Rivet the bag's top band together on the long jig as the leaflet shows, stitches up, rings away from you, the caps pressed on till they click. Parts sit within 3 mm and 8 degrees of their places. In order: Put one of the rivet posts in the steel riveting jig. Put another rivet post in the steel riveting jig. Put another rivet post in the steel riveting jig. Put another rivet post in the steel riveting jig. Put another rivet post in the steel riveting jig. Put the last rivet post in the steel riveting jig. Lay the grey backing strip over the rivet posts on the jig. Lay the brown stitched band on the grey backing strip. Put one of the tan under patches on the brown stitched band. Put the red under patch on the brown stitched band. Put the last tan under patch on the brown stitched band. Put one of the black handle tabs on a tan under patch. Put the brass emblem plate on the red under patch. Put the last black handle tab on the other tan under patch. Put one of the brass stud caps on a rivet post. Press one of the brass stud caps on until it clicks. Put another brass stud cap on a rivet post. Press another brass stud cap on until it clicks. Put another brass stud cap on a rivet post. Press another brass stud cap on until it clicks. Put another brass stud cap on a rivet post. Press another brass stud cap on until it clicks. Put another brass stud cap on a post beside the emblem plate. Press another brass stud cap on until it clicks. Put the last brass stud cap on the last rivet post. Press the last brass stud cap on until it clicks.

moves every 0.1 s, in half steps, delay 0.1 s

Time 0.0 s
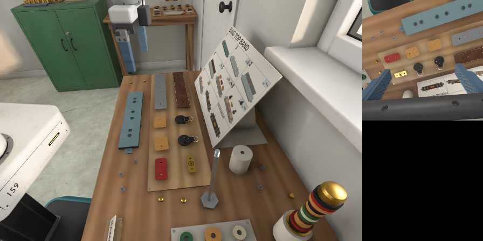C543 R468549370500600501511499599110e396447329

hold
R500502500
R500510500e500510500
R500522500e500524500
R500534500e499536499
R500542500e500542500
R500550500e501544501
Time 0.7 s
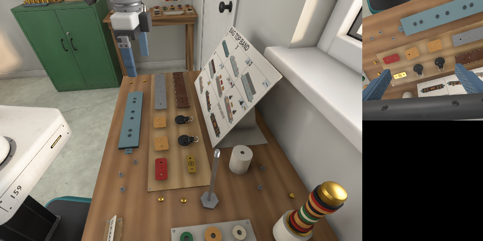C543 R468554370500600501511499599110e397451329

R500554500e504546501
R500552500e501546501
R500546500e500546500
R500544500e499544499
R500544500e500544500
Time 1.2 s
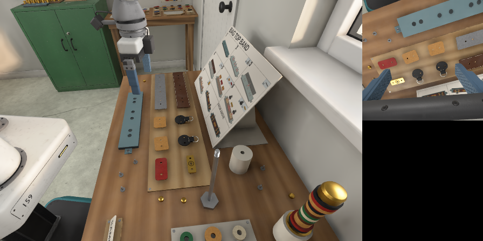C543 R468567370500600501511499599110e397463330

R500542500e499544499
R500542500e499544499
R500544500e500544500
R499544499e500544500
R500542500e499544499
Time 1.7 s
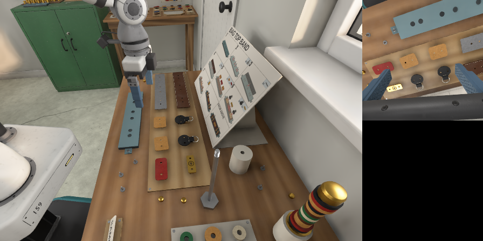C543 R468578370500600501511499599110e397474330

R500542500e499544499
R500542500e500544500
R500544500e500544500
R500544500e500544500
R500544500e500544500
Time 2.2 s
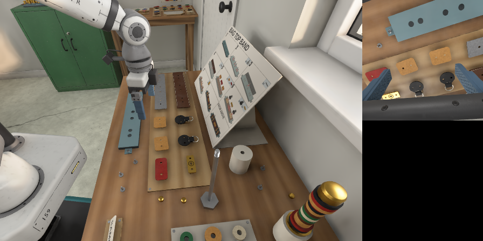C543 R468589370500600501511499599110e397485330

R500542500e500544500
R500542500e499544499
R500536500e496544499
R500528500e494538497
R500514500e496522499
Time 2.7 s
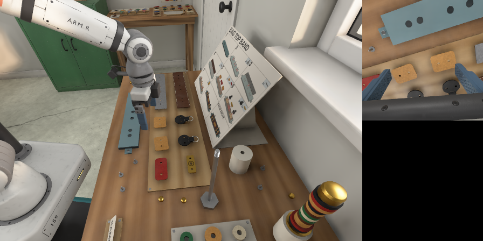C543 R469600370500600501511499599110e397497330

hold
hold
hold
hold
hold
R490506476500500500460
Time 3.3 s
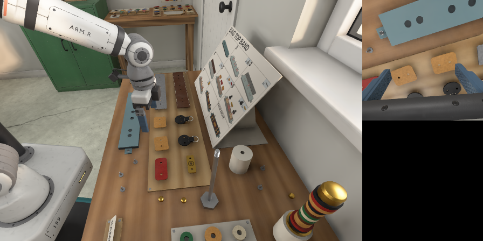C543 R469602370500600501511499599110e397500329

R482510450500498500460
R472514421500496500460
R468518408500496500460
R464522401499496501460
R467526406497498500460
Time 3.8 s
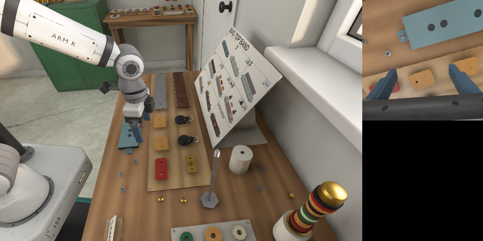C543 R464605356500600501509499600084e391498324

R476530431497498500460
R486532457500498500460
R493522482500498500460
R497508494500500500461
hold
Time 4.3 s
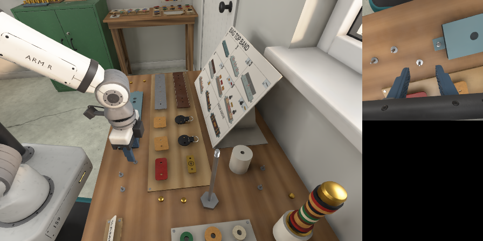C543 R459611340500600501507499600039e387497320

hold
hold
hold
R503506494
R507512490
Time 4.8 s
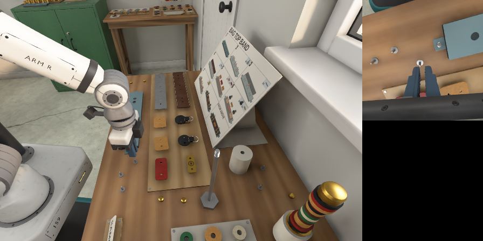C543 R458611340500600501508499600008e387497320

R506520492
R503524497
R500526500
R500526500
R500522500499500499500
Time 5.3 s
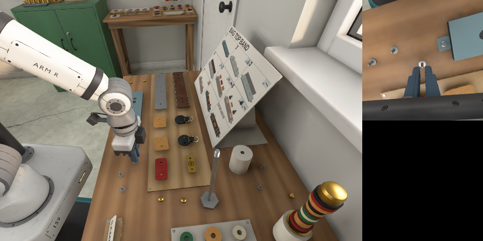C543 R459616339500600500508500600008e391498321

R500520500
R500518500
R499514499
hold
R500506500
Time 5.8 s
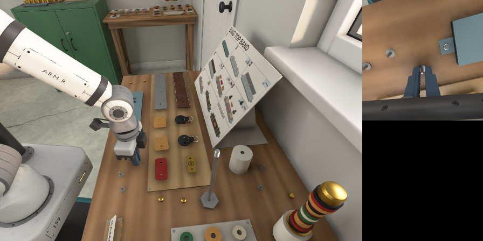C543 R460621339500600500508500600008e394498322

hold
hold
R500506500499500501492
hold
hold
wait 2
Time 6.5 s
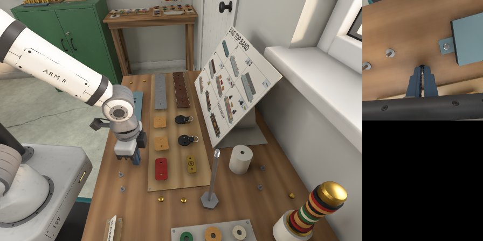C543 R460621339500600500508500600003e394498322

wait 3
R499486499500498500500
R497464503
R494442517500496500500
R490438538500492500500
R483452565500490500500
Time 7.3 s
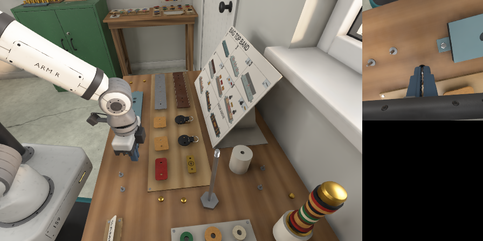C543 R459615340500600500506500600003e389497321

R474470585500488500500
R470488595501488501500
R470502595501488501500
R473516589501488501500
R477528579501490501500
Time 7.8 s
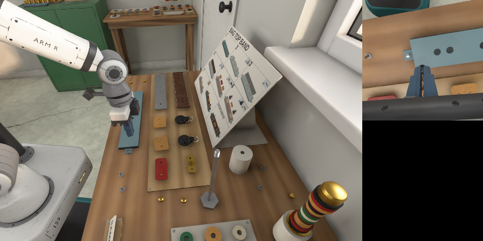C543 R453608360500600499496501600003e385497323

R484536552503492500500
R491538525501494499500
R497526506
hold
hold
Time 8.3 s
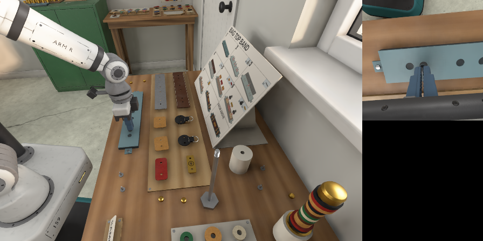C543 R449615372500600499490501599003e390498329

R500498500
hold
hold
R499508501
R497514503
R497518503
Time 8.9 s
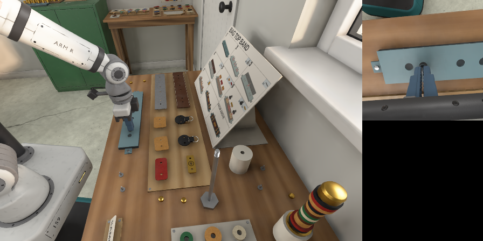C543 R449616372500600500490500599003e391498330

R499514501
R500508500
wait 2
R500502500500500500510
R500502500500500500506
R500500500
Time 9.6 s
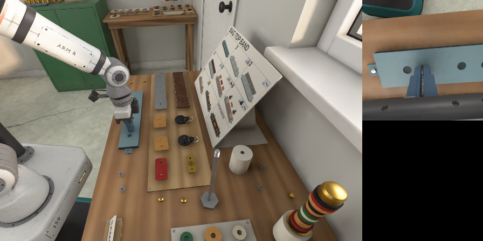C543 R449618373500600500490500599003e392499331

hold
hold
hold
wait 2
R500478500
R500454494
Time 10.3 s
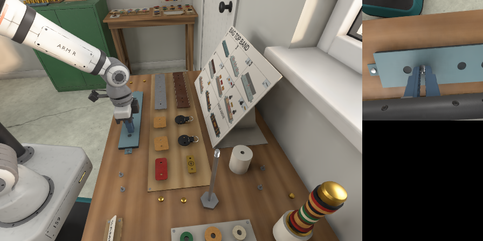C543 R449618372500600500490500599008e392499331

R500446469
R502458439
R505474411
R505488391
R505496383499500501500
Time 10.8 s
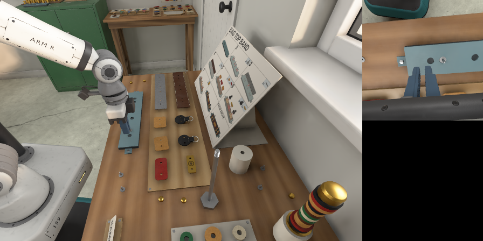C543 R449608359500600500490500599008e383496323

R503502384
R505510388
R505520397
R502532425
R500538458
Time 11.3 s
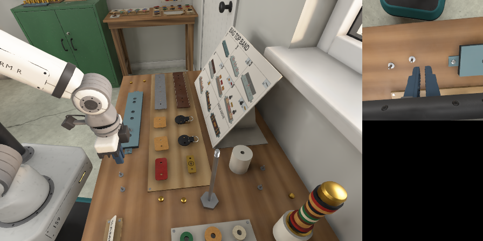C543 R451610331500600500490500599008e377496317

R500528483
hold
R500500500500500500500
hold
R500500500
R500502500
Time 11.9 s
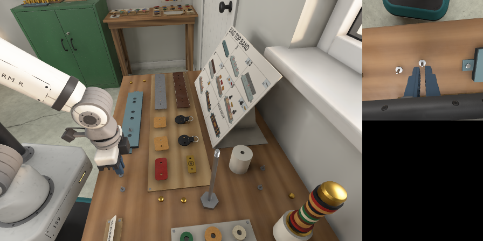C543 R451615328500600500490500599008e380496317

R500512500
R500520500
R500524500
R500522500
R500520500
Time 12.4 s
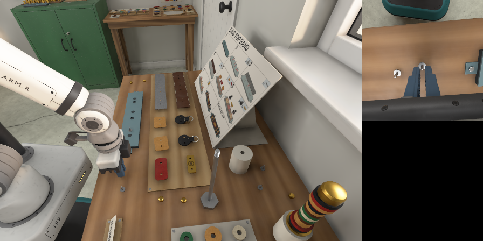C543 R451619328500600500490500599008e383496318

R500514500
R500508500
hold
hold
R500504500500500500492
hold
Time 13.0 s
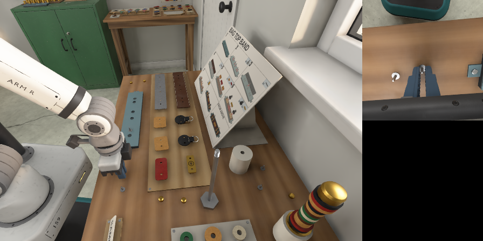C543 R451621328500600500490500599008e386497318

hold
hold
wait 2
R500480500
R500456506
R500438528
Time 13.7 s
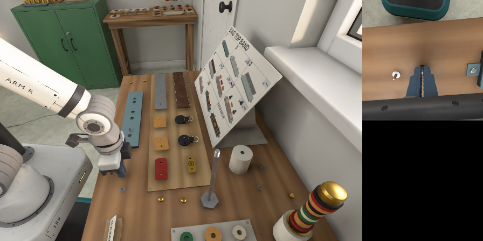C543 R451618328500600500490500599003e385496318

R500440554
R500456582
R498474600
R497492610
R497502610
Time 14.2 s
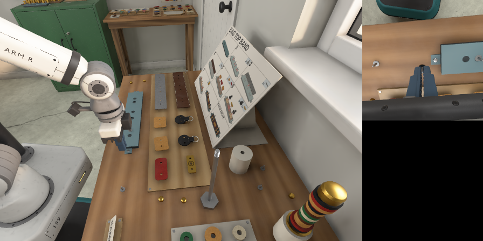C543 R450607346500600499490501599003e378496318

R497516599
R500528585
R500540551
R500540523
R499528504
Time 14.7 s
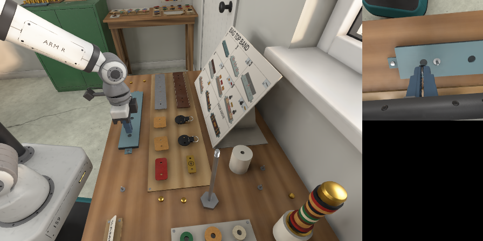C543 R450613366500600499490500599003e387497326

hold
hold
hold
R500506500
R500514500
R501516499
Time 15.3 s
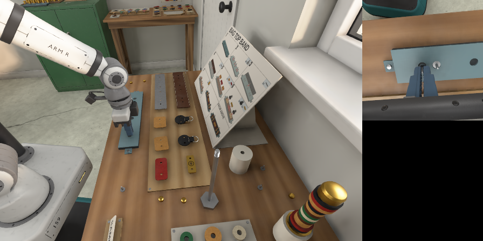C543 R450616366500600500490500599003e390498327

R501512499
R499506499
hold
hold
hold
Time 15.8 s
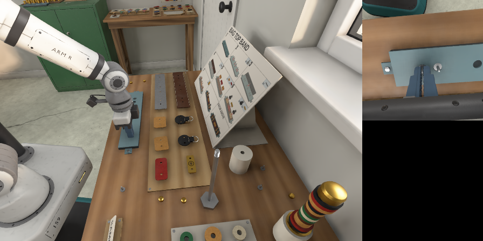C543 R450618366500600500490500599003e391498328

R500502500500500500510
R500502500500500500506
hold
hold
hold
hold
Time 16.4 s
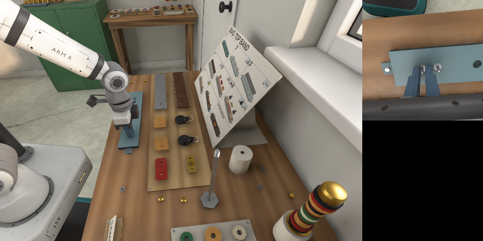C543 R450618366500600500490500599008e391498328

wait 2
R499480499
R500458494
R503448477
R505456453
R507472425
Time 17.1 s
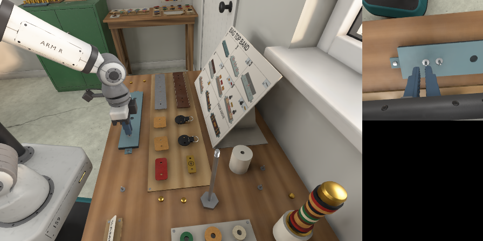C543 R450611363500600500490500599008e387497325

R509484404
R510494394
R512498393
R512502393
R510506394
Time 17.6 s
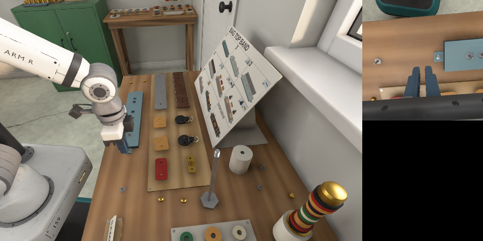C543 R453608338500600501490499599008e379496318

R509512398
R509520410
R506532435
R503536466
R501526487
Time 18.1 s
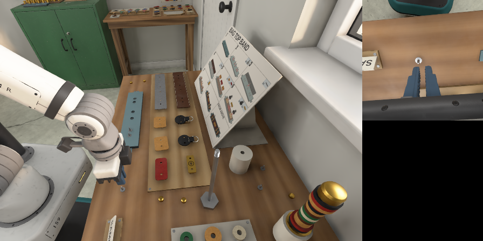C543 R455613317500600501490499599008e381496316

hold
hold
hold
R499516499
R497530497
R499534499
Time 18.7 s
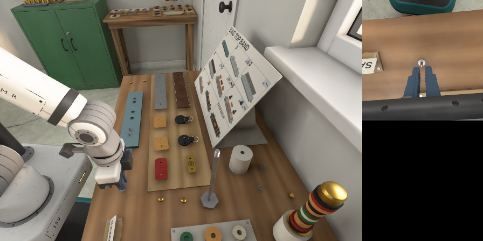C543 R455616316500600500490500599008e384496316

R500524500
R500514500
hold
hold
R500502500500500500491
hold
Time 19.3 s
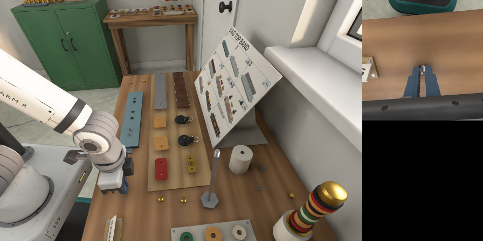C543 R455621316500600500490500599008e388497316

hold
hold
hold
hold
R500480500
R500456506
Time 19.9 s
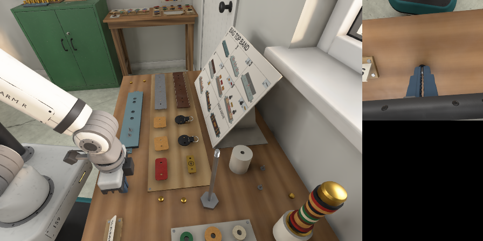C543 R455621316500600500490500599003e388497316

R497438528
R494440557
R492456586
R491474602
R491490610
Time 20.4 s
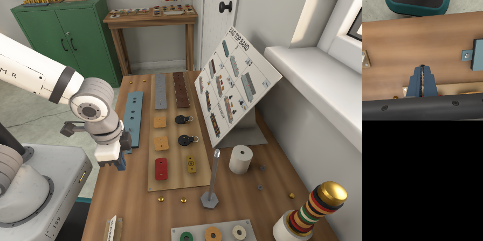C543 R453608329500600500490501599003e378496317

R489496612
R491500613
R488502613
R489502614
R488500613
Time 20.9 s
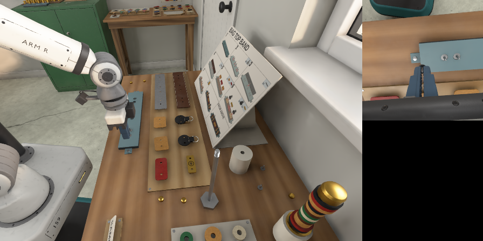C543 R451607357500600499490501599003e382496321

R491502613
R491506610
R491518602
R492528586
R495538555
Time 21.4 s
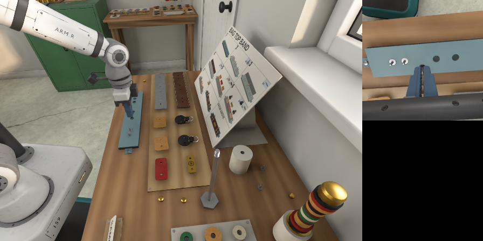C543 R448609384500600500490500599003e389498331

R498540524
R499528504
hold
hold
hold
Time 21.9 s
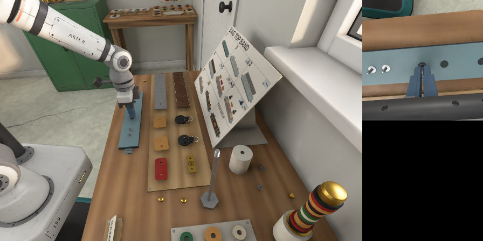C543 R447616389500600500490500599003e394500337

R500506500
R500514500
R500516500
R500512500
R500506500
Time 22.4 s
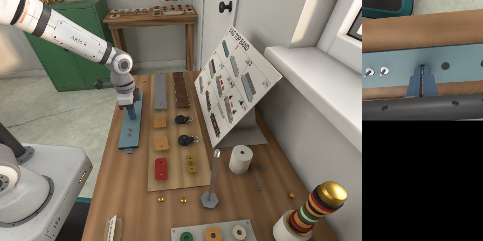C543 R447618389500600500490500599003e395501338

hold
hold
R500502500500500500510
R500502500500500500506
hold
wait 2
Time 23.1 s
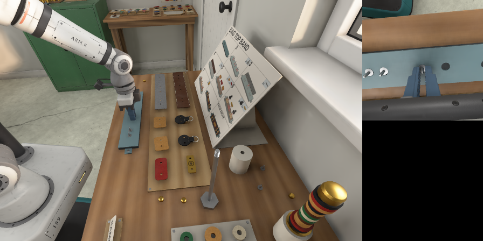C543 R447618389500600500490500599008e395501338

hold
R501478499
R504454496
R521442485
R543448469500502500500
R568460452499508499500
R581472440499514496500
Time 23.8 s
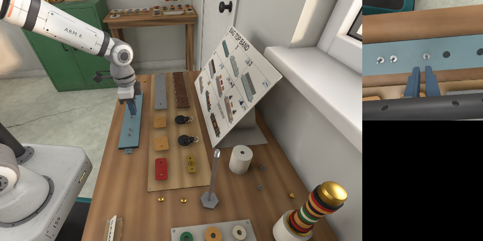C543 R451609386500600500490500599008e393499334

R589484434499520496500
R592488434500524494500
R591490433500524494500
R591490433499524496500
R591488433497524494500
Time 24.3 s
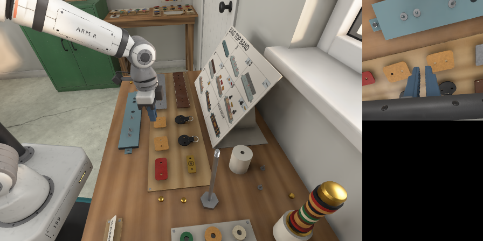C543 R474604370503600500507499600008e400501331

R592488434497524494500
R589486434499522493500
R591486433499522493500
R589484434497524494500
R589480434497524494500
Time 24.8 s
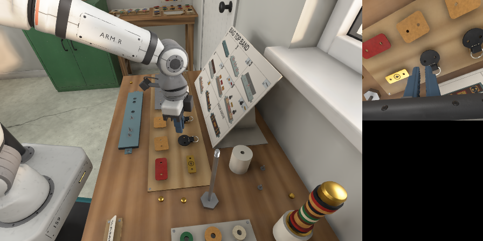C543 R497600353507600498527500596008e411504328

R589480434497524494500
R588480433497522494500
R589488434497524494500
R594496435497524494500
R595504437497524494500
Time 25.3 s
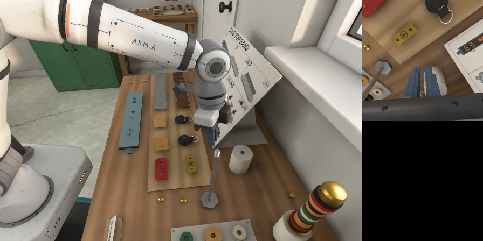C543 R520596336510599494547500588008e425511325

R594510438497524497500
R591522441497524497500
R588534444497522494500
R574554452497520494500
R555568465497516497500
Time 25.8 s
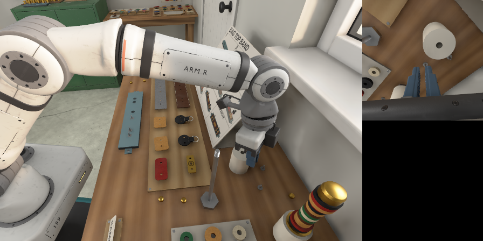C543 R543600321512599490564500577008e445527320

R531568480
R514554492
R501528499
hold
hold
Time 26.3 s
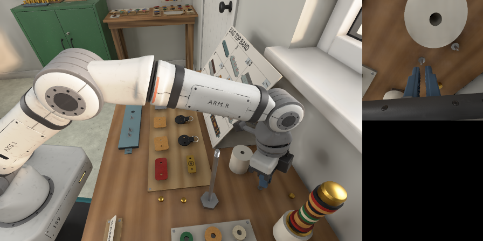C543 R551614316512599488570501572008e453537319

hold
R500500500
hold
R500502497
R501504496
R501510496
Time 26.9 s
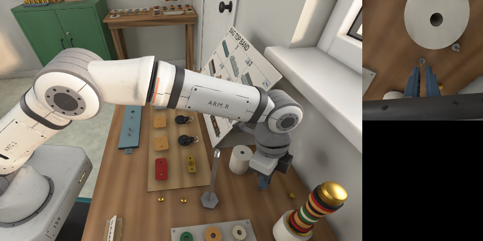C543 R551614315512599488569500572008e453537319

R500518497
R499522499
R500522500
R500518500
R500516500
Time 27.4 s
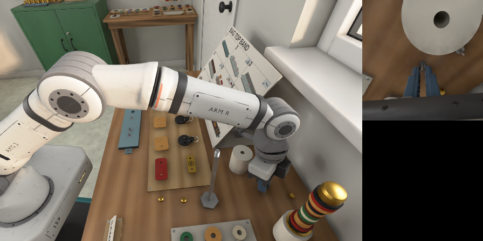C543 R552619315512599488569500572008e454538319

R500510500
R500506500
hold
hold
R500506500500500500492
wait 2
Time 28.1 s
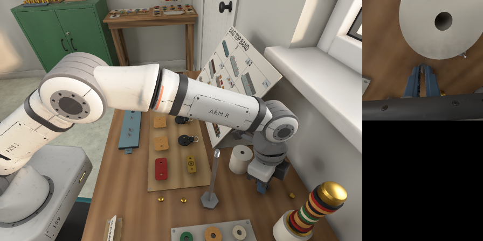C543 R552620315512598488569500572006e455539319

hold
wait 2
R499478501
R496448501500496500500
R484414510500490500500
R467400521501484501500
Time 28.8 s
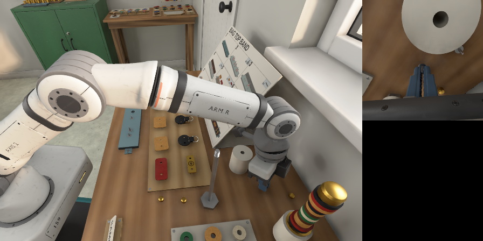C543 R551616315512598488569500573003e453537319

R443412539501480501500
R423432550501480501500
R408458560501480501500
R402476563500480503500
R401490567500480503500
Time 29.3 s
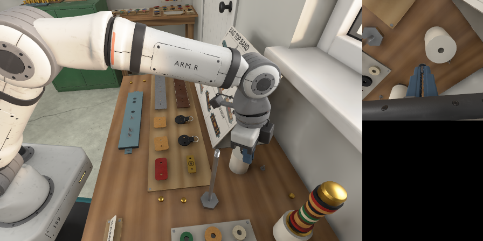C543 R536597325514599491556500583003e437520322

R403496570501480501500
R406500573501480501500
R406502576500480500500
R410504580500480500500
R415506582500480500500
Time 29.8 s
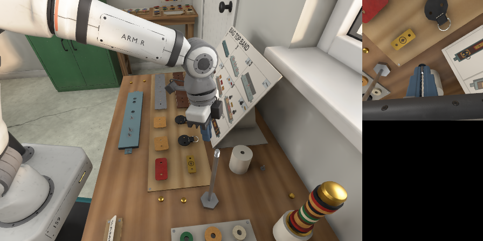C543 R512596343515599493540500591003e418507327

R418510584500480500500
R419512586500480500500
R419514586500480500500
R418514584501480499500
R415516582501480499500
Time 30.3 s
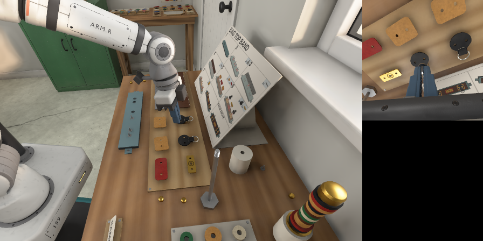C543 R490599364517598495524501597003e404502331

R412514579501480499500
R409516576501480501500
R408516574501478501500
R405518572500478503500
R406522570500478503500
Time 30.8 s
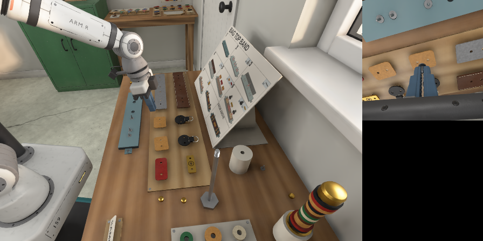C543 R467603384518598499506500600003e394500333

R412530562501480501500
R423540553501484501500
R450546535501490501500
R477546517
R496530504
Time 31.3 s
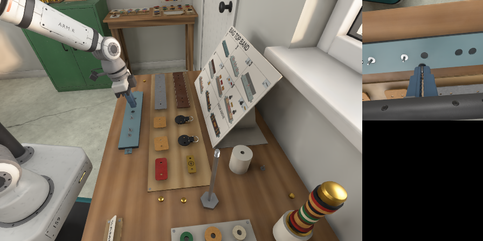C543 R447611399518598501491500600003e390500338

R500512500
hold
hold
hold
R500506500
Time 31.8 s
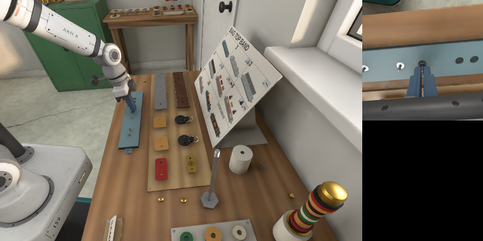C543 R447615399517598502490500600003e391500340

R500512500
R500516500
R500512500
hold
R500502500
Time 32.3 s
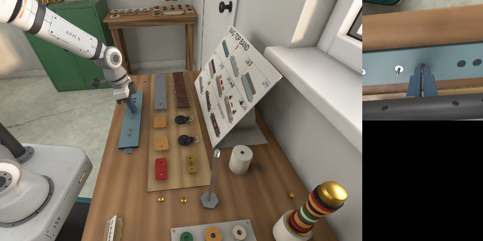C543 R447618399517598502490500600003e392501341

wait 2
R500502500500500500510
R500502500500500500506
hold
R500502500
hold
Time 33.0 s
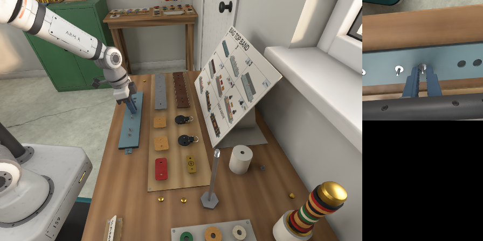C543 R447618399517598502490500600008e392501341

hold
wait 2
R501476499
R504452496
R523436480
R544440462499500501500
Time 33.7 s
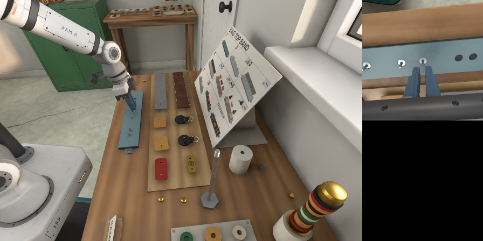C543 R447612399517598502490500600008e390500339

R564452445499500510500
R575464437497502517500
R582474430497502520500
R584480428498502518500
R585482427499504513500
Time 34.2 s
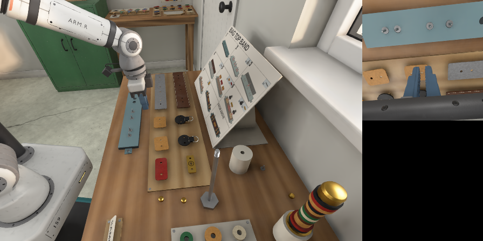C543 R465601384506600501491500600008e394500333

R588484427
R589486428499504496500
R591488427499504490500
R592488428500506483500
R595490428500506480500
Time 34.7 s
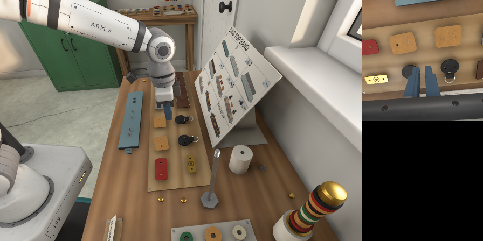C543 R488598365505600500494500600008e405502331

R595492428500506477500
R598494428500506475500
R595494428500506477500
R595492428500506480500
R594496430499506487500
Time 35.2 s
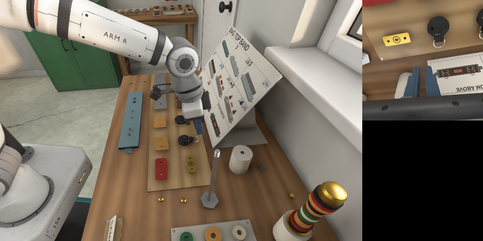C543 R512596347524597501500499600008e413505326

R594498430499506493500
R592502431500506500500
R594504433500506506500
R595508440500506511500
R596514450500506514500
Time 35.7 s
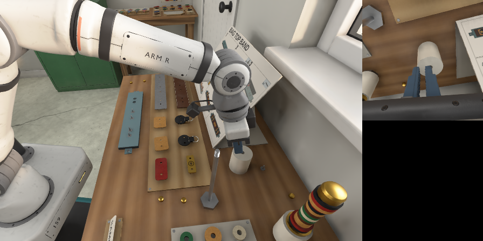C543 R536596329525597499505500600008e429514322

R589526474500504511500
R578536499500502506500
R562552529
R548564546500500500500
R531566540
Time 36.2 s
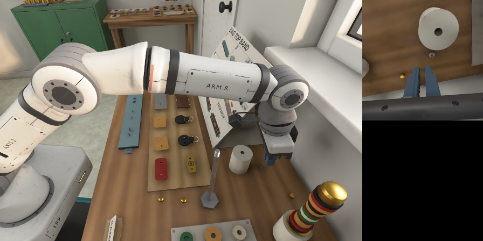C543 R556605327517599499507500600008e452535321

R514552523
R503528506
hold
R500500500
hold
R500502500
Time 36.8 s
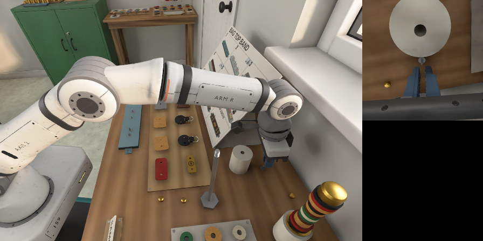C543 R559614332517599499507500600008e457543324

R500514500
R501528499
R501534499
R499526499
R499514499
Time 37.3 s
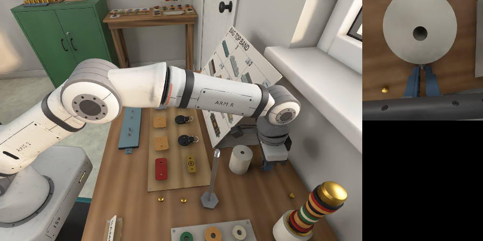C543 R559619332517599499507500600008e458544324

hold
R500504500
hold
R500500500
R500482500
R500464500
R500462500
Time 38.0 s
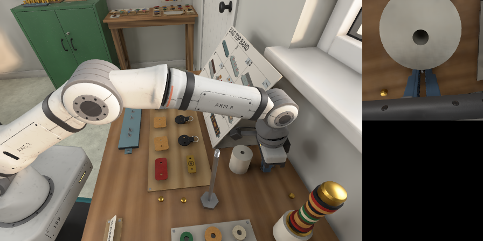C543 R559620331517599499507500600008e458544324

R500480500
R500494500
hold
hold
hold
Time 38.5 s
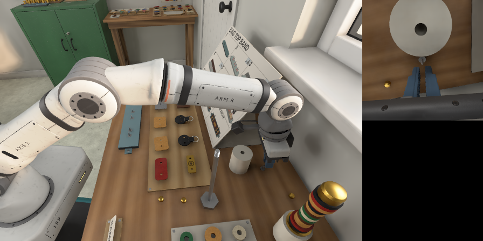C543 R559614331517598499507500600008e457543324

R500514500
R500528500
R500534500
R499526499
R499514499
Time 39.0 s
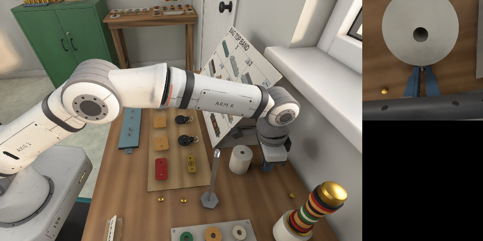C543 R559620331517599499507500600008e458544324

hold
hold
R500482500
R500464500
R500462500
R499478501
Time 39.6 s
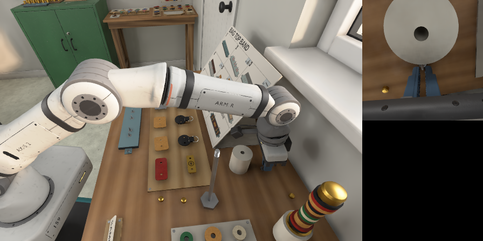C543 R559617331517598499507500600008e457543323

hold
hold
hold
hold
R500514500
R500528500
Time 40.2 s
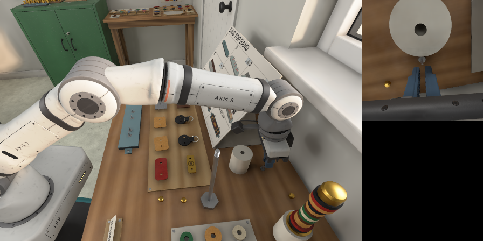C543 R559614332517598499507500600008e457543324

R500534500
R499526499
R499514499
hold
hold
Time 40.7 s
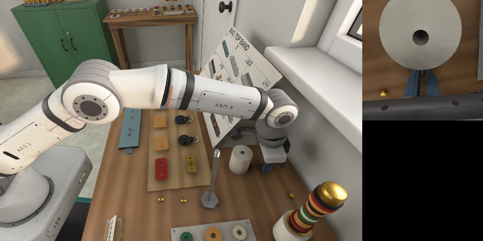C543 R559620331517598499507500600008e458544324

R500482500
R500464500
R500462500
R500478500
hold
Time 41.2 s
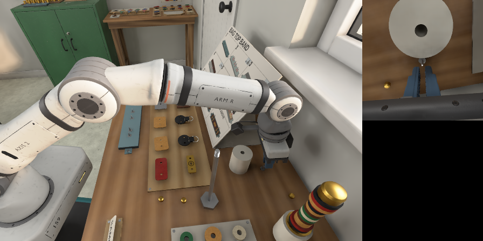C543 R559615331517598499507500600008e457543323

hold
hold
R500514500
R497528500
R497534500
R497526500
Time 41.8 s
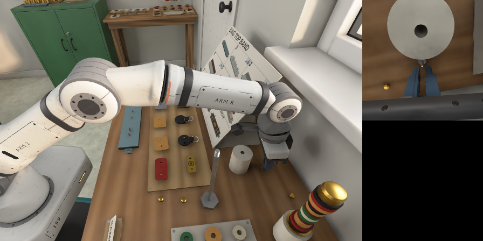C543 R559617331517598499507500600008e457543324

R500514500
hold
hold
R500482500
R500462500
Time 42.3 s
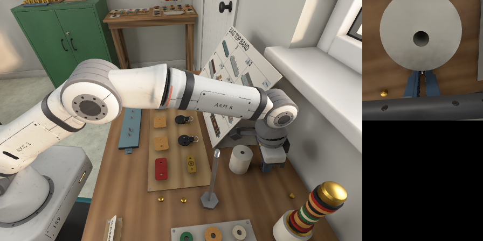C543 R559620331517598499507500600008e458544324

R500460500
R500478500
hold
hold
hold
R500514500
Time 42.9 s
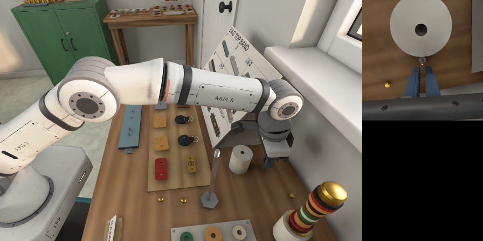C543 R559614331517598499507500600008e457543323

R500528500
R500534500
R500526500
R500514500
hold
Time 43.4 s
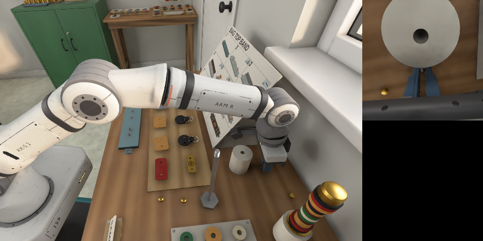C543 R559620331517598499507500600008e458544324

hold
R499502499500500500491
hold
hold
hold
hold
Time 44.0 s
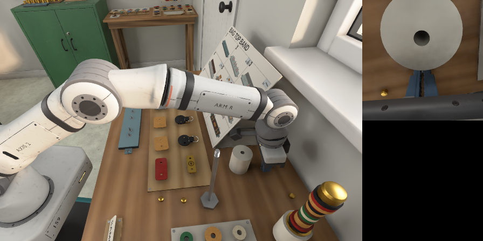C543 R559620331518598499507500600004e458544323

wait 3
R500476500
R496448499
R484416490500498500500
R470404479500496500500
R453410473499494501500
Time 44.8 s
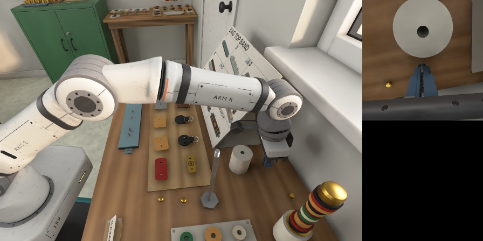C543 R558611331517598499507500600003e456540323

R438428477500494503500
R424452505500494503500
R414468535500494503500
R411482563500492503500
R413490574500494503500
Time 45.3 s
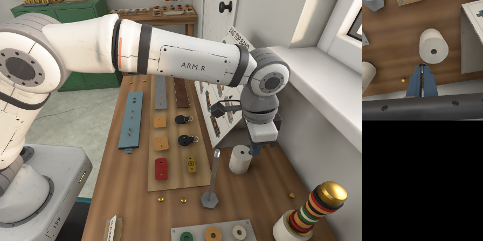C543 R541595330516599500501500600003e440522322

R416496580500494503500
R420500584
R422502586500496503500
R423504587
R423506587501498501500
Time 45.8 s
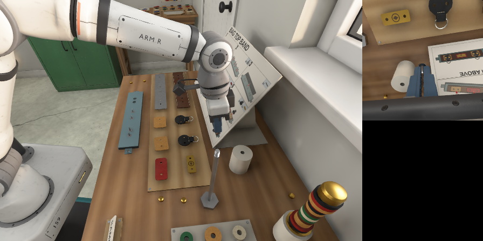C543 R520594350515599500497501600003e424511329

R423506587501498501500
R423506587
R422508586500498503500
R422510583
R420510582
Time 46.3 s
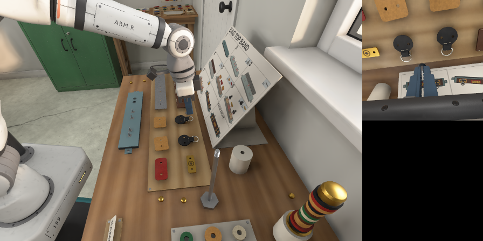C543 R500596372514599500495501600003e413506335

R419510580
R415512579
R413514574503498500500
R412516573501496499500
R411516569
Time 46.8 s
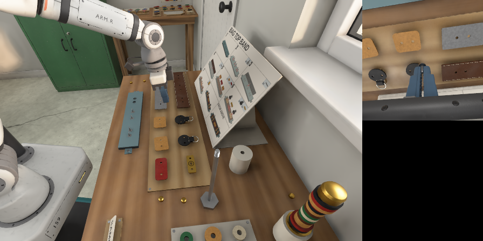C543 R479599392514599500495500600003e404504340

R408520566501498499500
R408522563501498499500
R408524560500496497500
R415532556500496497500
R426542548501496499500
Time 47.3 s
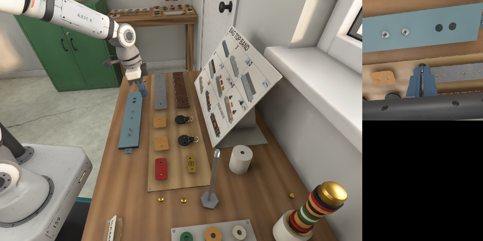C543 R456604409516599501492501600003e395503344

R455548531501496499500
R479546513
R494530503
hold
hold
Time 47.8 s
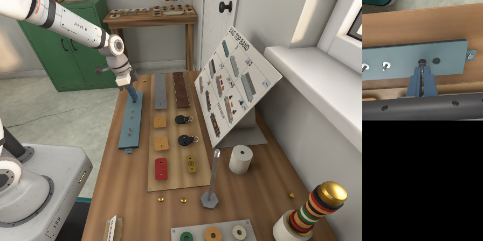C543 R445615416517599501490500599003e394504350

hold
hold
R500506500
R500512500
R500516500
R500514500
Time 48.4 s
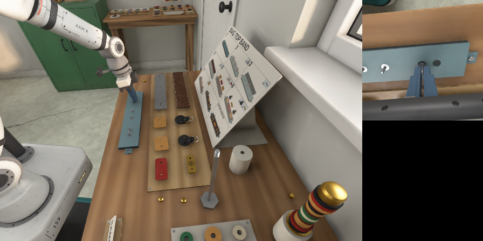C543 R445617416517599501490500599003e394504351

hold
hold
hold
R500500500500500500510
R500500500500500500506
hold
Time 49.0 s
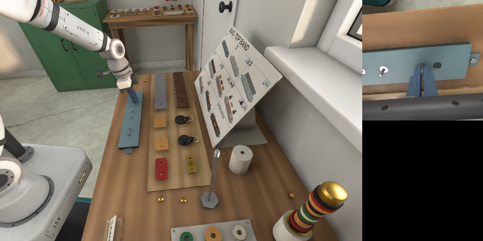C543 R445618416517599501490500599007e395505352

hold
hold
hold
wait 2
R500476497
R504452493
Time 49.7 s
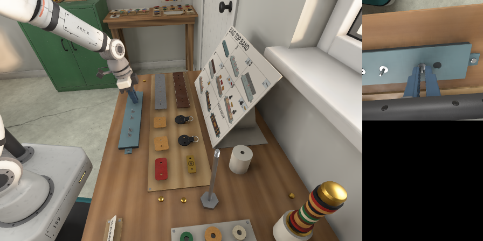C543 R445618416517599501490500599008e395505352

R514442472
R529452446
R543470418
R550484403
R553496394500496506500
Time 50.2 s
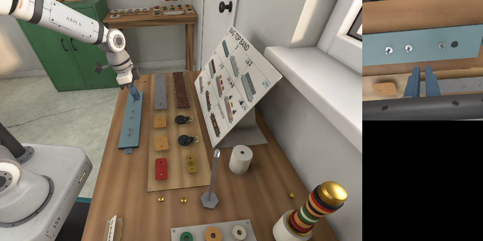C543 R452607403517599502490500599008e392501342

R553498394499490510500
R550500394497486511500
R549500393497486508500
R549500393497488506500
R549498393497488503500
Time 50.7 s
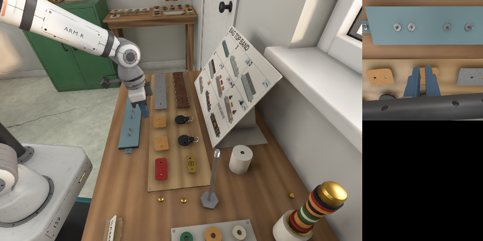C543 R465606376510600503481499598008e393499331

R549498393499488499500
R550496391500488497500
R552498393501488493500
R552498393501488490500
R552498393503490486500
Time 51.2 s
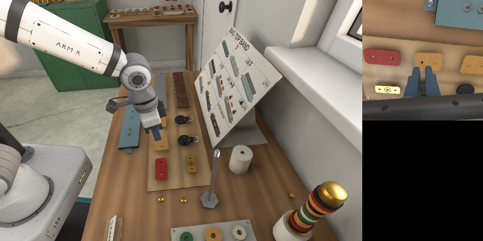C543 R478606349511599505470499595008e395499324

R553496394503490483500
R554496396504490482500
R554496396506490480500
R557496396507490482500
R560496396506490483500
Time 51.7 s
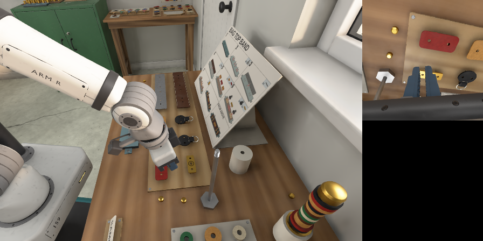C543 R491605322525596511461499592008e397499317

R563498399506490483500
R566500401504492484500
R568498404504492487500
R574498407503490492500
R577500410503490494500
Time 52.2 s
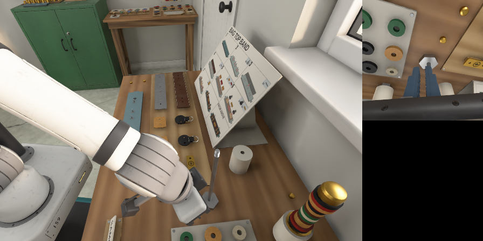C543 R508604297536592519454500589008e408503307

R582502416500490497500
R588504424499492501500
R595506431497492503500
R599508438496490504500
R601508443496490507500
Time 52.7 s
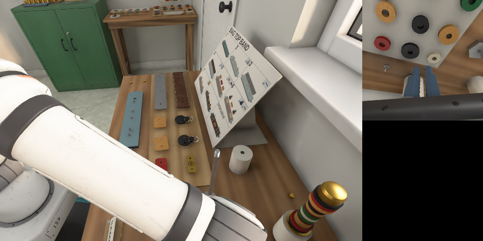C543 R530605277534592522446500584008e427515295

R601516448494492508500
R592526454494494506500
R565536466
R535538482
R513524493
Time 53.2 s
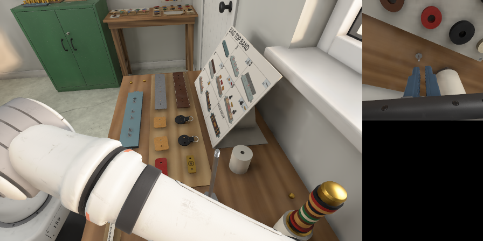C543 R551612265527594520441499581008e449538286

R504508499
hold
hold
R501510501
R501520504
R501526504
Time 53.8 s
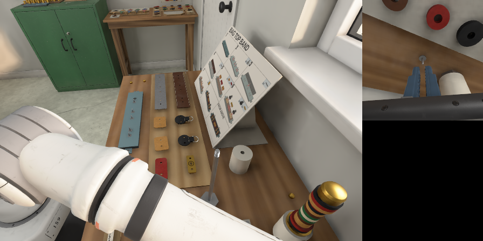C543 R552614265528594520442500581008e451541286

R500522503
R500518500
R500514500
hold
R500504500
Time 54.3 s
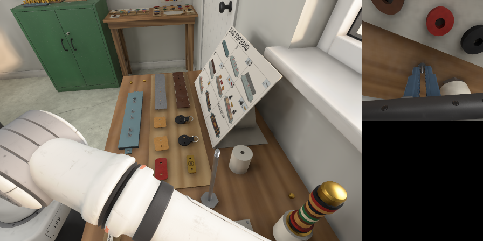C543 R553620266528594520442500581008e452543286

hold
hold
R500504500499500501491
hold
R500504500500500500500
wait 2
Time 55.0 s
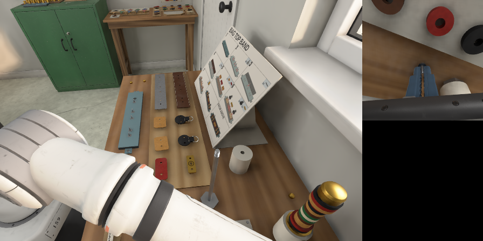C543 R553620266528594520442500581003e452543286

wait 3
R499478501
R493452504
R470432515503504497500
R445436529504506496500
R419452543504508493500
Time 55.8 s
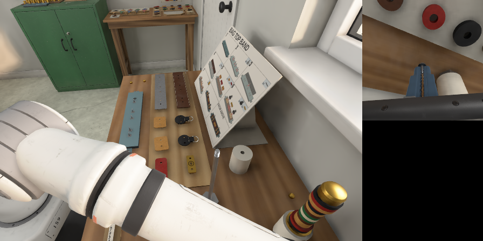C543 R551612267529594520442500582003e448537287

R406470553503508494500
R399486557504508496500
R398494559504508496500
R401496562503508497500
R405494569501508499500
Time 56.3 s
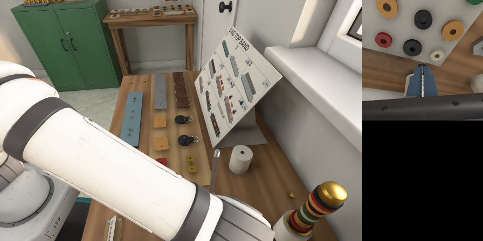C543 R528605280536591521449500586003e427514296

R413494577501506499500
R418496584501506499500
R425494589501508501500
R429492593500508503500
R434492596499508504500
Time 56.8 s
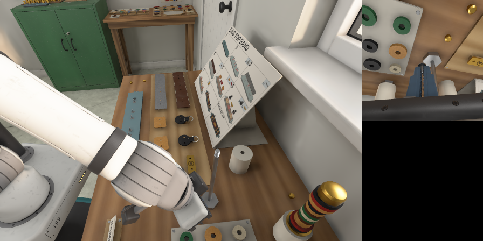C543 R506604299539590519455500589003e406502307

R440492599499508504500
R446492602499508504500
R447490603500508506500
R449490604499508507500
R451492604499508507500
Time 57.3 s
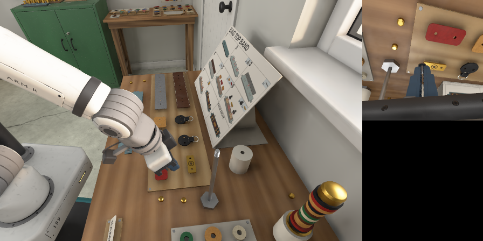C543 R490602325537592515462501592003e390497316

R453494606499508507500
R453494606499508507500
R453496606500508506500
R453498606500508506500
R451500607500508506500
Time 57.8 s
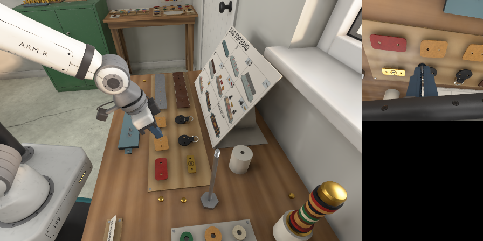C543 R478600352532594510469501595003e383496320

R451502607500508506500
R451504607501508504500
R453504606501510504500
R453508606501510501500
R453510606501510501500
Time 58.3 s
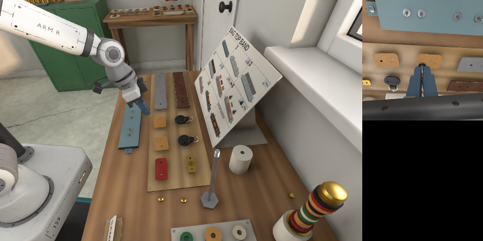C543 R465601378530595507476500597003e384497325

R451512607501508499500
R453514609501508499500
R453516606501510499500
R453518603501510499500
R456528595501508496500
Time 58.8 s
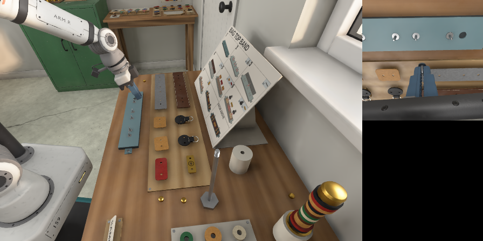C543 R452604405531595505484501599003e388499338

R463538582501508496500
R477544551
R490544524
R497528506503500500500
R500512500
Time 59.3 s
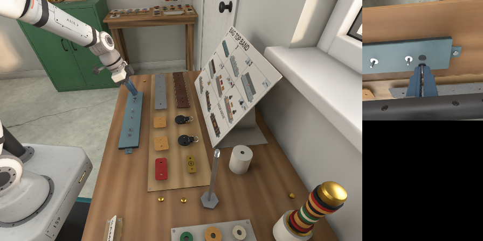C543 R444613422534594503490501599003e391504352

hold
hold
R500506500
R499514499
R499516499
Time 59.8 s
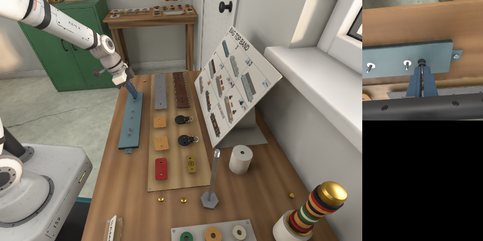C543 R444615422534594504490500599003e391505353

R500514500
hold
hold
R500502500500500500510
R500502500500500500506
R500500500
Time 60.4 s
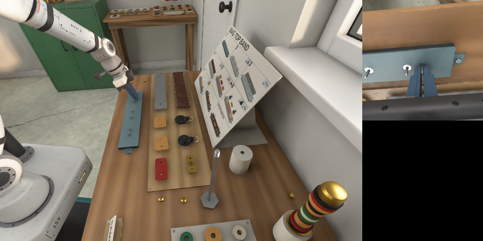C543 R444617422534594504490500599003e392505354

hold
hold
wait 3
R501478499500502500500
R503458500500506500540
R506456503500516503540
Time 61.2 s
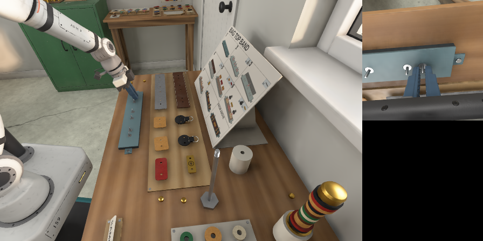C543 R444616422534594503490500600008e391505354

R510470504499528507540
R516482507500536508540
R520486509500538508540
R523492511501538507535
R524494513501538507500
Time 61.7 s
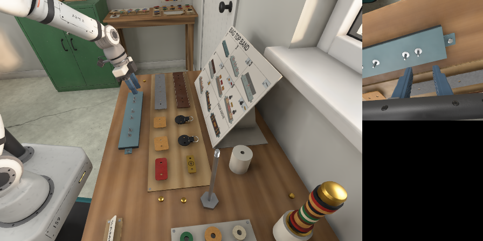C543 R447609423529596496514500599038e393506355

R524496513503540509500
R524498513503540509500
R525500514504538507500
R523500514504538507500
R524498516506538506500
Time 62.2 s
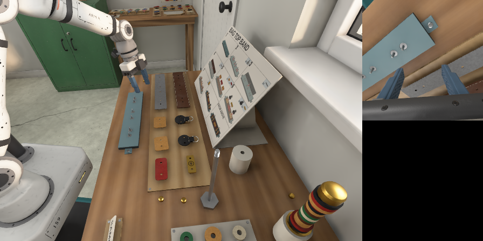C543 R453608427519598490547500589064e399510361

R524500516506540506500
R524500516506538506500
R524500516506538506500
R524500516506538506500
R524502516507538504500
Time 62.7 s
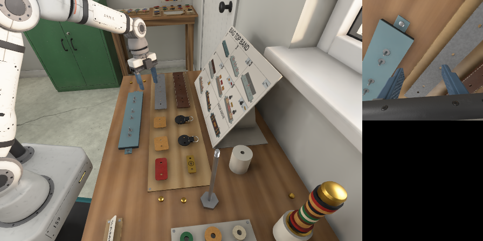C543 R459608431510599489574500568064e406515365

R524504516507538504500
R524504516510540504500
R523506517508540503500
R525506517508538503500
R521510516508536503500
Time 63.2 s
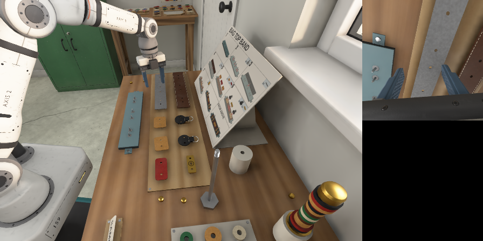C543 R465609435502600494592500538064e411520368

R518514513507534501500
R513518510506528500500
R508520506506522500500
R504514501
hold
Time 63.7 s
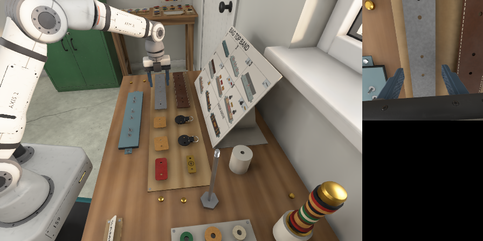C543 R470612438500600499599500512064e415523370

R499500501500500500500
hold
R500500500
R499510499
R497522497
R496524499
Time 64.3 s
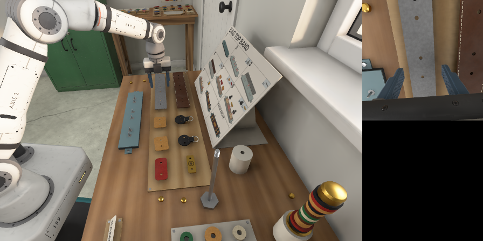C543 R470614438500600500599500510064e415523370

R497518500
R500510500
hold
hold
R499500499500500500477
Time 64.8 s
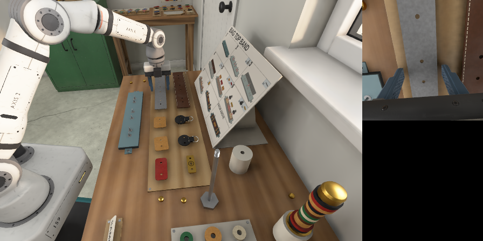C543 R469618438500600500599500510064e416524371

hold
hold
hold
hold
hold
R500500500500500500493
R500500500500500500504
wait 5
R499478496
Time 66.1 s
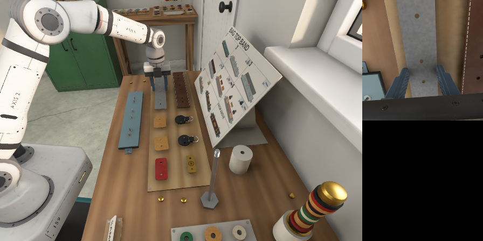C543 R469618438500600500599500510047e416524370

R496458487
R486448460
R475458429
R468470408
R464484398
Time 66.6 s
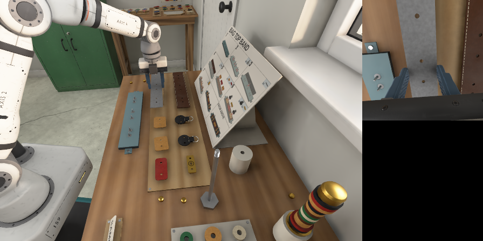C543 R466609428500600500599500510047e412517363

R462494397
R462500397
R465504399
R468512408
R476522433
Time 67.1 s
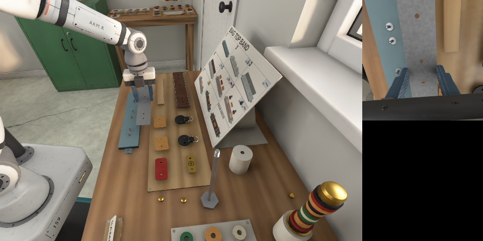C543 R457608402500600500599500510047e401505346

R486528463
R496522484
hold
hold
hold
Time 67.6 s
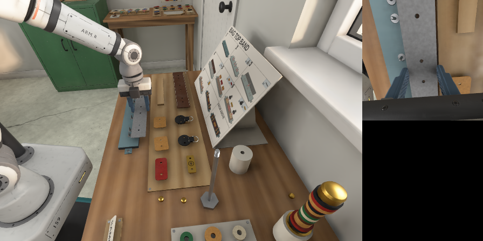C543 R454613395500600500599500510047e399503341

R480500500
R463500497
R452498497
R458500497
R473500498
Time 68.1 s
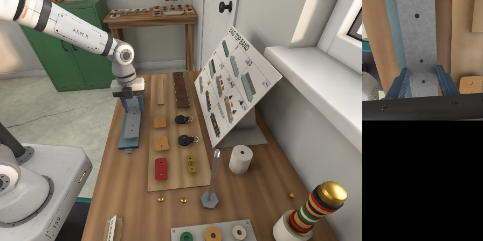C543 R447613394500600500599500510047e395501340

R490500499
hold
hold
R500502500
R500504500
R500508500
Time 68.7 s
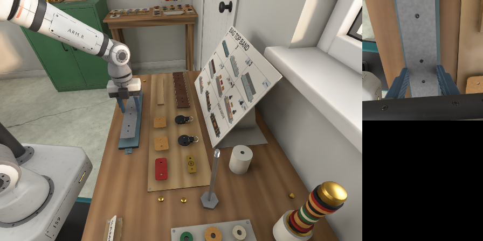C543 R445613394500600500599500510047e393501339

R500508500
R500510500
R500510500
R500510500
R500510500
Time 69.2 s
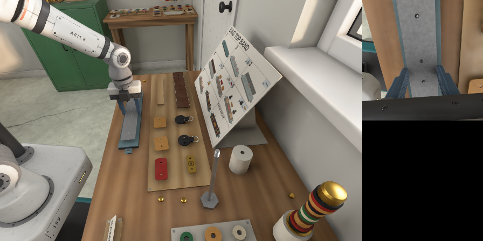C543 R445616394500600500599500510047e394501340

R500510500
R500510500
R500506500
hold
R500500500
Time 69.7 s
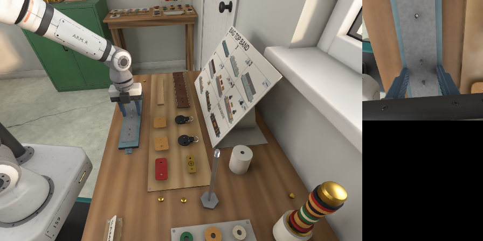C543 R445618394500600500600500510047e395502341

hold
hold
R500500500500500500510
R500500500500500500509
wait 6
R500476500
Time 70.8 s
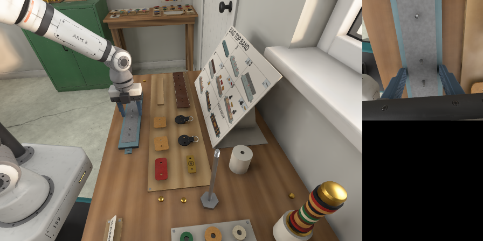C543 R445618394500600500600500510056e395502341

R504454504500500500514
R520448520
R541460538
R562476560
R576488571
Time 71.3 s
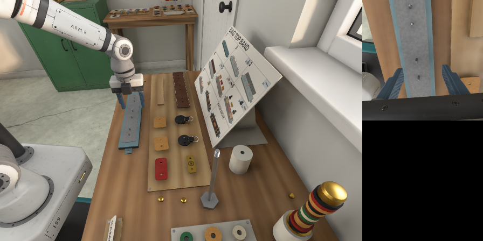C543 R449609398500600500599500510070e395501340

R583498578
R583500578
R582500580
R582500580
R582500580
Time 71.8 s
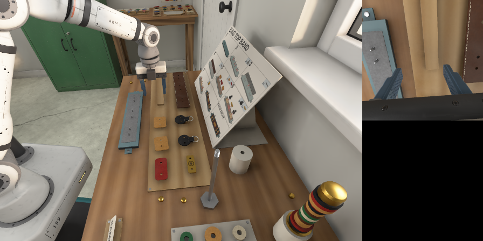C543 R469608417499600499599501510070e410512356

R580502578
R579506577
R575512570
R555522553
R532530533
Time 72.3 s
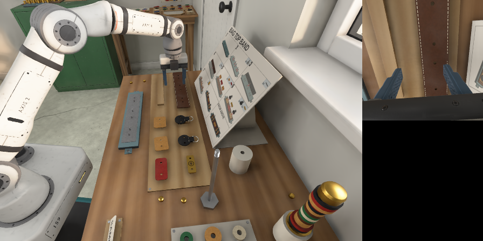C543 R489609437499600499599501510070e426532371

R514520514
R504506504
hold
hold
R497502497
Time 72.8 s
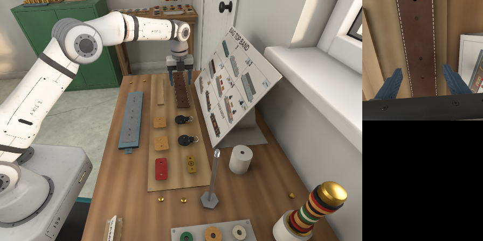C543 R493613441500600500599500510070e430539375

R496506496
R496514496
R499522499
R500524500
R500520500
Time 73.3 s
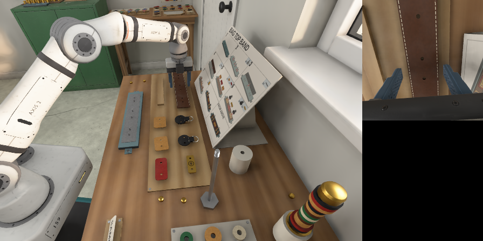C543 R493616440500600500599500510070e430538375

hold
hold
hold
R500500500500500500477
hold
hold
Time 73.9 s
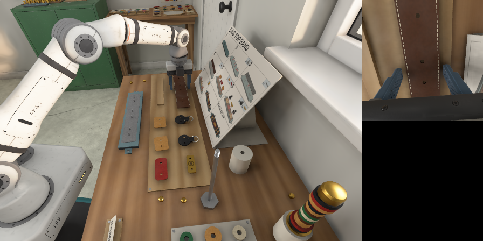C543 R493618440500600500599500510070e430539375

hold
hold
hold
hold
R500500500500500500493
R500500500500500500504
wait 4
R497478497
R492458491
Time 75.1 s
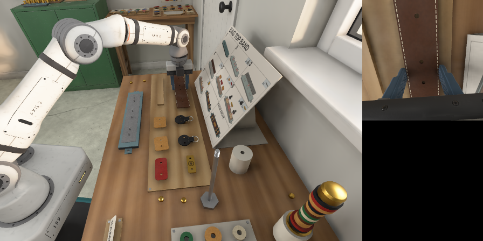C543 R493618440500600500599500510053e430539375

R470446473
R449454452
R432468435
R425482427
R421494426
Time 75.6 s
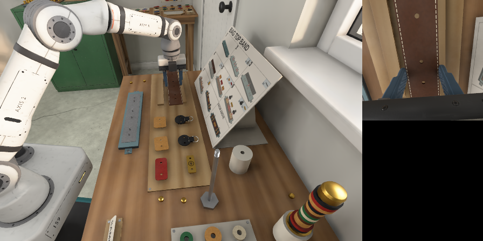C543 R484608432500600500599500510053e422525367

R420496425
R421498423
R421500423
R421500423
R421500426
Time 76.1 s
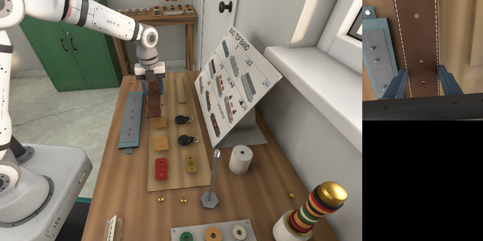C543 R464608412500600500599500510053e406508351

R425504427
R431514433
R451524453
R472530474
R490522490
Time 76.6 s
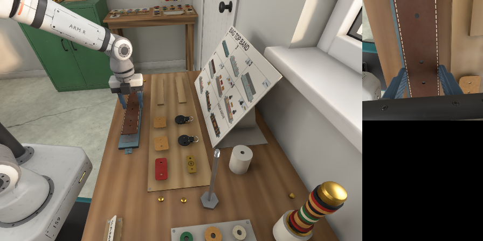C543 R446610395500600500599500510053e393501339

R497508497
hold
hold
R500500500
R500502500
R500506500
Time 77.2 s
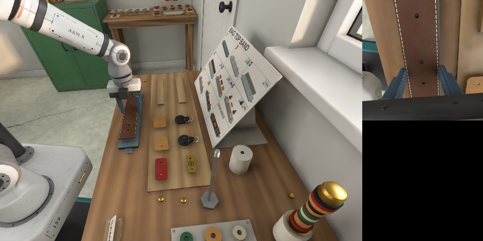C543 R445613394500600500599500510053e394501339

R500508500
R500510500
R500510500
R500510500
R500508500
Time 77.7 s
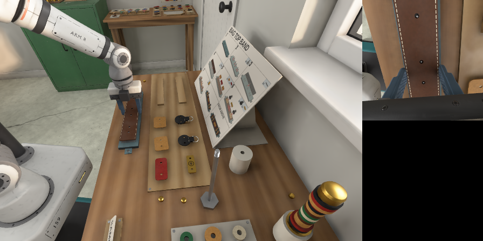C543 R445616394500600500599500510053e394501340

R500508500
R500508500
R500508500
hold
hold
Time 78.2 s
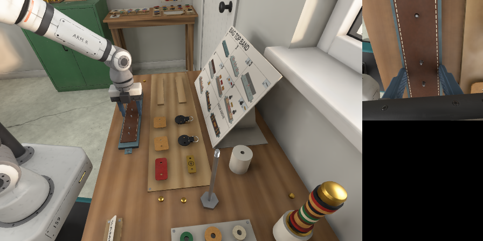C543 R445618394500600500600500510053e395502341

hold
R500500500500500500510
R500500500500500500508
hold
hold
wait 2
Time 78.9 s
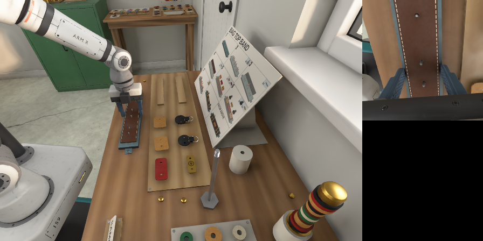C543 R445618394500600500600500510061e396502341

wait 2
R500478500500498500500
R501458499500496500510
R506456497501484499500
R511472494500472500500
R517482492500464500500
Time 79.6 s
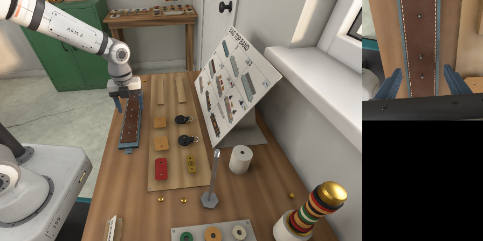C543 R446611394500600500598500518071e393500338

R521486490500462500500
R524488490500462500500
R527492490499462501500
R527494487499462501500
R527496487500462500500
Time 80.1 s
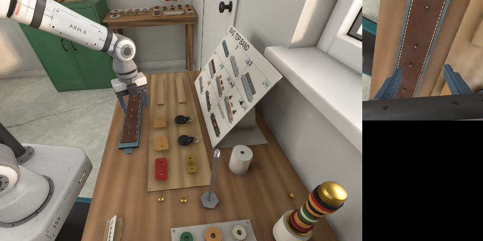C543 R452608391500600500587500549071e394500337

R527498487500462500500
R528498489500460500500
R527498490500460500500
R526498489500462500500
R526500489500462500500
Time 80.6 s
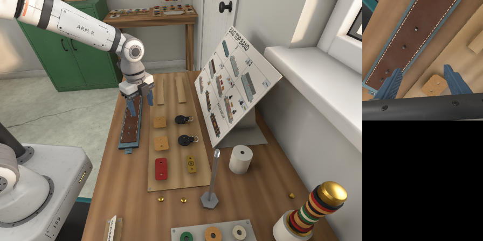C543 R459608388500600500565500576071e397501337

R527502487500462500500
R527500487500462500500
R527502487500462500500
R528502489500460500500
R528504489500460500500
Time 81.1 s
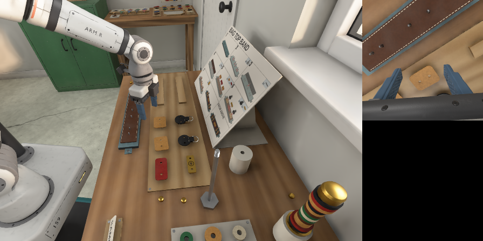C543 R466608385500600500536500593071e401502337

R526504489499462499500
R526506489499462499500
R524510490500462500500
R521514490500466500500
R513518493500472500500
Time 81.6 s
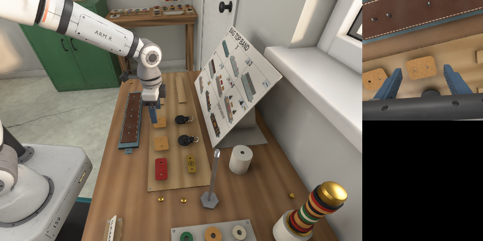C543 R472610383500600500503500600071e405504338

R507518496500478500500
R504514499
hold
hold
hold
R500510500
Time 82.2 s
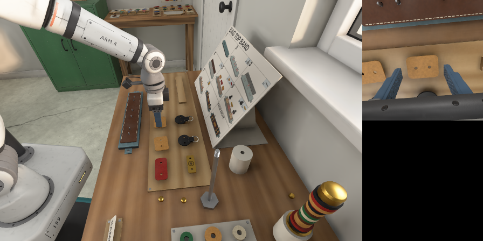C543 R474613382500600500490500600071e408505339

R500522500
R500526500
R500520500
R500510500
R500504500
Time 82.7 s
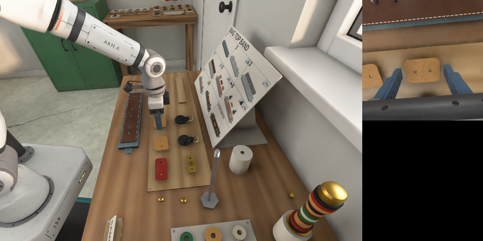C543 R474617382500600500490500600071e410506340

hold
R500500500500500500477
hold
hold
hold
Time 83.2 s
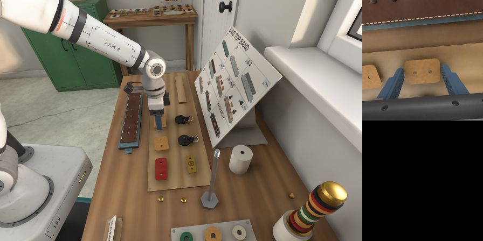C543 R474618382500600500490500600059e410506340

hold
hold
R500500500500500500493
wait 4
R496478504
R490456513
R469448537
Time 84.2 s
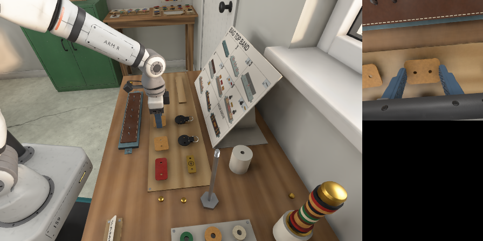C543 R474615383500600500490500600054e409506340

R449458562
R435474579
R429486584
R426496587
R426500587
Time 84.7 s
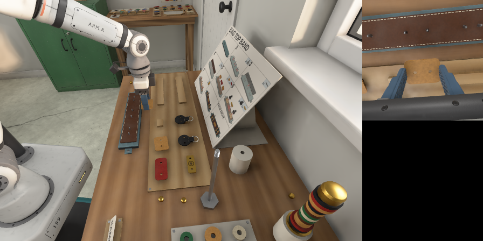C543 R459608400500600500490500600054e401504342

R429506584
R435512579
R452524556
R472530534
R489522514
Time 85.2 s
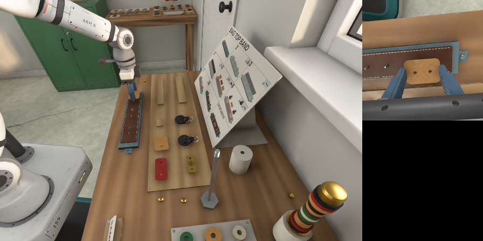C543 R443611418500600499490501600054e397505351

R496510504
hold
hold
hold
R500502500
R499506499500498500500
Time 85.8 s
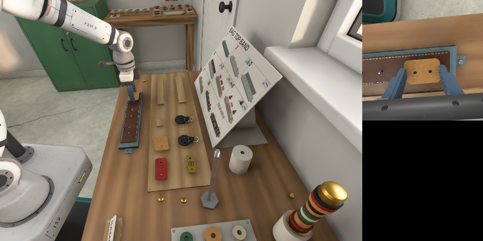C543 R442613419500600500490500600054e398506353

R499508499
R500508500
R500508500
R500510500
R500510500
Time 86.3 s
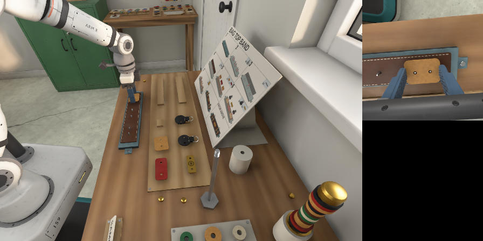C543 R442615419500600500489500599054e398507354

R500508500
hold
R500502500
hold
hold
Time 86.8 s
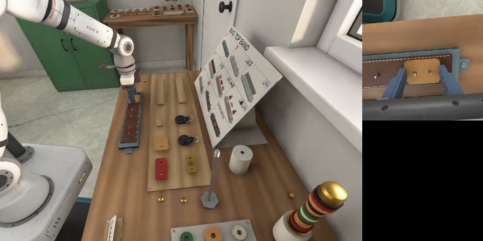C543 R442617419500600500489500599054e399507354

R500500500500500500510
R501500499500500500509
hold
hold
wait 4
R500476497
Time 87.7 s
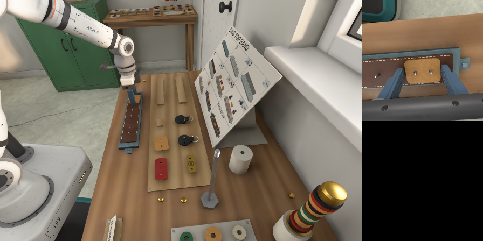C543 R443617419500600500489500599063e399507354

R503456492500500500524
R514452463
R529466432
R537480407500498500500
R542490397
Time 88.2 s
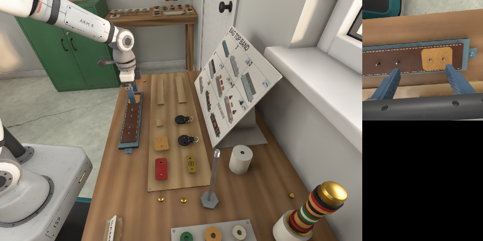C543 R447608409500600500489500599082e397504348

R543498393
R544498391
R544498394499498499500
R546500393
R544502391497498500500
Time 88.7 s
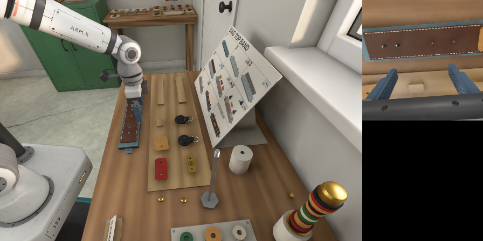C543 R458607382500600501488499599087e395500335

R544500391499498501500
R543498393
R546500393499498499500
R546500393499498499500
R544502394
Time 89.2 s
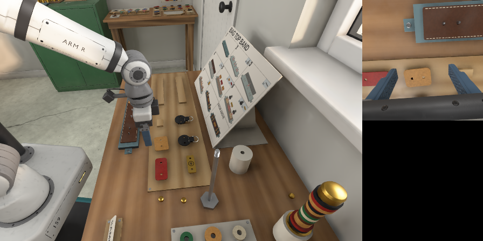C543 R469608355500600501486499599087e396499326

R543506396497498500500
R542512403
R533522428
R519530456500500500500
R507524482
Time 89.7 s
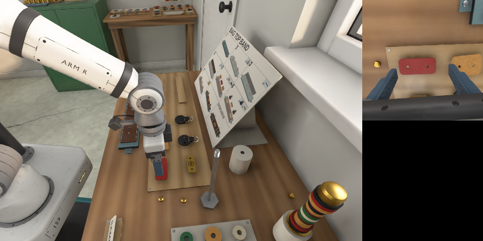C543 R479611332500600500485500599087e402500321

hold
hold
hold
hold
R503502500500506500500
R504506499500510500500
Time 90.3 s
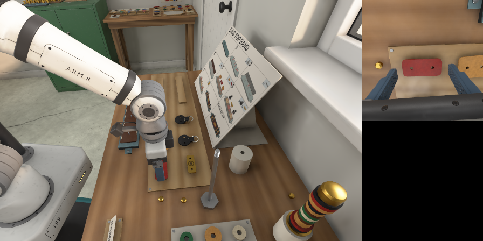C543 R479613331500600500485500599087e404501320

R504514499500510500500
R500520500
R499522499
R500518500
R500510500
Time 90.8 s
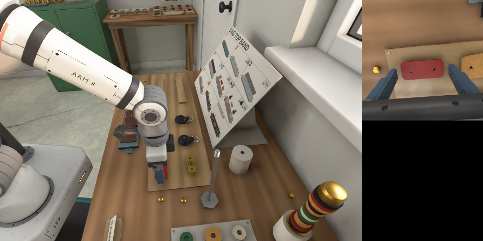C543 R480617331500600500491500600087e407502321

hold
hold
R500500500500500500477
hold
hold
hold
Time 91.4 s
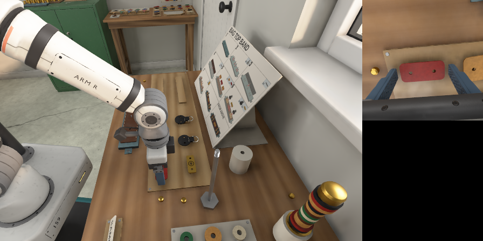C543 R480618331500600500491500600083e407502321

hold
hold
hold
R500498500500500500493
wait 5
R496478504
R491456514
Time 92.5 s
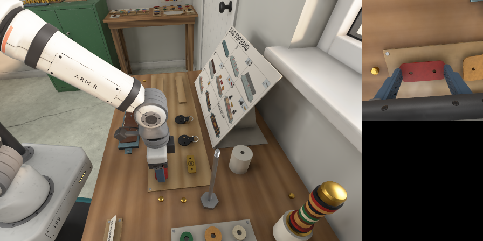C543 R480618331500600500491500600070e407502321

R477448542
R463458571
R451474590
R447488597500498500500
R446498602
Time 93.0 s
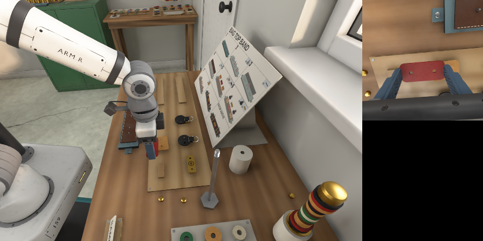C543 R472608346500600500491500600070e397499323

R446500602
R446500602
R446500602
R444500603
R446502602
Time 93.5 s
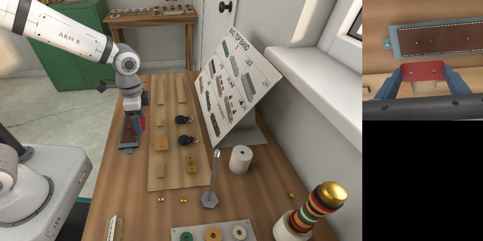C543 R458608372500600499490501599070e392498328

R449506599
R453512592
R463524568
R477532539
R491522517
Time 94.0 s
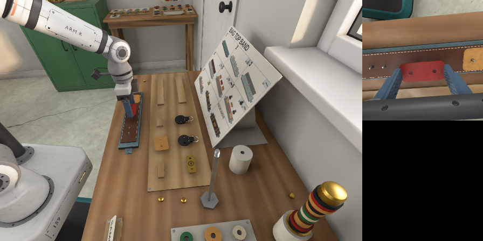C543 R446611393500600499490501599070e392500337

hold
R500500500501500499500
hold
R500500500
hold
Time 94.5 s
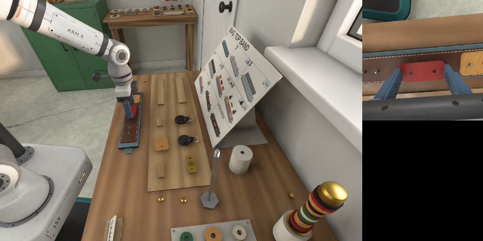C543 R445613394500600500490500599070e393500338

R500504500
R500508500
R500510500
R499510499
R499510499
R500508500
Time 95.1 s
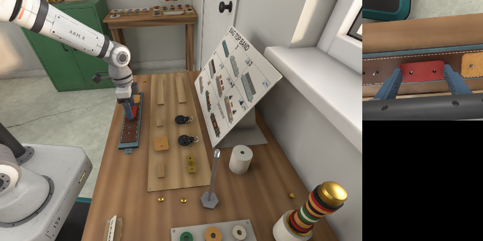C543 R445615394500600500490500599070e394501339

R501508501
R500508500
hold
R500502500
hold
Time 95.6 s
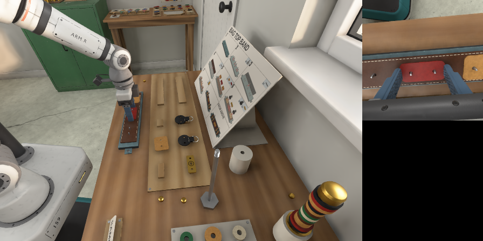C543 R445617394500600500490500599070e395501340

hold
R500500500500500500510
R500500500500500500509
hold
hold
hold
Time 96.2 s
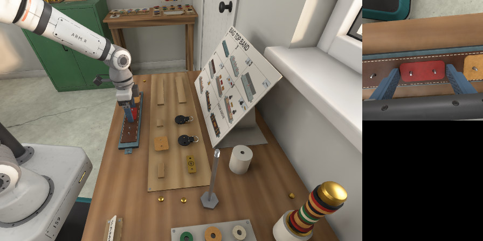C543 R445617394500600500490500599079e395501340

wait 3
R501476499
R507456490500500500491
R527452468500498500500
R548466441500496500500
R565480421499494501500
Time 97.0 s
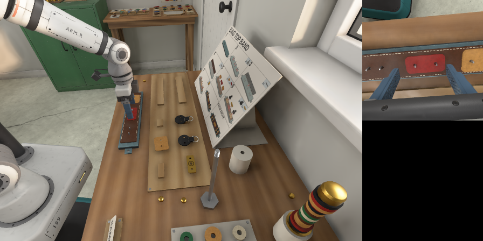C543 R447610391500600500489500599078e393500336

R573490411500492500500
R578498409500492500500
R578502409499494499500
R577506410497494500500
R571512416499494499500
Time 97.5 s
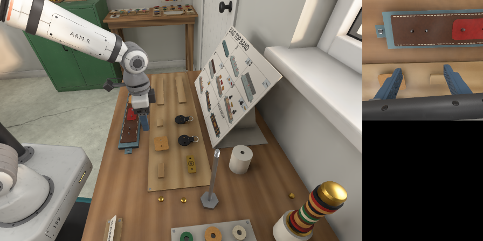C543 R466608370500600501483499599070e397500330

R553522437500494500500
R530530462
R513524485
hold
hold
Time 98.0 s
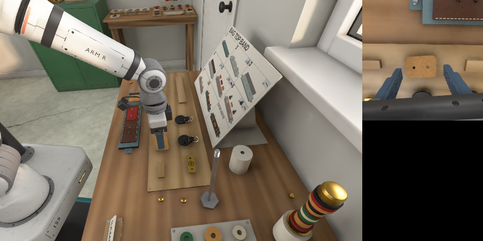C543 R478613356500600501480499598070e405502328

hold
R501512499499502499500
R500524497500506500500
R500528497
R501520499500502500500
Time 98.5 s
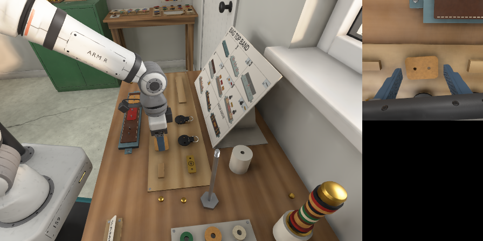C543 R478615356500600500481500598070e407503329

R500510500
hold
hold
R500498500500500500477
hold
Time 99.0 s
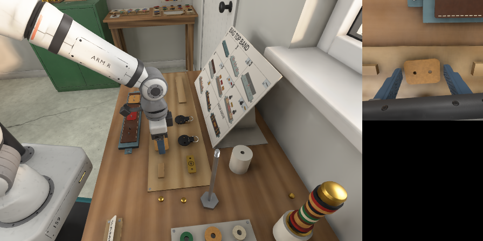C543 R478618355500600500482500598070e408503329

R500500500
hold
hold
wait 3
R496478501
R489458506500502500500
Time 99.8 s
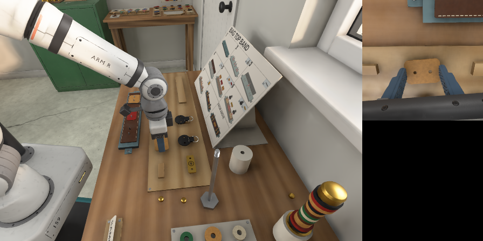C543 R478618356500600500482500598054e408503329

R463448517500504500500
R436458529500504500500
R415472539500506500500
R406488542500506500500
R408504543500506500500
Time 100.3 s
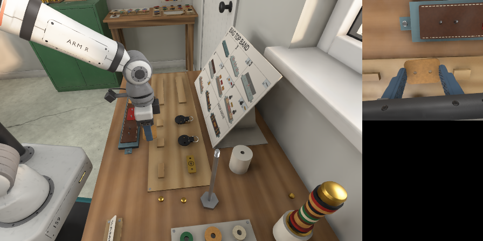C543 R466608361501600500486500599054e395499327

R415514539501504501500
R440524528501504501500
R467528515
R487522507
hold
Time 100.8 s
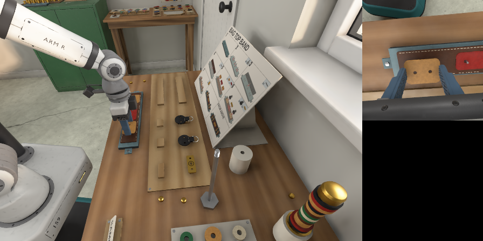C543 R449612369500600500489500599054e387497326

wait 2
R500500500
R499502499
R499506499
R500508500
R500510500
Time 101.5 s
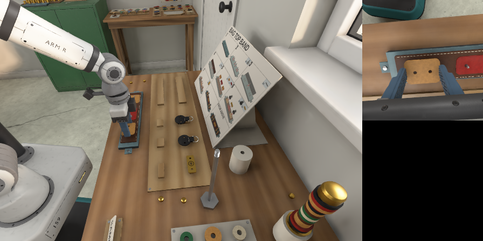C543 R448614369500600500489500599054e388497327

R500510500
R500510500
R500508500
R500506500
hold
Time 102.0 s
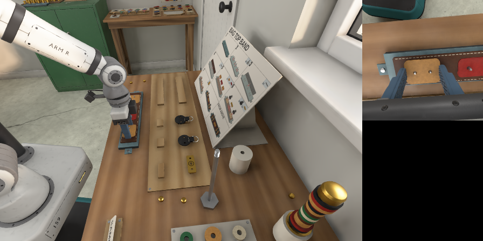C543 R448616369500600500489500599054e389498328

R500502500
hold
hold
R500500500500502500510
R500500500500502500509
R500500500500500500500
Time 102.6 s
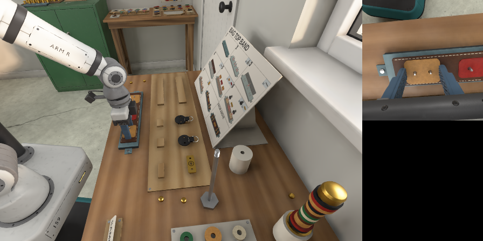C543 R448617369500600500490500600057e390498328

hold
hold
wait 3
R501476501
R510456504
R538452513500502500500
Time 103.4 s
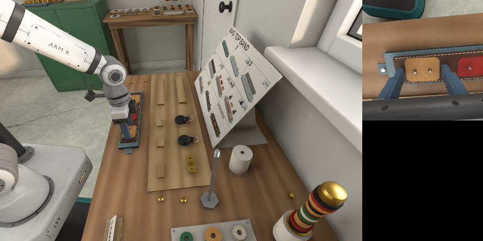C543 R448614369500600500490500599063e389498328

R571466523
R597482533499504501500
R607492535500504500500
R613500537
R613502537501502499500
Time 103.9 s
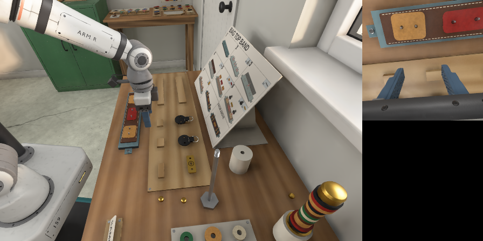C543 R469608376500600500492500600063e399501333

R610506537500504500500
R602510535
R575522524
R545530514500502497500
R518522507
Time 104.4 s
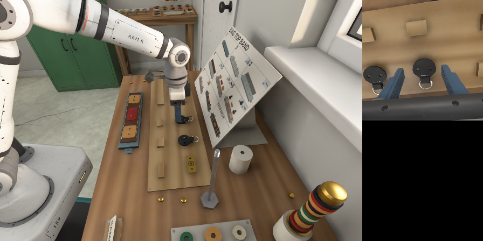C543 R493611384499600500494500600063e419511342

hold
R500500500
hold
R500502500
R499510499500498500500
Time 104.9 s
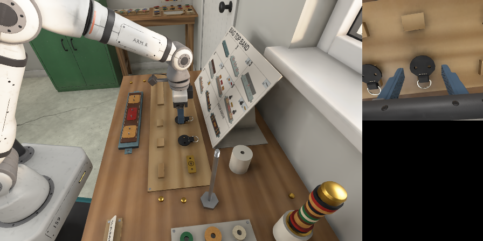C543 R494613385500600500495500600063e422513344

R499522499500496500500
R499526499
R500520500
R500510500
hold
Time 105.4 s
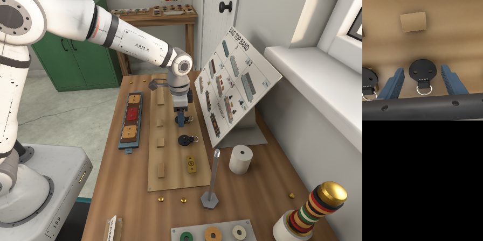C543 R494618385500600500493500600063e423514344

hold
R500500500500500500476
hold
hold
hold
hold
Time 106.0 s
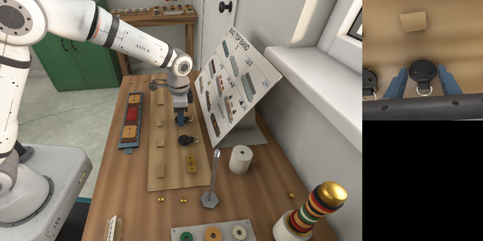C543 R494618385500600500493500600047e423514345

hold
hold
R500498500500500500493
R500498500500500500504
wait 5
R494478503
R484456510
R457448528
R432458545500498500500
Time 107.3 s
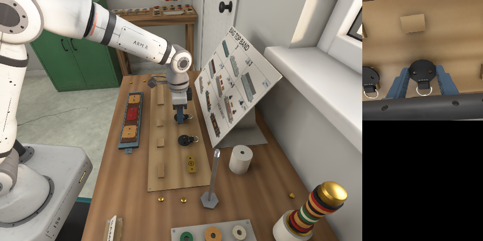C543 R493614385500600500493500600045e421513344

R412474559
R405488563
R403496565501498501500
R403498565
R403500565501498501500
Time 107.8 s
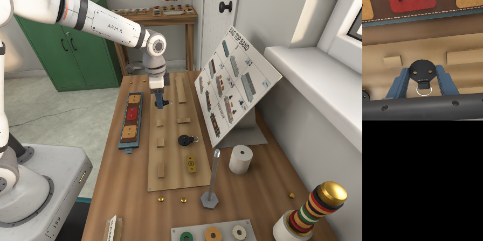C543 R472608400500600500492500600045e408507346

R403502565500498500500
R405506563
R412510559500498500500
R435522542
R462530524
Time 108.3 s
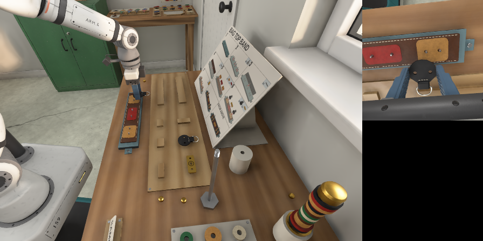C543 R448609416501600499490501600045e398505350

R484524510
R497510503501500501500
hold
hold
hold
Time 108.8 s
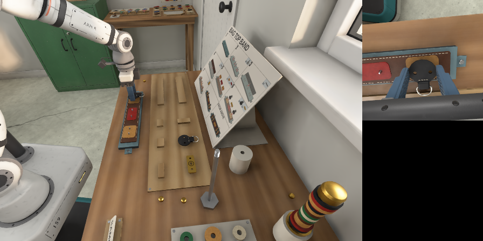C543 R442613419500600500490500599045e398506353

R500502500
R500506500
R500508500
R500510500
R499510499
R499512499
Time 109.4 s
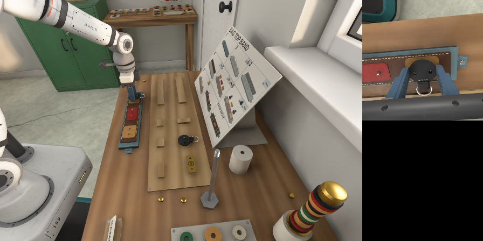C543 R443615419500600500490500599045e398507354

hold
hold
hold
R501500501500500500510
R501498501500500500508
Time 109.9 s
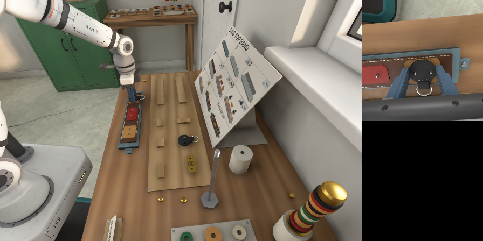C543 R442616419500600500490500599045e398507354

R500498500
hold
hold
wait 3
R503480497
R507462490500500500523
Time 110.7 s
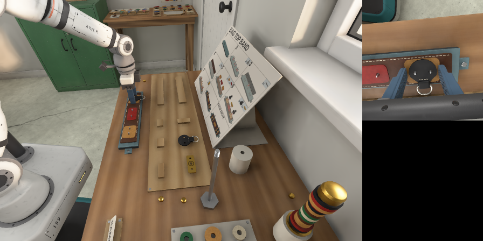C543 R442616419500600500490500599053e398507354

R521456468
R539468442
R554480421
R561490411500498500500
R564496408
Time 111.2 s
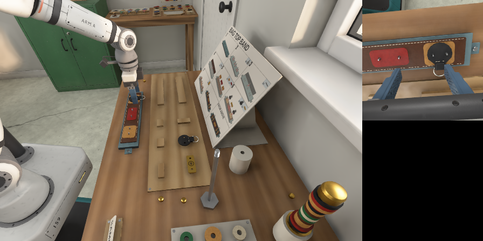C543 R450608408500600500490500599076e398504346

R564500408
R564500408
R564500408
R564500408497498500500
R564500408
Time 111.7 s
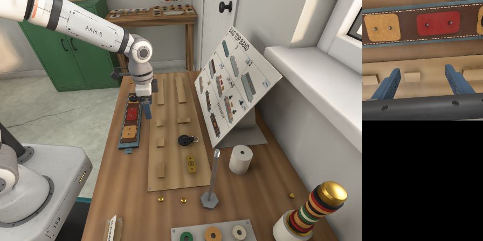C543 R466608385500600501489499599076e401502337

R564500408
R566500407
R566500407
R564500408
R564500408
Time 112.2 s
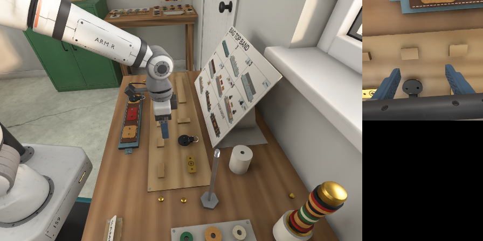C543 R483608362500600500488500599076e408503331

R564500408500498500500
R561506411
R557512418
R543522441
R526528466
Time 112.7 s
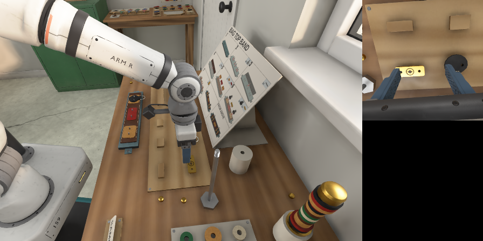C543 R499609339499600501487499599076e418507324

R510522487
hold
hold
hold
hold
R500512500500502500500
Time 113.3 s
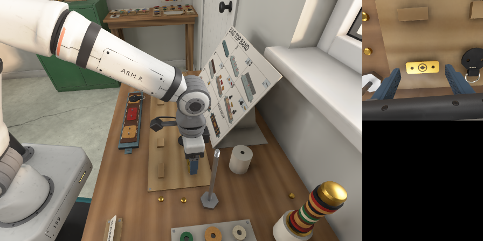C543 R502613334500600500487500599076e422509323

R500522500500506500500
R500526500
R500518500
R500510500
hold
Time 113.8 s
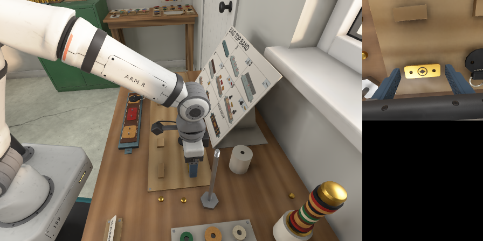C543 R502617334500600500490500599076e424510323

hold
R500500500500500500477
hold
hold
hold
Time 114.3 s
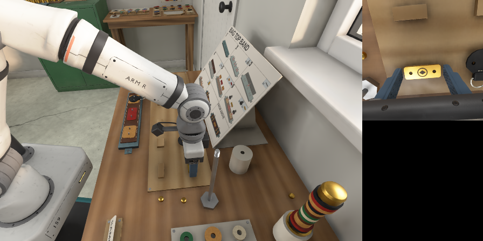C543 R503618334500600500490500599065e424510323

hold
hold
hold
R500498500500500500493
R500498500500500500504
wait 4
R496478504
R487458513
R466448534
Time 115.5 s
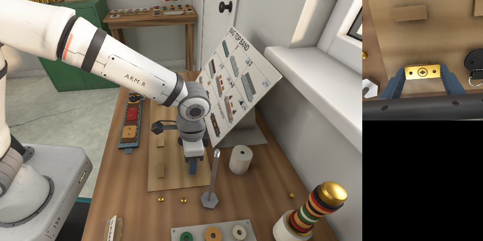C543 R502615335500600500490500599059e423510323

R445458555
R429474573
R423488579500500500500
R422496583
R422498583
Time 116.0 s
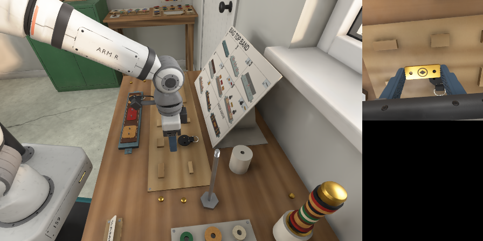C543 R487608351500600500490500599059e410504327

R422498583
R422500580
R423500582
R422500583
R422498583
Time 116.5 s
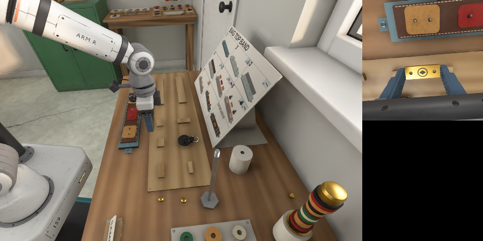C543 R467608372500600500490501599059e399500331

R422500580
R426506579
R430512575
R449522553
R470530532
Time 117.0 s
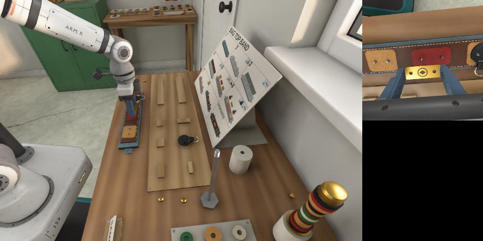C543 R447609391500600499490501599059e393500336

R489522514
hold
R500500500
R501500499
hold
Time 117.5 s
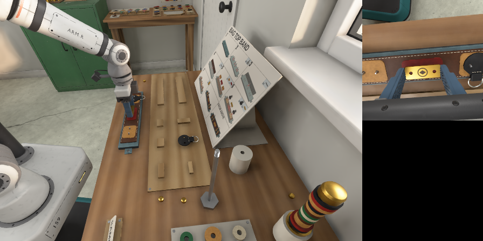C543 R445613394500600500490500599059e393500338

hold
R500500500
R500504500
R500506500
R500508500
R500508500
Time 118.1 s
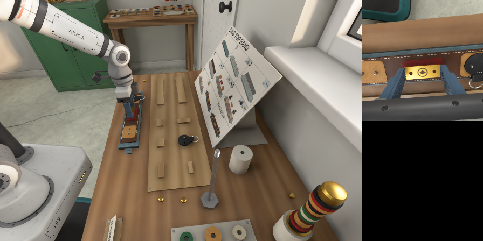C543 R445614394500600500490500599059e394501339

R500508500
R500508500
R500508500
R500506500
hold
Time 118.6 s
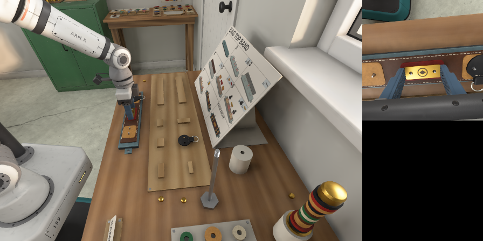C543 R445616394500600500490500599059e395501340

hold
hold
R500500500500498500510
R500500500500498500508
hold
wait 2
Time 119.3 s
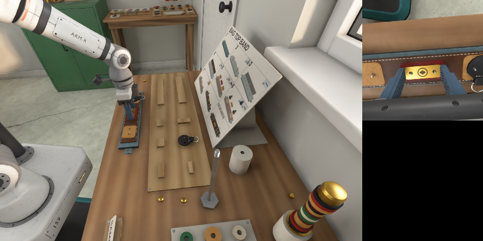C543 R445616394500600500489500599063e395501340

hold
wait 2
R503478497
R511458492500500500495
R538454473
R565466455
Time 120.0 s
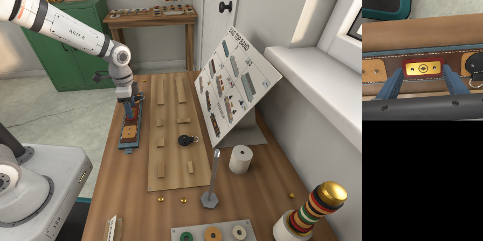C543 R446612393500600500489500599065e393500338

R588482441
R595492434
R599500433
R599500433499502499500
R599500433
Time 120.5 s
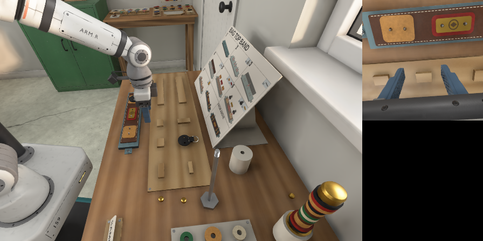C543 R467608379499600500489500599062e401502335

R599500433
R598506434
R591512438
R567522454
R541530471
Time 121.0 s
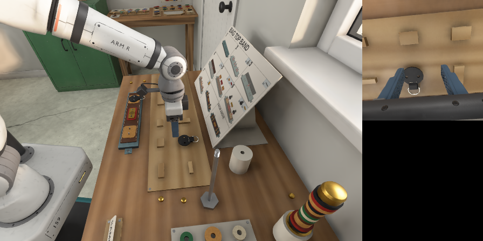C543 R492609362500600500490500599062e415507332

R517522489
R506510497
hold
hold
R501510499500502500500
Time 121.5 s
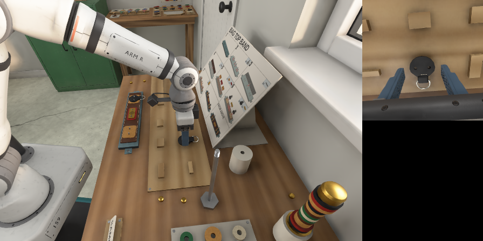C543 R497613359500600500490500599062e420509332

R501522499500504500500
R501526499
R500520500
hold
R500504500
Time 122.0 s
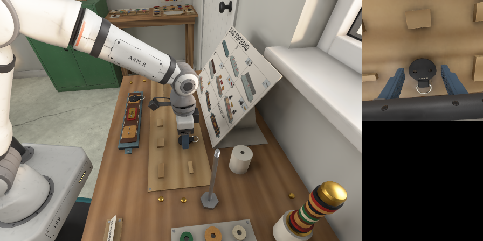C543 R498617358500600500492500600062e422511333

hold
R500500500500500500477
hold
hold
hold
hold
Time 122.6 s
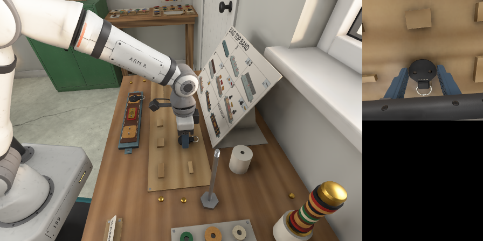C543 R498618358500600500492500600046e422511333

hold
hold
R499500499500500500493
R499500499500500500504
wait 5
R494476503
R482456504
R449448511
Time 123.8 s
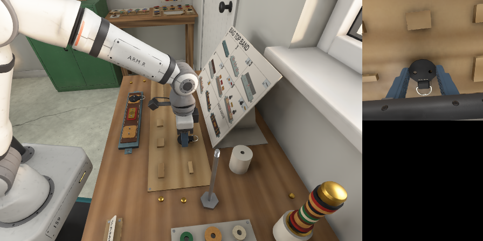C543 R497615359500600500492500600045e422510333

R416458518
R395472525500498500500
R387486525
R384498525
R384500525
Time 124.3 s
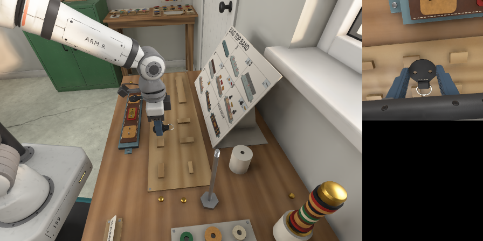C543 R474608364501600500491500600045e403502330

R387504525501498501500
R394510523
R422522518
R455528511
R482522504
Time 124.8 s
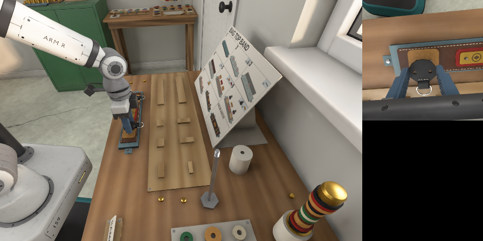C543 R449611369500600500490500599045e387497326

hold
hold
hold
R500500500
R500504500500498500500
R500508500
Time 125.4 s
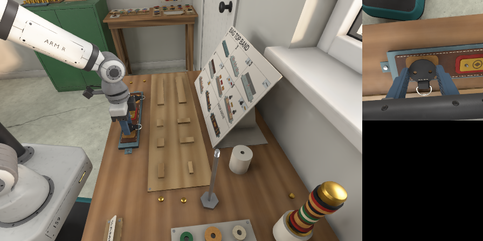C543 R448613369500600500490500599045e387497327

R500508500
R500508500
R500508500
R500508500
R500508500
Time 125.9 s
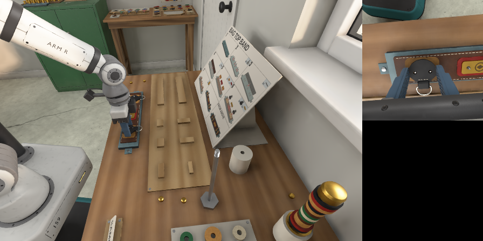C543 R448615369500600500489500599045e388498327

R500506500
R500504500
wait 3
R500500500500500500510
R500500500500500500508
hold
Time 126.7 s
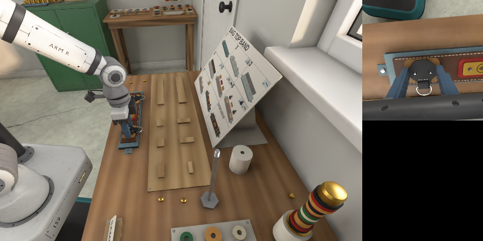C543 R448616369500600500489500599045e389498328

hold
hold
hold
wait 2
R503480497
R509460492500504497470
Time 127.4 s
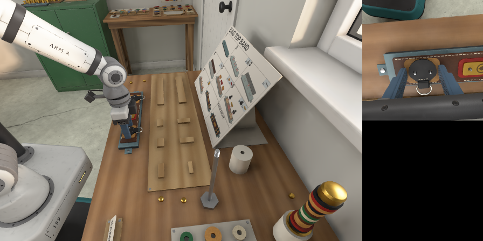C543 R448616369500600500489500599053e389498328

R524454470501510493500
R543464446501514490500
R561478425500518489500
R570490417499520487500
R571498413497520486500
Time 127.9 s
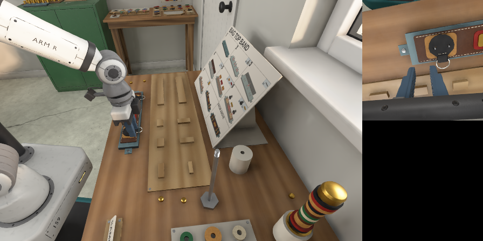C543 R458607357507600501500499600023e384497323

R573500411497520486500
R571498410497520486500
R574500410497520486500
R574500410497520486500
R574500410497522486500
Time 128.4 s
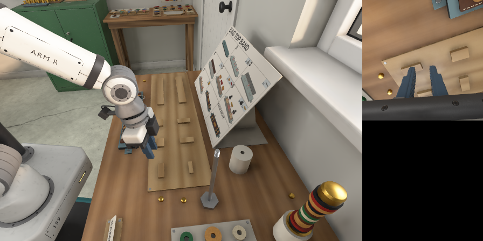C543 R476607335518598497518500598023e389497320

R573500408494522486500
R571504410494522486500
R568516416494520486500
R563528424496518487500
R543538446496514490500
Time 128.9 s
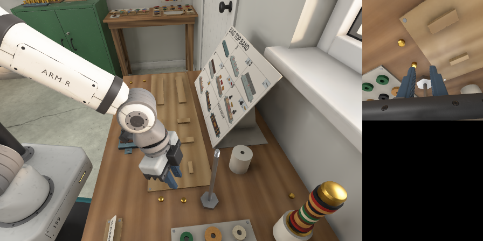C543 R494609313528595490535500594023e399499317

R523540472496510493500
R507526490
R501510499
hold
hold
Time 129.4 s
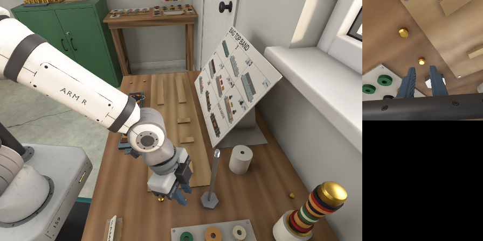C543 R498615307531594486541500591023e407502316

R501514499
R501528499
R501532499
R500522500
R500512500
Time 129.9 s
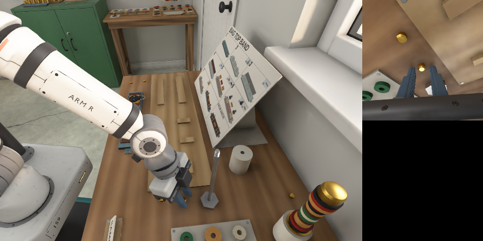C543 R499620307531594486541500591023e410503316

hold
hold
R500504500500500500477
hold
hold
hold
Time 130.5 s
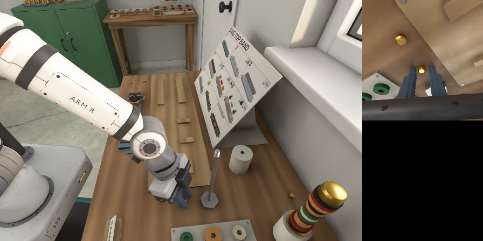C543 R499621307532594486541500591016e411503316

hold
R499504499
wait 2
R499480499
R494456503
R481438521500496500500
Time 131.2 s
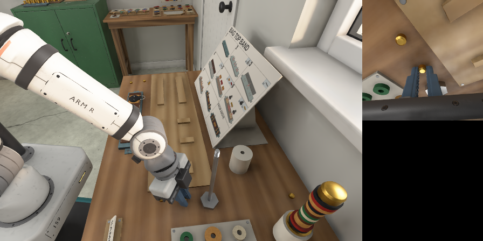C543 R499620307532594486541500591012e410503316

R466438542500492500500
R449454565500490500500
R436472577500490500500
R432488584501490501500
R430496586501490501500
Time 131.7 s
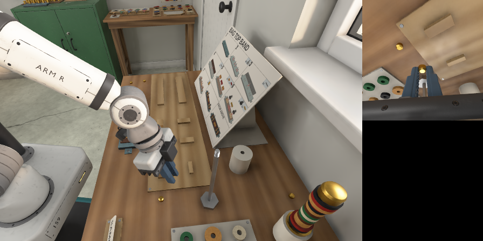C543 R489607319533594488535500594012e394498318

R429500587501490501500
R429500587500488500500
R430500586501488501500
R430500586501490501500
R429500587501490501500
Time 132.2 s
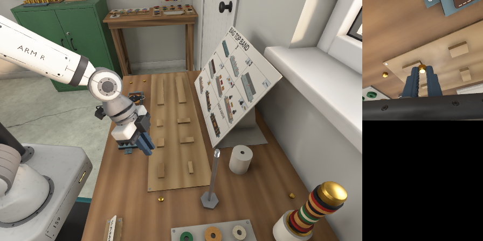C543 R471606340534594491526500597012e381496319

R429500587501490501500
R434504584501490501500
R440510576501490501500
R456520555
R473526532501496501500
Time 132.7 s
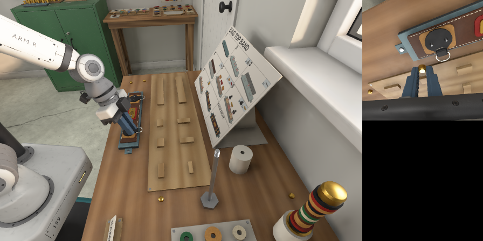C543 R453607361534594493518500598012e376496319

R489520514
R497508506500498500500
hold
hold
R500510500
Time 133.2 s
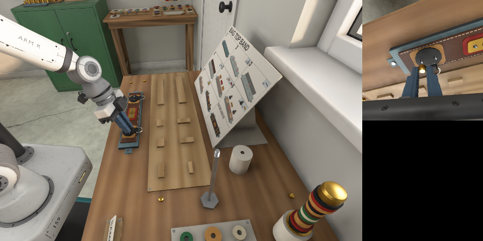C543 R450611366534594494516500599012e377496321

R499518499
R499520499
R500512500
R500506500
hold
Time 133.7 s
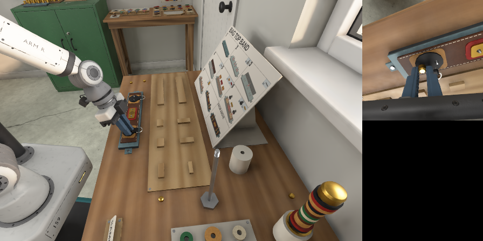C543 R450614366534594494516500599012e379496322

hold
R500500500500500500510
R500500500500500500509
hold
hold
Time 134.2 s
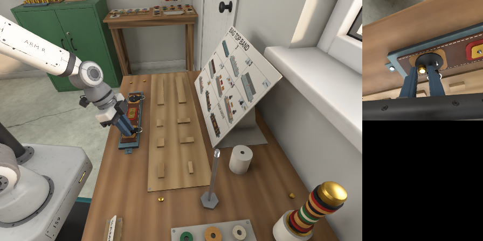C543 R450614366534594494516500599021e379496323

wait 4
R500488500
R500478500
R503480500
R507492499
R506498500
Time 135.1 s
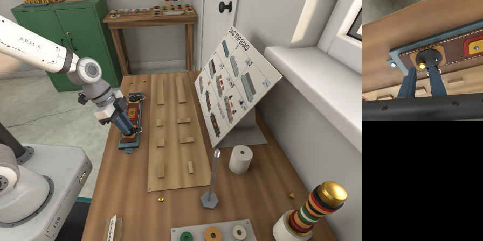C543 R450611366534594495516500599021e378496321

hold
hold
R500500500500500500479
hold
hold
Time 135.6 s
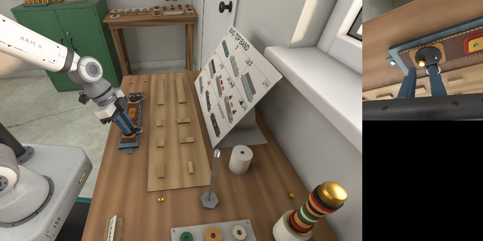C543 R451611366534594495516500599019e378496321

hold
hold
hold
hold
R501506499
R501512499
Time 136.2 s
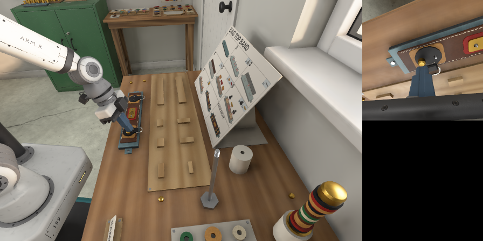C543 R451611366534594495516500599000e378496321

R501516499
R500516500
R503522500
R503526500
hold
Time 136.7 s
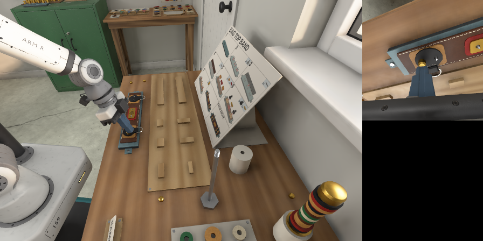C543 R451613365534594495516500599000e379496322

hold
R503504497500502503500
R506482492500506503523
R517472472500518506500
R524470451503528509500
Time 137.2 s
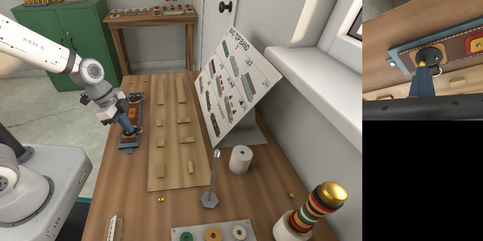C543 R451612365533594494517500598000e378496321

R531484438504534510500
R533492431504538510500
R537496429504538510500
R537500429504538510500
R536500428504538510500
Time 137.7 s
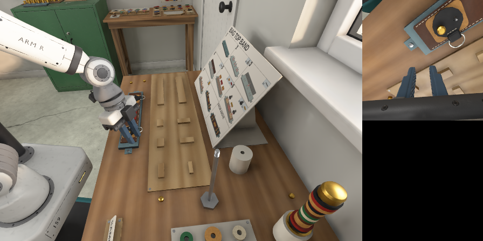C543 R459607350523597489545499589023e380496320

R534500429506538509500
R537500429506538509500
R536500431507538507500
R537502432508538509500
R537502432510538507500
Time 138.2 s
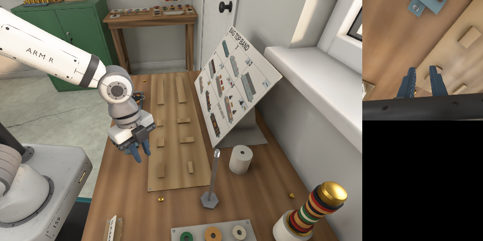C543 R468608332510599489572500569023e388497320

R537504432508538506500
R537508432508538506500
R534518438508536506500
R531530446508534506500
R520536463507528501500
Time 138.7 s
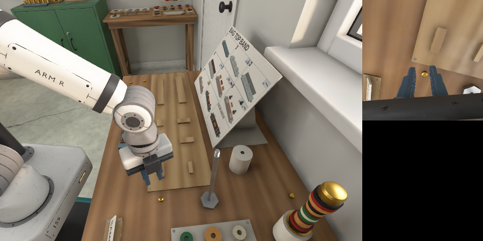C543 R478610315502600496591500542023e399499316

R511536480504520501500
R503522494
R501508499500504500500
hold
hold
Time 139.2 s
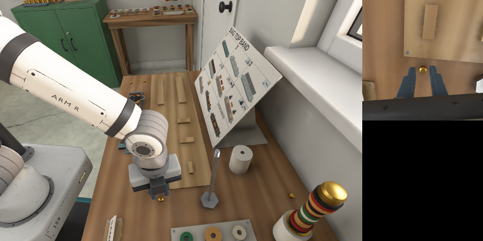C543 R481616310500600500596500527023e407502314

R501514501
R500526500
R500530500
R500524500
hold
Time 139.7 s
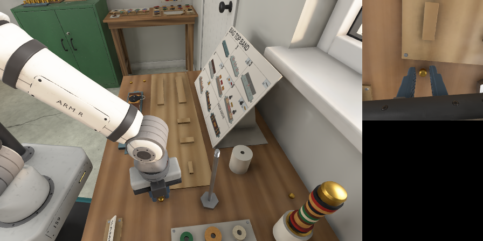C543 R481620310500600500596500527023e409503314

R500504500
hold
hold
R500502500500500500477
hold
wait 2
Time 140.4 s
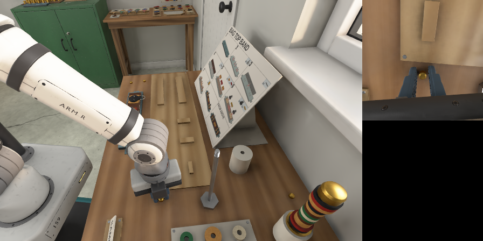C543 R481622310500600500596500527014e410503314

hold
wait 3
R497476500500496500500
R494450508500492500500
R483434531500484500500
R469440559500474500500
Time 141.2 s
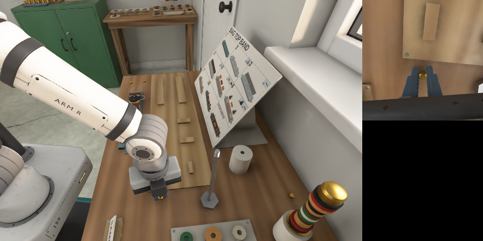C543 R481617310500600500596500530012e407502314

R456456583500468500500
R447472597500466500500
R443486604501466501500
R441494606501464501500
R441496606501464501500
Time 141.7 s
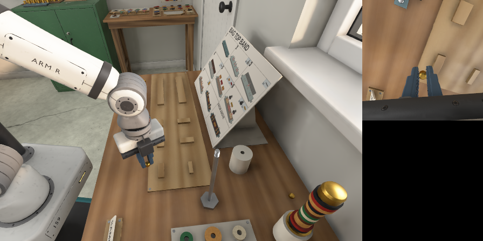C543 R470607331501600499584500554012e392498319

R444496606501464501500
R444496606501466501500
R444498606501466501500
R444500603501466501500
R449506596501468501500
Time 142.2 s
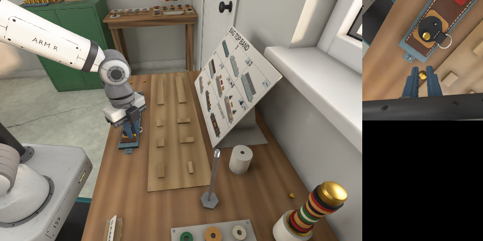C543 R455606357500600499564500577012e385497322

R463516571501476501500
R479524544501484501500
R491520520
hold
hold
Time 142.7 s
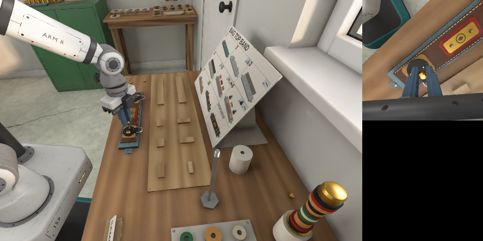C543 R447609373500600500549500587012e386497327

hold
R500510500
R497520500
R497524500
R500518500
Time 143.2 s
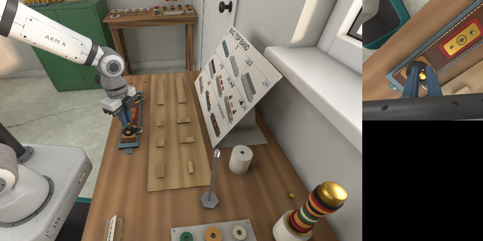C543 R446612373500600500549500587012e387497328

R500514500
R500510500
R500506500
hold
hold
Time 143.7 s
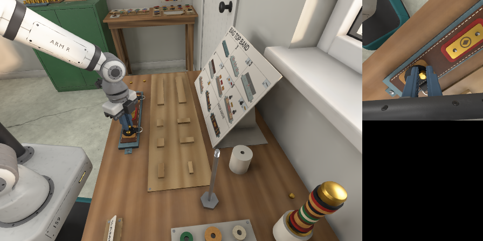C543 R446615373500600500549500587012e389498329

hold
R500500500500500500511
hold
hold
hold
hold
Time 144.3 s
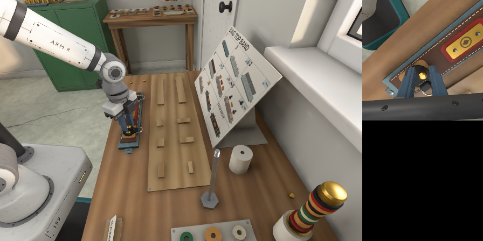C543 R446615373500600500549500587023e389498329

hold
R500488500
R500478500
R500480500
R500490500
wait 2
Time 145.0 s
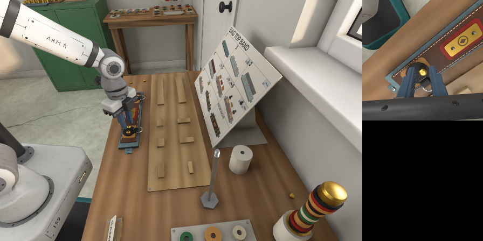C543 R446612373500600500549500587023e387498328

R501500499500500500477
hold
R500500500
hold
hold
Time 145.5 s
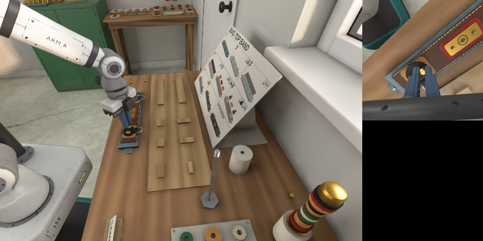C543 R446612373500600500549500587003e387498328

hold
hold
R500506500
R500512500
R500516500
R499516499
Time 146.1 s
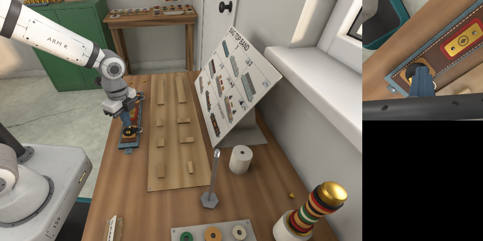C543 R446613373500600500549500587000e388498328

R499522499500500500500
R499526499
R499526499
hold
hold
R500506500
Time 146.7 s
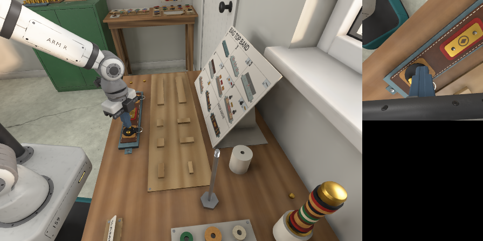C543 R446613373501600500549499587000e388498328

R499486507499498501523
R493472532
R486466562500498500500
R484478589
R481490603500498500500
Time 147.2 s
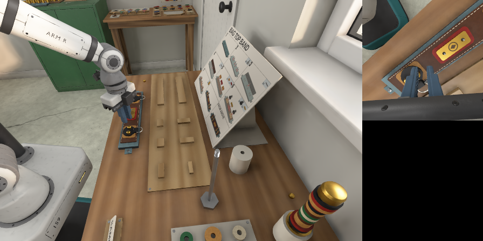C543 R445609379500600500548500588018e387498329

R480498610501496501500
R480500610
R480500610501498501500
R480500610500496500500
R478500612
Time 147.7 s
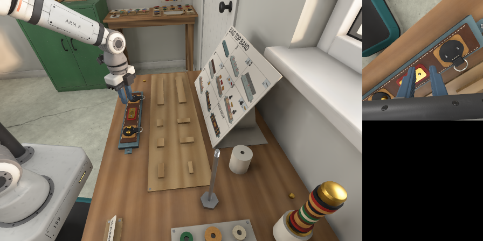C543 R440608406500600500546500589023e392501343

R480500610501498499500
R480500610503498500500
R480500610503496500500
R480502610
R478506609500496500500
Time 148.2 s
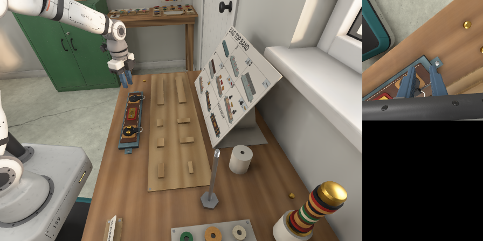C543 R434608435500600500543500590023e395509360

R481516603
R484528592
R488538562503498500500
R493540532
R499526510
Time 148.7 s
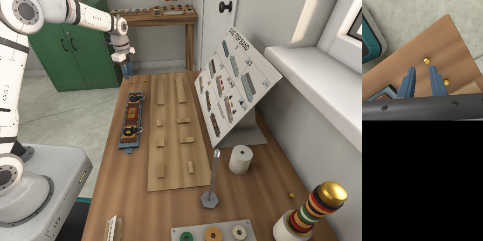C543 R429613459500600499541501591023e397521378

R500510503500500500500
hold
hold
R503514500
R504526499
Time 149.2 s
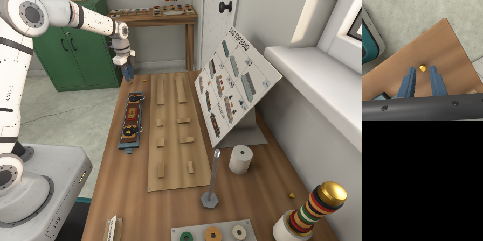C543 R429616460500600500541500591023e398523380

R504532499
R501522499
R499514499
hold
hold
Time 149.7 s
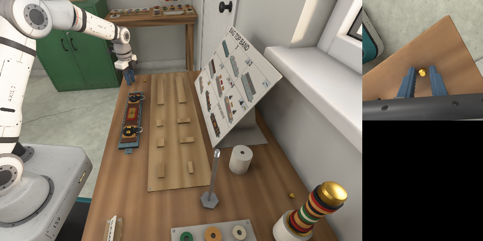C543 R430621460500600500541500591023e398524381

R500504500500500500477
hold
hold
hold
hold
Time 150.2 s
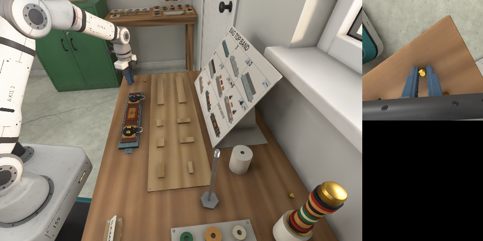C543 R430621460500600500541500591013e398524381

R500504500
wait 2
R500482500500498500500
R501458496500494500500
R507436476500484500500
R516434451500476500500
R524448425499470501500
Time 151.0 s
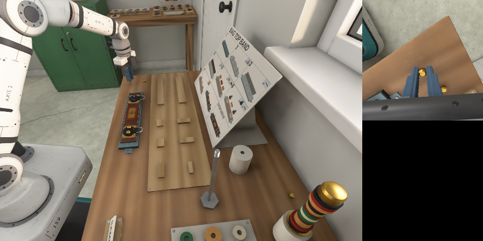C543 R430614458500600500536500593012e398521378

R529464410499466501500
R533480400497464500500
R533488400499464499500
R530496403500466500500
R529502412500470500500
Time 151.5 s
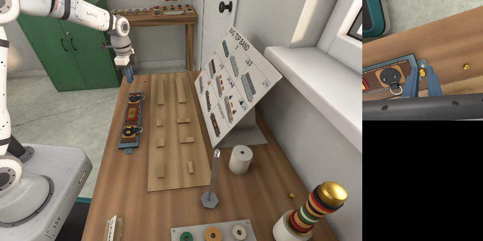C543 R438606436500600500507500600012e397510361

R522514436499478501500
R512522466497486500500
R503518486
hold
hold
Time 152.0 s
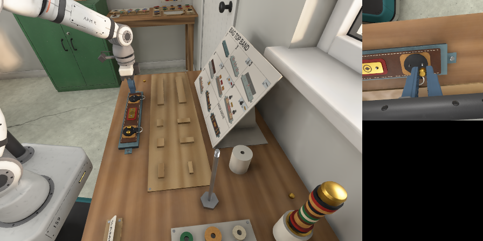C543 R442609422500600500490500600012e397506354

R501500501
hold
hold
R499512499
R497522500
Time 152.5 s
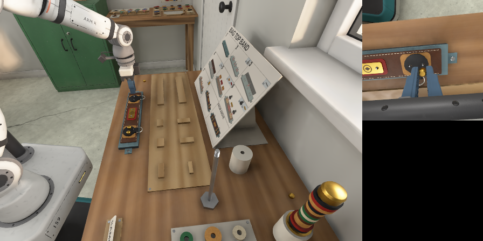C543 R443609422500600500490500600012e397506354

R497526500500498500500
R499520501
R500516500
R500512500
hold
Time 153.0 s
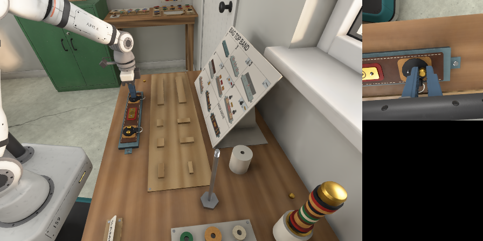C543 R442615422500600500489500599012e398508356

hold
hold
R500500500500500500510
R500500500500500500509
hold
hold
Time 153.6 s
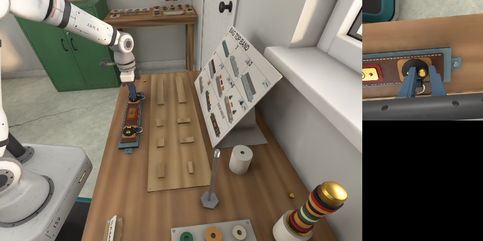C543 R442615422500600500489500599021e399508356

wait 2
R500488500
R500478500
R500480500
hold
R500498500
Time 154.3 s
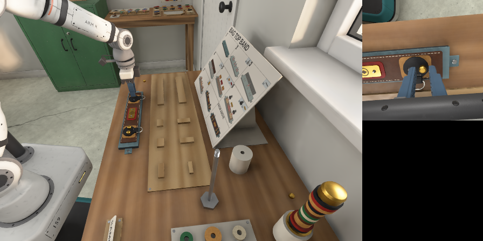C543 R442612422500600500489500599021e398507355

R500498500500500500479
hold
hold
hold
hold
hold
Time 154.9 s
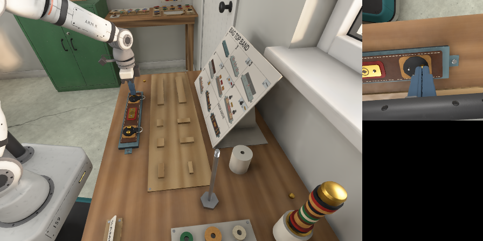C543 R442612422500600500489500599000e398507355

hold
R499506499
R499512499
R500516500
R500518500
R500524500
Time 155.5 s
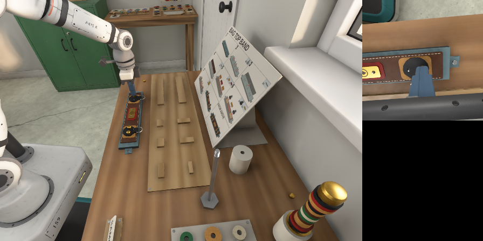C543 R442613422500600500489500599000e398507355

R500528500
hold
R499528499
hold
hold
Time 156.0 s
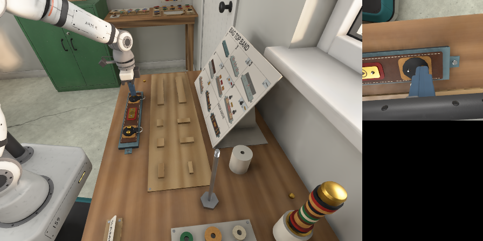C543 R442613422501600501489499599000e398507355

hold
R500506500
R500486506499500501523
R503474531500496500500
R505466559500492500500
R508478588500490500500
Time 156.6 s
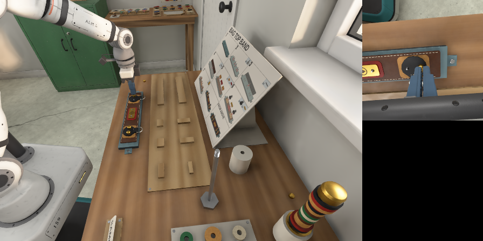C543 R442611424500600500489500599006e398508355

R508490602500490500500
R506498609500488500500
R509506609500488500500
R509518603500488500500
R508528591500490500500
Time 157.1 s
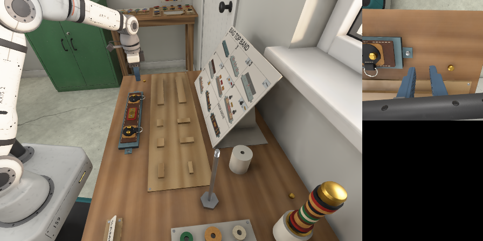C543 R444608449500600499479501598023e403518372

R504538561503492500500
R503538531503494500500
R499524510
R500512503
hold
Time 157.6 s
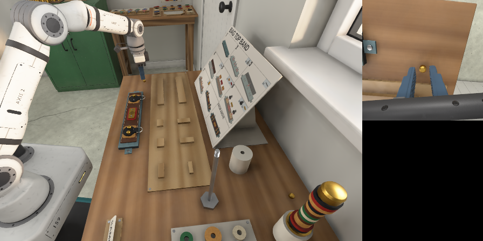C543 R445616463500600500472500596023e406530383

hold
R501512499
R500524497
R500530497
R500522500
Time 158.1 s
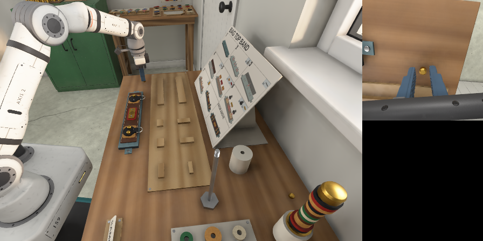C543 R445619463500600500473500596023e406530384

R500512500
hold
hold
R500502500500500500477
hold
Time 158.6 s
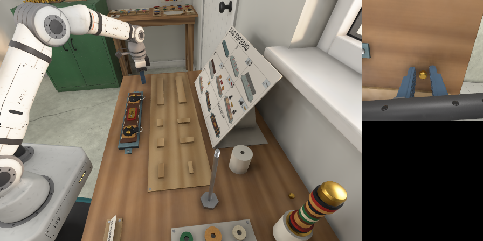C543 R445621463500600500473500596023e406531384

hold
hold
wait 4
R500476497500498500500
R499450490500494500500
R497430463500486500500
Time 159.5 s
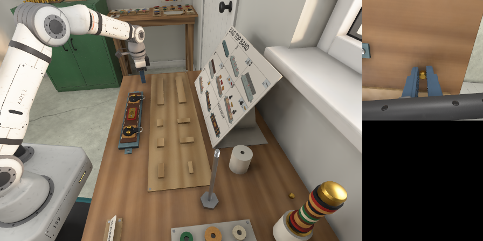C543 R445620463500600500472500596012e406530384

R495436432500478500500
R493452402500474500500
R492470387497472500500
R492484381497472500500
R492492381499472501500
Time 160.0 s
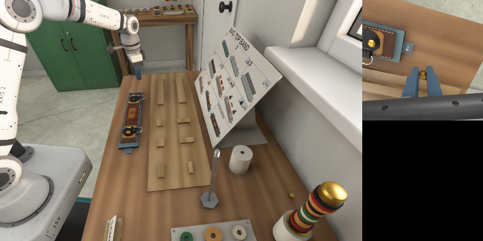C543 R444607445500600501455500589012e402515368

R491496383499474501500
R491502391499476501500
R495514421499480499500
R496522453499486499500
R499518482
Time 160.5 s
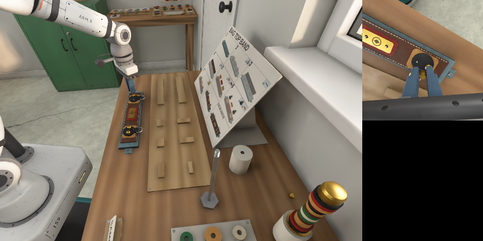C543 R442607417500600501437499577012e396504349

R500506494
hold
R500500500
R500502500
R499512499
R499522499
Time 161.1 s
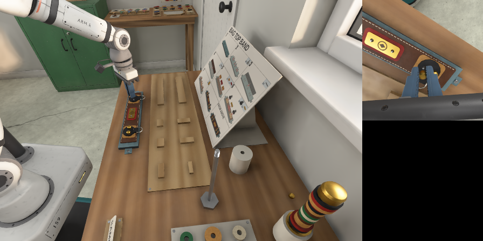C543 R442610415500600500434500576012e396504349

R500524500
R500520500
R500514500
R500510500
hold
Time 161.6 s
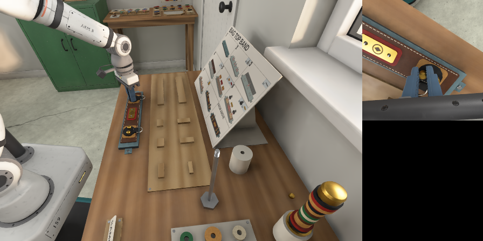C543 R442615415500600500435500576012e397505351

R500502500
hold
hold
hold
R500500500500500500511
hold
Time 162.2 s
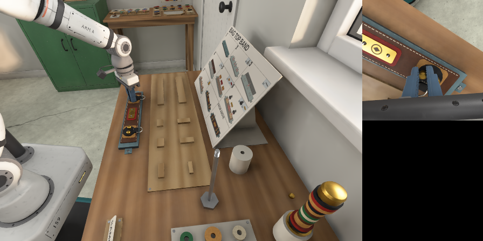C543 R442615415500600500435500576012e397505351

hold
hold
hold
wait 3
R500488500
R500478500
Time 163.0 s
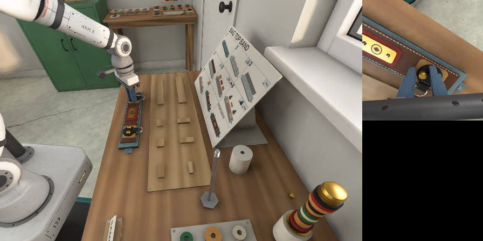C543 R442615415500600500435500576023e397505351

R500480500
R500490500
hold
hold
R500500500500500500477
hold
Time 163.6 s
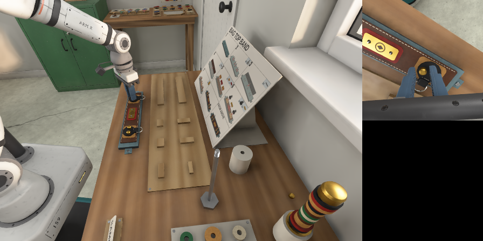C543 R442612415500600500435500576023e396505350

hold
hold
hold
hold
hold
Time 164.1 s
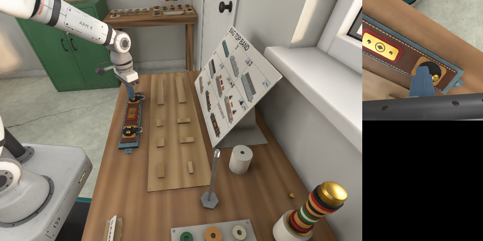C543 R442612415500600500435500576000e396505350

R500506500
R500512500
R500516500
R500516500
R500522500
R499528499
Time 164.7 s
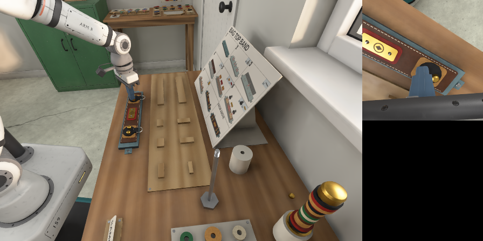C543 R442613415501600500435500576000e397505350

hold
hold
R500504497
R507482493497500503523
R530466473
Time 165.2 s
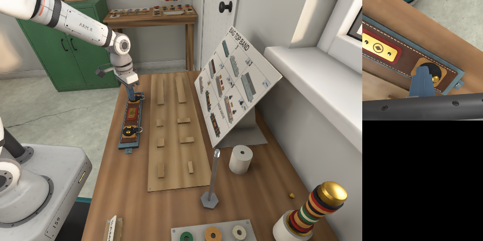C543 R442613415501600501435500576000e396505350

R553460451
R573472431501508499500
R582484424504516496500
R587490420504522493500
R590492420504524493500
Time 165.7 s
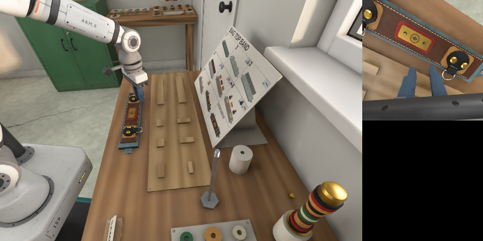C543 R456606402501600501439500579023e398503343

R588492421503526492500
R590492420504526490500
R588490421504526490500
R590488420503526492500
R588486421501526490500
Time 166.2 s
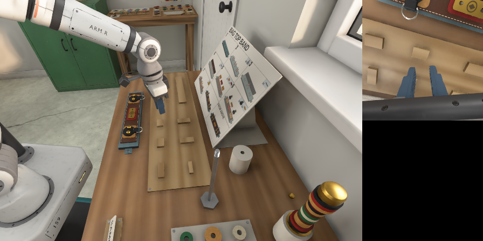C543 R479604382509600505457499590023e404503335

R590484420501526490500
R588482421501524490500
R588482421501524490500
R588478421501524490500
R588478421501524490500
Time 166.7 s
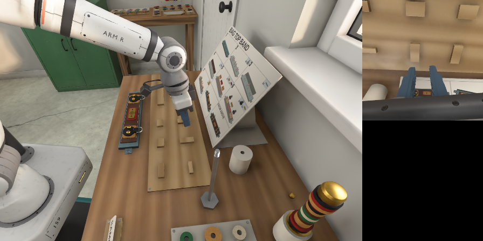C543 R501600362517598504478500598023e411505330

R591478421501524490500
R591482421500524489500
R592486423499524490500
R594494424499524490500
R597502427499526490500
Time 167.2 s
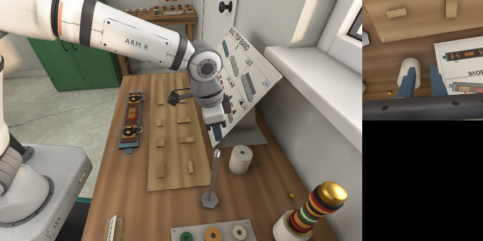C543 R524595342525597500499500600023e422510325

R595510428499526487500
R597518433499526487500
R598526434497526489500
R598534437497526489500
R595542440496524487500
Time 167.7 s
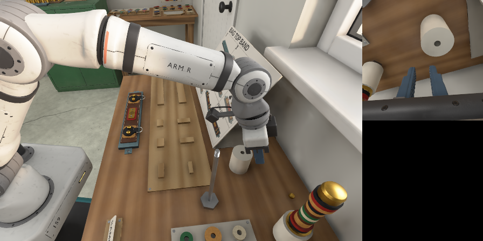C543 R549598323533594493522500598023e439522321

R588550444494524489500
R578560451496522490500
R554560469499514493500
R527550485499506496500
R509530497
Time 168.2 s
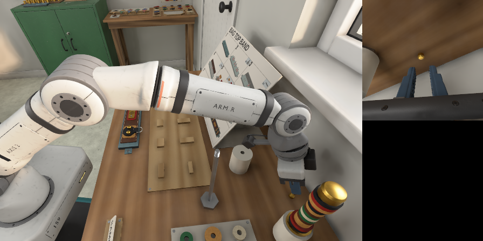C543 R570611310538591484540500591023e456540318

hold
hold
hold
hold
R499512499
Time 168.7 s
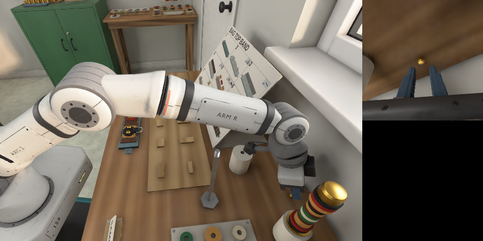C543 R571615310539591483541500591023e457543318

R499524496
R499530496
R499522499
R500512500
hold
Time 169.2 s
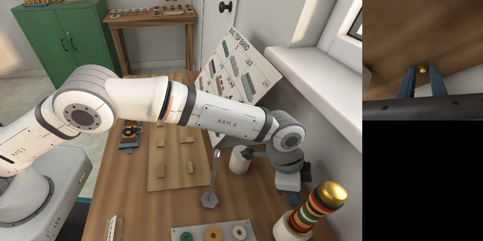C543 R571620309539591483541500591023e458544317

hold
R500502500500500500477
hold
hold
hold
hold
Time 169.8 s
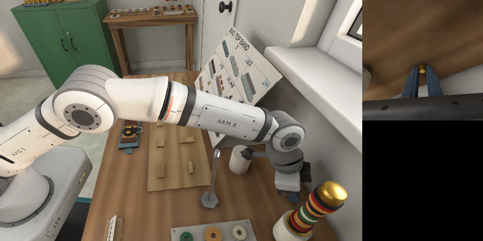C543 R571620309539591483541500591012e458544317

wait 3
R499476501
R493448504
R473420518
R447416532
R425426546500494503500
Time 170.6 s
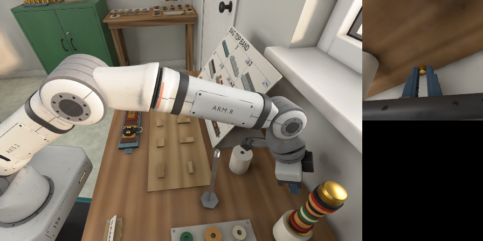C543 R567610311539591483541500591012e455539318

R413442555501488504500
R408456560503486506500
R403462562503486506500
R401468565501484504500
R401474565500484503500
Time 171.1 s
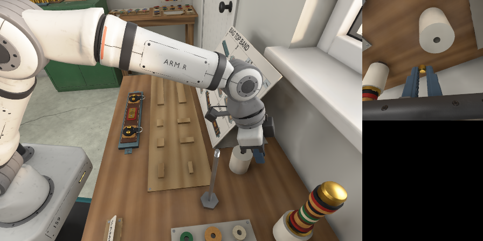C543 R545597326538592488531500595012e436519322

R402482566500486500500
R403490567500486497500
R402498569499486496500
R403504570499486496500
R405510569500486494500
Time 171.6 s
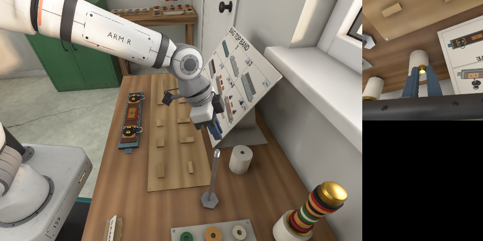C543 R520594343541591492519500598012e414505326

R406516570500486494500
R406520570500484494500
R406524570500484497500
R406526570500484500500
R406524570501486501500
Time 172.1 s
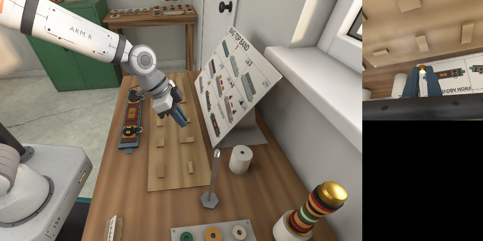C543 R496598360546589497506500600012e397499327

R408524572500484503500
R406522570500484506500
R406522573501484507500
R406520573501486507500
R406514576
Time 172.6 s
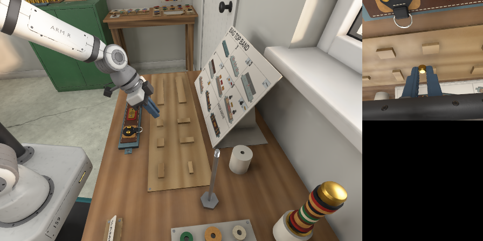C543 R472604379544590503492500600012e388498328

R408510574500496503500
R412510573
R418514567
R439522552
R463528531
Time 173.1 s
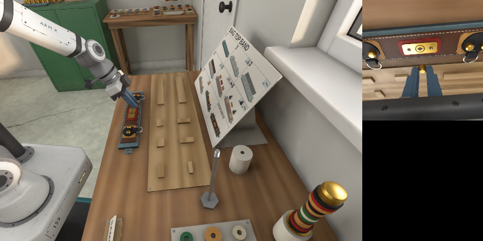C543 R449608396543590504490500599012e383498332

R487522513
hold
hold
R500498500
hold
hold
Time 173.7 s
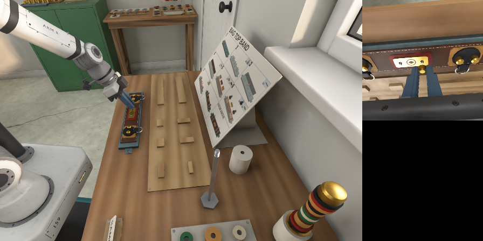C543 R446611399542591504490500599012e384498335

R500508500
R499516501
R499518501
R500512500
R500506500
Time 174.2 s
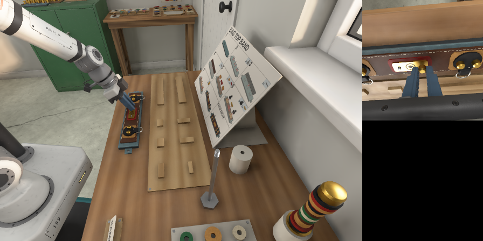C543 R446614399542591504490500599012e385499337

R500502500
hold
hold
R500500500500500500511
hold
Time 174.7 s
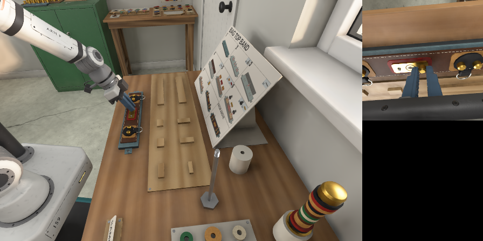C543 R446614399542591504490500599012e385499337

hold
hold
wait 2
R500488500
R500478500
R503480500
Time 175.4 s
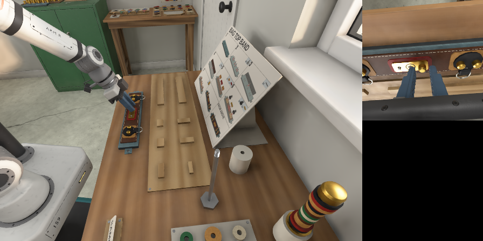C543 R446613399542591504490500599023e385499337

R507490501
hold
hold
hold
R500500500500500500477
hold
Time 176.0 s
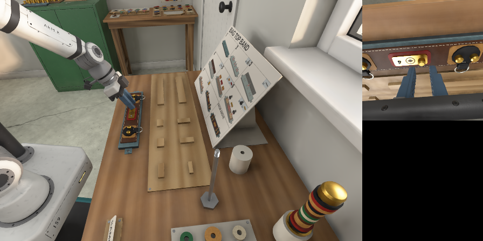C543 R447611399542591504490500599023e384498336

hold
hold
hold
hold
R500504500
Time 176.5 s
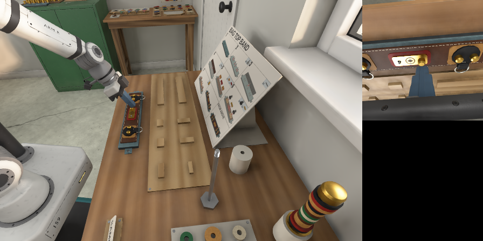C543 R447611399542591504490500599000e384498336

R500510500
R501514499
R503514500
R503518500
R503524500
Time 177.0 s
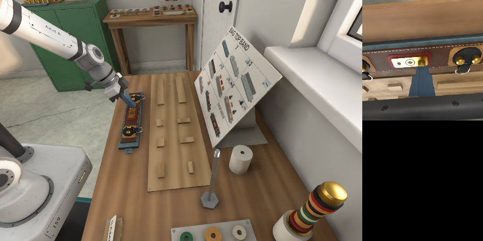C543 R447612399543590505490500599000e385499337

R503524500
R503524500
hold
hold
R503504500
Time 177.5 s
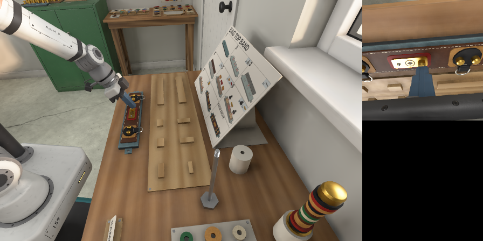C543 R447612399543590505490500599000e385499337

R503484506499500504523
R500462525499500510500
R491444548498500516500
R484444572498500521500
R481452583497500523500
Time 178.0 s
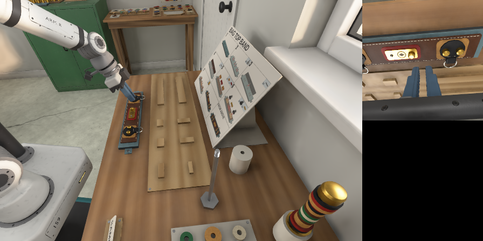C543 R446604406536593504490500599014e385499336

R480460588498500521500
R481468583497500520500
R487482566498500516500
R491498548500500511500
R494502523501500507500
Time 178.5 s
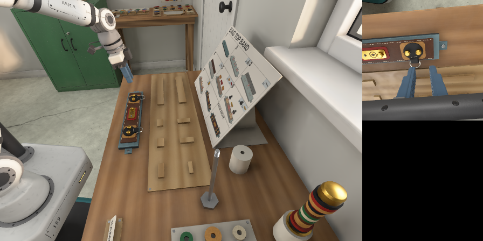C543 R442597426519598501490501599023e389502348

R497500508
R500500500
hold
hold
R503500497
B500500502
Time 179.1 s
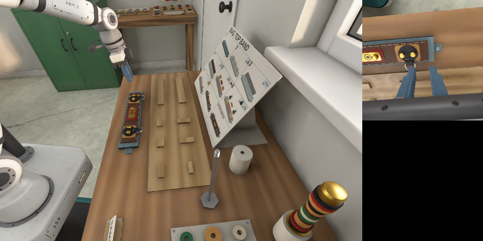C543 R441597428517598502489500599023e391503350

R504500499500502500500 B499500503
R504500499 B499500505
R506500497 B499500508
R506500497 B498500511
R506500497 B498500513
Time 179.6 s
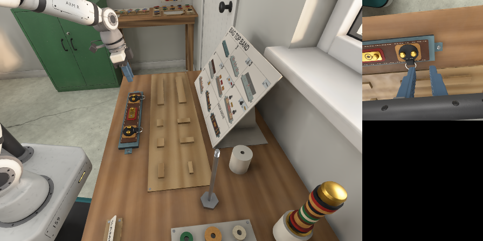C543 R442597427517598502490500600023e391504350

R507500496 B498500515
R516500493500502500500 B498500516
R517500492500504500500 B498500518
R518500490500504500500 B498500520
R521500487500504500500 B497500522
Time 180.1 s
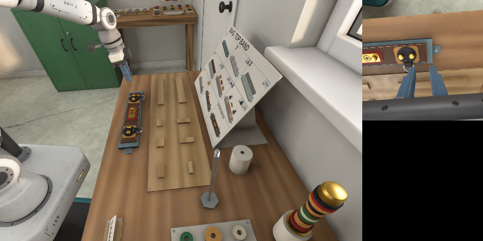C543 R440597429517598502488500599023e389504351

R523498486500504500500 B497500523
R526500486500506500500 B497500525
R528502486 B496500527
R528500483499506499500 B496500528
R530498482499506499500 B496500530
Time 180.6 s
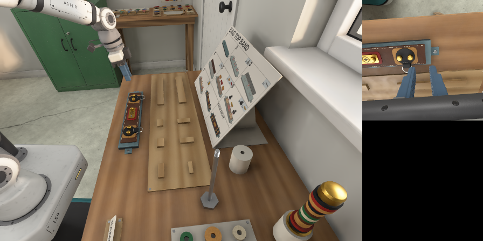C543 R439597429517599502488500599023e388504352

R534500483500506500500 B496500531
R537500480500506500500 B495500532
R537500478500508500500 B495500533
R540500478500508500500 B495500534
R541500476500508500500 B495500535
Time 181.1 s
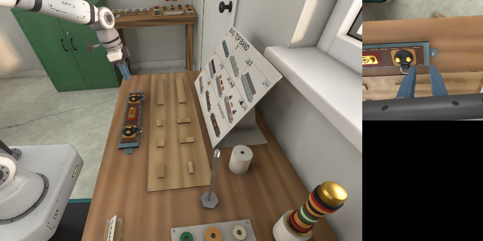C543 R437597430517599502486500599023e386504353

R544500476500508500500 B495501536
R544500473500508500500 B494501538
R544500473500510500500 B494501538
R545500475500510500500 B494501539
R548500475500510500500 B494501539
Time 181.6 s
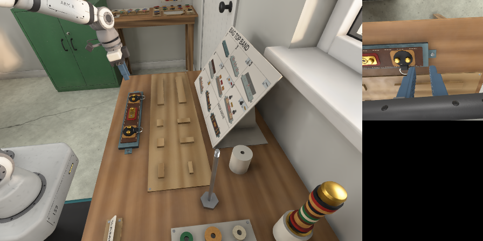C543 R437597431517599502486500599023e384504354

R548500472499510499500 B494501541
R548500472500510497500 B494501541
R550502473500508500500 B494502542
R551500469500510500500 B494502542
R552500471500510500500 B494502542
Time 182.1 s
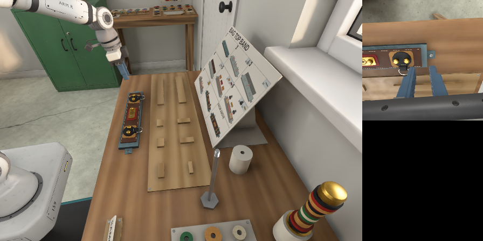C543 R436597432517599503485500599023e382505356

R551500472500510500500 B494502543
R551500472500510500500 B493502543
R550500471499510499500 B493503543
R551500469499510499500 B493503543
R551500472500510500500 B494503544
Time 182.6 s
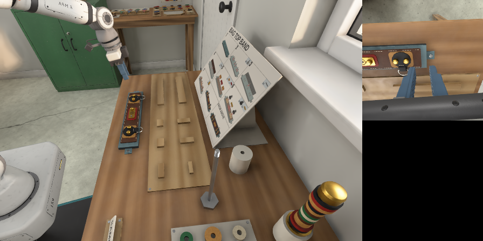C543 R436597432517599502485500599023e380505356

R551500472500510500500 B494503543
R550498471501510499500 B495504543
R551500472500510500500 B495504542
R551500472500512500500 B495504541
R551500469500512500500 B495505541
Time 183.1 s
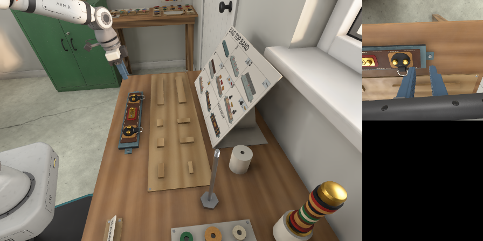C543 R435597432517599503484500599023e378506357

R548500469500510500500 B495505541
R548500472499508499500 B495505540
R547500473499510499500 B495506539
R545500475500510500500 B496506538
R544500473500510500500 B496507537
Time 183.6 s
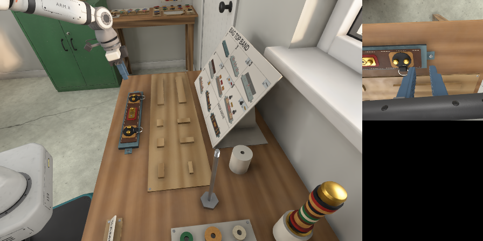C543 R435597432517598502485500599023e377507357

R543500475500508500500 B497507536
R541500476500508500500 B497507535
R541500476500508500500 B497508534
R537500478500508500500 B498508533
R535500479500508497500 B498508532
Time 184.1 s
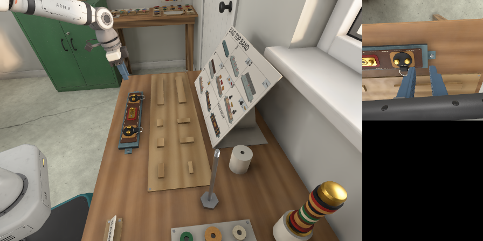C543 R436597431517599502486500599023e376508357

R534500480499508499500 B499509530
R534500478500508500500 B499509528
R531500480500506500500 B500509527
R530500482500506500500 B500510525
R527500485500506500500 B501510523
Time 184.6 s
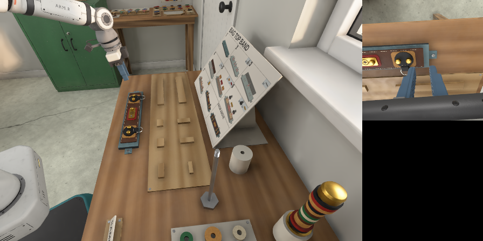C543 R436597430517599502486500599023e375508357

R526500483500506500500 B501510521
R524500485500504500500 B501510519
R524500485500504500500 B501511516
R521500485500506500500 B501511515
R518500487 B501511512
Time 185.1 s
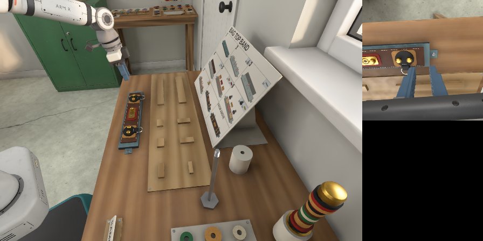C543 R437597430517599502486500599023e376509357

R514500489500504500500 B502512510
R510498490 B502512509
R509500492
R514500486500504500500
R513500485 B503512505
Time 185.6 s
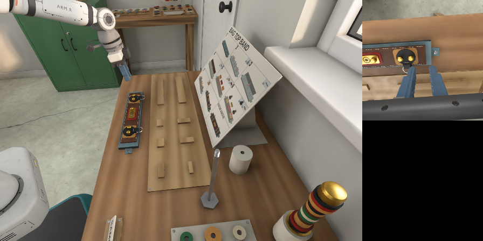C543 R439597429517599502488500599023e376509357

R509500486500504500500 B504512506
R503500492 B505513506
R503498489499502499500 B506513506
R503498486499502499500 B507513506
R504500482500504500500 B507513506
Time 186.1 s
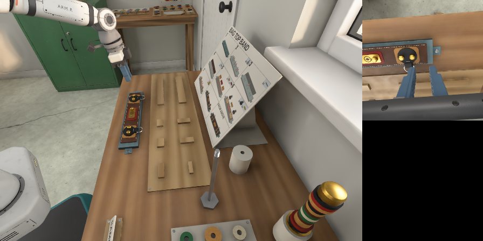C543 R439597428517599502488500599023e376508357

R504500479 B508514506
R503500475500504500500 B509514507
R502498476500504500500 B510514508
R506502472500506500500 B511514508
R506498469 B512515510
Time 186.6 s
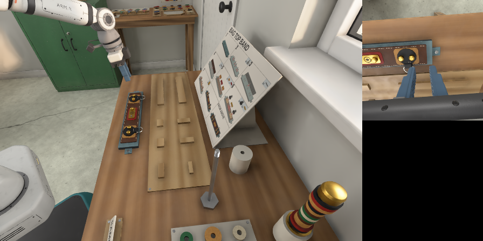C543 R439597429517599502488500599023e377507357

R504500470500506500500 B513515510
R506500466500506500500 B513515511
R507500462500506500500 B514516511
R509500458500506500500 B514516512
R509500458500508500500 B515516511
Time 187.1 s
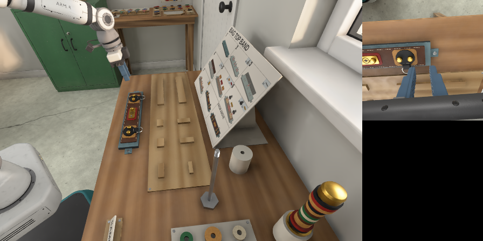C543 R438597430517598503487500599023e377505358

R510500453500508500500 B516516511
R512500452500508500500 B516517511
R513500451500510500500 B516517511
R512498446500510500500 B517517512
R512500446497508500500 B518518513
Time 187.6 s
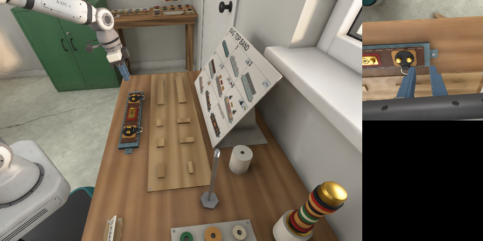C543 R437597430517598503487499599023e378502358

R510500448499508499500 B518518515
R510500448500510500500 B518518516
R510500445500510500500 B518518516
R513500442500510500500 B518519516
R513500442500510500500 B518519517
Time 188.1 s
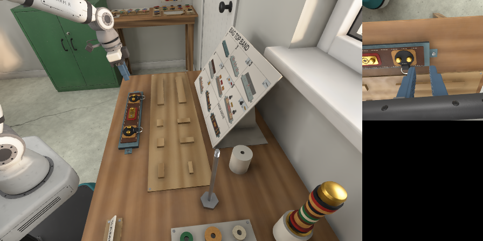C543 R437597430517598503486500599023e378499360

R513500439499510501500 B519519518
R513500442499510501500 B519519518
R513500439500510500500 B519520519
R513500439499510499500 B519520519
R514500438499510499500 B518520519
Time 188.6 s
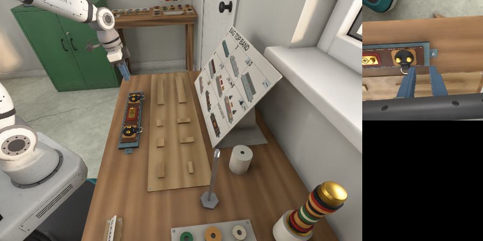C543 R438597430517599503486499599023e378498361

R516500439500510500500 B518520518
R516498436500512500500 B518521517
R514500438500512500500 B518521518
R514500438499510499500 B518521519
R514500438500510500500 B517521518
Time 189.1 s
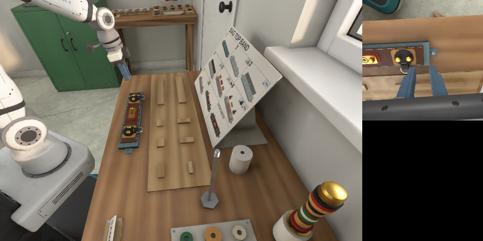C543 R438597430517598503486500599023e377496363

R516500442499510501500 B517521518
R517500438499512501500 B516521517
R516500439499510499500 B516521516
R514500441499510499500 B515521516
R516500442500510500500 B515522516
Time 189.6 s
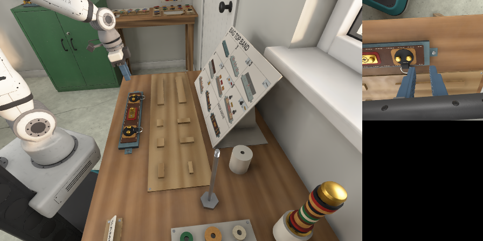C543 R439597430517599503486500599023e374496366

R516500445500510500500 B514522515
R516500445500510500500 B514522513
R513500445499510499500 B513522513
R516500448499510499500 B512522512
R514500449500510500500 B512522511
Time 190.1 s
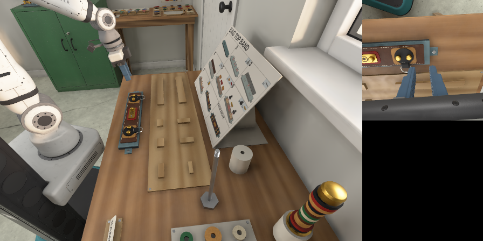C543 R439597430517598503486499599023e371496370

R514500452499510501500 B511522510
R513500453497508500500 B510521509
R512500455499508499500 B509521508
R512500458500508500500 B509522506
R512500460500508500500 B508521505
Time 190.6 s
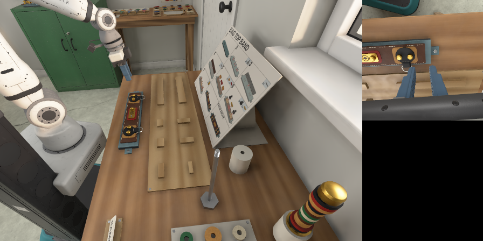C543 R440597429517598502487500599023e367496374

R512500463500508500500 B507521504
R510500465500506500500 B506521503
R510500468500506500500 B506521504
R507500473 B504521503
R507500476499504499500 B503521502
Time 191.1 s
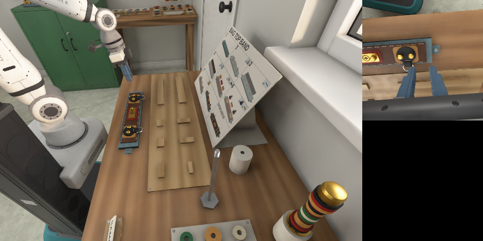C543 R441597429517599502489499599023e364497378

R506498477500504500500 B502521503
R503500483500504500500 B501521503
R503500486 B500521503
R503500489 B499521505
R503500494 B499521505
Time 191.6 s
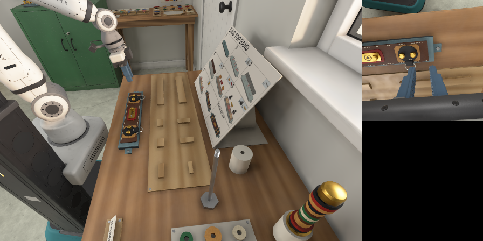C543 R442597428517598502490500600023e362497380

R501500496
R500500497500502500500
R501500496
hold
hold
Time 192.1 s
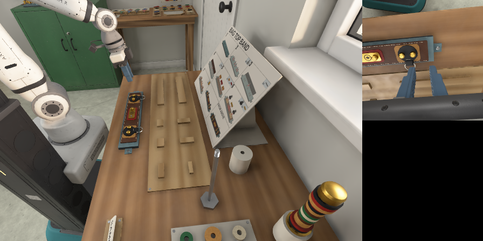C543 R442597428517598502491500600023e362497381

hold
R523498511 B500500500
R548496526500500497500
R578498544500500494500
R590494549
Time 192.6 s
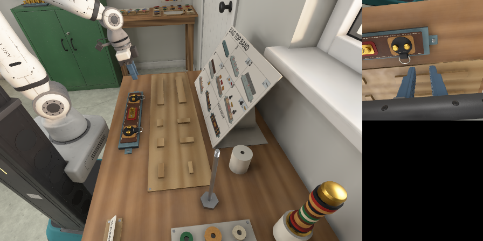C543 R448597432518598502491500600023e366496385

R600494556500500494500
R603496559501500493500
R603494556501498493500
R602492554501498493500
R603494556500500492500
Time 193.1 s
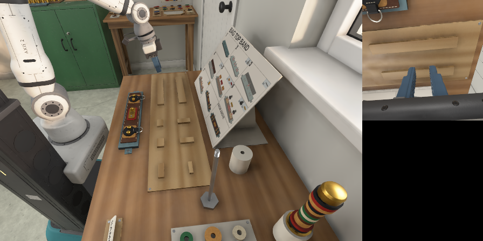C543 R474595445523597503490500600023e387497397

R602494554500500492500
R603494556501500493500
R603494556501500493500
R603492556501500493500
R602492554501500493500
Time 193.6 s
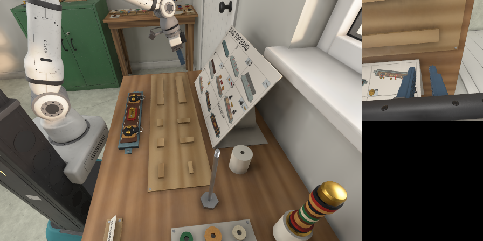C543 R500594459528596503490500600023e407503410

R600496553501500493500
R594500550501500493500
R575508541501500493500
R549514527
R524510513
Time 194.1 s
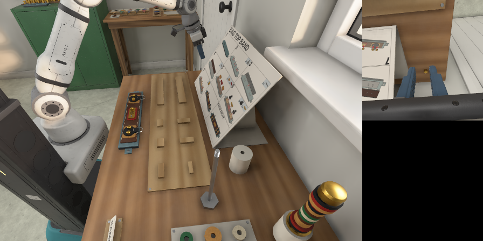C543 R522594471533594503490500600023e425515421

R510504504
hold
hold
R517498520500502492500
R535498541501504487500
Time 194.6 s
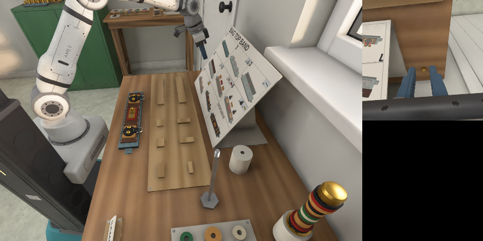C543 R524595472534594504490500600023e428517422

R560508561501500490500
R577520561500494497500
R583532550497484508500
R576536532497480517500
R561536496497482520500
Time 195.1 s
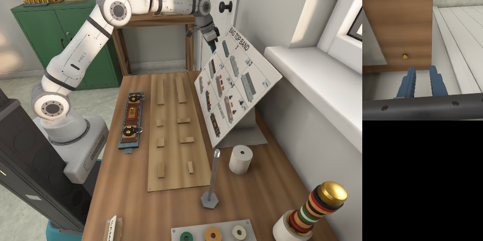C543 R541599486535594505485501599023e440532432

R547536465498488516500
R534540444500502503500
R523550441501514493500
R510550459503518489500
R504542479503516489500
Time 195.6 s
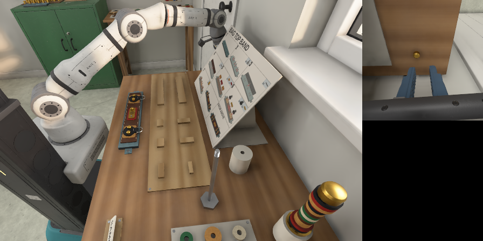C543 R551611476530595505484500599023e452546430

R501524496501510493500
hold
R500500500
hold
R500502500
R500512497
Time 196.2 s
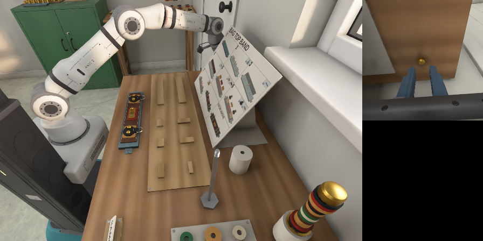C543 R551615475534594504490500599023e450543429

R501526496499500499500
R501530496
R500524500
R500512500
R500506500
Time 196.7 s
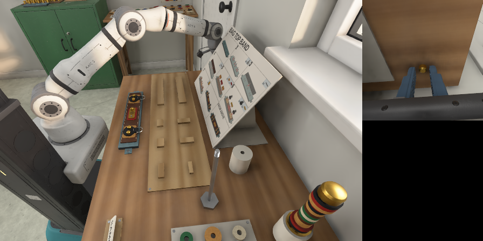C543 R551621474534594503490500599023e451544430

hold
hold
R500504500500500500477
hold
hold
hold
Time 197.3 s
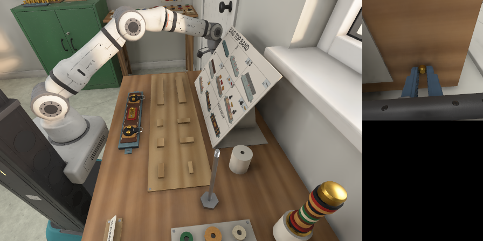C543 R551621475535594504490500599013e451544430

hold
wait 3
R500480500499496501500
R499456504499490504500
R496438518500480506500
R493444535499468507500
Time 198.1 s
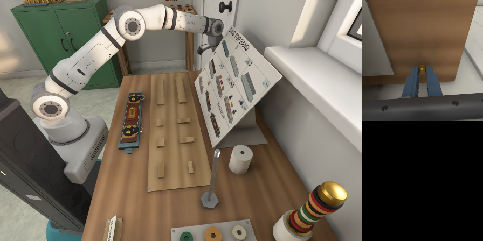C543 R551615475533594505485500599012e451543429

R488460557497462508500
R485474568497460508500
R481486575497462508500
R474494571499462507500
R454498551497462506500
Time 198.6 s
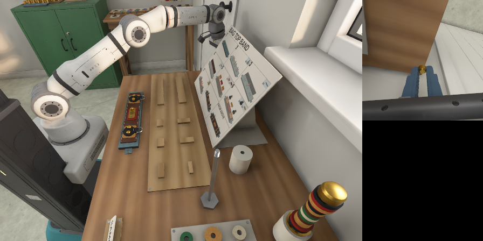C543 R547607490523597512454500589012e453552435

R435498522497462503500
R415496488499462501500
R405498464501462501500
R400498444503462500500
R400498433504464499500
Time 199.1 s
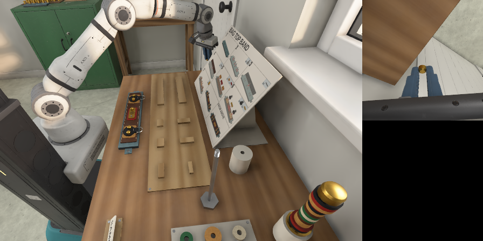C543 R528607491517597518427500568012e443536432

R401500429506466497500
R404500426507470496500
R407500426509474494500
R408500425510476496500
R409500422510478496500
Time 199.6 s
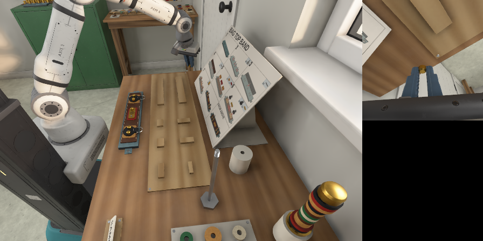C543 R504606473516594529411501546012e423512417

R409500422510478496500
R410500420509478497500
R411500419506478500500
R411500419504476501500
R411500419501474501500
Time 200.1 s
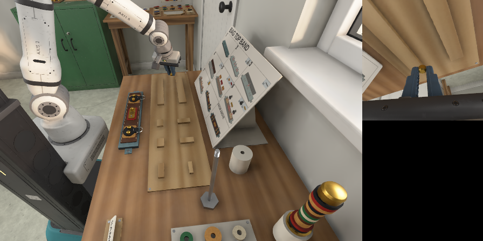C543 R482606452512591539404501529012e405501402

R413500415497470503500
R413500412494468503500
R416500409491468503500
R417502408490468501500
R423500405490472501500
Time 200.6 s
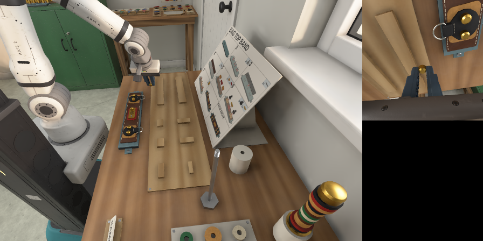C543 R460606430502592539400501503012e387497393

R430500401490478501500
R444500398493486501500
R458500395
R481502392
R498508395
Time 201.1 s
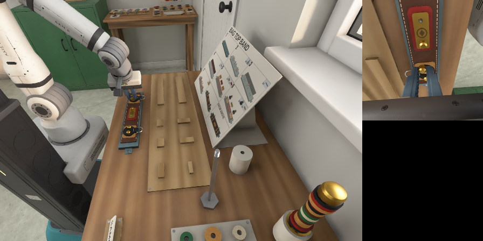C543 R445607405497594535401501490012e373496390

R506518421
R505524451
R503518477
hold
hold
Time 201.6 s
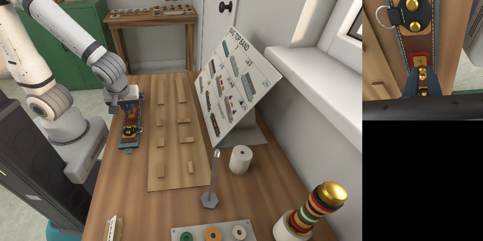C543 R446611390497594534401500490012e378496389

hold
R501500499
hold
R501500499
hold
R501500499
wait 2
R501508501
R504516501
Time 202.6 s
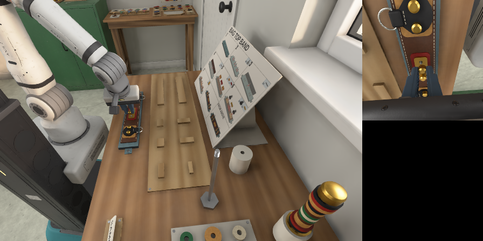C543 R446611390497594534401500490012e379496389

R504518501
R501514501
hold
R500502500
hold
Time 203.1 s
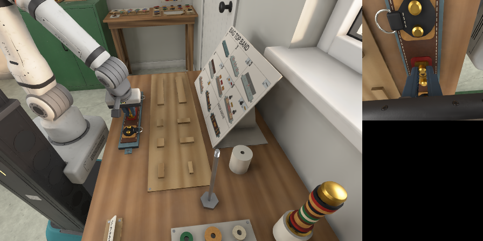C543 R446614390497594534401500490012e382496388

hold
R500500500500500500511
hold
hold
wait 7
R499488501
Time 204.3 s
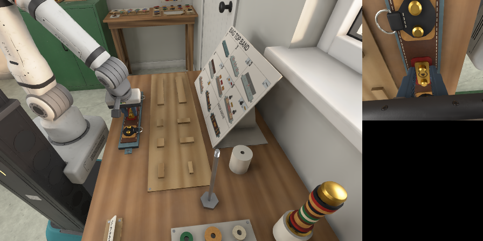C543 R446614390497594534401500490023e382496388

R499478501
R499480504
R501490507
R500498506
hold
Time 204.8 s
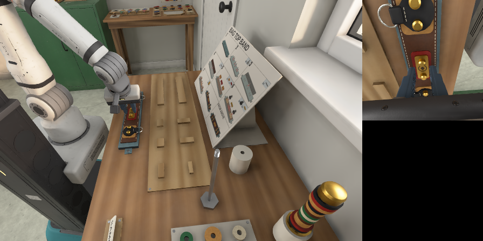C543 R446611391497594534401500490023e379496389

hold
R501500501500500500477
hold
hold
hold
hold
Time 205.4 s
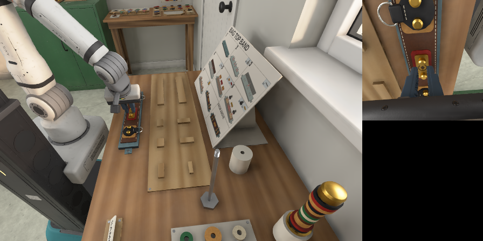C543 R446611391497594534401500490010e379496389

hold
hold
R500506500
R499512501
R499514501
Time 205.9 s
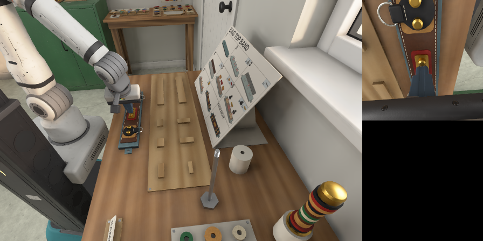C543 R446611391497594534401500490000e379496389

R499514501
R500520503
R500524503
R499524504
R499524504
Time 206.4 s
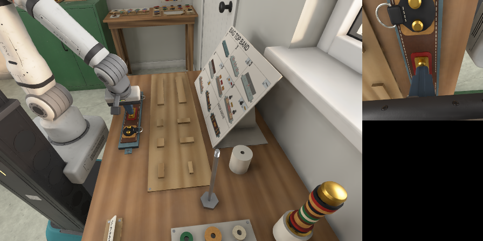C543 R446612391497594534401501490000e381496388

hold
hold
R499500504
R500474500500500503540
R500438489500500500540
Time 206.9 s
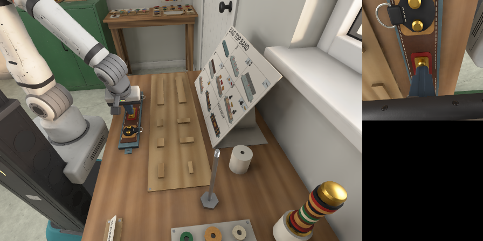C543 R446612392497594534401500490000e380496389

R503410475500500500540
R503402466500500500540
R506408463500500500540
R503426469500500500540
R502446479500500500540
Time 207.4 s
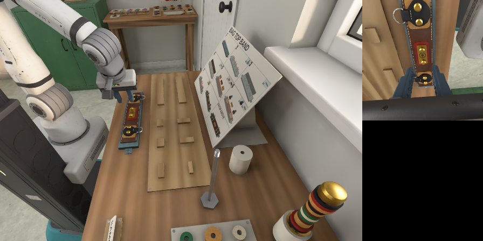C543 R447592386497594534401501490035e369496392

R501472487500500503540
R501490496500500500540
R500502500500500500540
R500502500500500500539
R500500500
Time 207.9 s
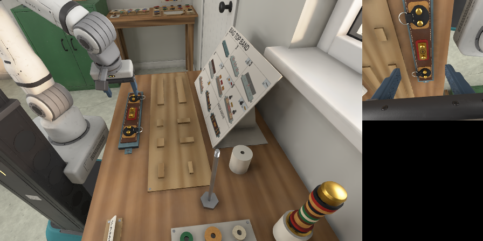C543 R447585383497594534401500490080e367496393

hold
hold
hold
hold
hold
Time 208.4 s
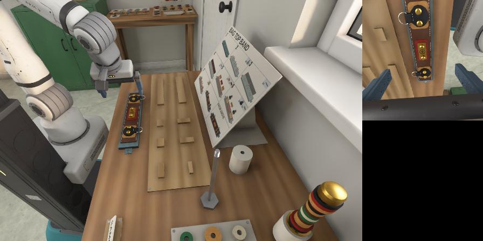C543 R447585383497594534401500490110e368496393

hold
hold
hold
hold
hold
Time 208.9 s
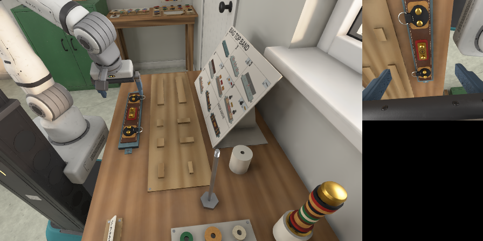C543 R447585383497594534401500490110e368496393

hold
hold
hold
hold
hold
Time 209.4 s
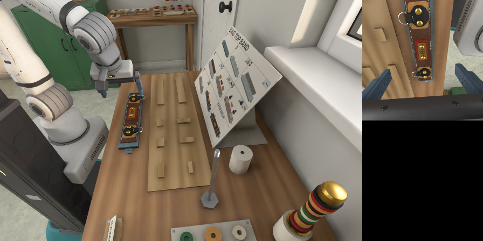C543 R447585383497594534401500490110e368496393

done
